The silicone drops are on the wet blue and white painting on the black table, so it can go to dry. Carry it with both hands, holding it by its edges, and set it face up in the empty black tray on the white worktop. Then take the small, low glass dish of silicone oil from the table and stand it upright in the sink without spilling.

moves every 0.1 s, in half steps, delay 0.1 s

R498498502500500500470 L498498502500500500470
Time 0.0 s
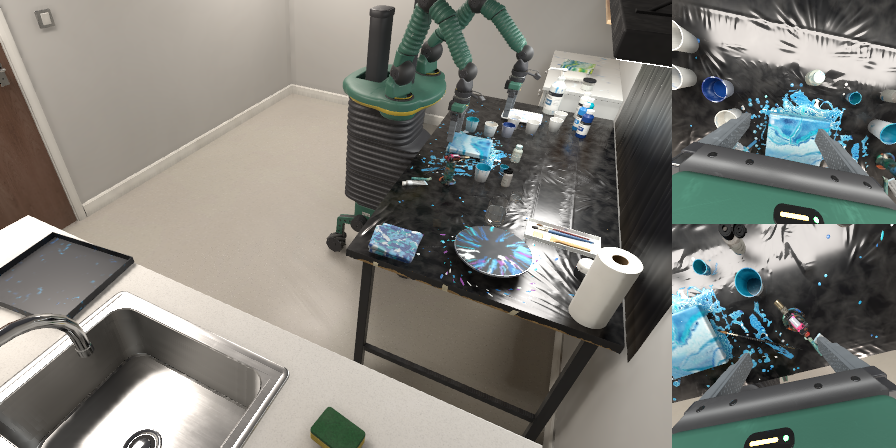C538 R638700667500600500452500412110e598575704 L718699734500600500452500412110e668588776

R504498508502500498500 L496498506498500500500
R511502518506500496500 L490502510492498502500
R525508537510500490500 L479508517484496504500
R540514555518500485500 L469514525476496505500
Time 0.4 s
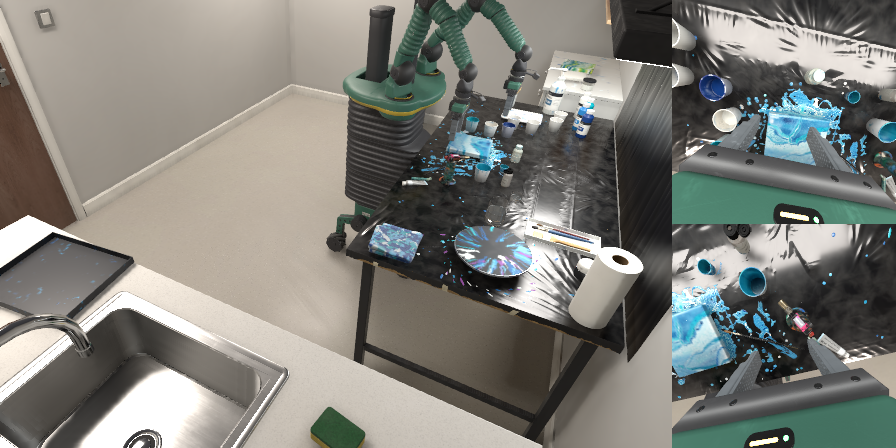C538 R640700669502600503452504412080e598575703 L717700735499600496453497412080e667587778

R554516574525498479500 L459518535468494507500
R562518582527498475500 L455520539464494509500
R563520586529500475500 L453520541462492509500
R565520586531500475500 L453520543462492509500
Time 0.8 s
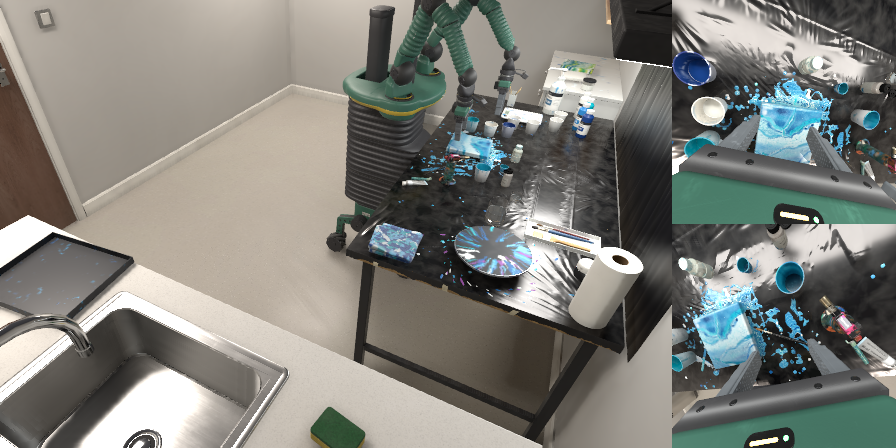C538 R651705683516597520455525414080e600577700 L709704742495596474457474414080e667583789

R567520588531500473500 L453522543462492509500
R565522588531500473500 L451524541462494509500
R561534584529500475500 L453534537464494509500
R558550578527500475500 L457548533466494509500
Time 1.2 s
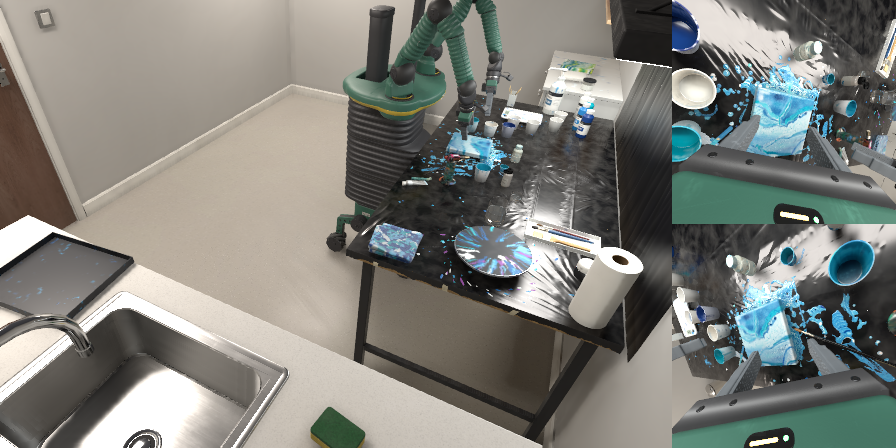C538 R665710701532586539461550422080e605582689 L699710750491586449464450422080e671584807

R546564561521500481500 L467564521474494507500
R531574543514500486500 L478574509484496504500
R515566524 L486568502492500502500
R506548510 L490548500
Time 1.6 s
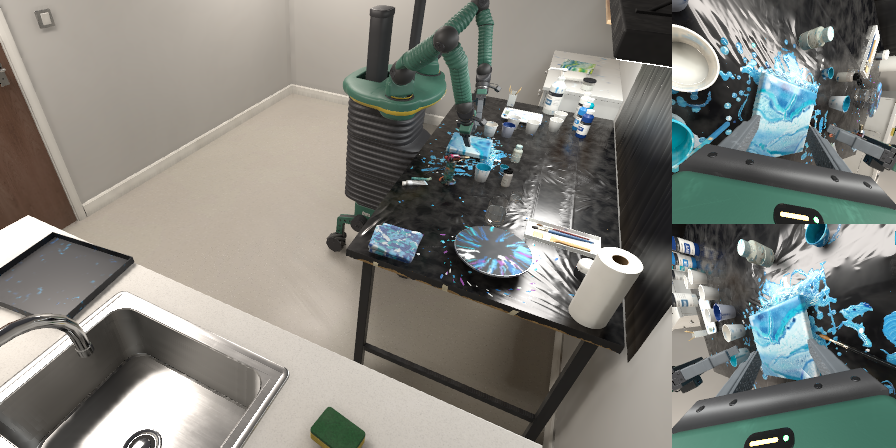C538 R674724713541576550468564430080e610601665 L693724754490576435469436430080e685600830

R500526504500500498500 L494524500
L496508500
hold
hold
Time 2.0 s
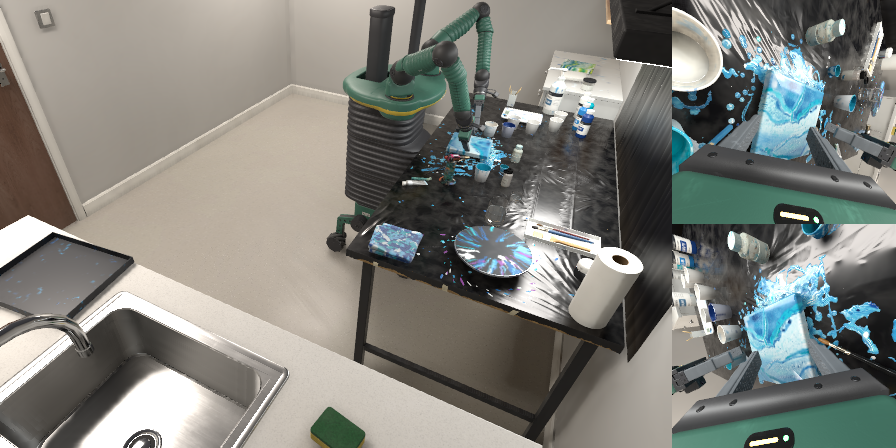C538 R674729714542576551469564430080e610612657 L692729753489575435469435430080e690610835

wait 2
L498496500
R496496500 L496494500
hold
R496496500
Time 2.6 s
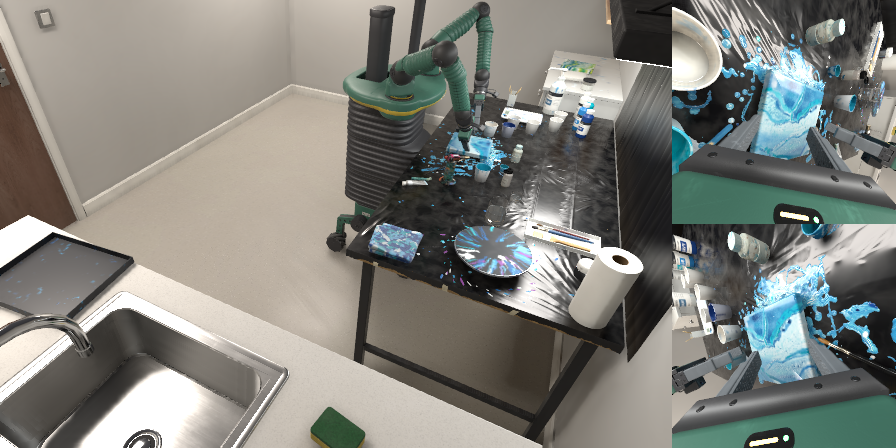C538 R674729714542576551469564430080e609612657 L692729753489575435469436430080e690609835

L498496502
hold
hold
R502502500 L498502498
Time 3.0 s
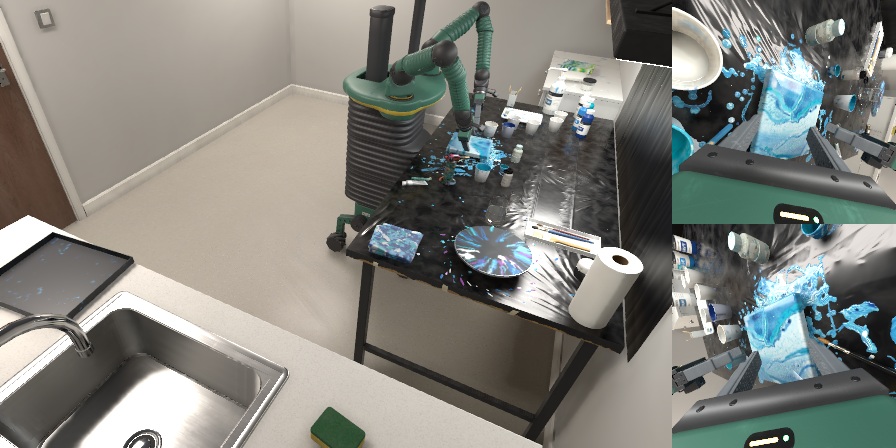C538 R674729714542576551469564430080e609612657 L692729754489575435469436430080e690609835

R508508500 L498510498502500498500
R516520498 L496522496504500498500
R526534497 L496534494506498496500
R528538497 L496540492
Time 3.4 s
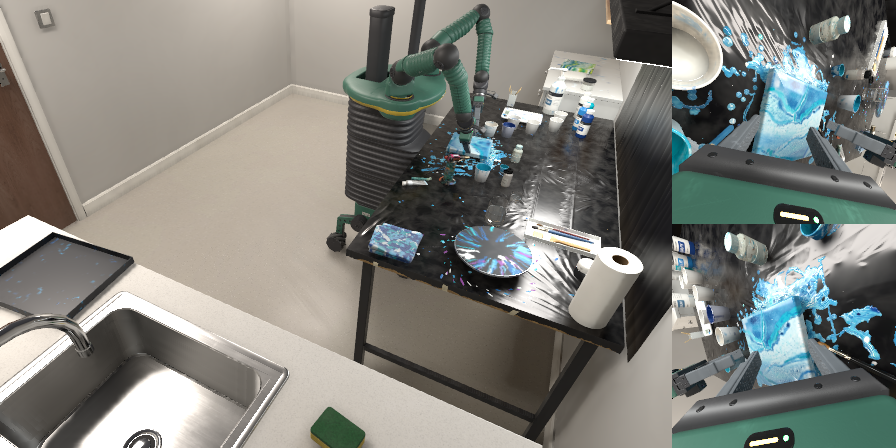C538 R677732713542576551469564430080e611614656 L692732753490577437468437429080e691612836

R524536499 L496536492504500498500
R516526504 L494526492
R508518508 L492518490500500500500
R500508514 L492508490496498500500
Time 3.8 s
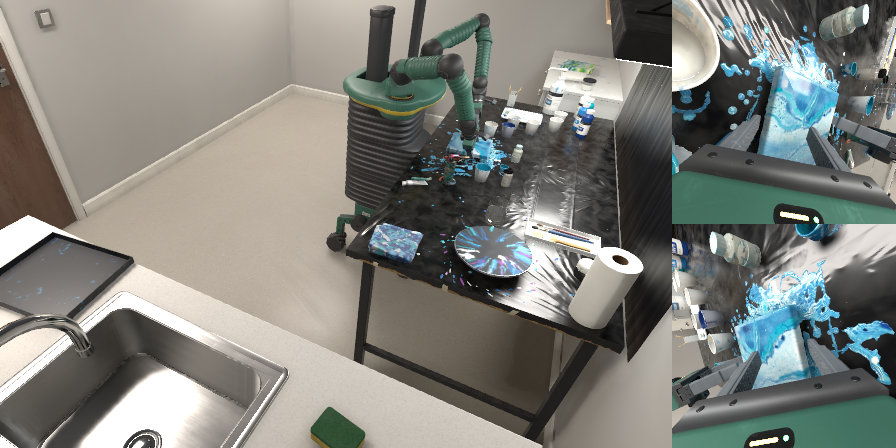C538 R681740714541576551469564430080e616623654 L691740751491578438468439428080e695623841

R493502518 L494500492494498502500
R481498519 L494494494494500502500
R471496519502500500500 L496496496496500502500
R475494517504500498500 L496496494494500502500
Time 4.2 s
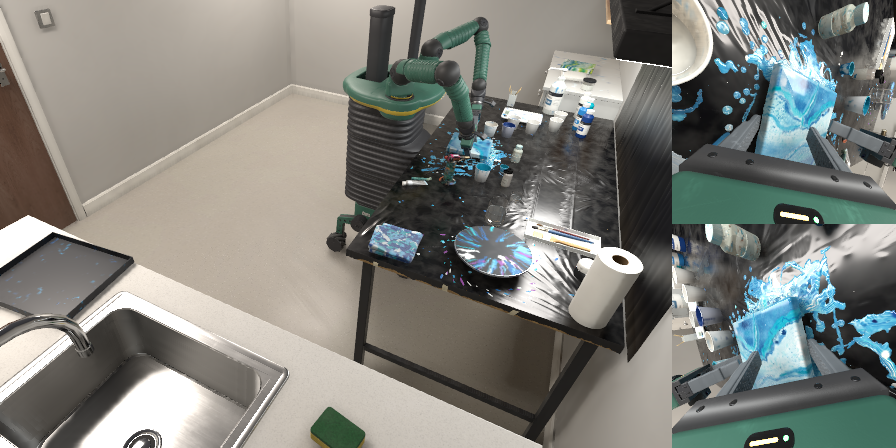C538 R680740717542576551469564430080e614628651 L690740749490576435469436430080e695628843

R485494518506500496500 L494494490492500504500
R497494518508500496500 L490492486490500504500
R503494522512498494500 L489492482490500504500
R505494522512498494500 L489494482490500504500
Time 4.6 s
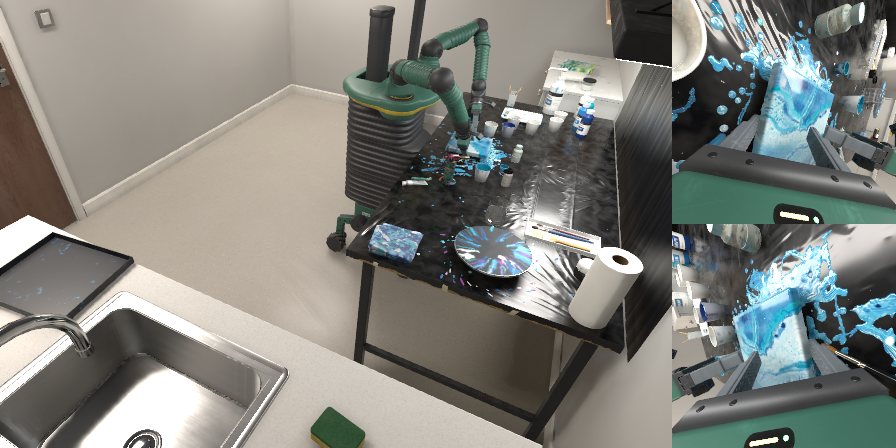C538 R677740720543573553470567432081e608633647 L690740748489572432470432433081e695630844

R503494518510500496500 L490494484490500504500
R504490512 L494490488492500504500
R504484508504500498500 L496484492
R504470502 L500472494
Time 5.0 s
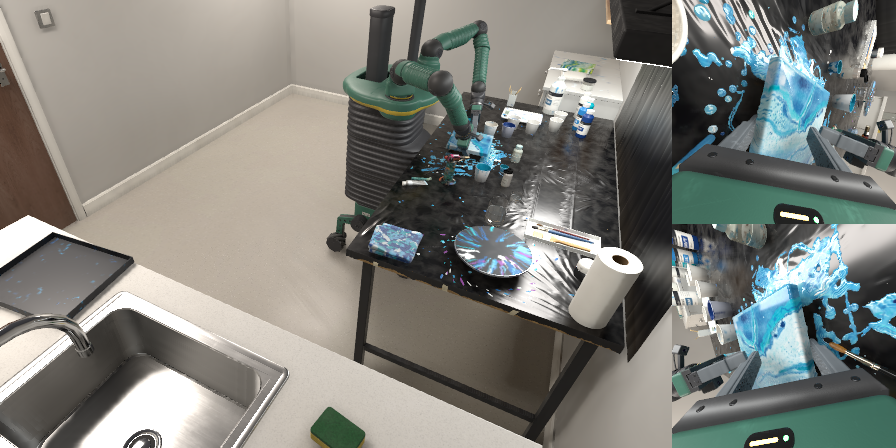C538 R678739722544569557471571436081e608636647 L689739745487569428472428436080e696633845

R506456498 L502456492
R510440492 L508440486e495420454
R516426486500502498500 L517426482e488402440
R529418479500504498500 L527418473498500498500
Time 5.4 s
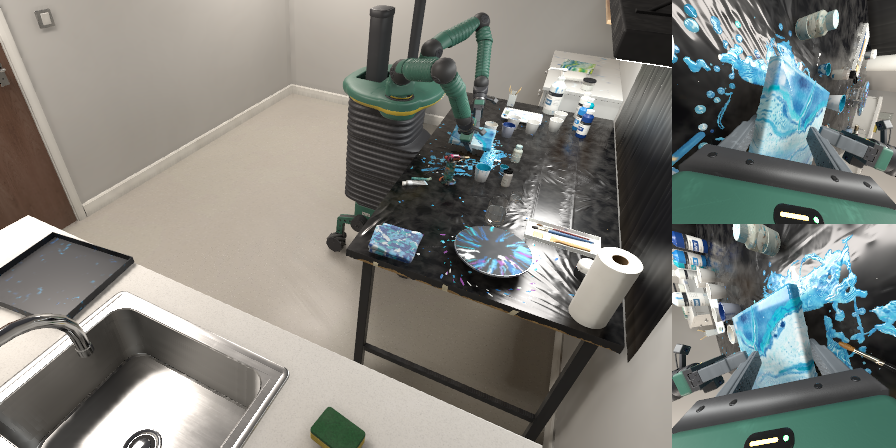C538 R680730721545569557471572436081e609625650 L691730744487568428472428436080e695623840

R539418469500506496500e516400567 L537418465498500496500
R547424461498506494500e512418562 L547424457498498494500
R557432454498508492500 L556432452496496494500
R562442450496510492500 L564442446496496494500
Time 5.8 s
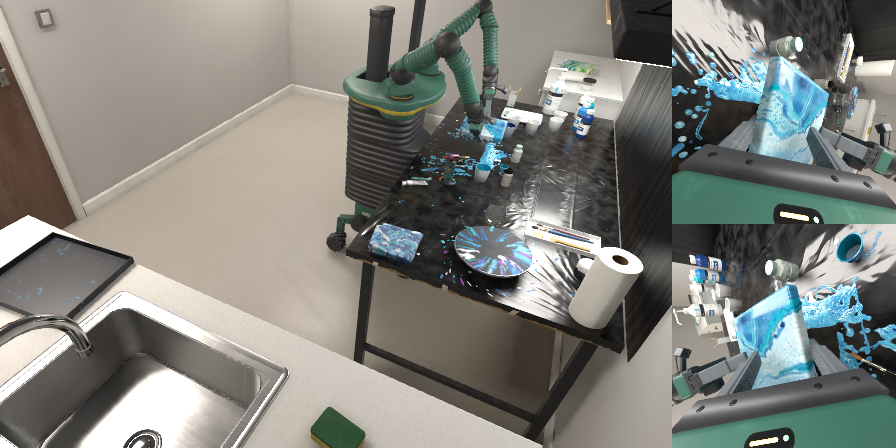C538 R689714714549568554471572437081e612605662 L699714736490568428471428437080e690604827

R566450446496512492500 L568450442494496492500
R568454444496512492500 L570454440494494492500
R570454442496512492500 L570454440494494492500
R570454442496514490500 L570454440494494492500
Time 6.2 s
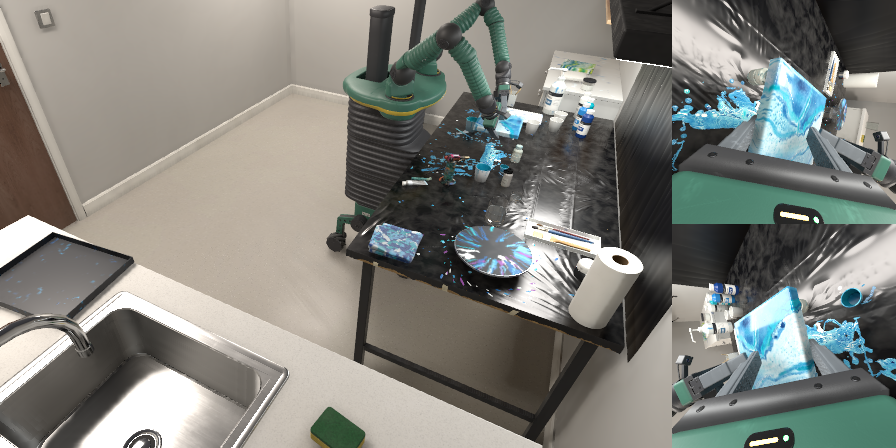C538 R702705702556567548469571437081e613599668 L714704725495566425469428438080e688599818

R568454442496512490500 L570456442496494490500
R566456444496512492500 L570456444496494490500
R564456446496512492500 L566458446494496492500
R555462454496512492500 L557464454494496494500
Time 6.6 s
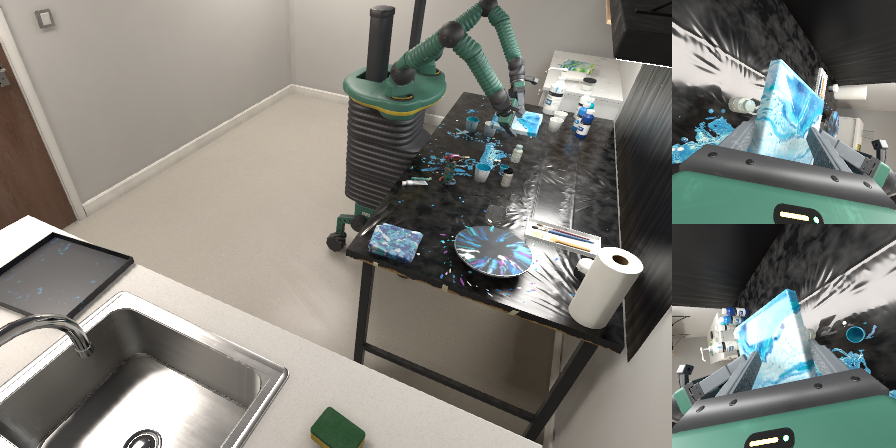C538 R716696690564565542468572438081e616598671 L728696713502565424467428439080e688598809

R545468463498510494500 L547470461496496494500
R533476475498506494500 L533476473498496494500
R521482483498504496500 L521484483
R510490492 L510492490498498498500
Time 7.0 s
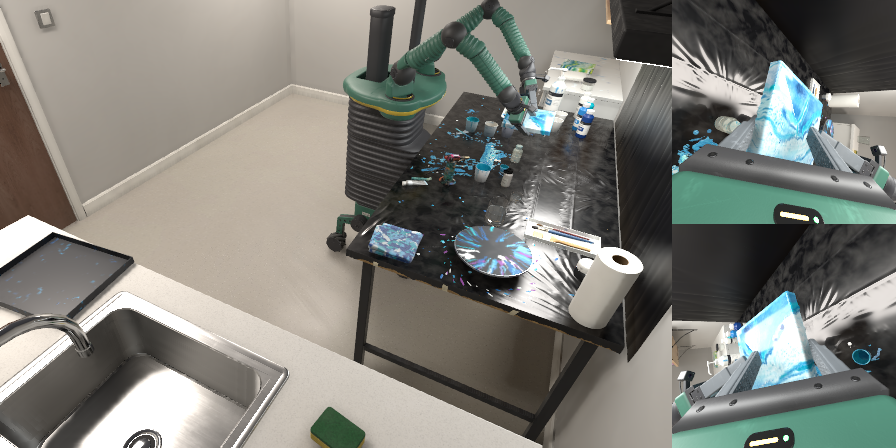C538 R725691683568563537467572438081e618599672 L737690705505563422466428439080e690599803

R504494498500502498500
R500496502 L500498502
hold
hold
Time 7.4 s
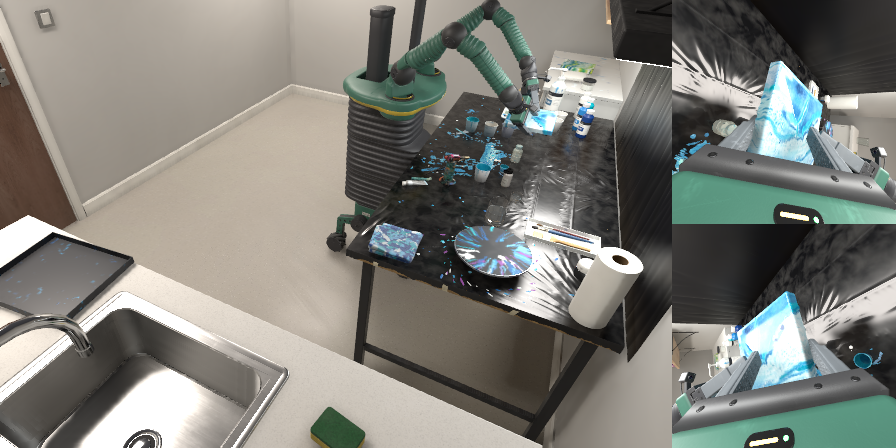C538 R726690682569563536467572439081e618599672 L738690704506562422466428440080e690600802

hold
R498496502 L498500500
R498492502502500502500 L498502500502500502500
L496502500
R498492502500500502500 L496500502502500502500
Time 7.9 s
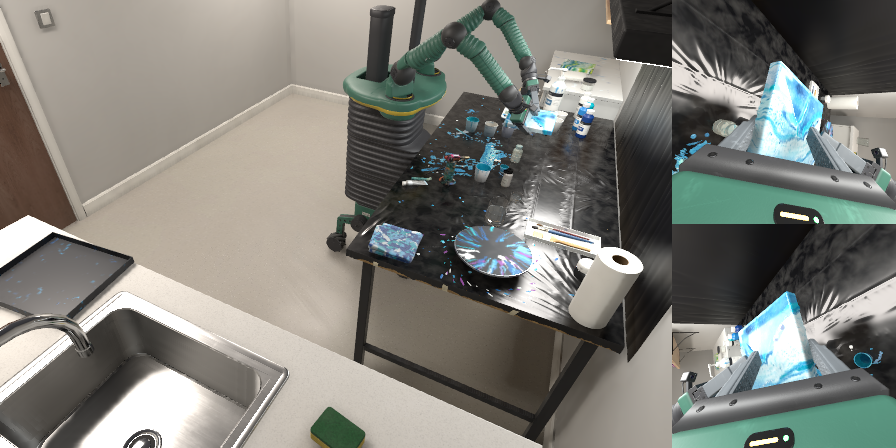C538 R726690682569563537467572439081e618599672 L738691704505563422466428439080e690600802

R498494500500500502500
R498494500 L498498500
hold
hold
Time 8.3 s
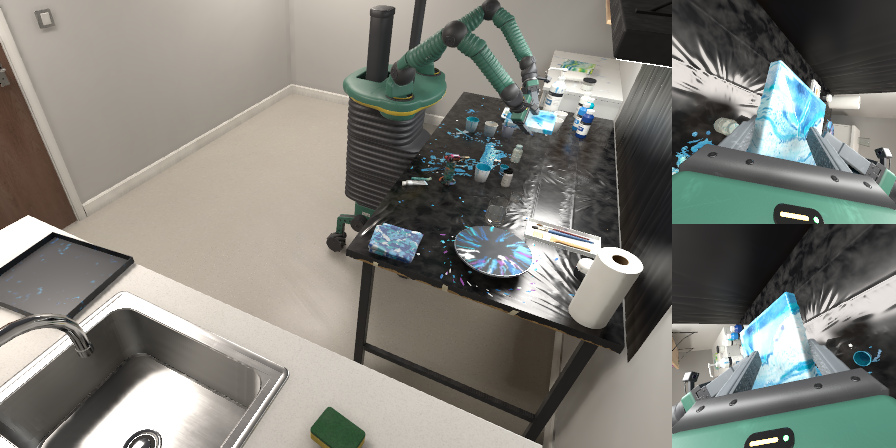C538 R726689682568564537466572439080e619598673 L738691704505563423467428439080e690600801

hold
hold
hold
R498496504
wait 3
B497500500
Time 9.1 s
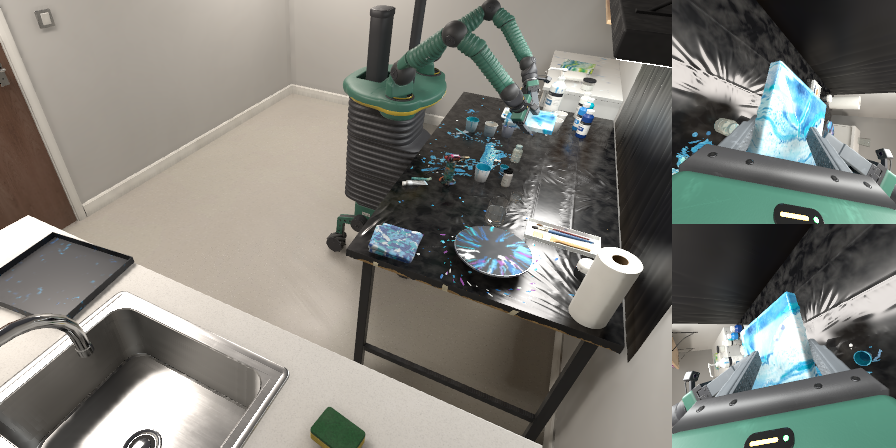C538 R726689682568564537466572439081e619598674 L738691704505564423467428439080e690600801

B486500500
B472500499
B459500499
R488486508 B450500499
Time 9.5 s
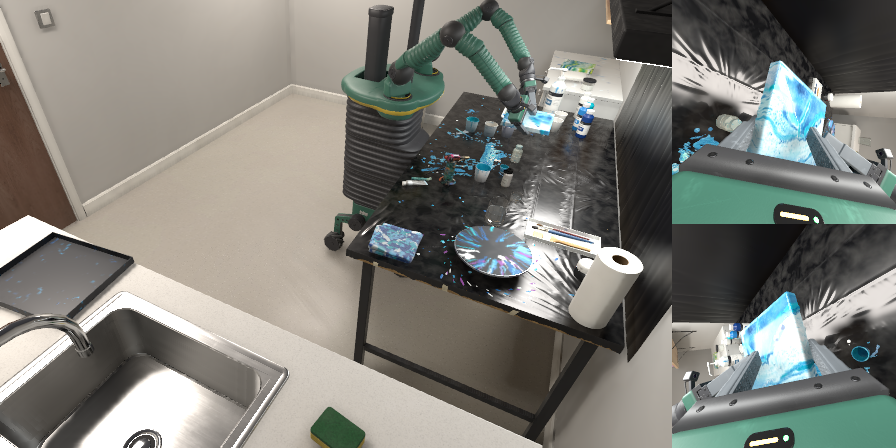C538 R722690684567564537465572439081e613598676 L734693706504564423467428439080e685600804

B443500499
B440500499
B442500499
B449500499
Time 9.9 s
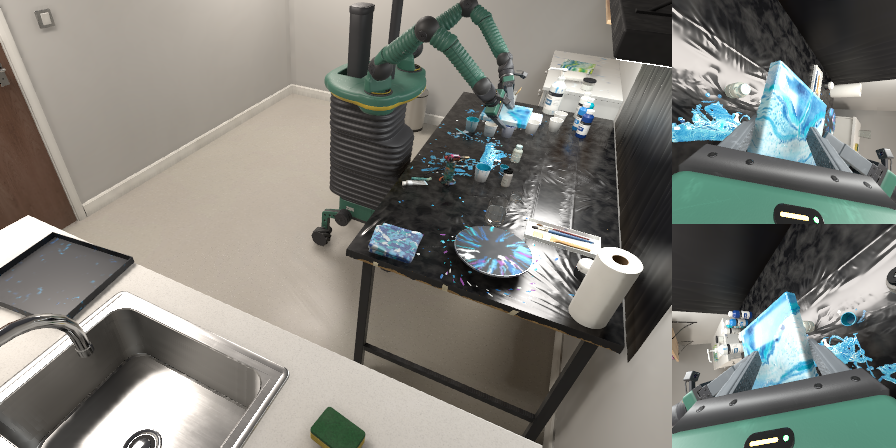C538 R699689696568564537466572439081e592598688 L712691718505564423467428439080e664600815

B458500499
B470500499
B485500499
hold
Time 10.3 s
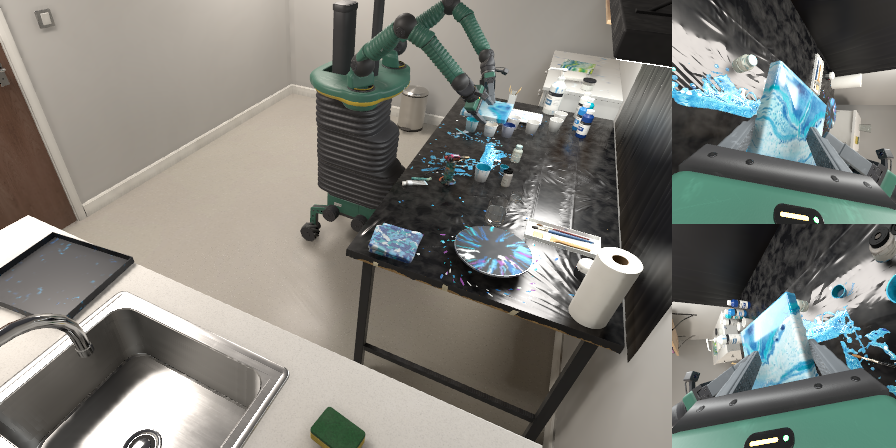C538 R682689705568564536465572439081e576598697 L694691727505563423466428439080e648600824

B501499498
B500497495
B500495492
B500493490
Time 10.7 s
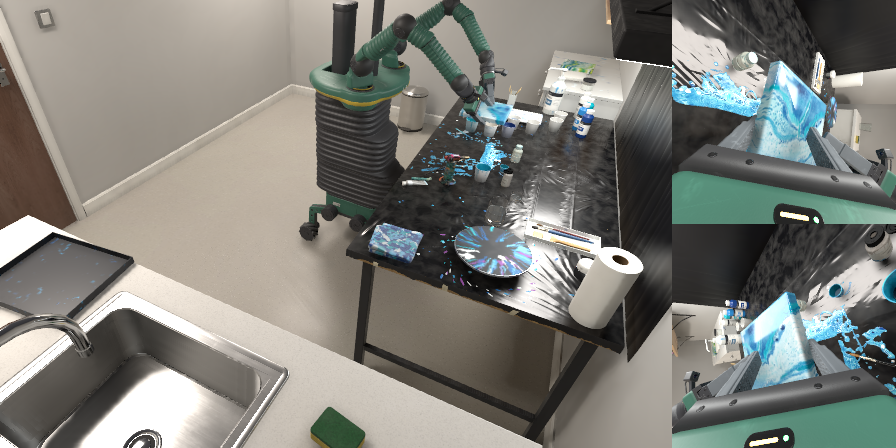C538 R682690703568564536464571440081e574598697 L695692726503564423466428439080e647600823

B499492488
B498491486
B499491485
B499490484
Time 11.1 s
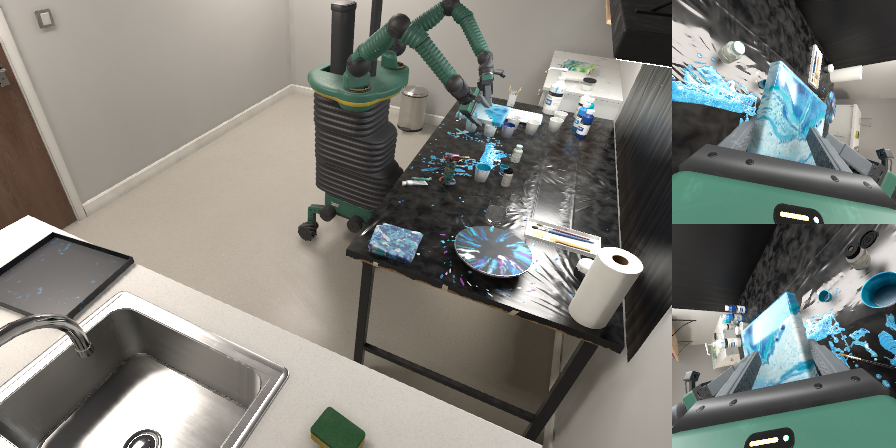C538 R676689696569564533463571441081e568598693 L689692718501564423464428441080e646600817

B499490484
B499490484
B499491485
B499491486
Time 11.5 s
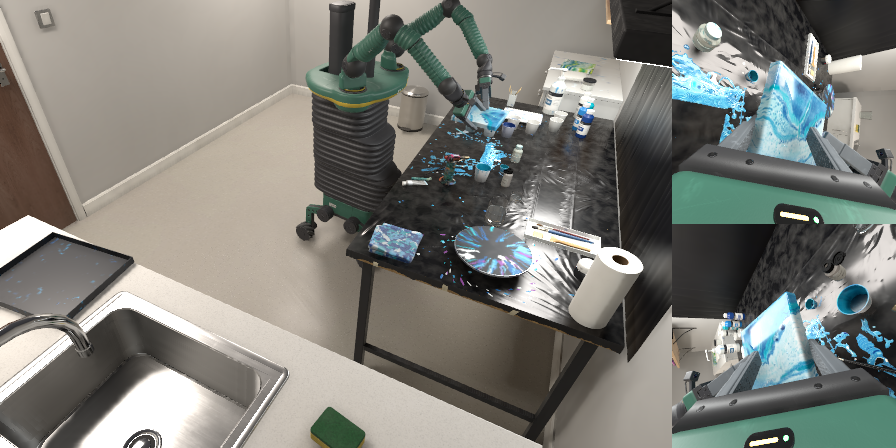C538 R668689687571564530460572443081e561598689 L683691708497564423461428442080e644600809

B499492487
B499493489
B500495492
B500496494
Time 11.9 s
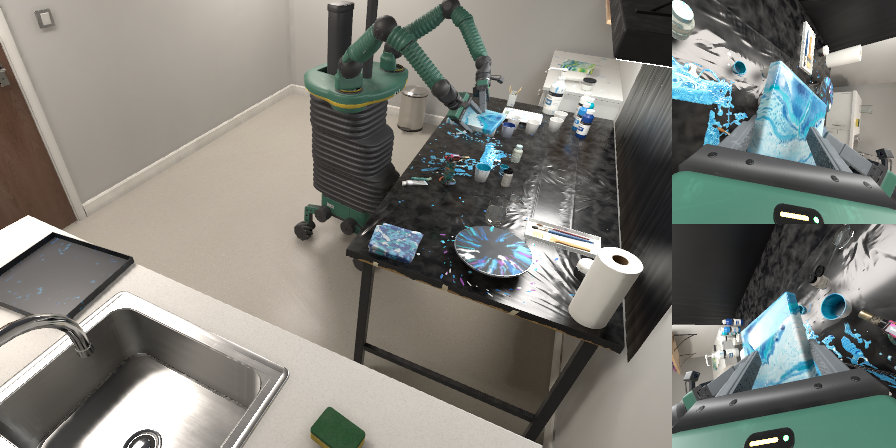C538 R661689679572564527458572445081e555598686 L677691700494564423459428444080e643600802

hold
B500499498
B500499498
B500497496
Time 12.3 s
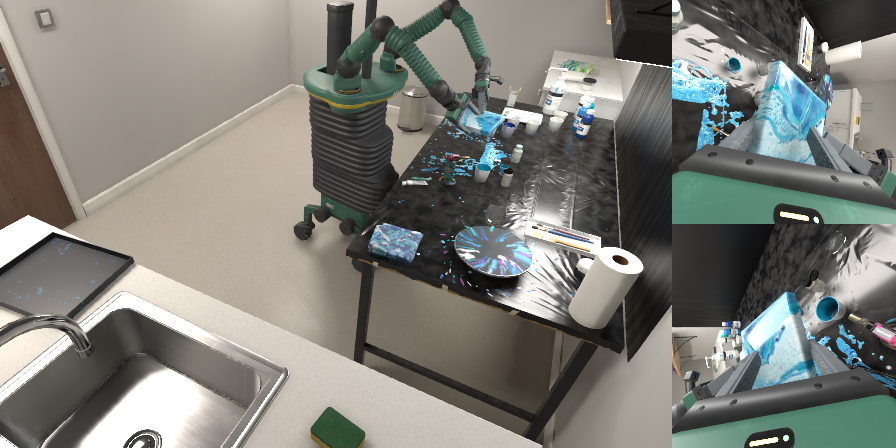C538 R659689677572564526457572445081e553598685 L675691697493564423458428444080e642600800

B499495493
B499494490
B499493488
B499492487
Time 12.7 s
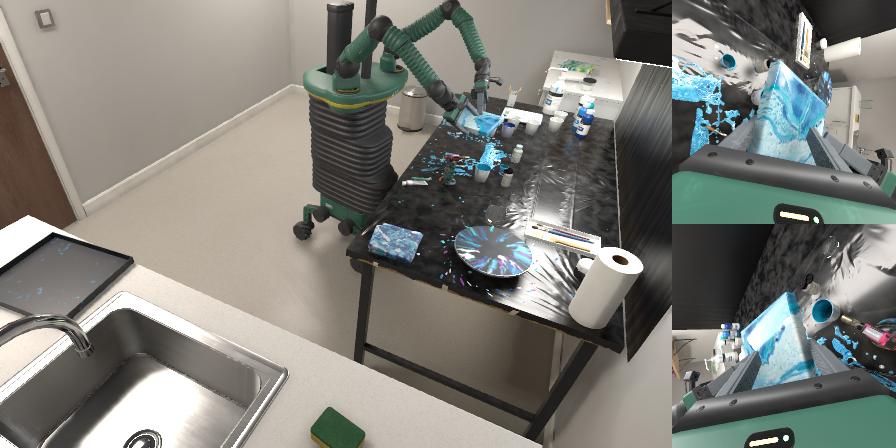C538 R656689674573564525456571446081e549598683 L673692694492563423457428445080e641600797

B499491486
B499490485
B499490484
B499490484
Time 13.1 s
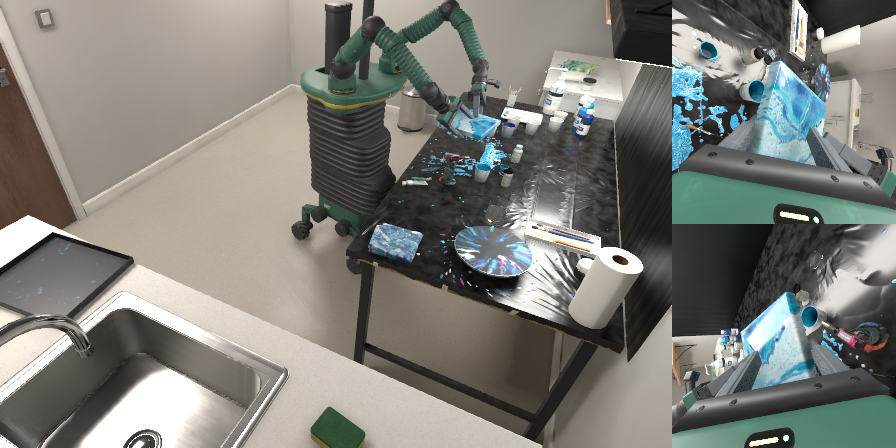C538 R649689666574564522454571448081e542598680 L666691685488564424455428447080e639600790

B499490484
B499491485
B499492487
L498496502 B500493489
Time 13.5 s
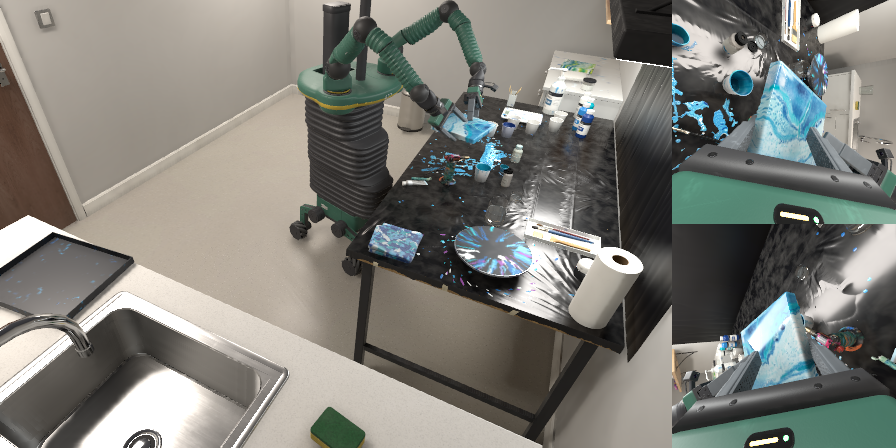C538 R640689658575564518451572450081e534598677 L658691676485564424452428449080e636600782

B500494491
B499496493
B499498496
hold
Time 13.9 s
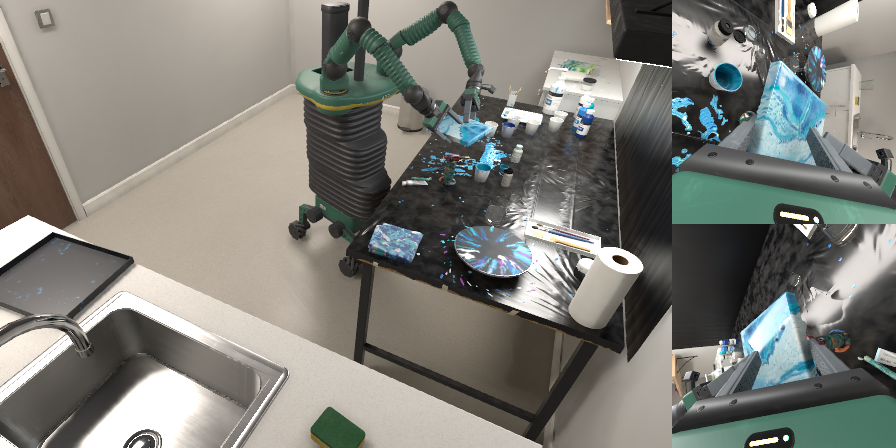C538 R634689653575564516450572452081e530598676 L653691671483564425451428451080e634600777

B500499498
B500497496
B500495494
B500494491
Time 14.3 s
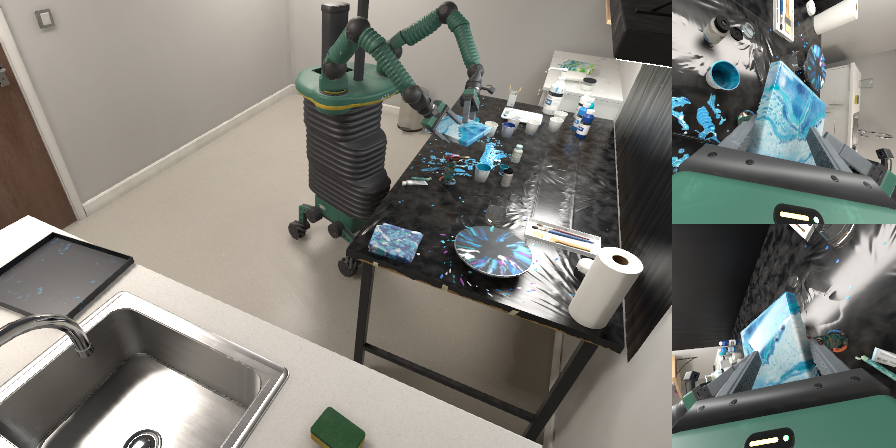C538 R633689652575564515449571452081e528598675 L652691670482563425450428451080e634600776

B499493489
B499492487
B499491486
B499490485
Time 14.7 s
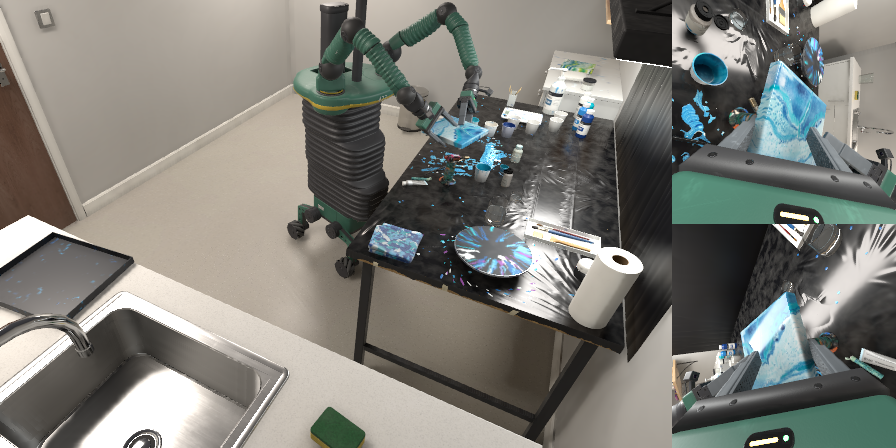C538 R627689647576564513448571454081e523598674 L646691664479563426449428453080e632600771

B499490484
B499490484
B499490484
B499491485
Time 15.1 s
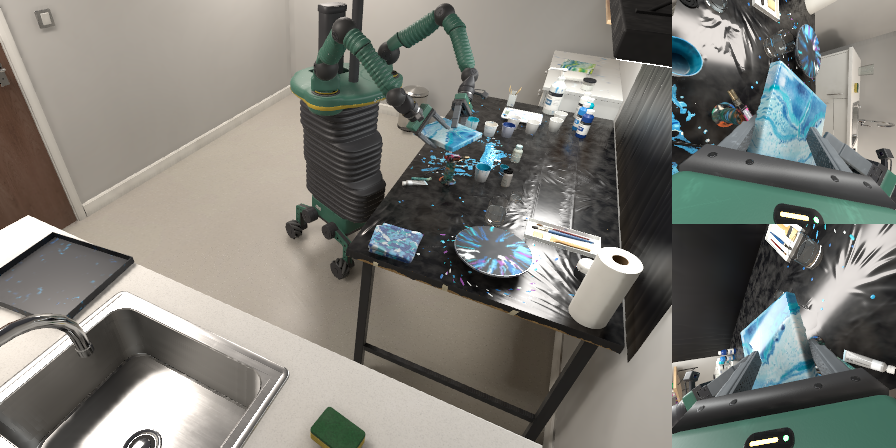C538 R617689640576564509446572456081e514598672 L637691656476564427447428455080e628600763

B499492487
B499493488
B499494490
B500495493
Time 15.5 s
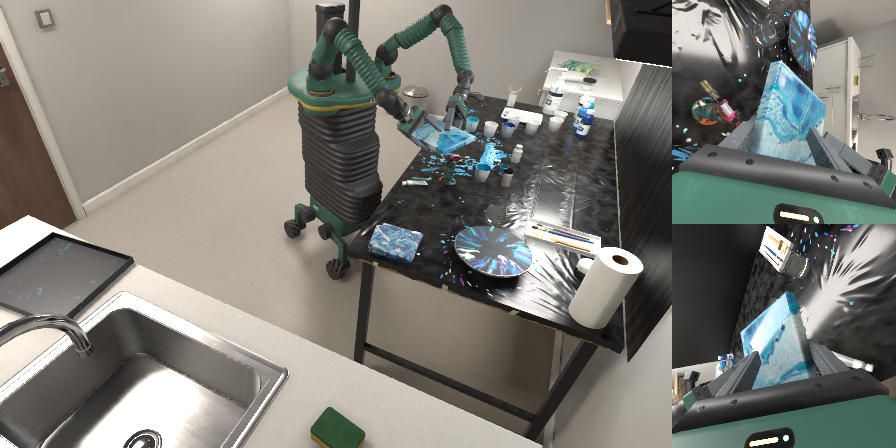C538 R608689634577564506444572458081e507598670 L628691649473564428445428458080e624600757

B500497496
hold
B500499498
B500498496
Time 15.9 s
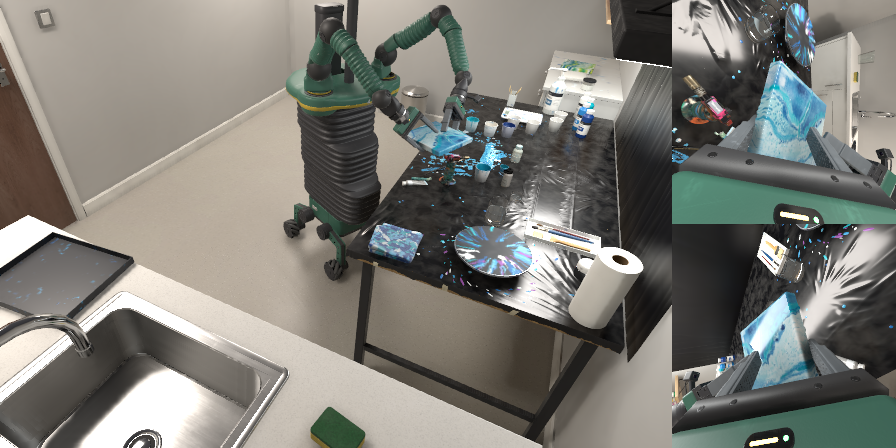C538 R605689632577564505443572459081e505598670 L625691647472564428444428458080e623600755

B499496494
B499495492
B499493489
B500492487
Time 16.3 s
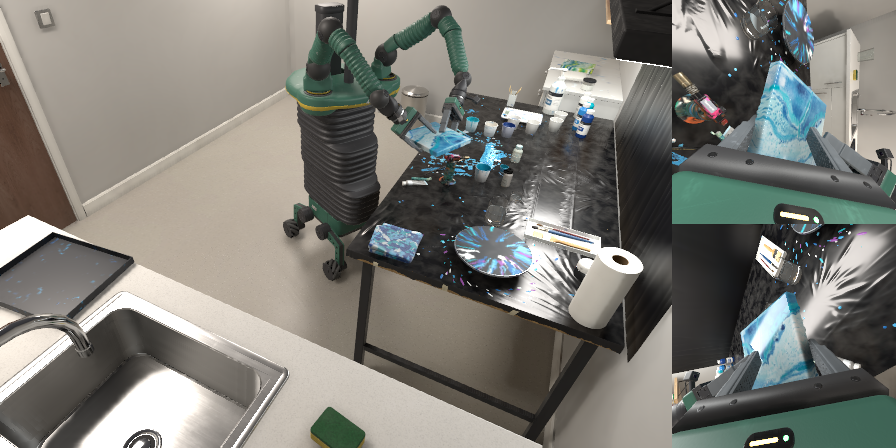C538 R602689630577564504442571460081e502598669 L623691645471563429444428459080e621600753

B499491486
B499490485
B499490484
B499490484
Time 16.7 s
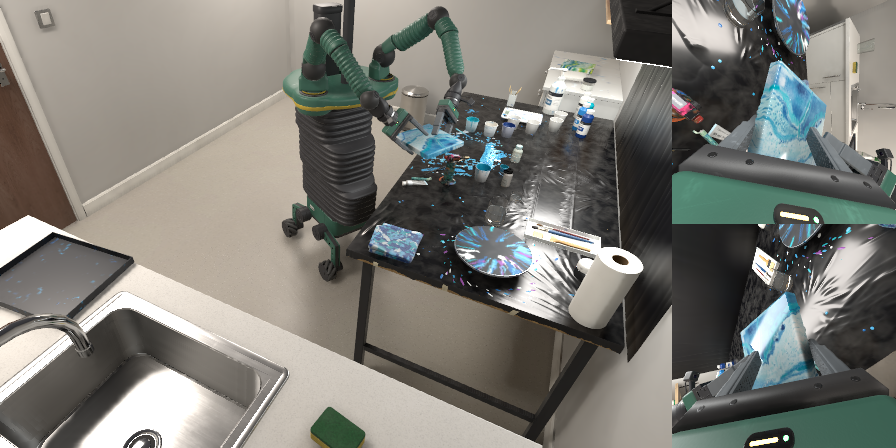C538 R592689625577564500441571463081e494598668 L614692639468564430442428462080e617600746

B499491485
B499491485
B499491486
B499492488
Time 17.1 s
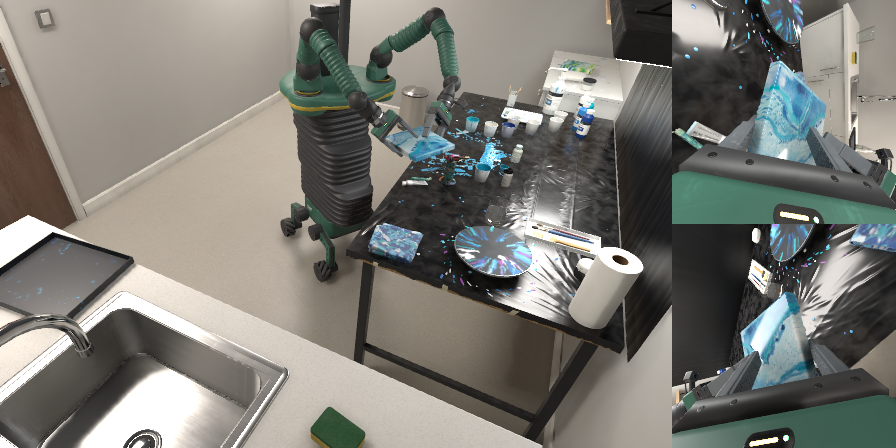C538 R581689619577564497439572466081e486598668 L604691632464564432440428465080e612600740

B499494490
B500495492
B500497495
B500498497
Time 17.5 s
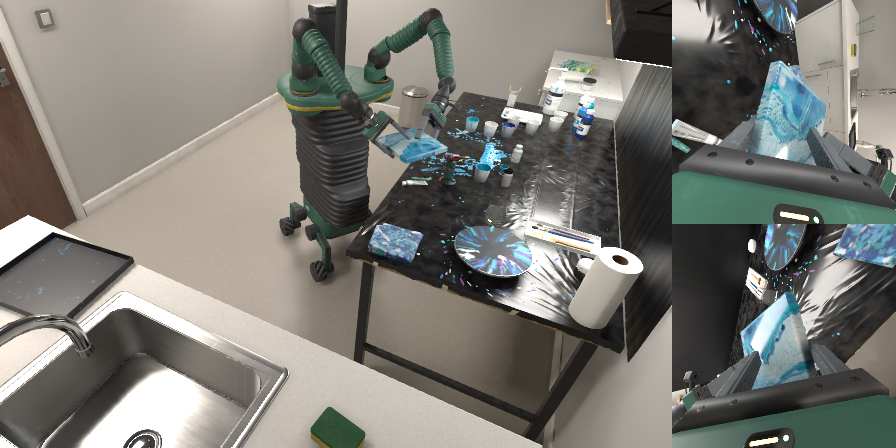C538 R574689616577564494438572468081e480598667 L596691628462564433439428467080e609600735

hold
B500498497
B499497495
B499495492
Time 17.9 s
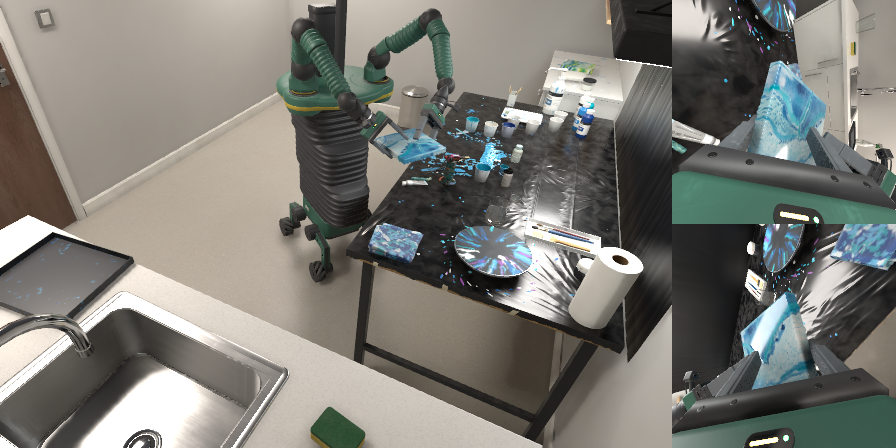C538 R572689615577564494438572468081e479598667 L595691627462564433439428467080e608600734

B499493489
B500491487
B499491486
B499491485
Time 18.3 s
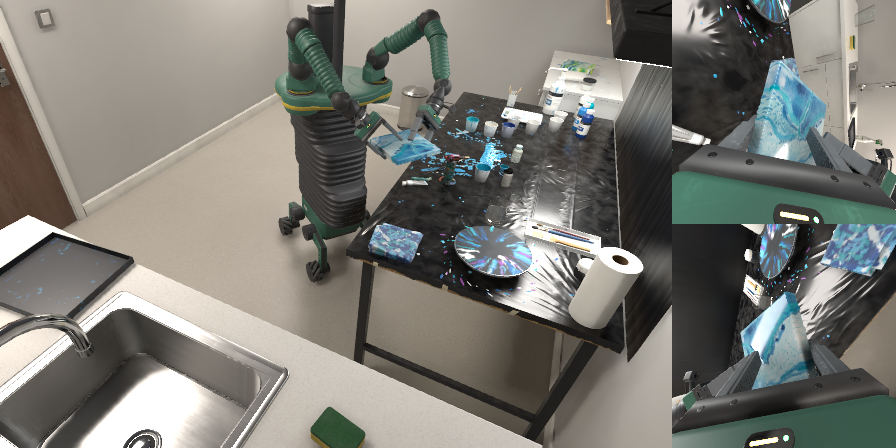C538 R565689613576564491437571470081e473598667 L588691624459563434438428469080e604600730

B499490484
B499490484
B499491485
B499491486
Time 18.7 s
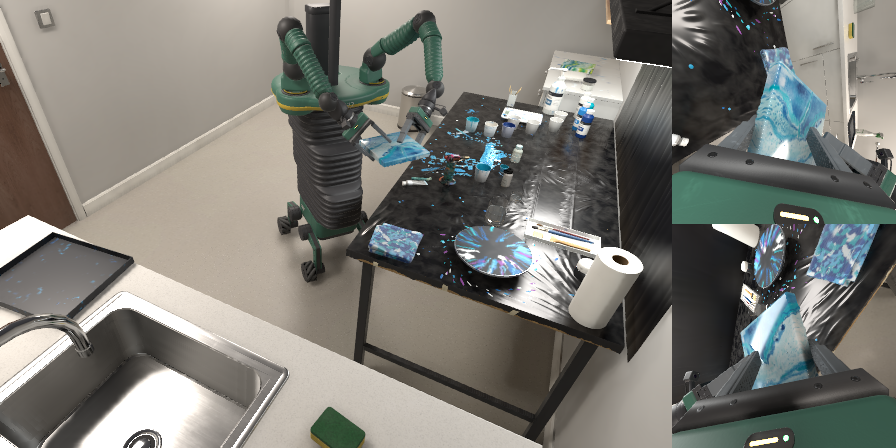C538 R554689609576564488436572473081e464598668 L578691619456564436436428472080e599600724

B499492487
B499493489
B500495492
B500497495
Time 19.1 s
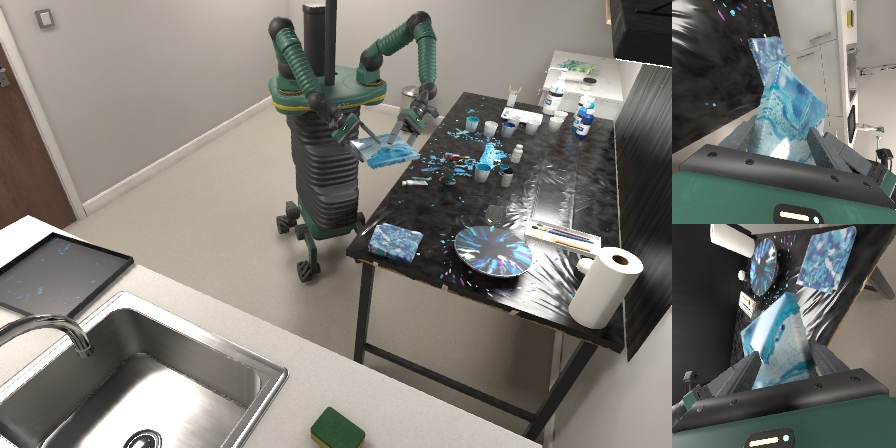C538 R544689606576564485435572476081e457598668 L568691615454564438435428475080e594600720

B500498497
hold
B500498497
B499497494
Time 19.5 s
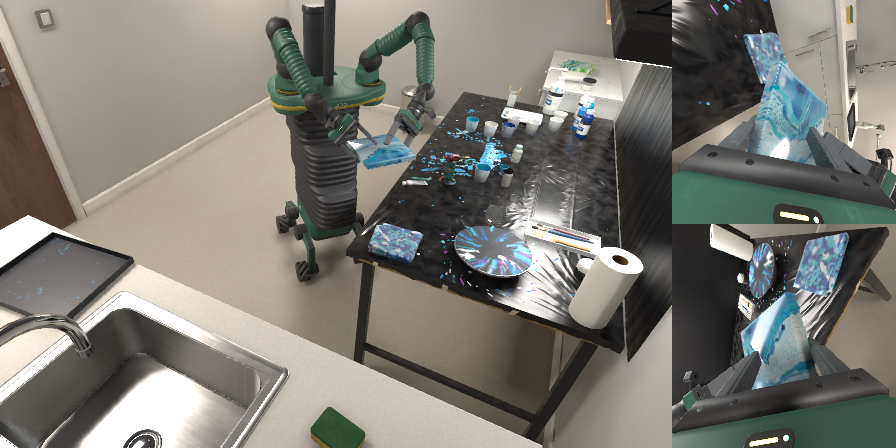C538 R542689605575564484434572476081e456598668 L566691614453564439435428475080e593600718

B499495492
B499493490
B500492488
B499492486
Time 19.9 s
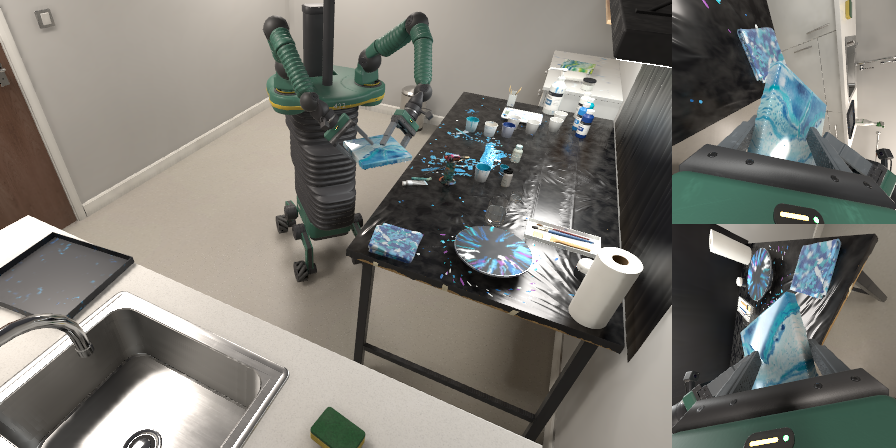C538 R537689604575564482434571478081e451598669 L561691612452563440434428477080e590600716

B499491485
B499490484
B499490484
B499490484
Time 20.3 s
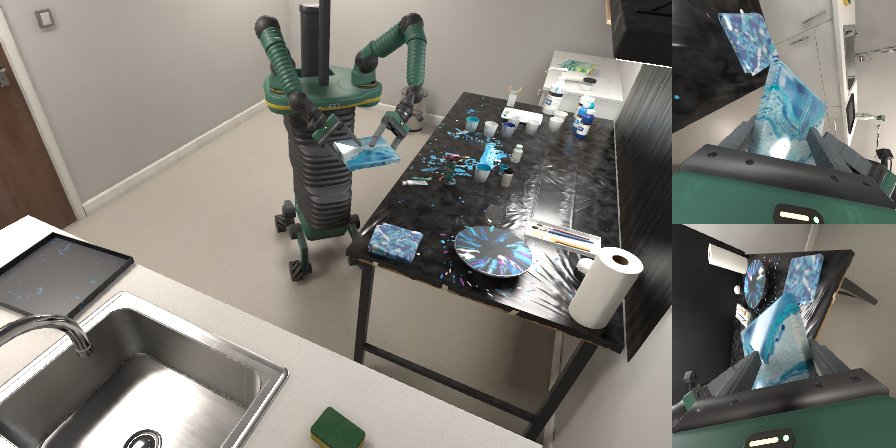C538 R526689601574564479433571481081e444598670 L550691608449564442433428480080e584600711

B499490485
B499491486
B499492487
B499494489
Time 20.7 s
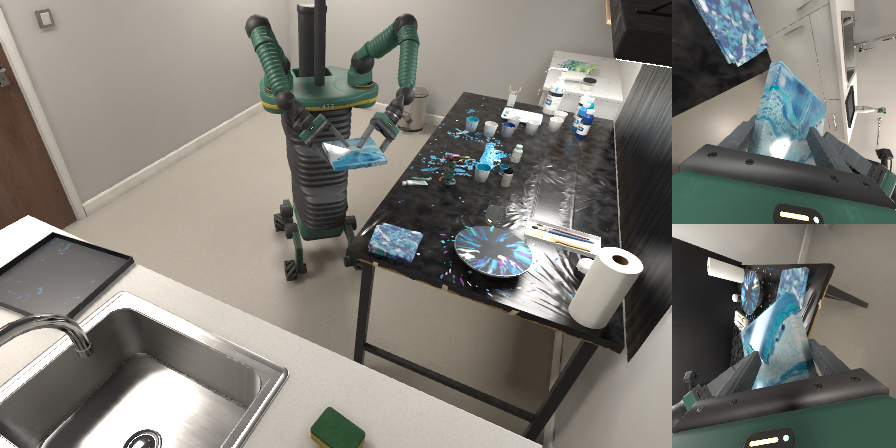C538 R514689599573564475432572484081e435598672 L539691605447564444432428483080e577600706

B499495492
B500496494
hold
B500499498
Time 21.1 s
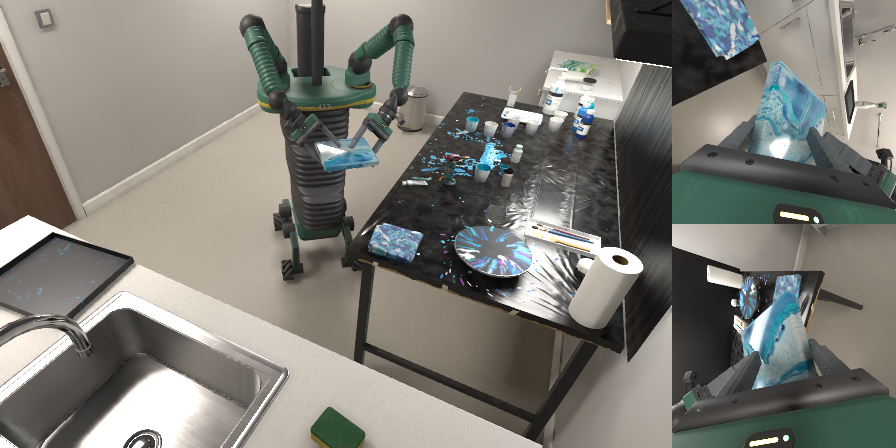C538 R507689598572564473432572486081e431598673 L532691603445564446432428485080e574600703

B500499497
B500497495
B499495493
B499494491
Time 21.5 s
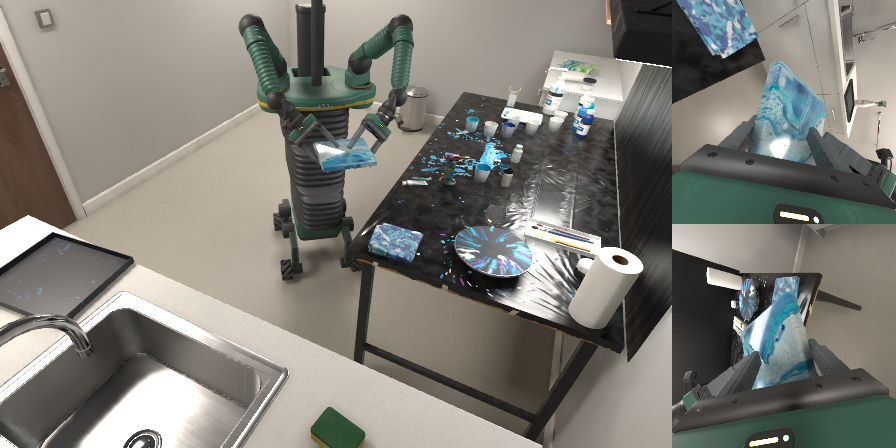C538 R505689598572564473431571487081e429598673 L531691603444563446432428485080e572600702

B499493488
B499491486
B499490485
B499490485
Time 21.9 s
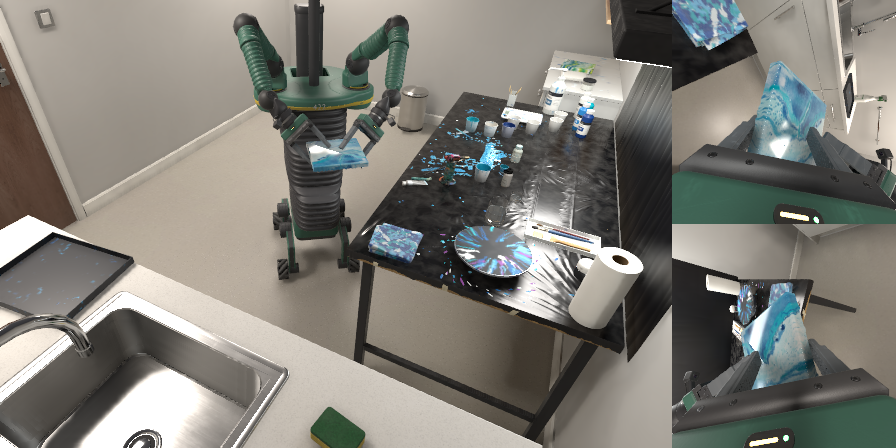C538 R497689597571564470431571489081e423598675 L522691601443563448432428488080e567600699

B499491484
B499491484
B499490484
B499491486
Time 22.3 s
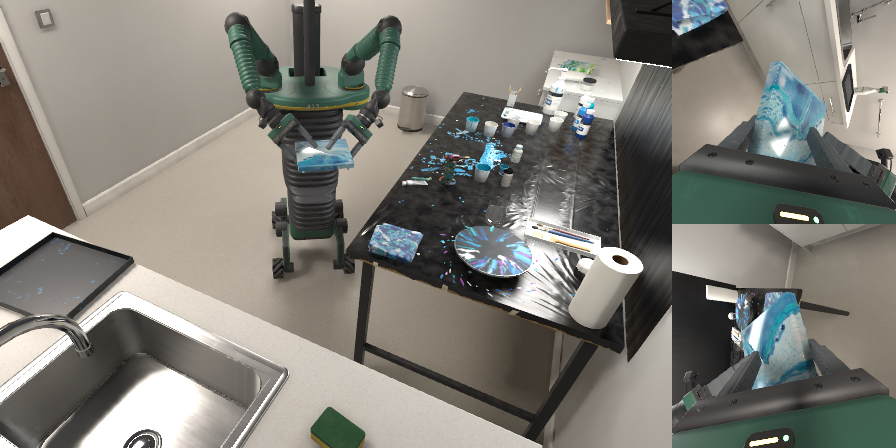C538 R484689596569564467431572492081e415598678 L510691599440564451431428491080e560600695

B499492487
B499493488
B499494491
B500496494
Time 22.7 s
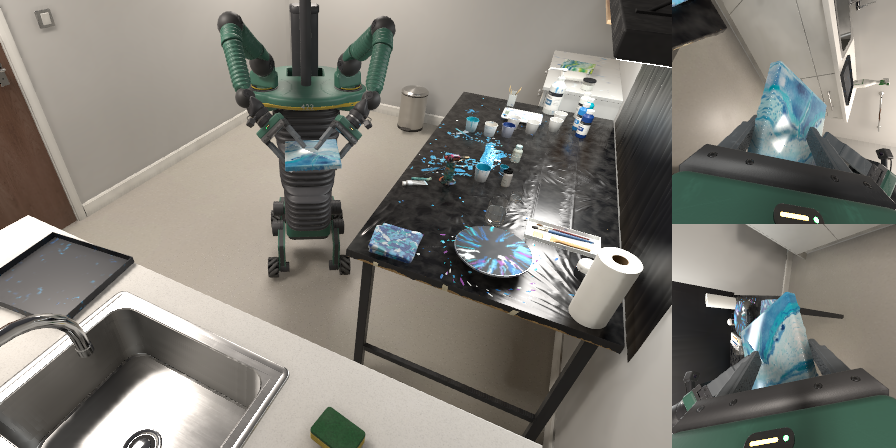C538 R474689596568564464430572495081e409598681 L500691598438564454431428494080e554600691

B500497496
hold
B500499498
B500498496
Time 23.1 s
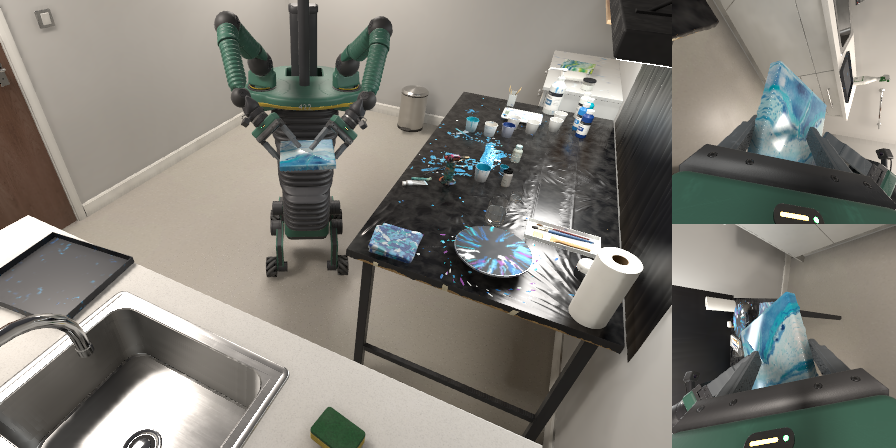C538 R471689596568564463430572496081e406598682 L496691598438564454430428495080e552600690

B500496493
B499494491
B499493489
B499492487
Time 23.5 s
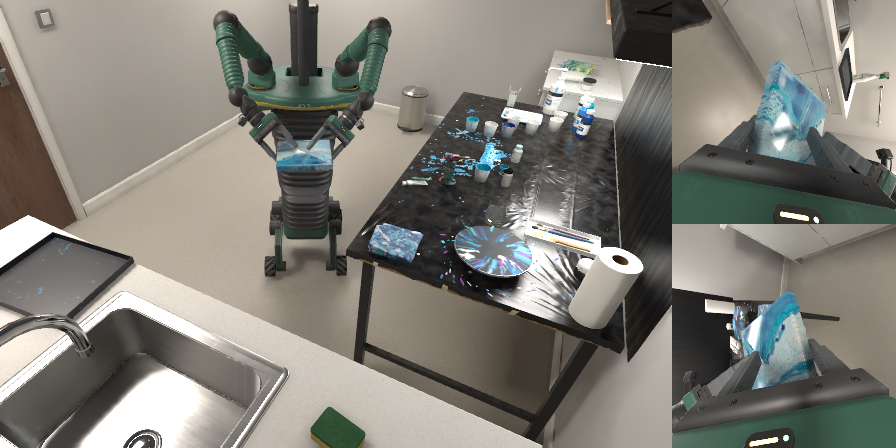C538 R467689596567564462430571497081e403598683 L492691597437563456431428496080e549600689

B499491486
B499490485
B499490484
B499490483
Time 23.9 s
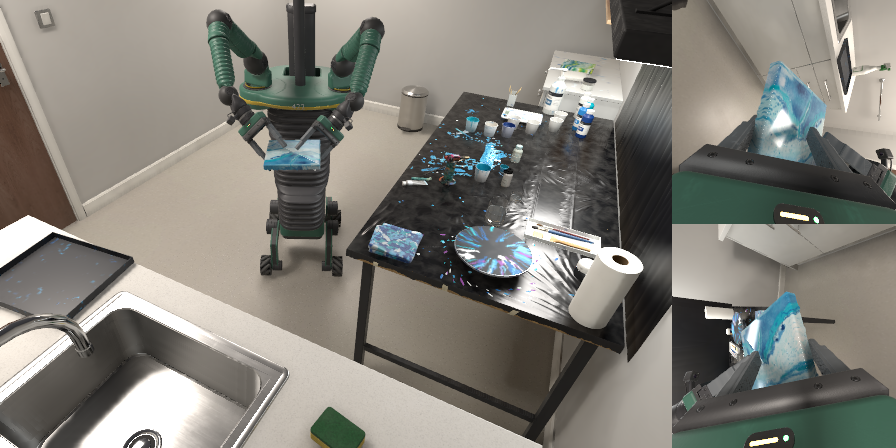C538 R456689597565564459430571500081e396598686 L481691597435564458430428499080e542600686

B499490484
B499491485
B499492487
B499493488
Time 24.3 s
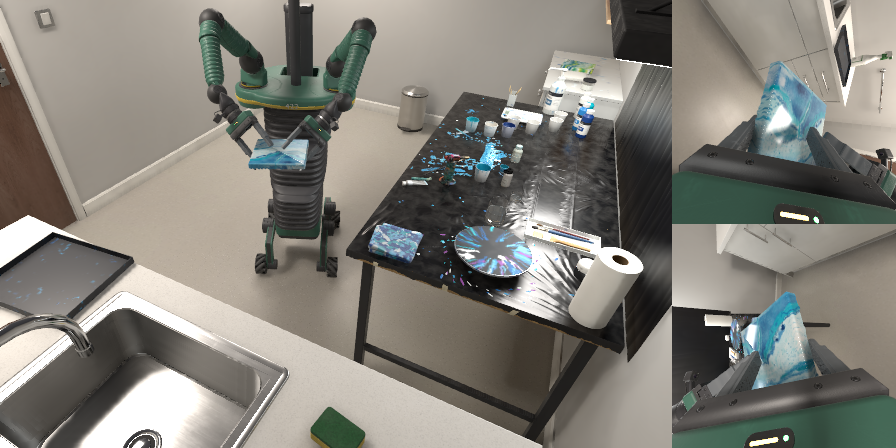C538 R443689598563564456430572504081e389598690 L469691597433564461430428503080e534600683

B499494490
B500495492
B500497495
hold
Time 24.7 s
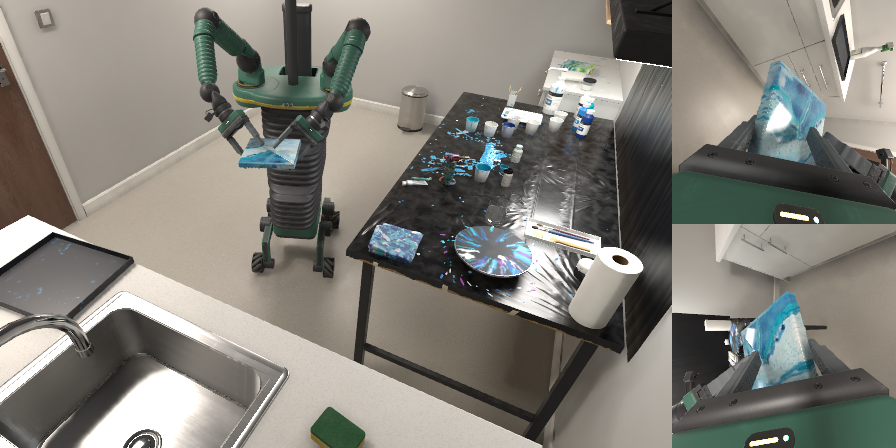C538 R436689599562564454430572506081e384598693 L461691597432564464430428505080e529600681

B500499499
B500498497
B499496494
B499495492
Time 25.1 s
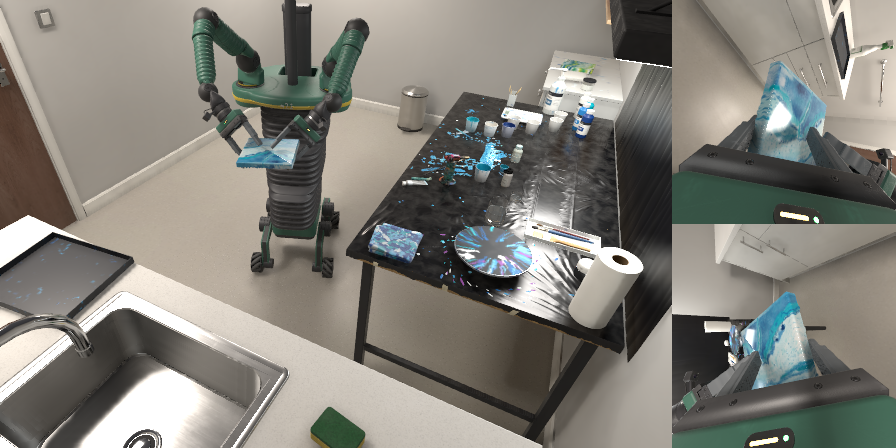C538 R434689600561564453430571506081e383598694 L460691597432564464431428505080e528600681

B499493490
B499492487
B499491486
B499491485
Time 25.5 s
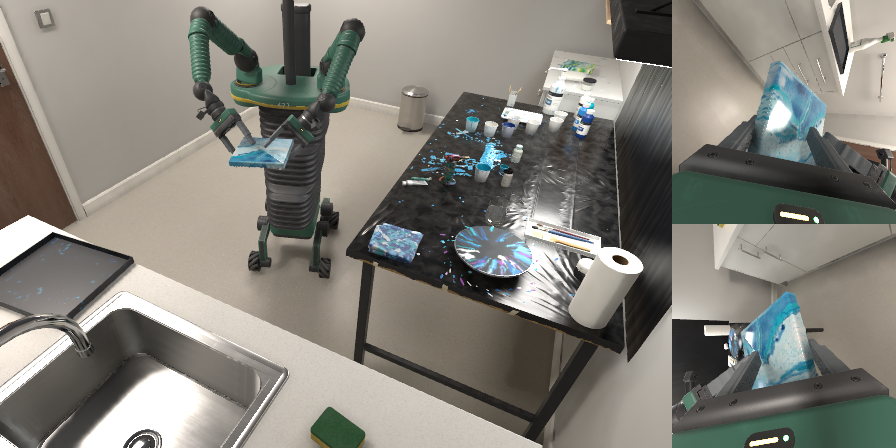C538 R427689601560564452431571509081e378598697 L452691598430563466431428507080e523600679

B499490484
B499490484
B499490484
B499491484
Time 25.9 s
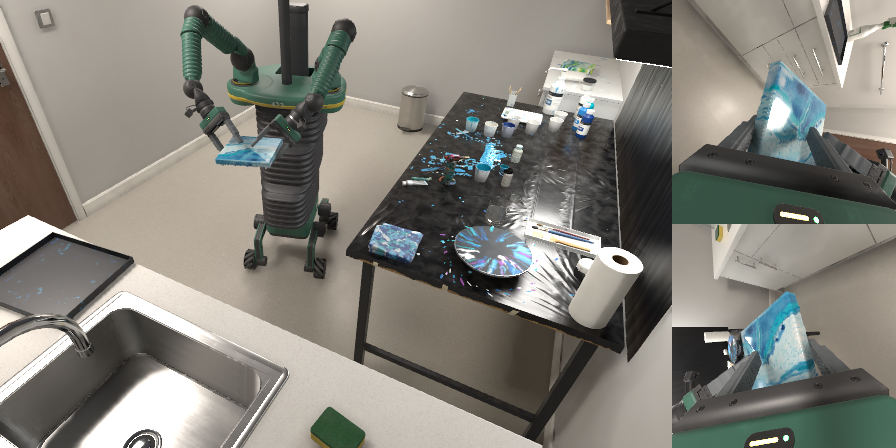C538 R415689604557564449431572512081e371598702 L440691600429564470431428511080e515600677

B499492486
B499492488
B500493490
B500495492
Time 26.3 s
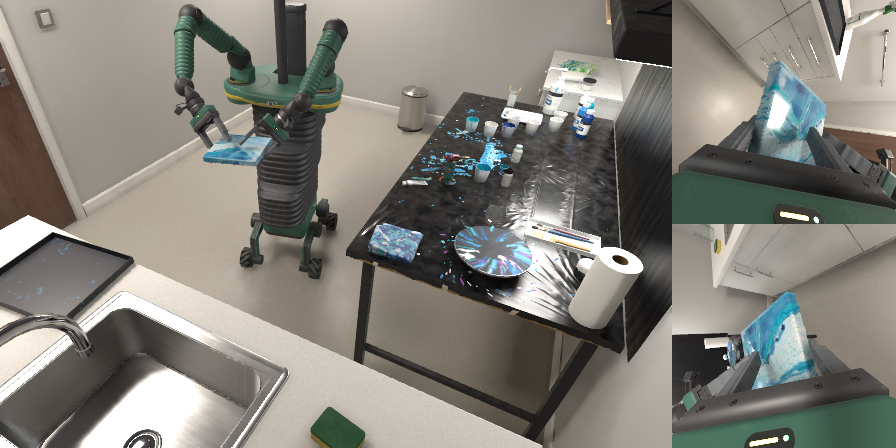C538 R404689607555564446432572515081e365598706 L430691601428564473432428514080e508600676

B500497494
hold
B500499498
B499498497
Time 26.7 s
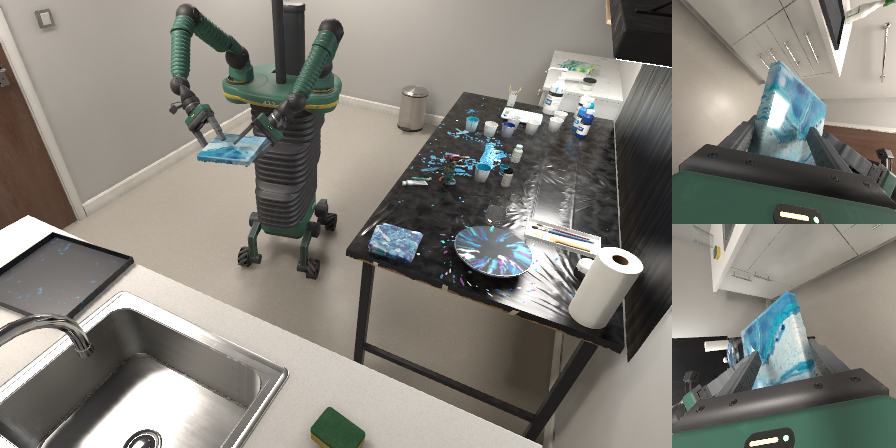C538 R400689608554564445432572516081e363598708 L425691602427564474432428515080e505600675

B499496494
B499494491
B500493489
B499492487
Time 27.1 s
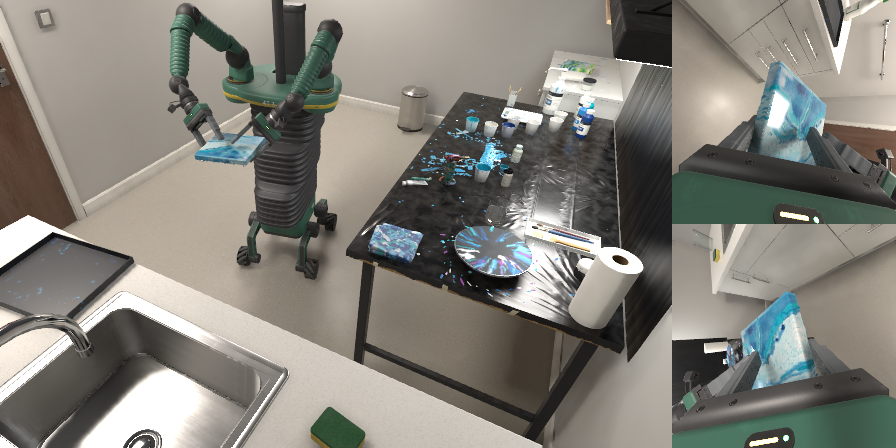C538 R397689609553564444432571517081e361598710 L422691603427563475432428516080e502600675

B499491486
B499490485
B499490484
B499491484
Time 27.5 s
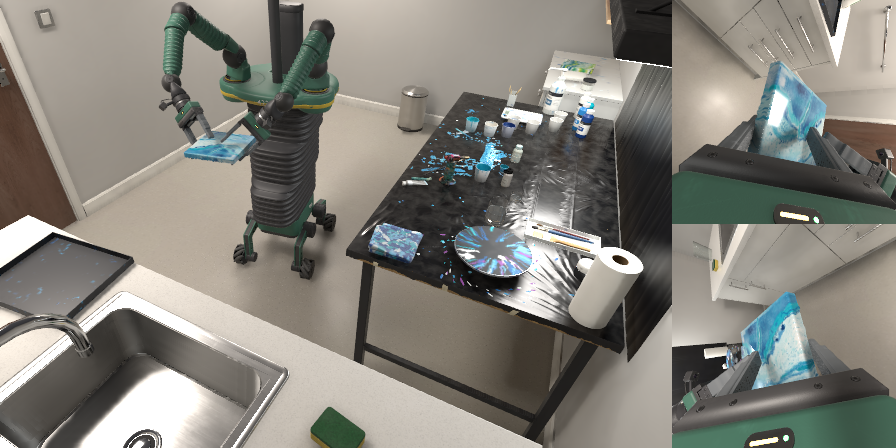C538 R386689613551564442433571520081e355598715 L411691606426564478433428519080e495600674

B499491485
B499492487
B499494490
B500495492
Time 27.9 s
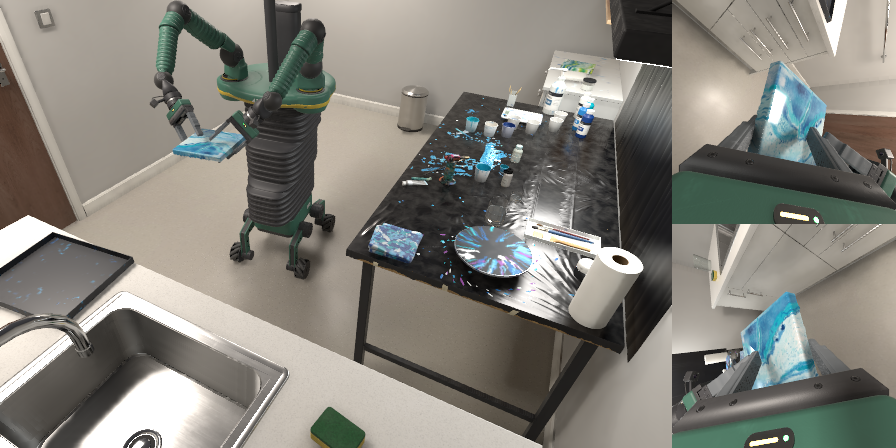C538 R376689617548564440434572523081e349598721 L400691609425564482434428522080e487600673

B500497495
hold
B506500500
B517500500
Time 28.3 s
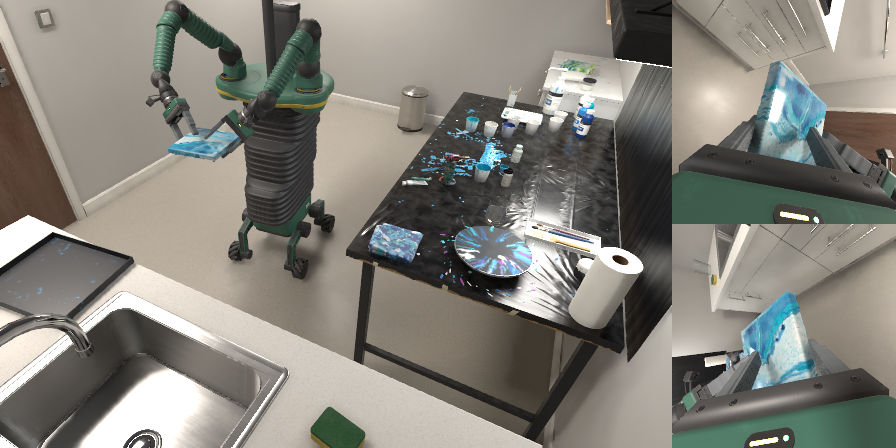C538 R372689619547564439435572524081e347598723 L396691610425564483434428523080e484600673

B530500500
B540500500
B550500499
B557500499
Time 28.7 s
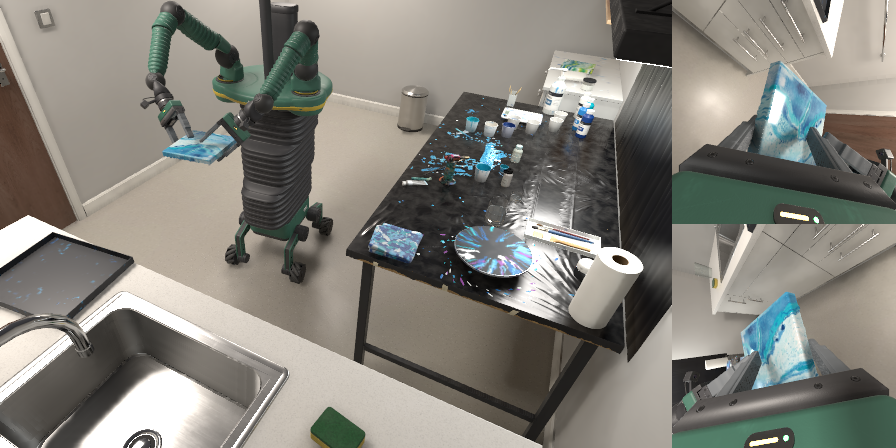C538 R369689608547564439434572524081e343598712 L393691600425563483434428523080e480600662

B562500500
B563500500
B563500500
B561500500
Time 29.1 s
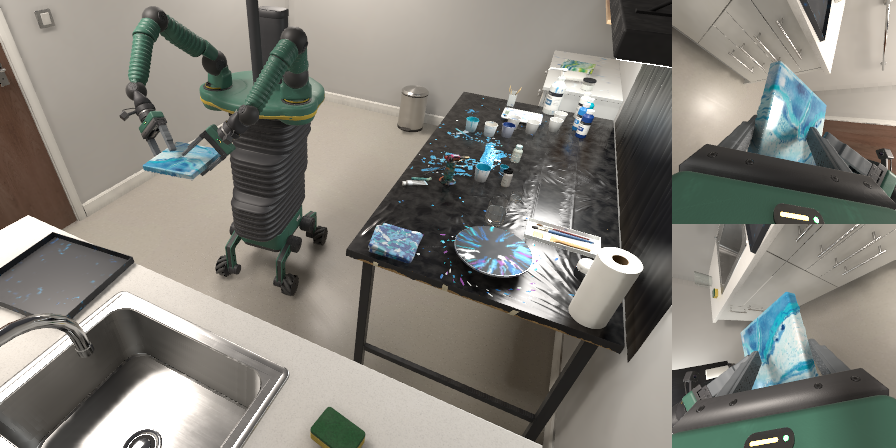C538 R359689583547564439435572524081e334598687 L384691574425564483434428523080e471600637

B556500499
B548500499
B539500500
B529500500
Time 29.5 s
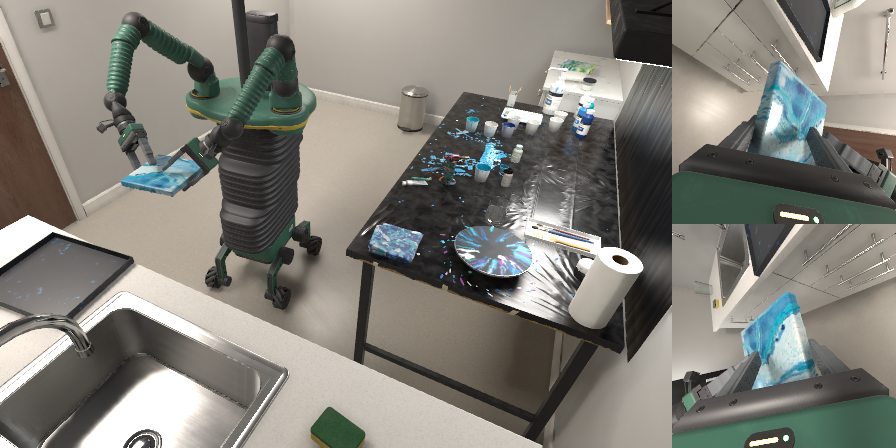C538 R351690559547564439435572525081e326598664 L375692551425564483434428523080e463600614

B517500500
B507500500
B508500500
B519500500
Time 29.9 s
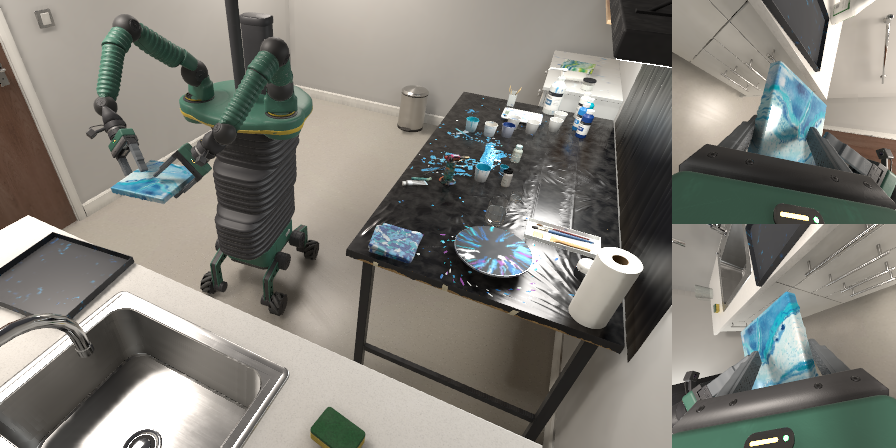C538 R348690551547564439435572524081e323598656 L372692543425564483434428523080e460600606

B532500500
B543500500
B552500500
B559500500
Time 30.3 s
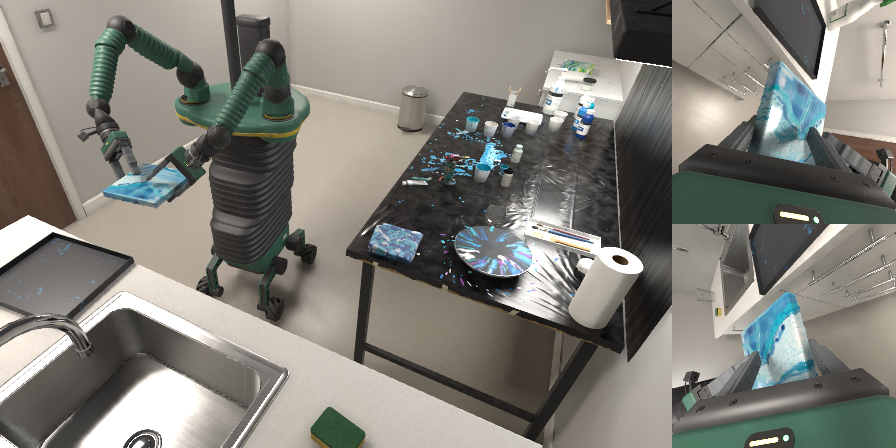C538 R344689541547564439434572524081e319598644 L368691532425563483434428523080e456600594

B563500500
B564500500
B563500500
B560500500
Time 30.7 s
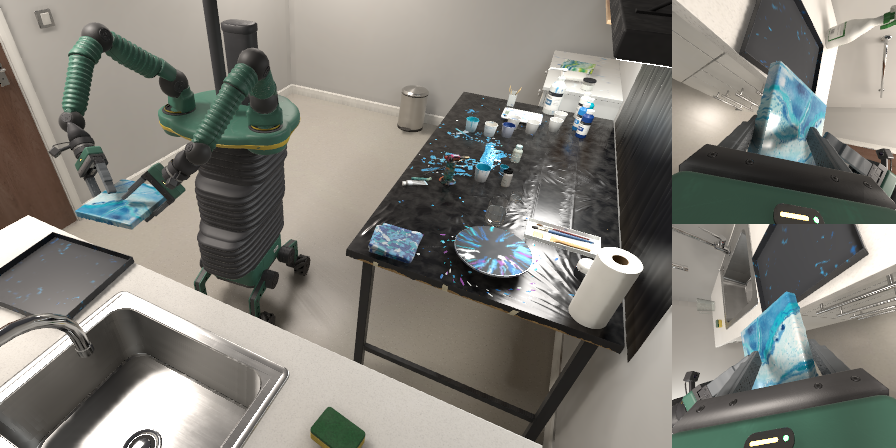C538 R335689515547564439435572524081e310598619 L359691506425564483434428523080e446600569

B555500500
B547500500
B537500500
B526500500
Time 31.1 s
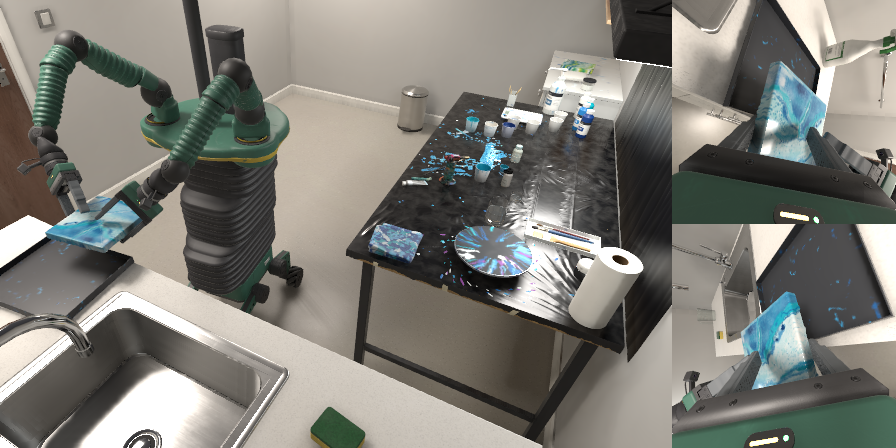C538 R326690491547564439435572525081e302598596 L350692483425564483434428523080e438600546

B514500500
hold
hold
hold
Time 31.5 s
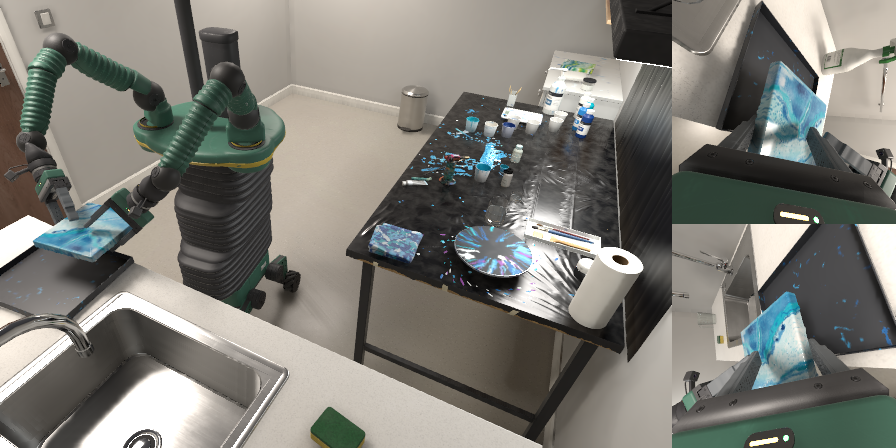C538 R324689485547564439435572524081e299598590 L348692476425564483434428523080e436600539

hold
hold
hold
hold
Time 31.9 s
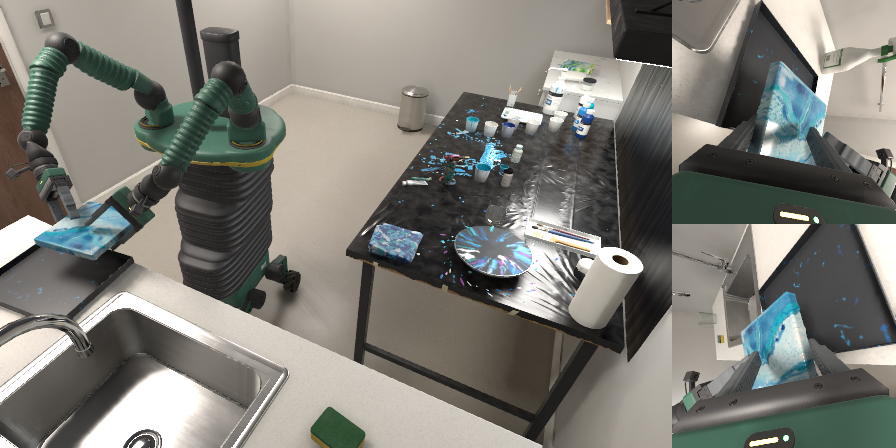C538 R324689485547564439435572524081e299598590 L348691477425564483434428523080e436600539

hold
R498498498 L498498498
R492500490 L492500490
R483502479498502500500 L483502479498498500500
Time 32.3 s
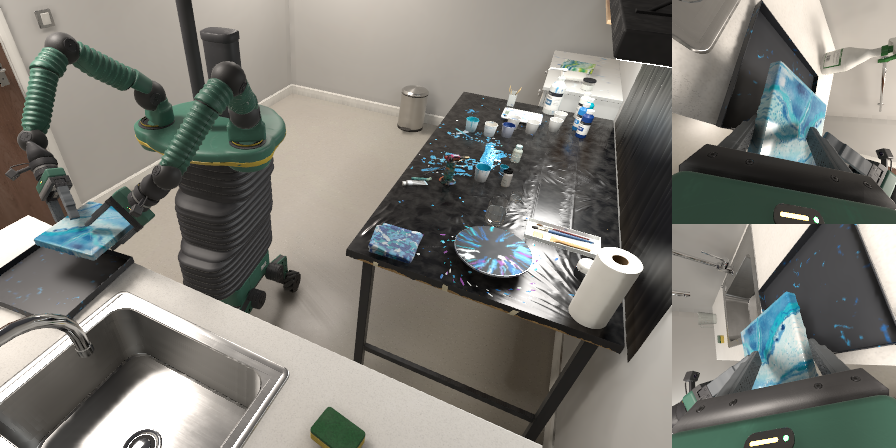C538 R324689485547564439435572524080e299598589 L348691476425563483434428523080e436600539

R473502471498504502500 L475502469498496500500
R463504459496506502500 L463504459496496502500
R456504447496506502500 L456506449496494502500
R452508440496506502500 L450510440496494502500
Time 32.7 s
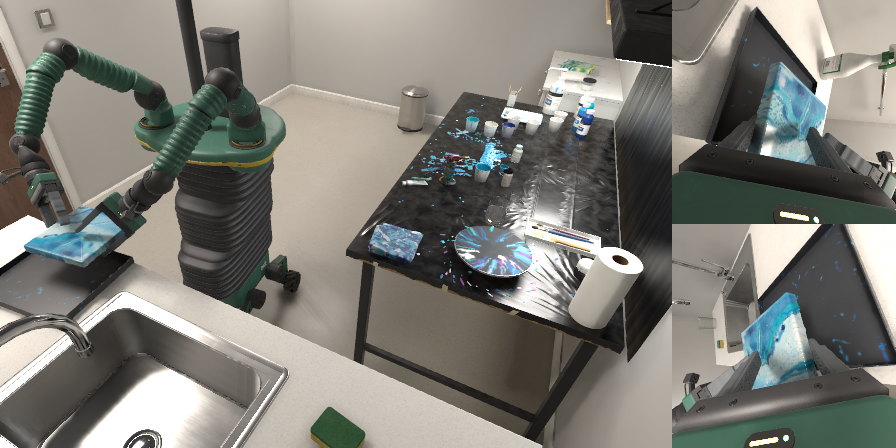C538 R318690479545563437434571525081e298602586 L343693470425563481434428523080e431604536

R450510436496506502500 L448510436494494502500
R454512443496506502500 L454510445494494502500
R463512455496506502500 L461512455496494502500
R479520473494506500500 L477518473496496502500
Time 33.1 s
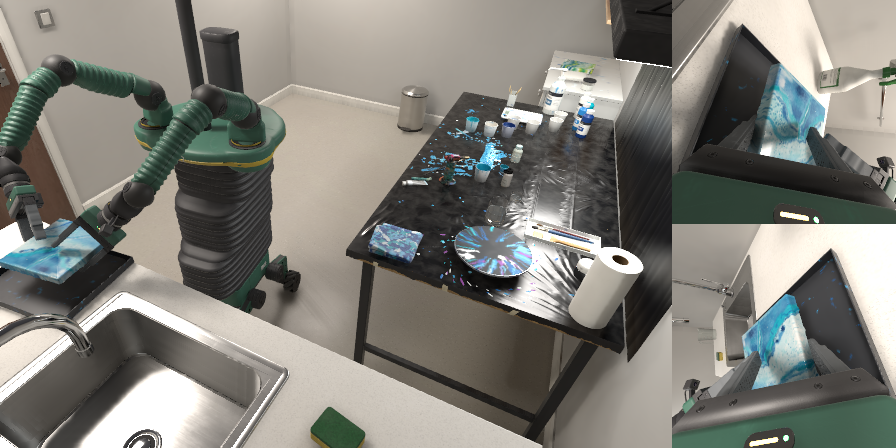C538 R308693466542563434434571526081e297612578 L333696457425562477434428523080e422614530

R490532488494504500500 L488524490496498502500
R498532498 L496524500496498502500
R502526500496500502500 L500518502
R504518502 L502510502498500502500
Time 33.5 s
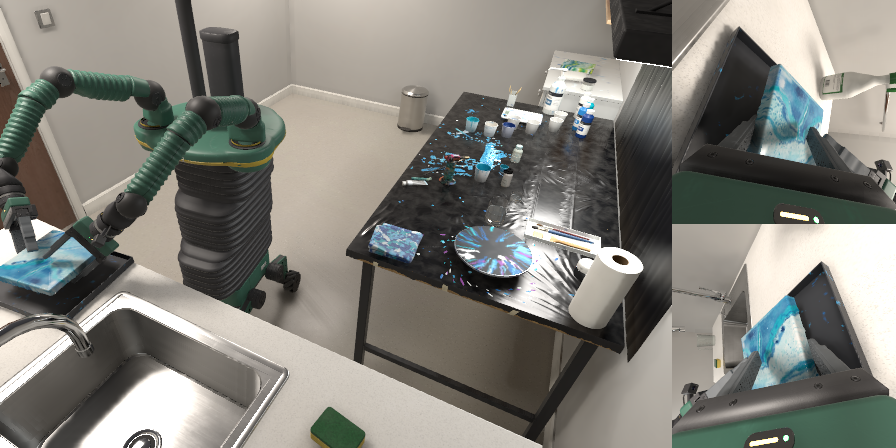C538 R304700462540561432435572525081e295620575 L329701453425561474434428523080e419621528

R504510504 L502504504498500502500
R502504504 L502500504
hold
R502496502
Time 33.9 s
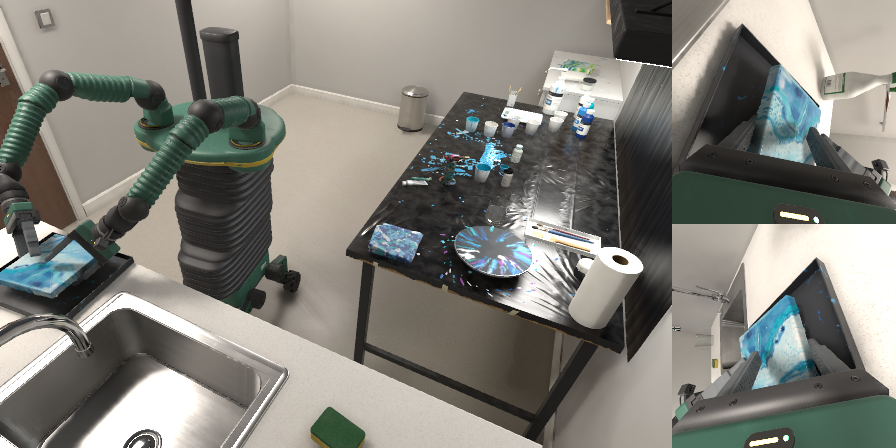C538 R304703462540560431434571524080e294622575 L329703453424560473435428524080e420622527

hold
hold
R500496504500500502500 L508496500498500498500
R496496506500500506500 L516496496496500494500
R490498506502500508500 L522498495496500492500
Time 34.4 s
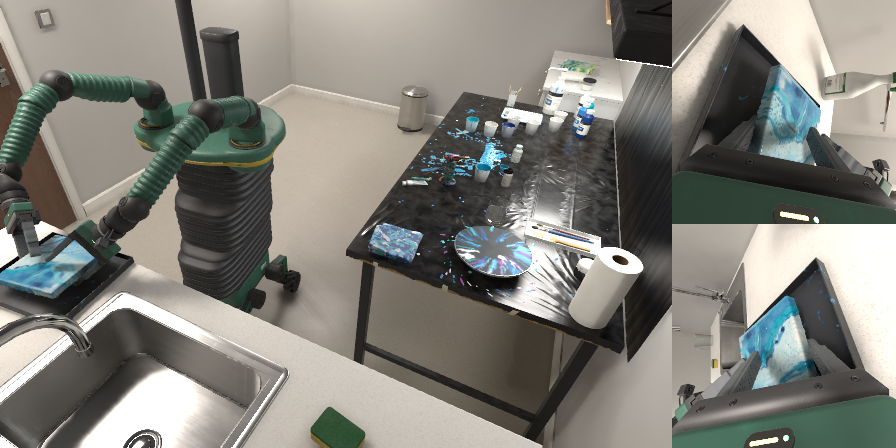C538 R304703462540561431434571524080e294622575 L330703453425560473434429524080e420622527

R490498508502500508500 L524498495498500492500
R490498508504500508500 L524500493498500492500
R490498508504500508500 L524498493496500492500
R488496506502500506500 L524494495496500494500
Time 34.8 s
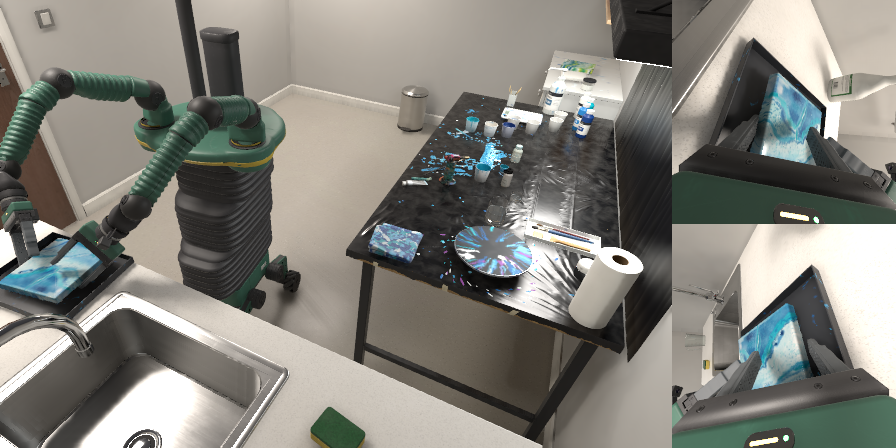C538 R302703463536564432430566525080e295620575 L334704451429564472430433526080e420620528

R486490508502502506500 L524490495498500496500
R484480508 L522482495
R486470510 L520470495498500498500
R486458510 L520456497
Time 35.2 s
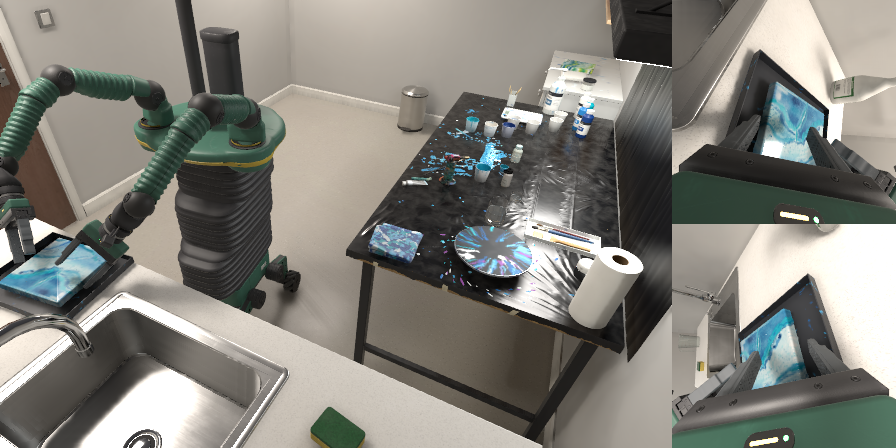C538 R299701464533566433428564527080e296618575 L339702449430565471428435527080e420618529

R490446512500498500500 L518444503
R503440532504496498500 L519440527504504498500
R518444559508492496500 L524446557510508496500
R529454587512490496500 L535456585512510496500
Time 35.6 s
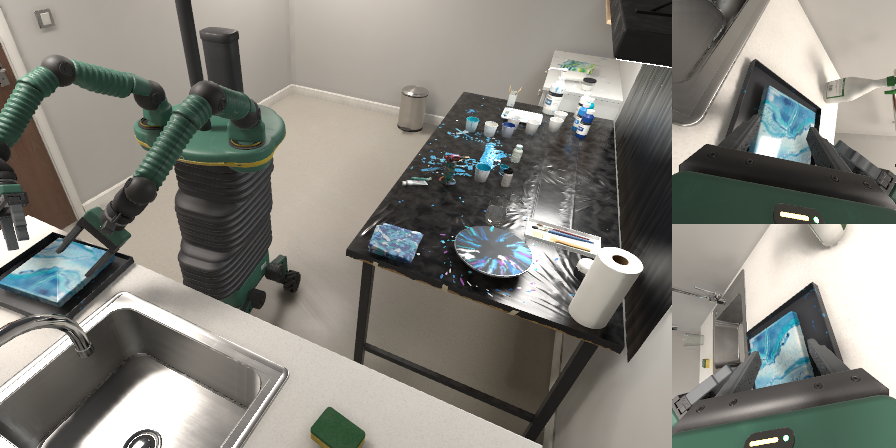C538 R298691469535567435428564527080e297611579 L343691452431567473428436527080e422611532

R535466603514488496500 L549468600514512494500
R535476605516488498500 L569480592514514490500
R527484597518488501500 L590490575512514486500
R518494581518490505500 L607502549508512484500e523470529
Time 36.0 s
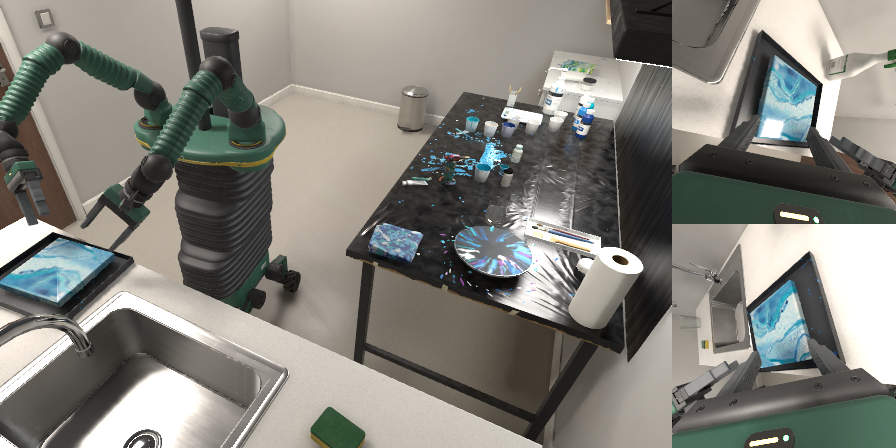C538 R304685488540572444427562527080e300598589 L354685470433572484427438527080e428598541

R510500566516494508500 L615508528504510484500e523480521
R506502558514496510500 L620512516502508484500e524488513
R504502554512496510500 L622512514502508484500
R504502554512496510500 L622514514502508484500
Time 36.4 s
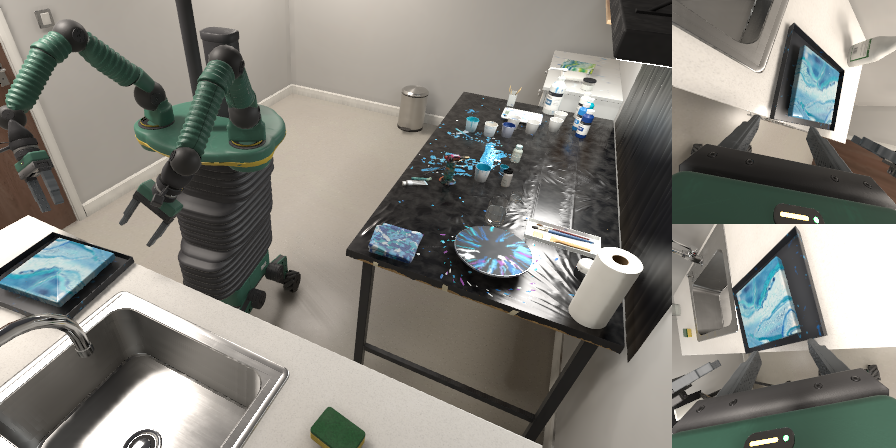C538 R306685502538580453422555530080e306590595 L378687475440580490422445530080e434592547

R504502554512496510500 L620514514500508484500
R504502554512496510500 L620512512501508482500
R504502554514496510500 L620512512501508482500
R502500554514498510500 L620512512500506484500
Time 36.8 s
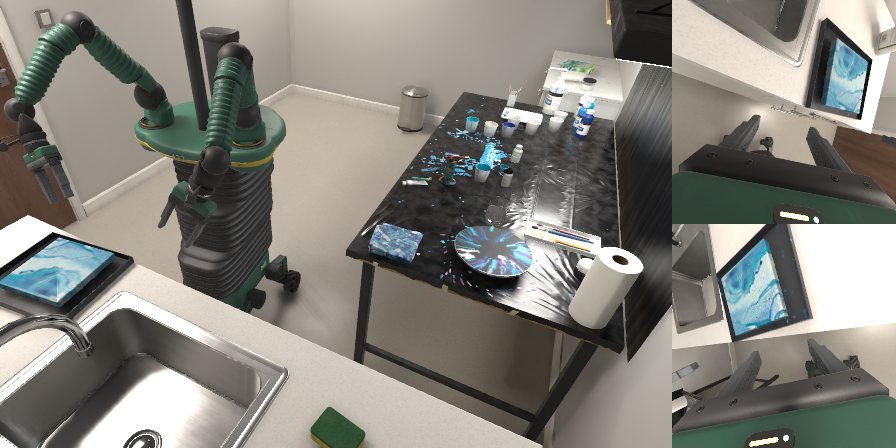C538 R306686513533586461417546532080e311585599 L402690477449586493418454534080e439591549

R502500554512498510500 L620512512500506484500
R502500554512498510500 L618512514500506484500
R502502554512496510500 L618510514501506482500
R502502554512496510500 L618510512501506482500
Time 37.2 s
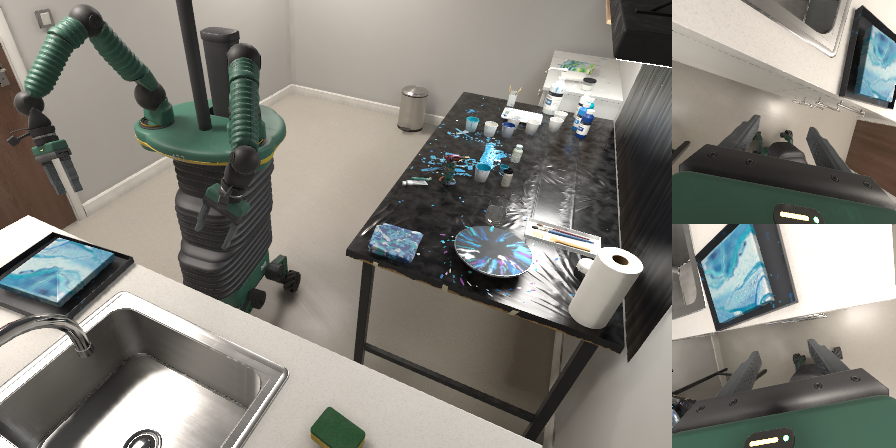C538 R307687524527591469414537535080e316581603 L427693480458591495415463538080e445591550

R500502556514496510500 L618510512500508484500
R502500554514498510500 L618512512500506484500
R502500554512498512500 L616510512500506484500
R502500554512496512500 L618510512501506482500
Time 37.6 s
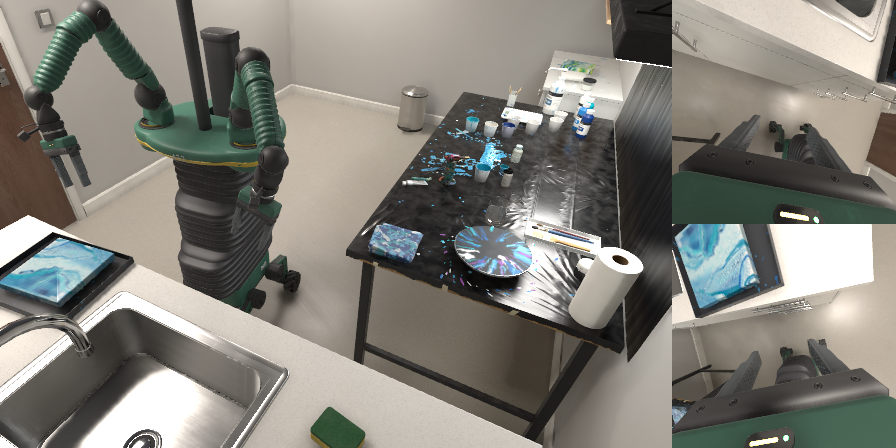C538 R307687534520595477411527536080e321578608 L452696481469595497413473542080e451593549

R500500554512496510500 L618510512501506482500
R500500554512498510500 L618508512501506482500
R500502556512498510500 L616508512500506484500
R500502556514498510500 L616508514500506484500
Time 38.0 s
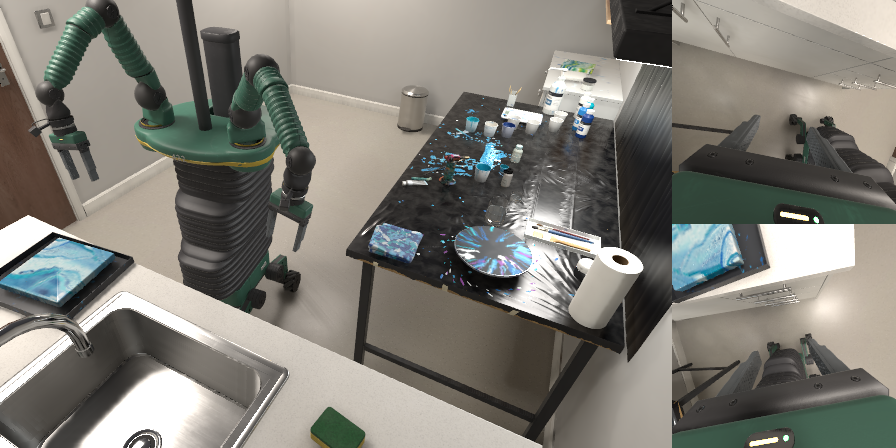C538 R308688545512598485408517536080e326576613 L476698483480598499413483546080e457597548

R500500554514498510500 L616510512499506482500
R500498554512496510500 L618508512499506482500
R500500554512496510500 L614508511500506484500
R501500548510498508500 L600506511500506486500
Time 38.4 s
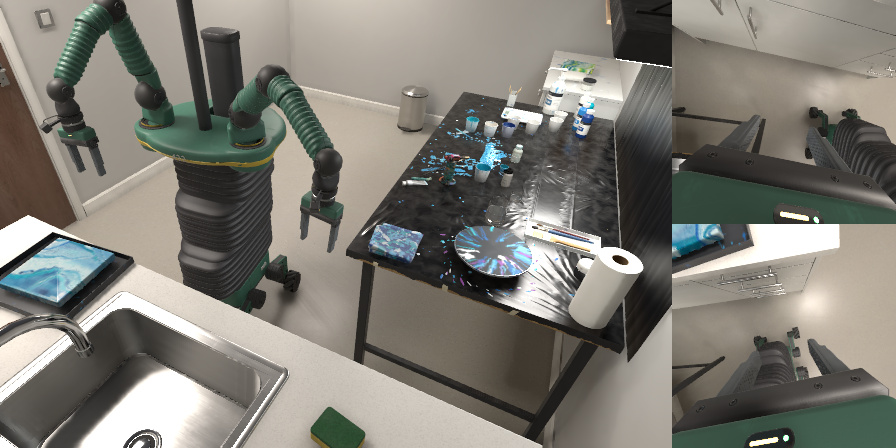C538 R308688556505600494406507535080e330574617 L501701485491600500414492550080e464603546

R501500540510498506500 L582506509498506486500
R499500530508498506500 L562502506498504490500
R497500522 L544500505498502492500
R498498514502500502500 L524498505
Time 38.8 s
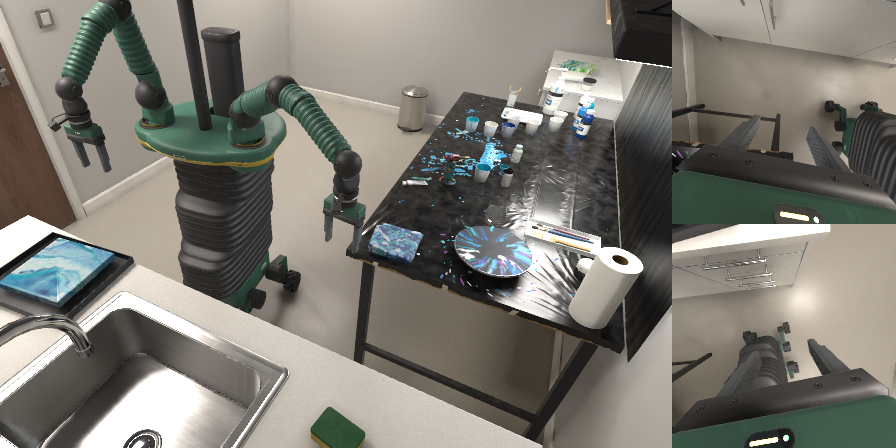C538 R309689563500600500406500534080e333573621 L517703486499600500415499553080e471610545

hold
hold
hold
hold
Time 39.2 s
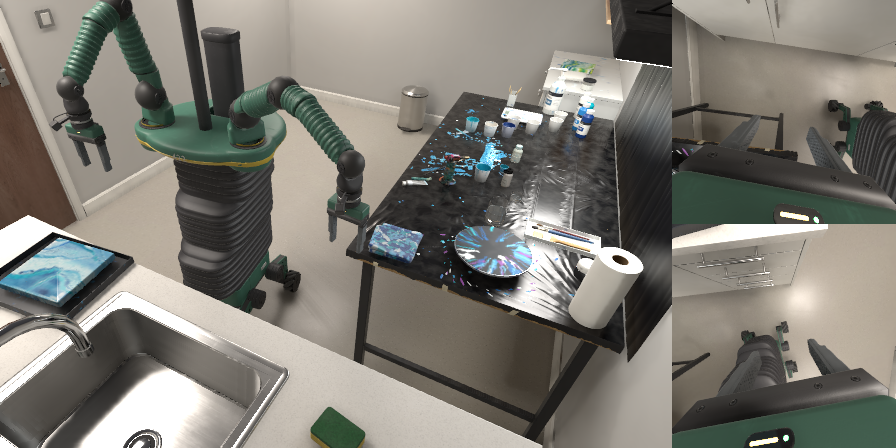C538 R308689564499600500406499534080e333573622 L519703487500600500415500553080e472611545

hold
hold
R498498502 L498496502
hold
hold
R498498504
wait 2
B498503501
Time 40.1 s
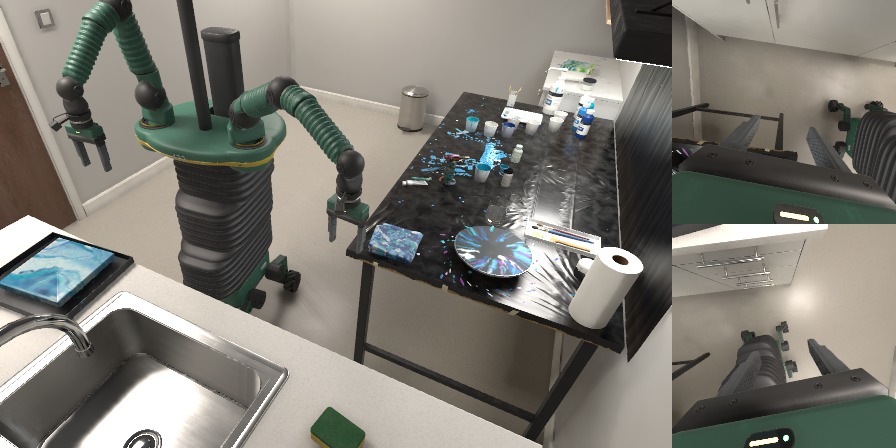C538 R308689564499600500406499534080e333573621 L519703487500600500415500553080e471611545

B493510506
B485520512
B477531518
L514502504500500502500 B470540522
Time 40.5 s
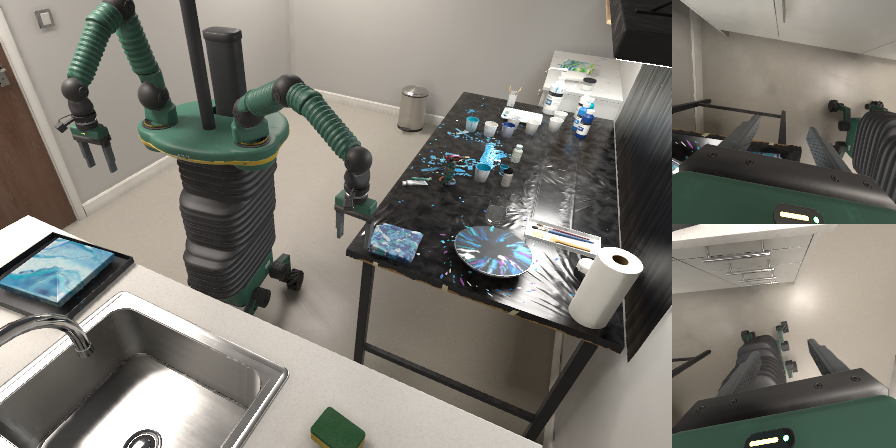C538 R315690564500600500405500531080e338573622 L528702492501600500414501551080e478611548

B466546525
B464548528
R502498500 B463548529
B464546528
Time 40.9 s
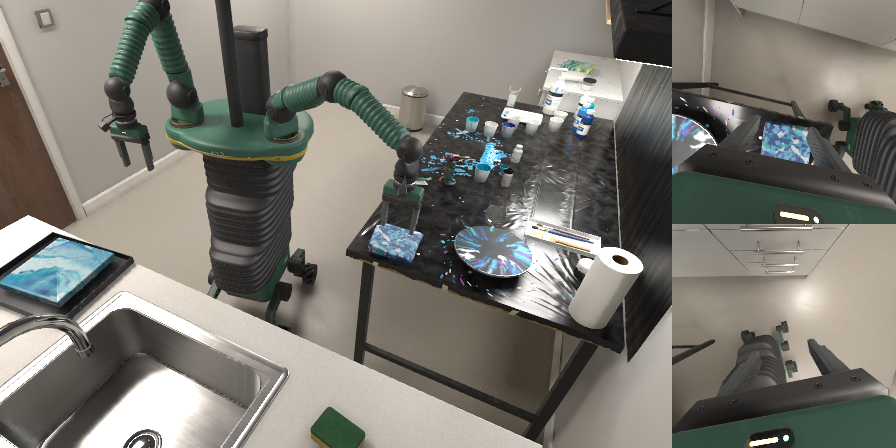C538 R347689566499600500403499524080e362573626 L565703511500600500410500544080e507611562

B467542525
L492492504 B472536521
B479528516
B487518511
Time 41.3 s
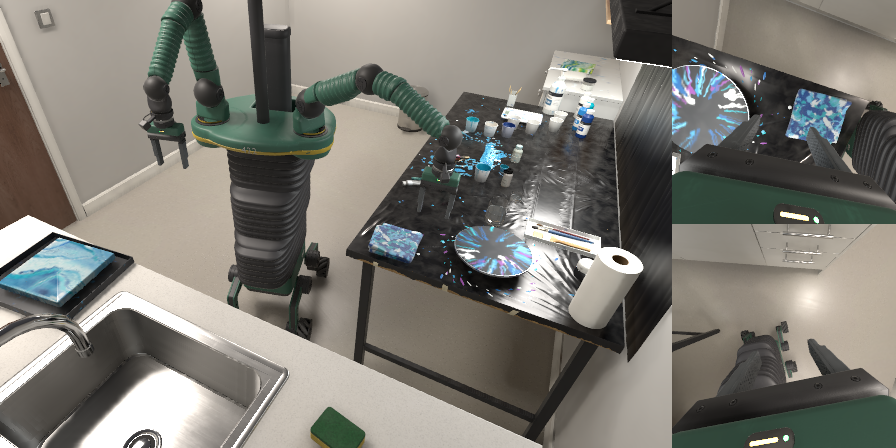C538 R373689571499600500401499517080e384573630 L594703531500600500407500537080e534610579

B495508505
B497506504
B493512508
B487523513
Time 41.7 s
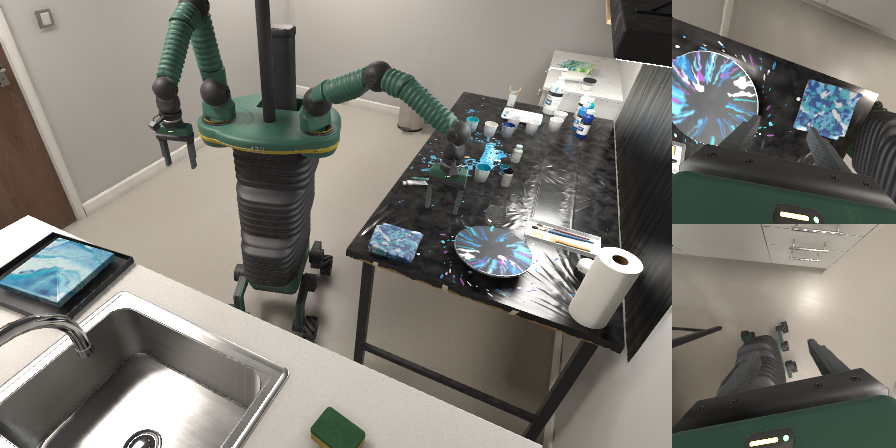C538 R377690571500600500401500515080e391573632 L599702536500600500406500535080e541610584

B482533518
B478541523
B473547527
B470552530
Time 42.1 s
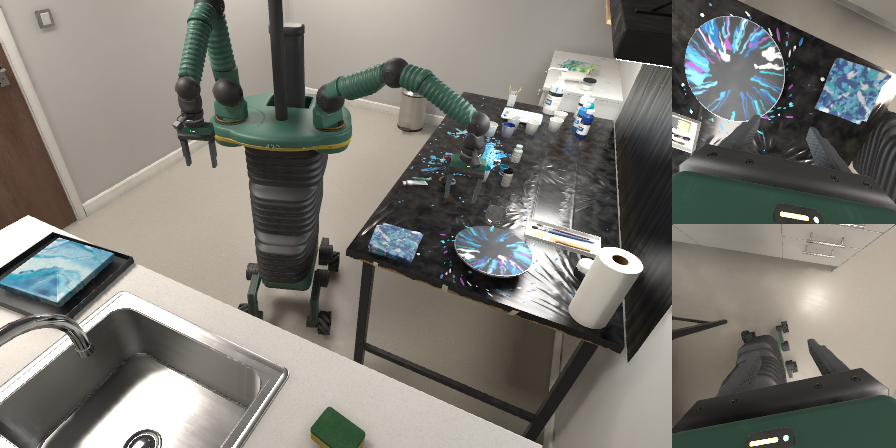C538 R399689574500600500400500509080e406573635 L623702553501600500404501530080e559611594

B468555532
B467556533
B466556534
B467555533
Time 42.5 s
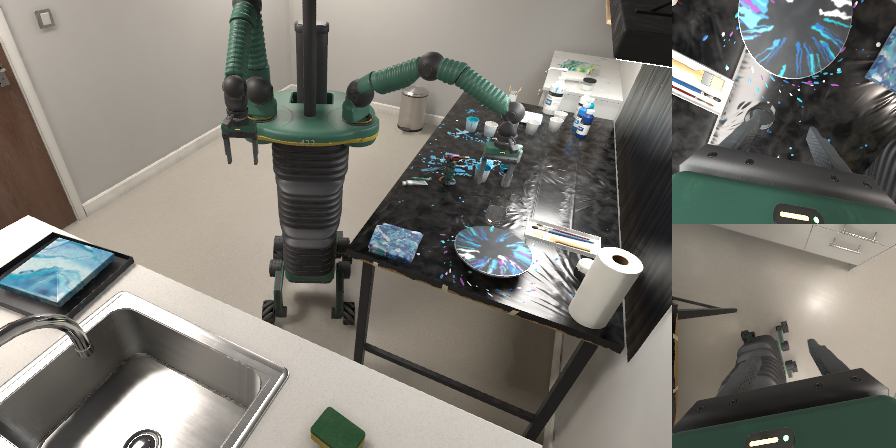C538 R434689580499600500400499499080e433573641 L658703581500600500402500520080e589611616

B469552531
B472548528
B476542525
B480535521
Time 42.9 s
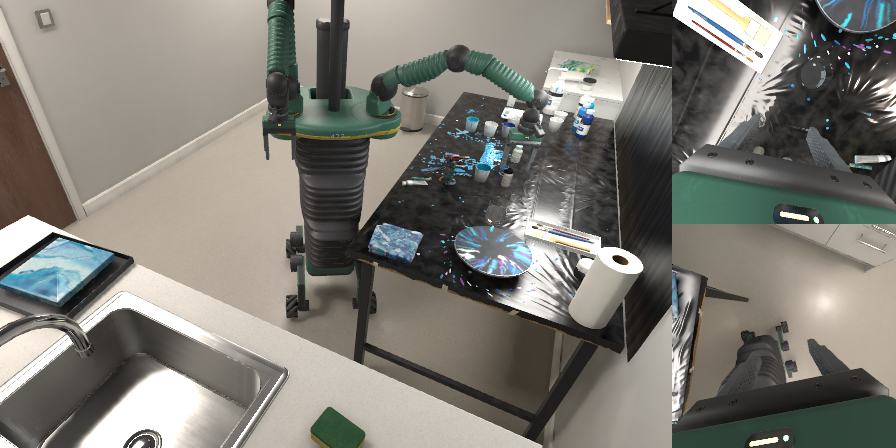C538 R464689590499600500401499490080e459573651 L688703611500600500401500511080e617611640

B485526516
B490517510
B496508505
hold
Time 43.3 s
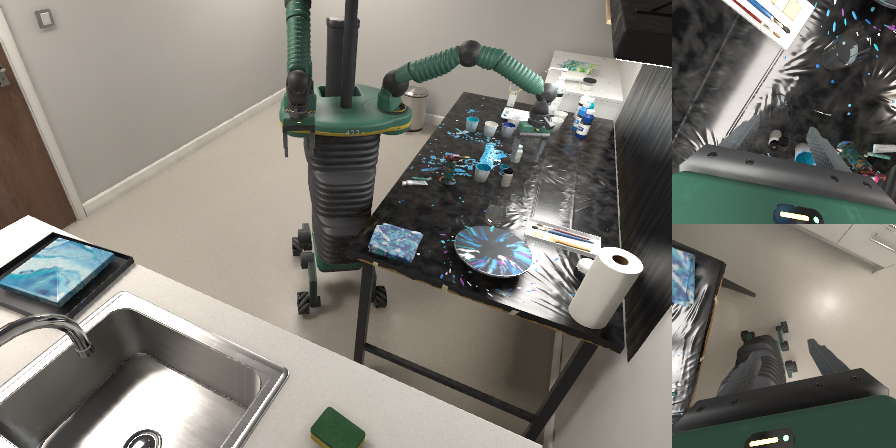C538 R478689595499600500401499486080e472573656 L701703626500600499400500507080e629610654

hold
hold
hold
hold
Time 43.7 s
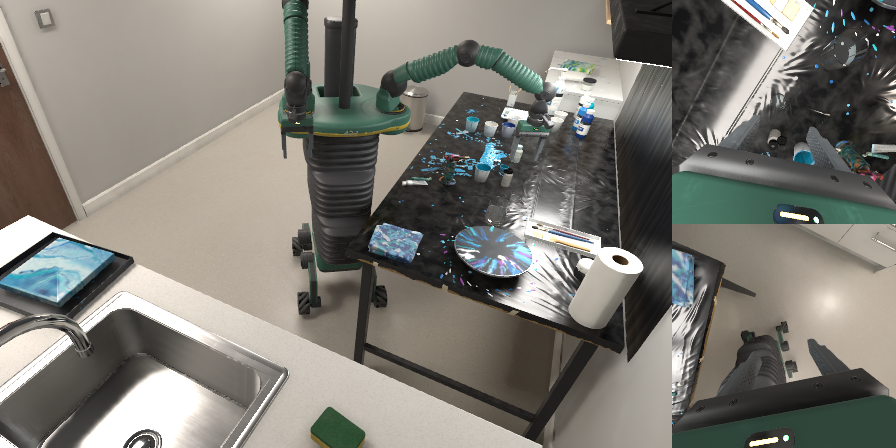C538 R476689594500600500401500486080e472573656 L699702625500600500400500507080e630610654

hold
hold
hold
hold
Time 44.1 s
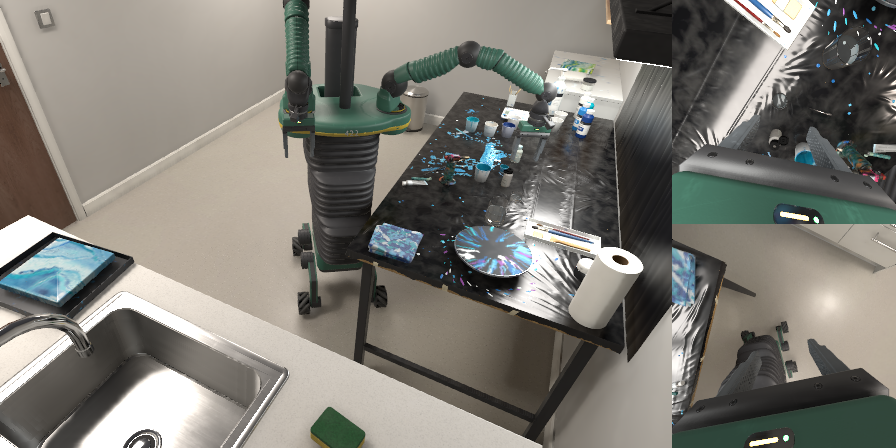C538 R478689594499600500401499485080e473573656 L700703625500600500400500507080e631611654

hold
L500508500500500500495
L504522498
L510548492
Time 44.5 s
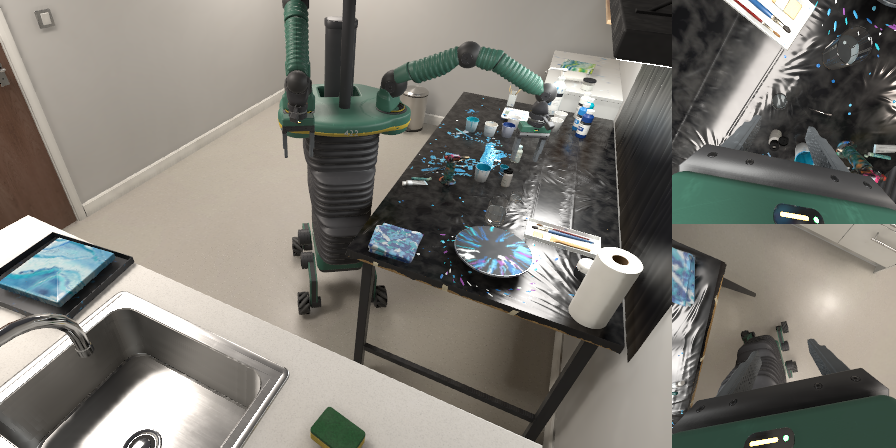C538 R477689595499600500401499485080e472573656 L700704625500600500400500507075e631611654

L514568488
L516588488
L514596490
L510594494
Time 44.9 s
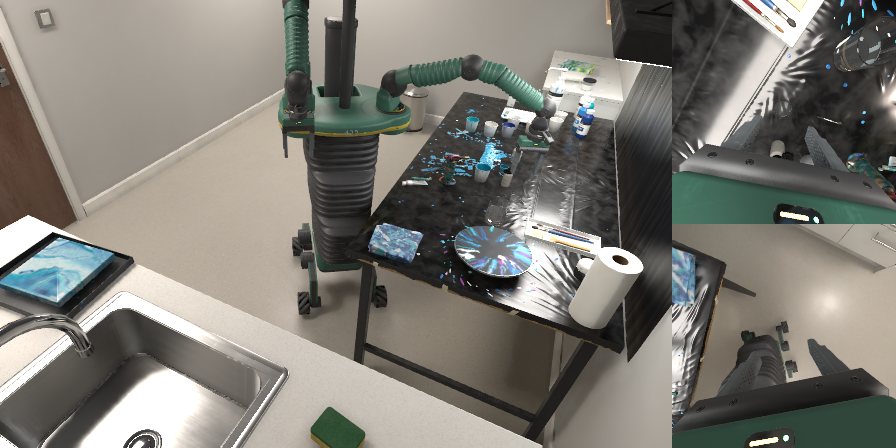C538 R477689594499600500401499485080e472573656 L703720623499600500400499507075e635622652

L504582496
L500558500
L498534502
L498512502
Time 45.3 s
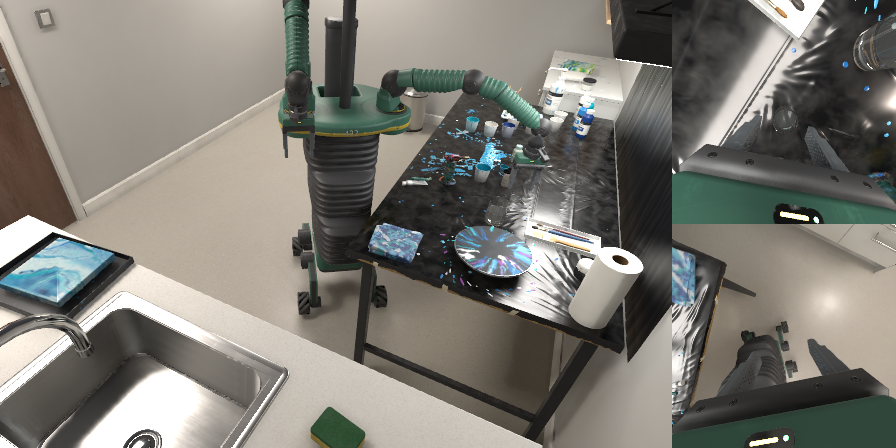C538 R478689594499600500401499485080e472573657 L705736622499600500400499507075e639635650

hold
hold
L498496500
hold
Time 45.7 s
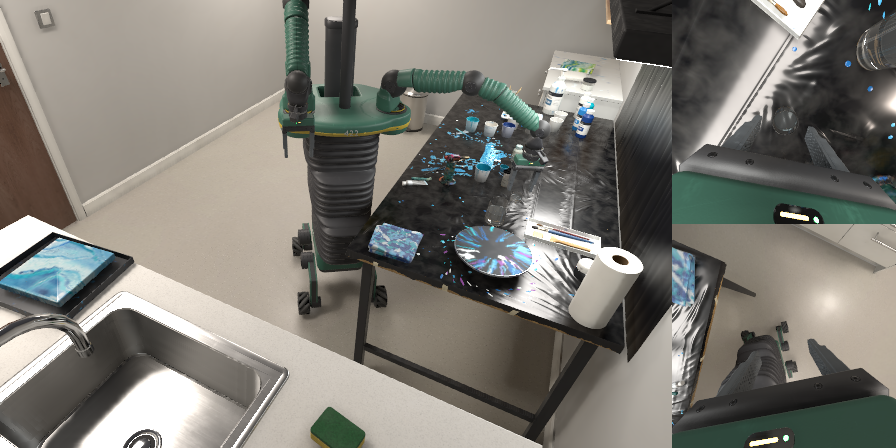C538 R477689594499600500401499485080e472573656 L705737622500600500400500507075e639636650

hold
L498504502500500500496
L498516502
L498530502500500500496
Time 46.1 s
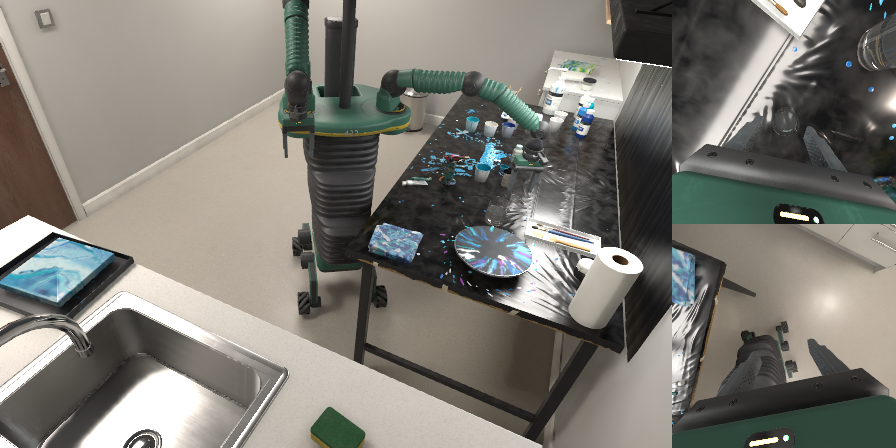C538 R477689594499600500401499485080e472573656 L705738622500600500400500507071e639637650

L498540500
L498536500500500498497
L498524500
L498508502
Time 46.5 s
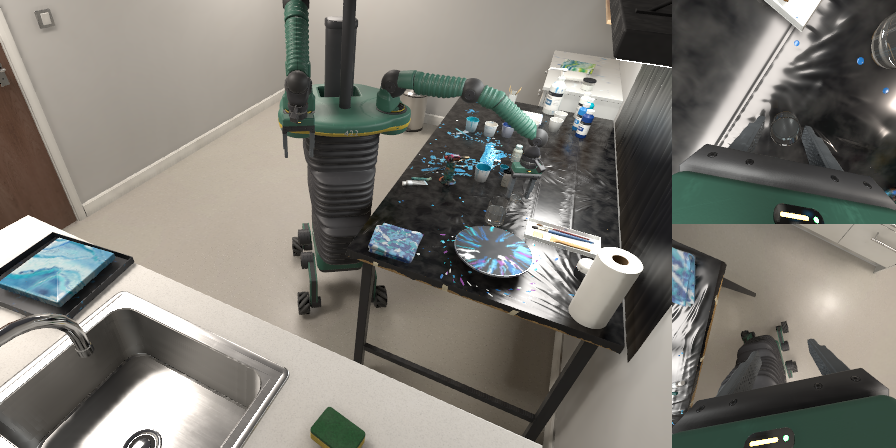C538 R477689594499600500401499485080e472573656 L705746622500600500400500507064e640643650

L498500502498500500500
hold
L498496502500500500496
hold
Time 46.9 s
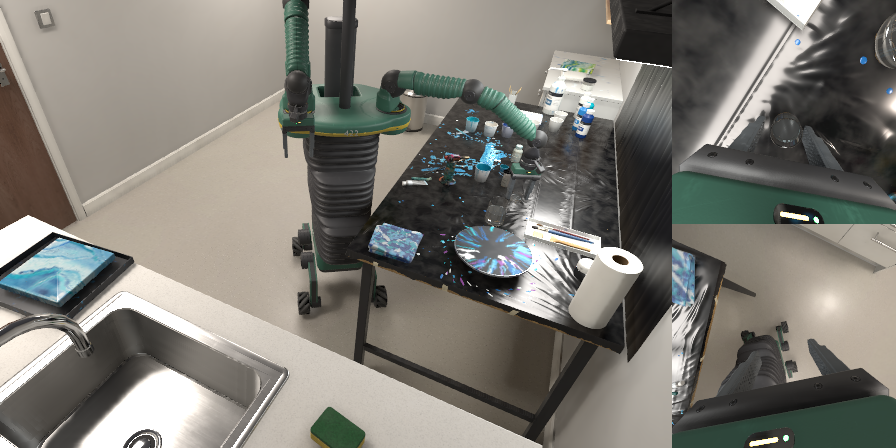C538 R477689595499600500401499485080e472573656 L705747622500600500400500507060e640644650

L496496500500500500496
hold
L498496502500500500496
hold
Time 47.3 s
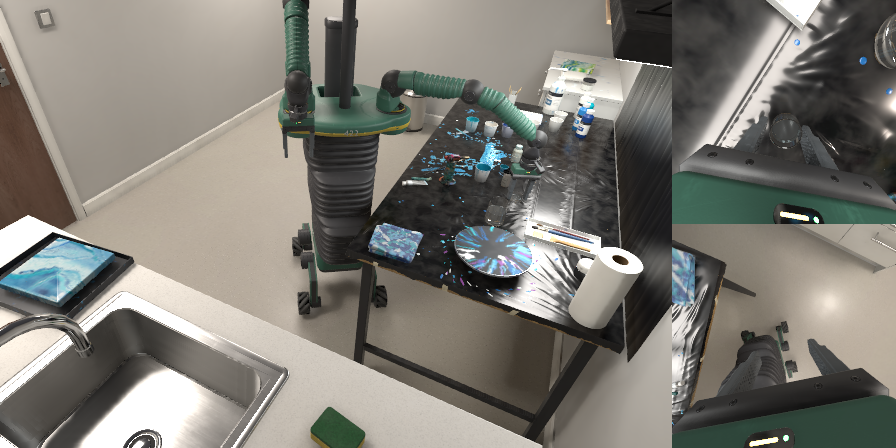C538 R477689594499600500401499485080e472573656 L705747621500600500400500507052e640644650

L498496502500500500496
hold
L498496502500500500496
hold
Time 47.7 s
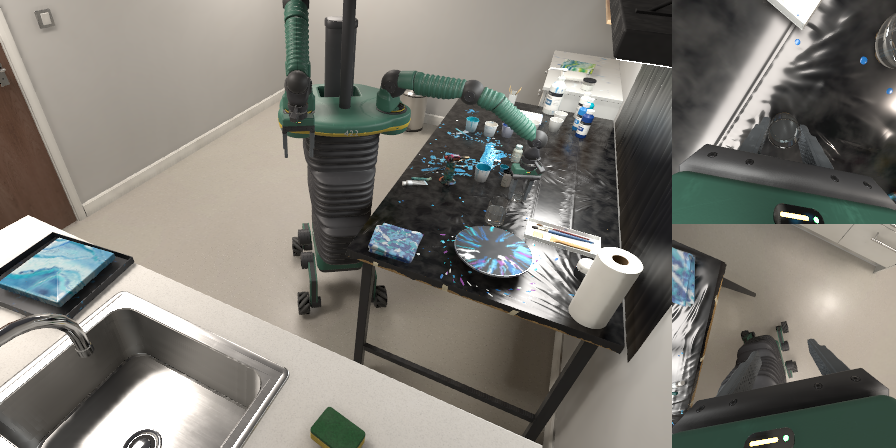C538 R477689594499600500401499485080e472573656 L705747622500600500400500507047e640645650

hold
hold
L498496502500500500496
hold
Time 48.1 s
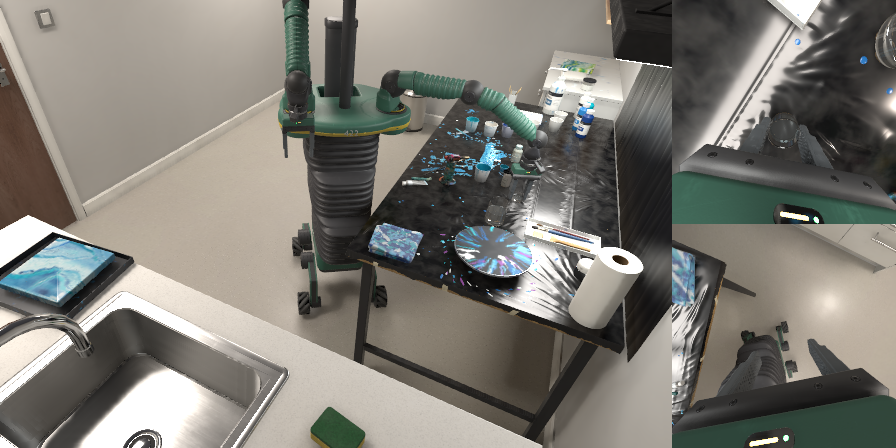C538 R477689594499600500401499485080e472573656 L705747622500600500400500507046e640645650

L498494502
L496488502
L496478500
L498460500
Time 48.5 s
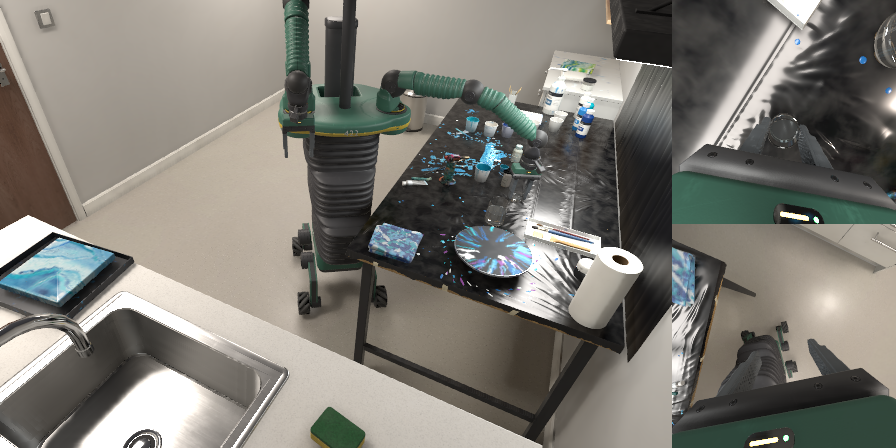C538 R477689594499600500401499485080e472573656 L705746622500600500400500507046e640644650

L496444502
L498424502
L496412502
L496404502500500500500
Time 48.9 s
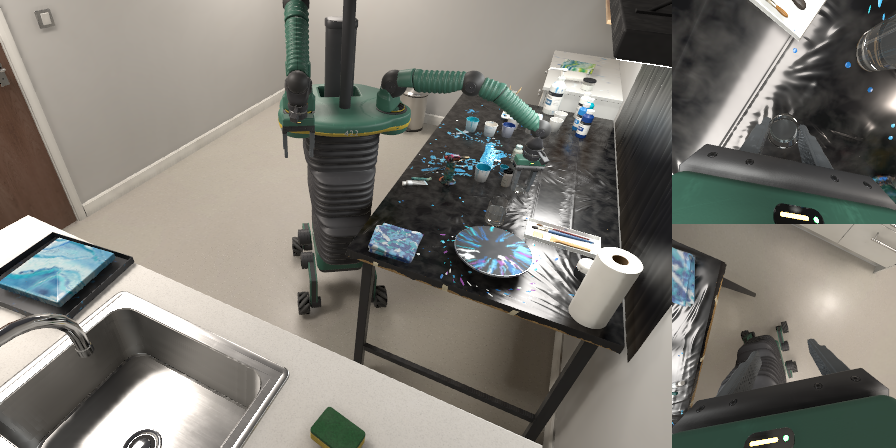C538 R477689594499600500401499485080e472573656 L705735621500600500400500507046e639636650

L496402502
L498402504
L498406504
L498420502
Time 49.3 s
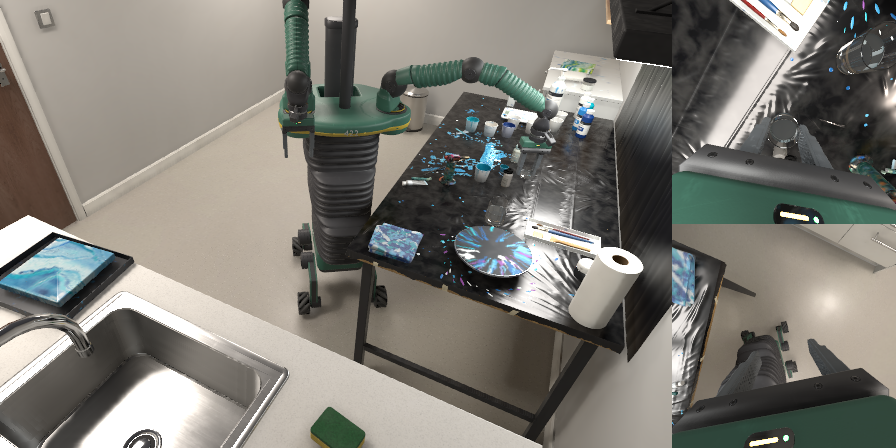C538 R477689594499600500401499485080e472573656 L705715622500600500400500507046e636624651

L496434502
L496454502
L498470502
L498484502
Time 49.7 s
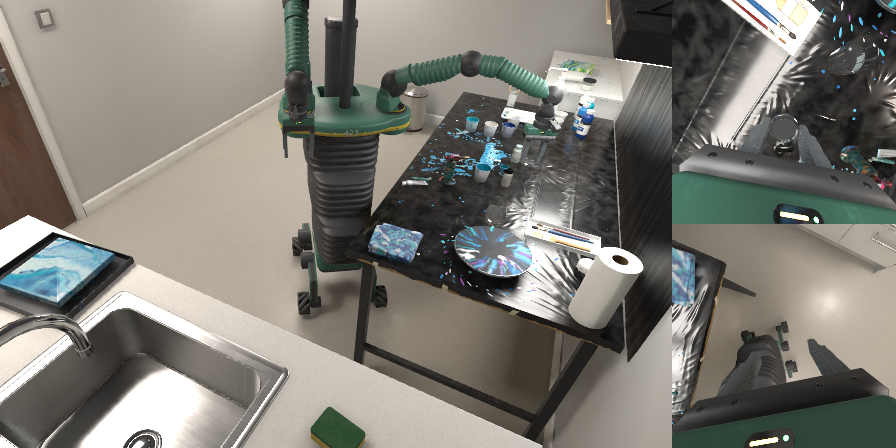C538 R477689594499600500401499485080e472573656 L705704622500600500400500507046e634619652

hold
hold
hold
hold
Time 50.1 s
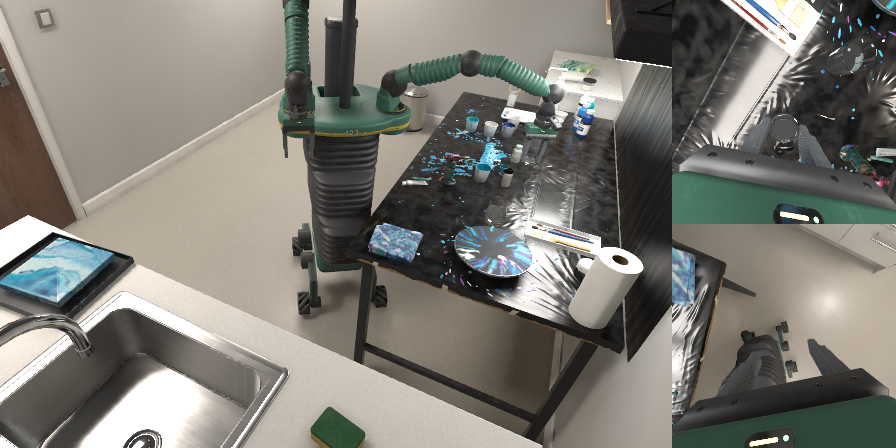C538 R477689594499600500401499485080e472573656 L705703622500600500400500507046e634618653

hold
hold
B504496493
B512488482
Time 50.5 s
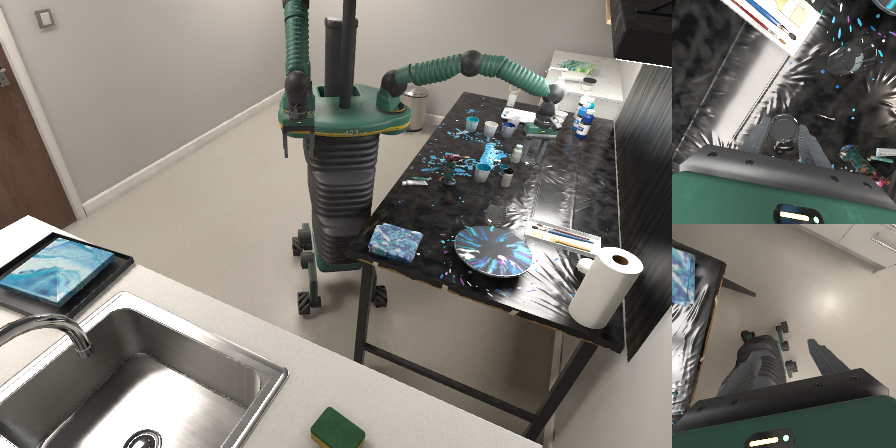C538 R477689595499600500401499486080e472573656 L705703621500600500400500507046e634618653

B520478469
B527470457
B533463447
B538457440
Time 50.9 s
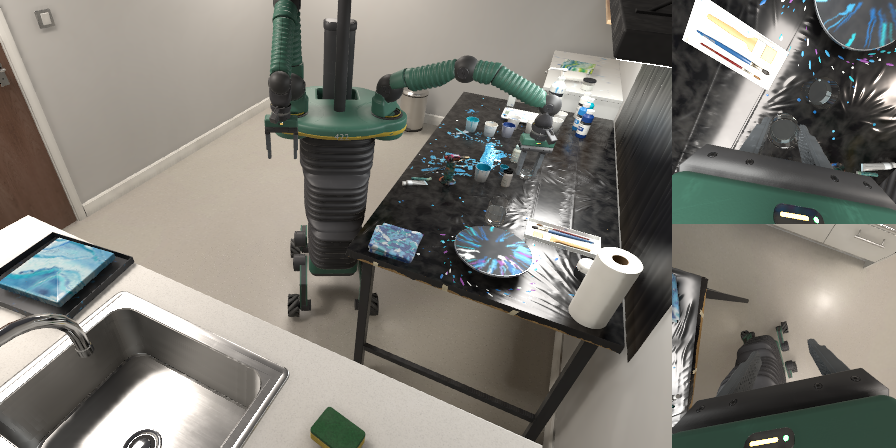C538 R459689589499600500400499496080e462573651 L688703591499600500402499518046e622617634

B541453434
B542452431
B542452431
B540454433
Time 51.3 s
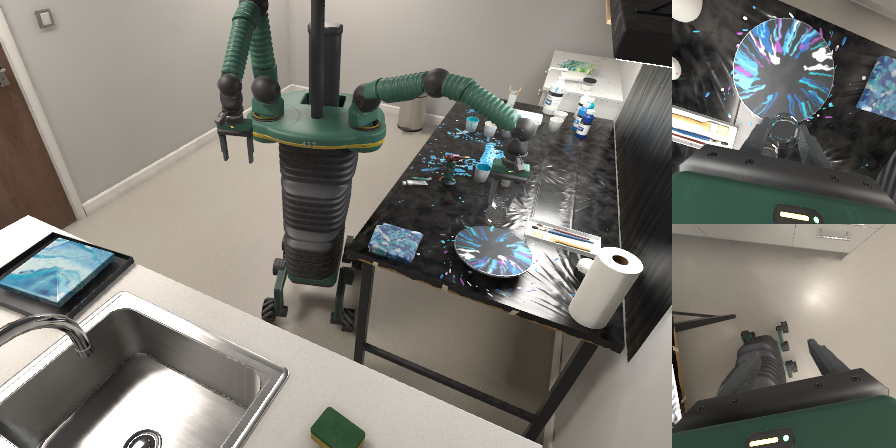C538 R420689583500600500401500517080e437573644 L645702539500600500407500537046e591617595

L502498506498500500500 B537457438
B533463446
B528469456
B521477467
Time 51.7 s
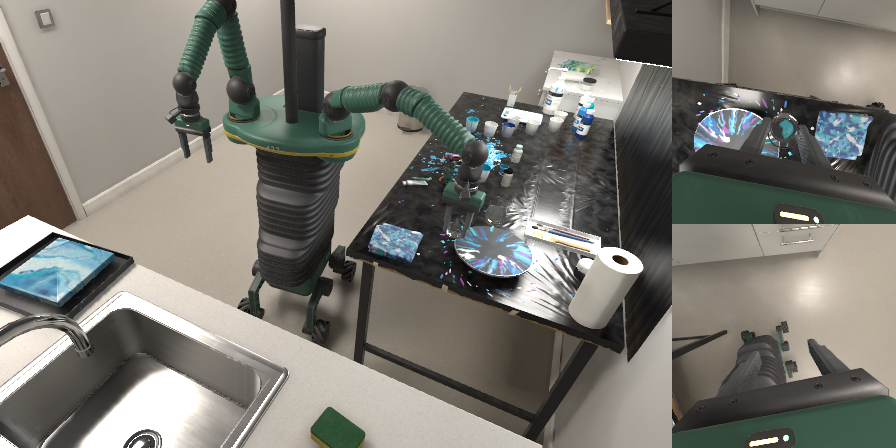C538 R386689585500600500406500534080e414573642 L599702502501600500415501553046e556618565

B512486479
B505495491
L510500504 B507500493
B516501486
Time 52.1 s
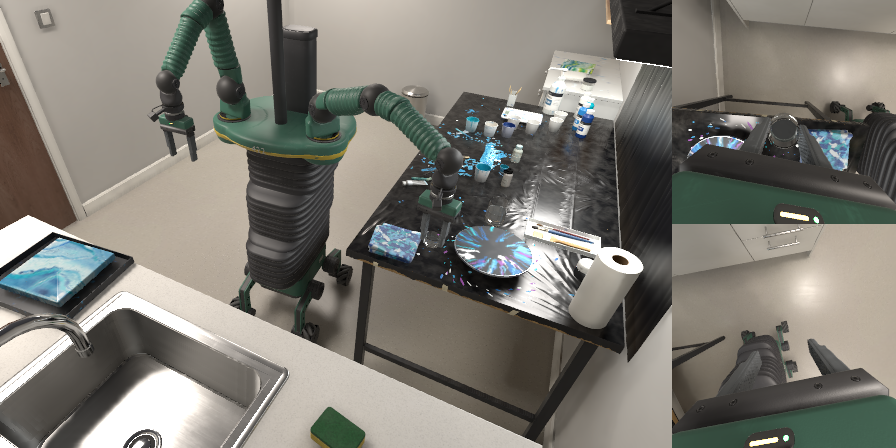C538 R375689587500600500408500539080e405573643 L584702492501600500418501557046e541618555

B527499476
B537497466
B546496457
B554496450
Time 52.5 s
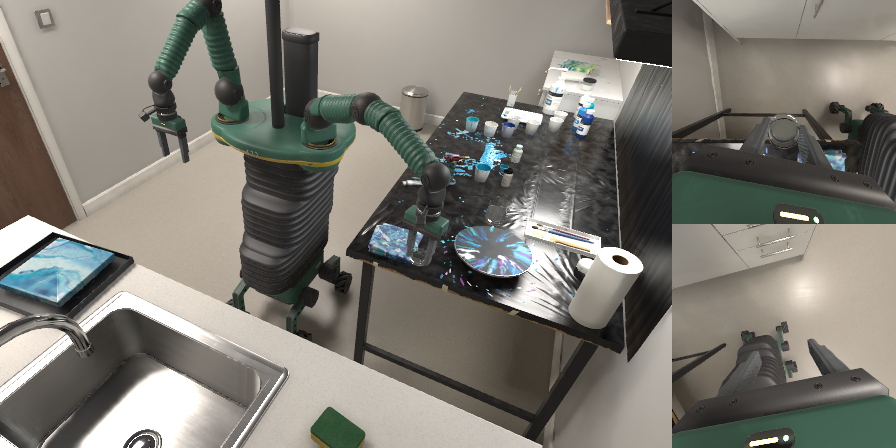C538 R367689582499600500411499546080e400573636 L567703470499600500423500564046e530619540

B559496445
B563495441
B566495439
B567495438
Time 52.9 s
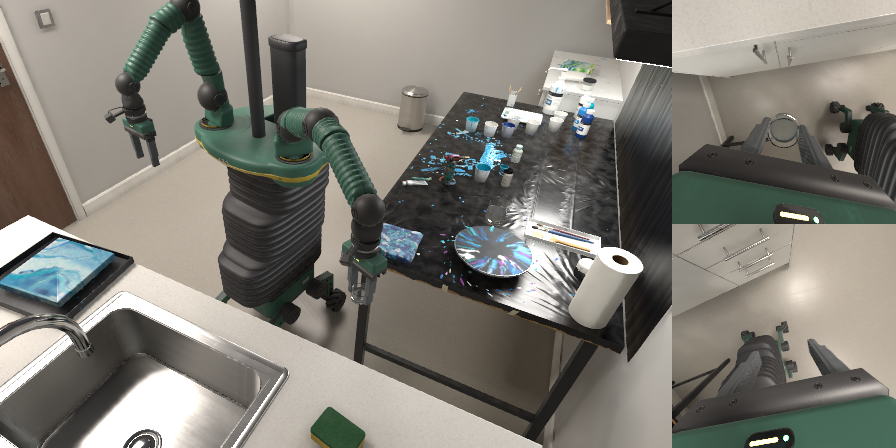C538 R343689577499600500421499561080e386573625 L521703432500600500436500576046e499618509

B565495439
B562495442
B557496447
B550496453
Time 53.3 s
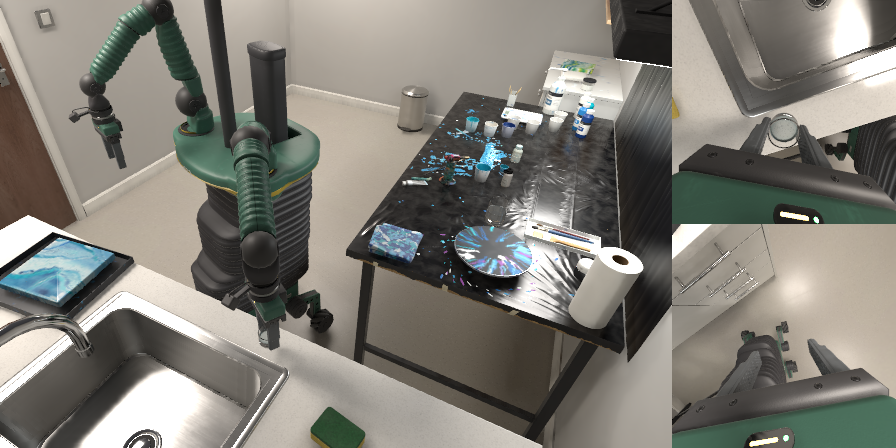C538 R318689574500600501433499574080e369573614 L467703400500600500450500587046e458618479

B542497460
B533498468
B523499478
B512500489
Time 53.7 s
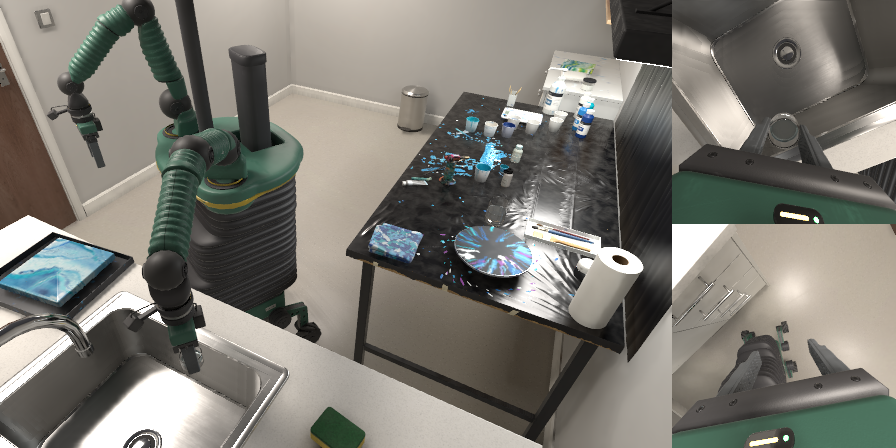C538 R303689576500600501442500581080e357573609 L431703386500600500460500592046e429618464

hold
hold
hold
hold
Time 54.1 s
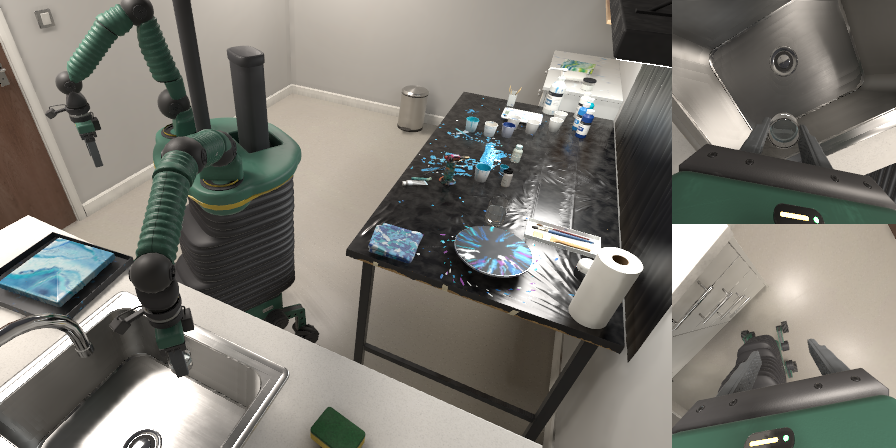C538 R302689576499600500443499582080e355573608 L428703385500600500461500592046e424618462

hold
hold
hold
hold
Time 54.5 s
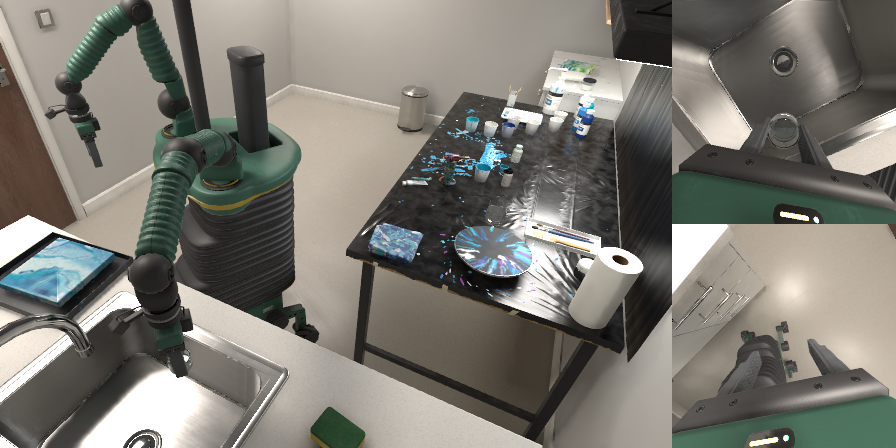C538 R302689576500600501443499582080e355573608 L428703385500600500461500592046e424618462

hold
hold
hold
hold
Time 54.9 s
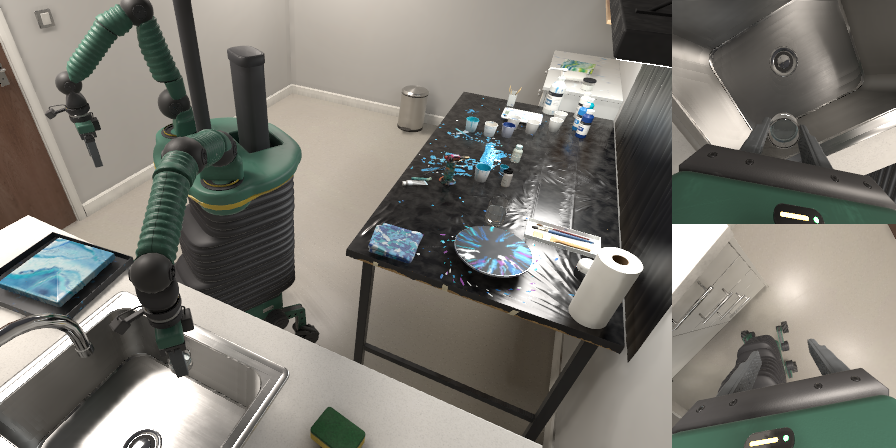C538 R302689576500600501443499582080e355573608 L428703385500600500461500592046e424618462

hold
hold
hold
hold
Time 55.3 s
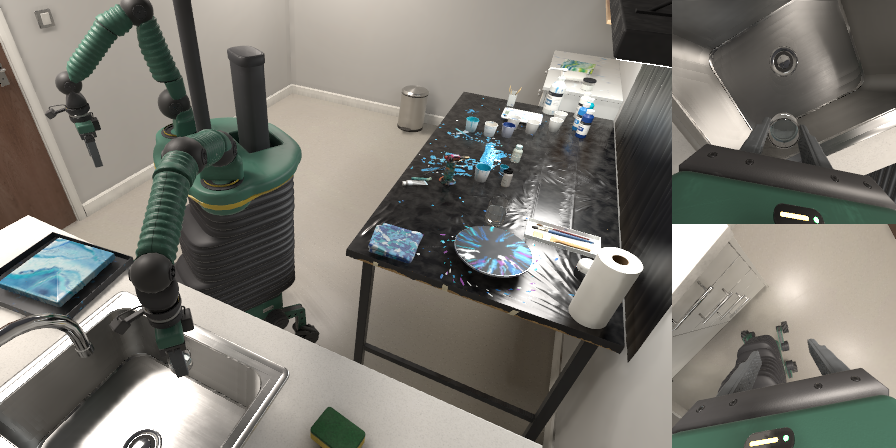C538 R302689576500600501443499582080e355573608 L428703385500600500461500592046e424618462

hold
hold
L492496508
L482498513
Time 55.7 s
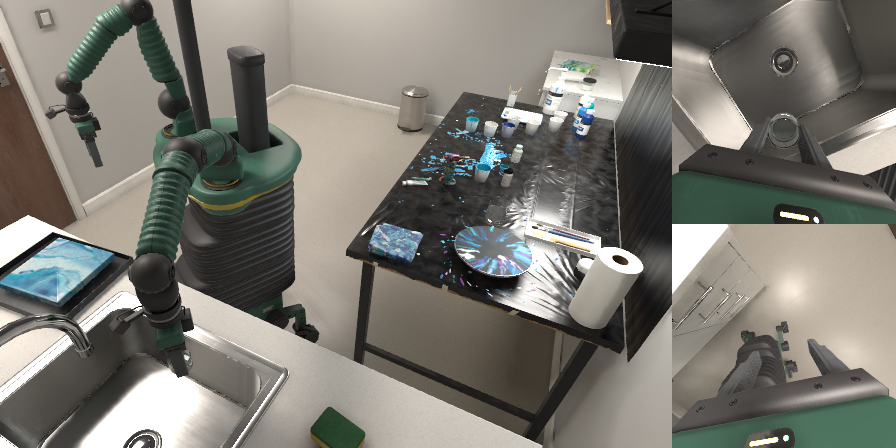C538 R302689576500600501443499582080e355573608 L428703385500600500461500592046e424618462

L463502523
L449504530
L429506540
L419510546
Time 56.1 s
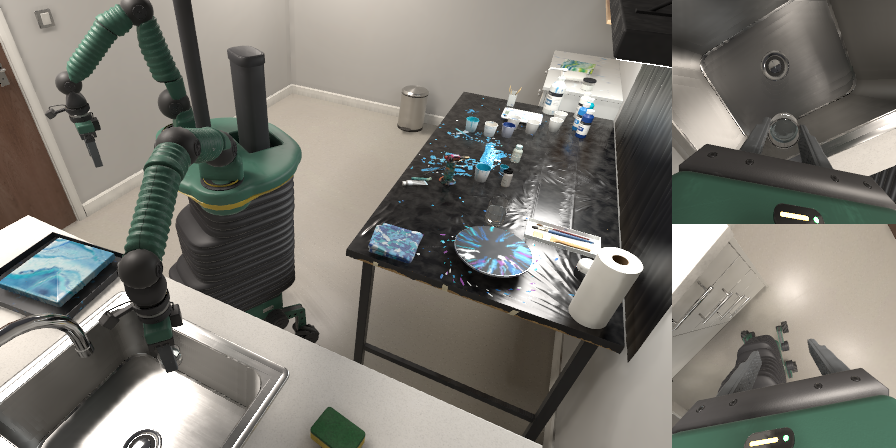C538 R302689576500600501443499582080e355573608 L419704389500600499461501592046e420613464

L411514545
L411520539
L413536525
L420550508
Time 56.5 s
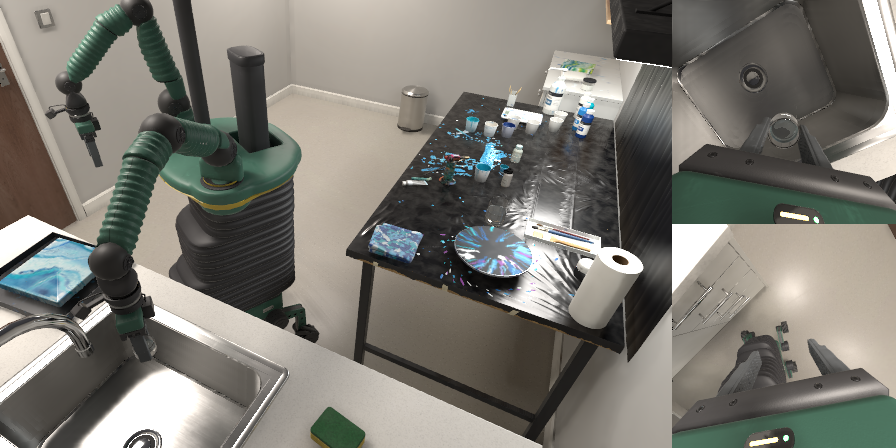C538 R302689576500600501443499582080e355573608 L401709398500600499461501592046e412608469

L434566490
L449578480
L467588483
L482594489
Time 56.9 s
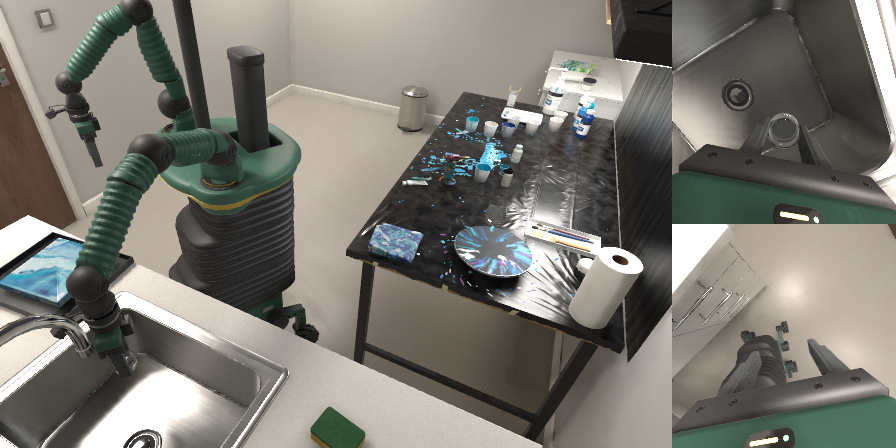C538 R302689576500600500443499582080e355573608 L388724395500600500461500592046e404618464

L494596496
L500592500
L502580502
L502564502
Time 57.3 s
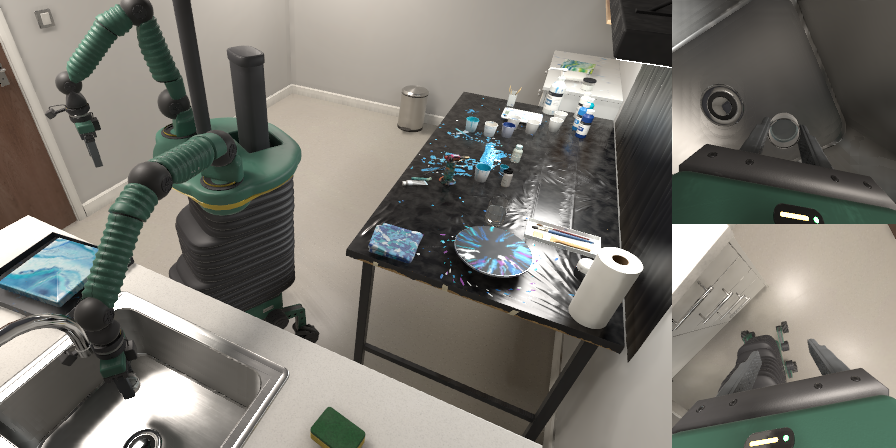C538 R302689576500600500443499582080e355573608 L386744394500600500461500592046e402633460

L502544502
L502528502
L500516502
L500510504
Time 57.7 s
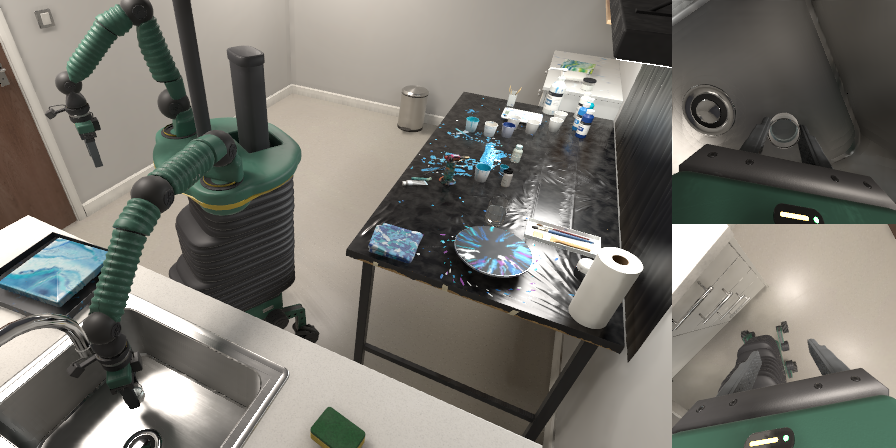C538 R302689576500600501443499582080e355573608 L386754394500600500461500592046e402642458

L500504502
hold
hold
hold
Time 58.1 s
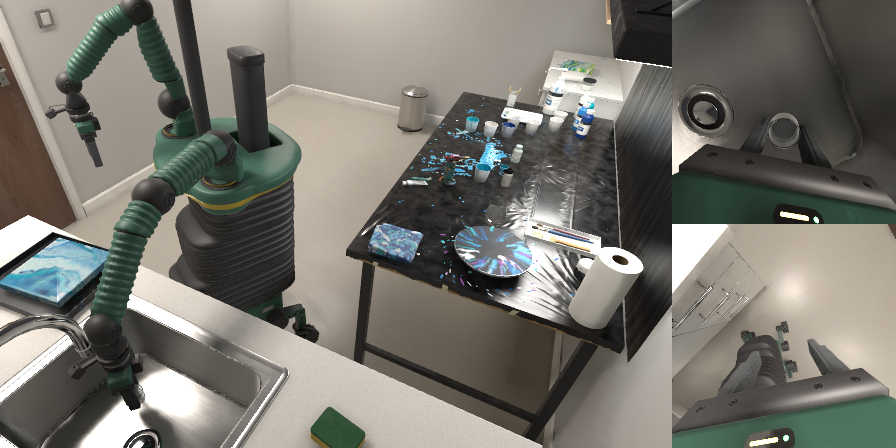C538 R302689576500600500443499582080e355573608 L386755394500600500461500592046e402644458

hold
hold
hold
L500496502
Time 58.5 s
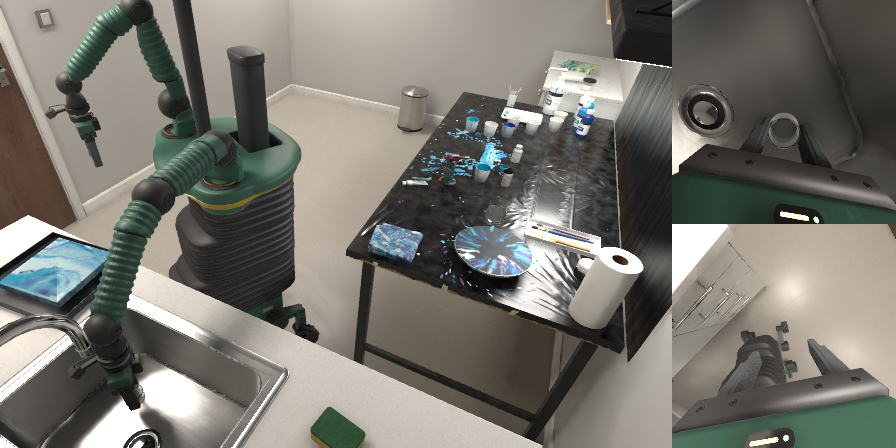C538 R302689576500600500443499582080e355573608 L386755394500600500461500592046e402644458

hold
hold
hold
L502496502500500500529
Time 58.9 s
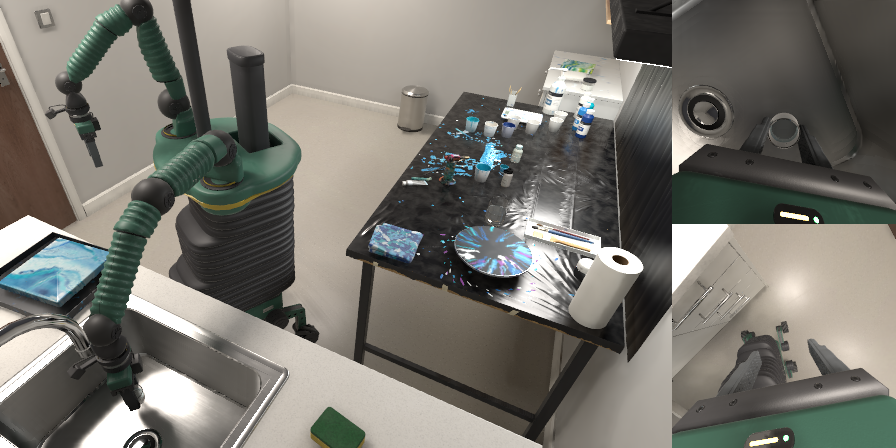C538 R302689576500600501443499582080e355573608 L386755394500600500461500592046e402643458

L502498502
hold
hold
hold
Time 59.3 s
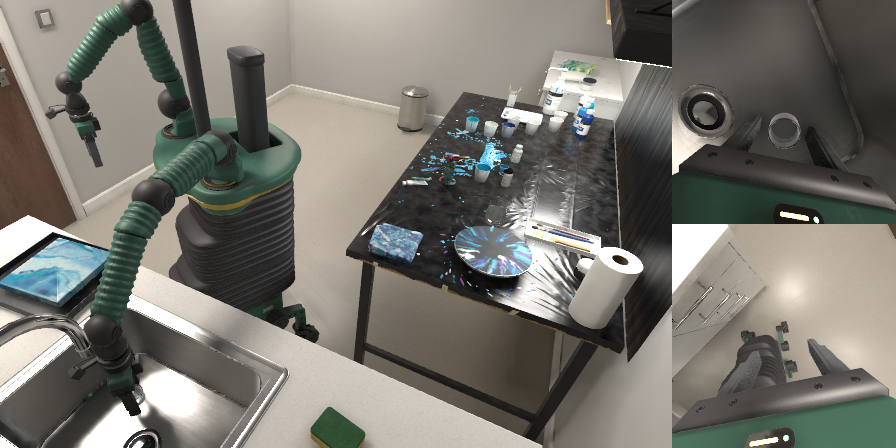C538 R302689576500600501443499582080e355573608 L386755394500600500461500592075e402644458

hold
hold
L502488504
L502476504
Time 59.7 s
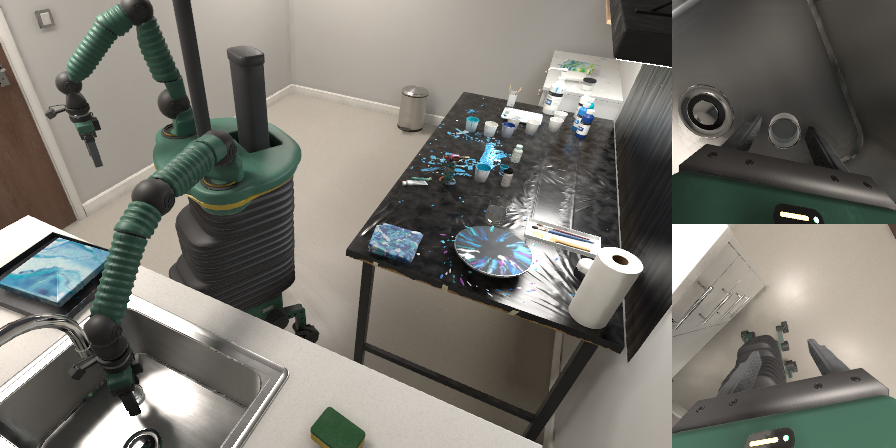C538 R302689576500600501443499582080e355573608 L386755394500600500461500592075e402644458

L500454504
L500432502
L500412504
L502400504
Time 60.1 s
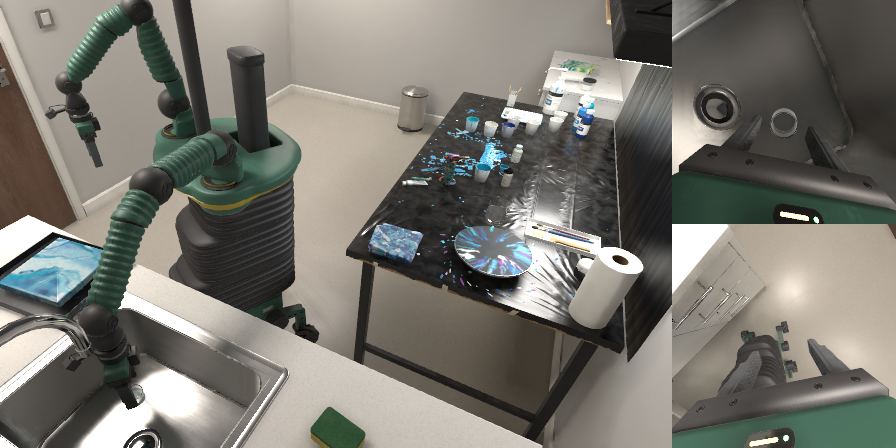C538 R302689576500600501443499582080e355573608 L386745394500600500461500592075e402637459

L504396508
L506396514
L509398522
L513398528
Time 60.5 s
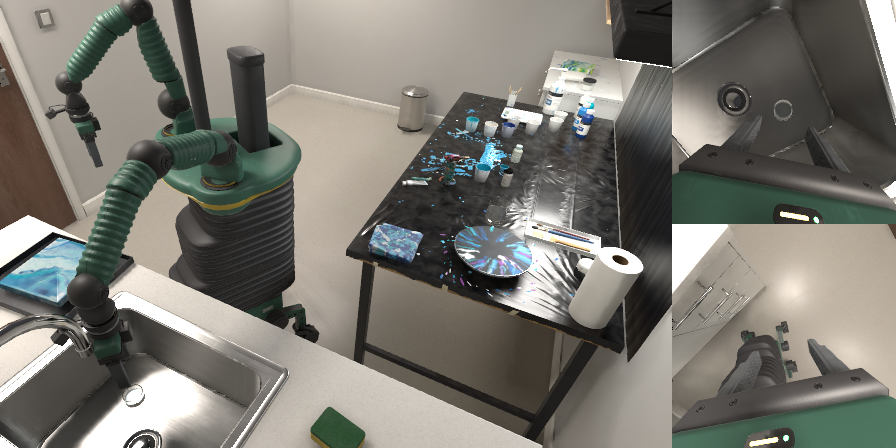C538 R302689576500600501443499582080e355573608 L387724396500600499461501592075e403621463

L517406533
L517418535
L513438528
L509458518
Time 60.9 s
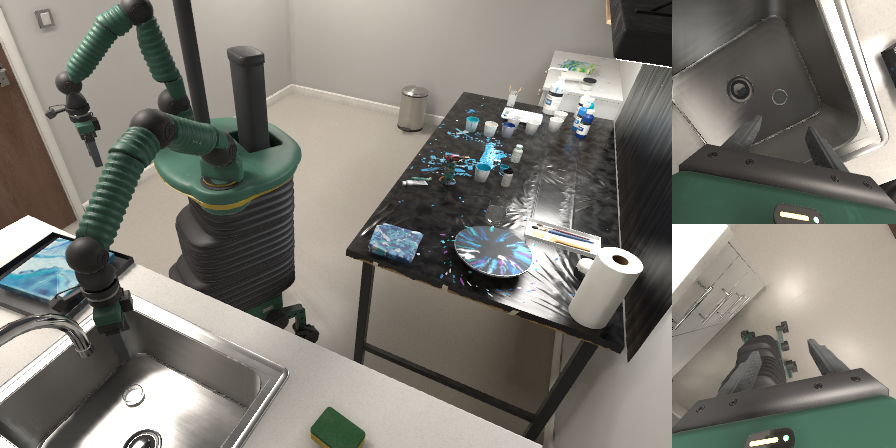C538 R302689576500600501443499582080e355573608 L390707402500600499461501592075e406606471

L506478510
L502490504
hold
hold
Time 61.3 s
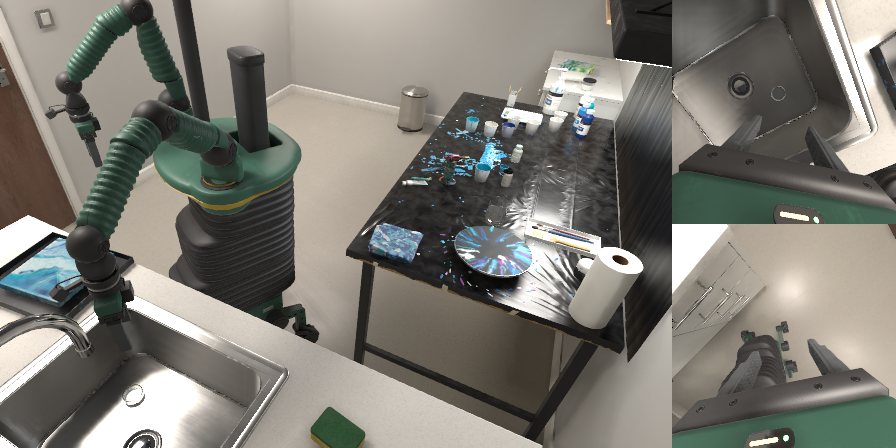C538 R302689576500600501443499582080e355573608 L391703403500600500461500592075e407602474

hold
hold
hold
hold
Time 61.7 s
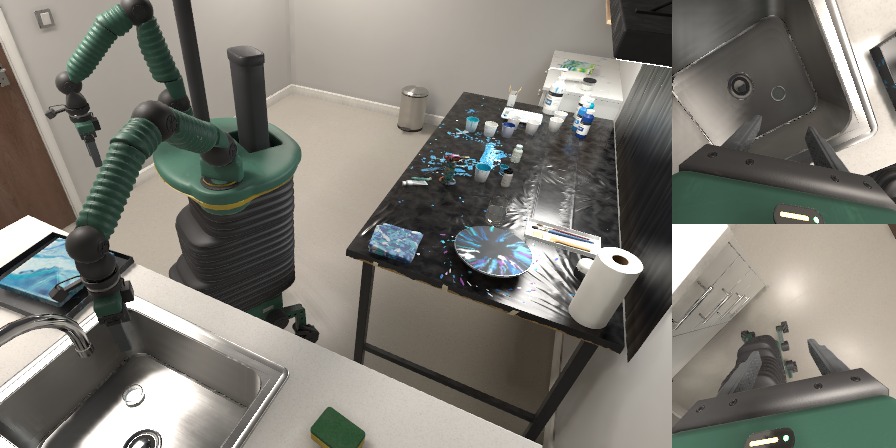C538 R302689576500600501443499582080e355573608 L391703403500600500461500592075e407602473

hold
hold
hold
hold
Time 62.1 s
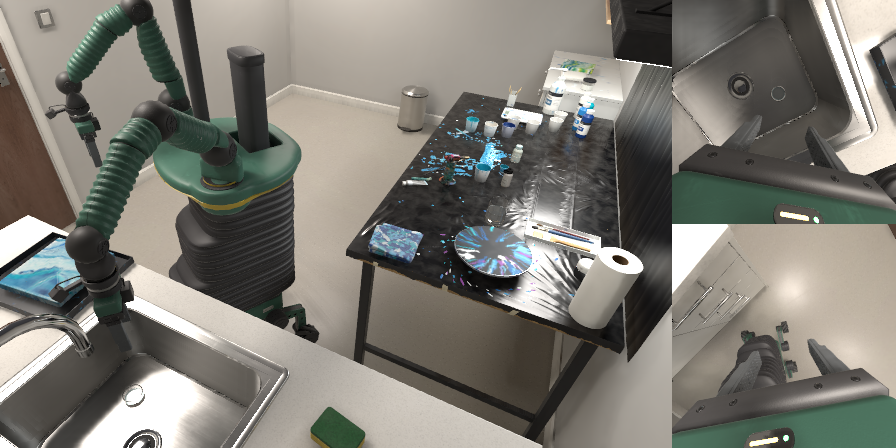C538 R302689576500600501443499582080e355573608 L391703403500600500461500592075e407602473

hold
hold
hold
hold
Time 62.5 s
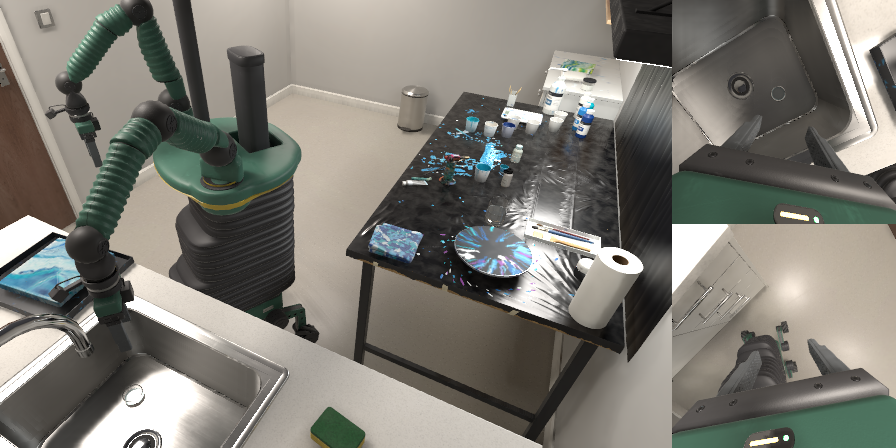C538 R302689576500600501443499582080e355573608 L391703403500600500461500592075e407602473

hold
hold
hold
hold
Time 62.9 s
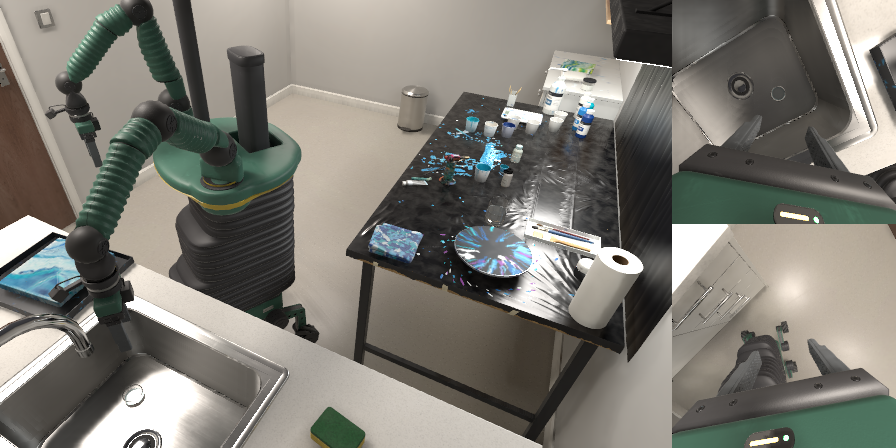C538 R302689576500600501443499582080e355573608 L391703403500600500461500592075e407602473

done
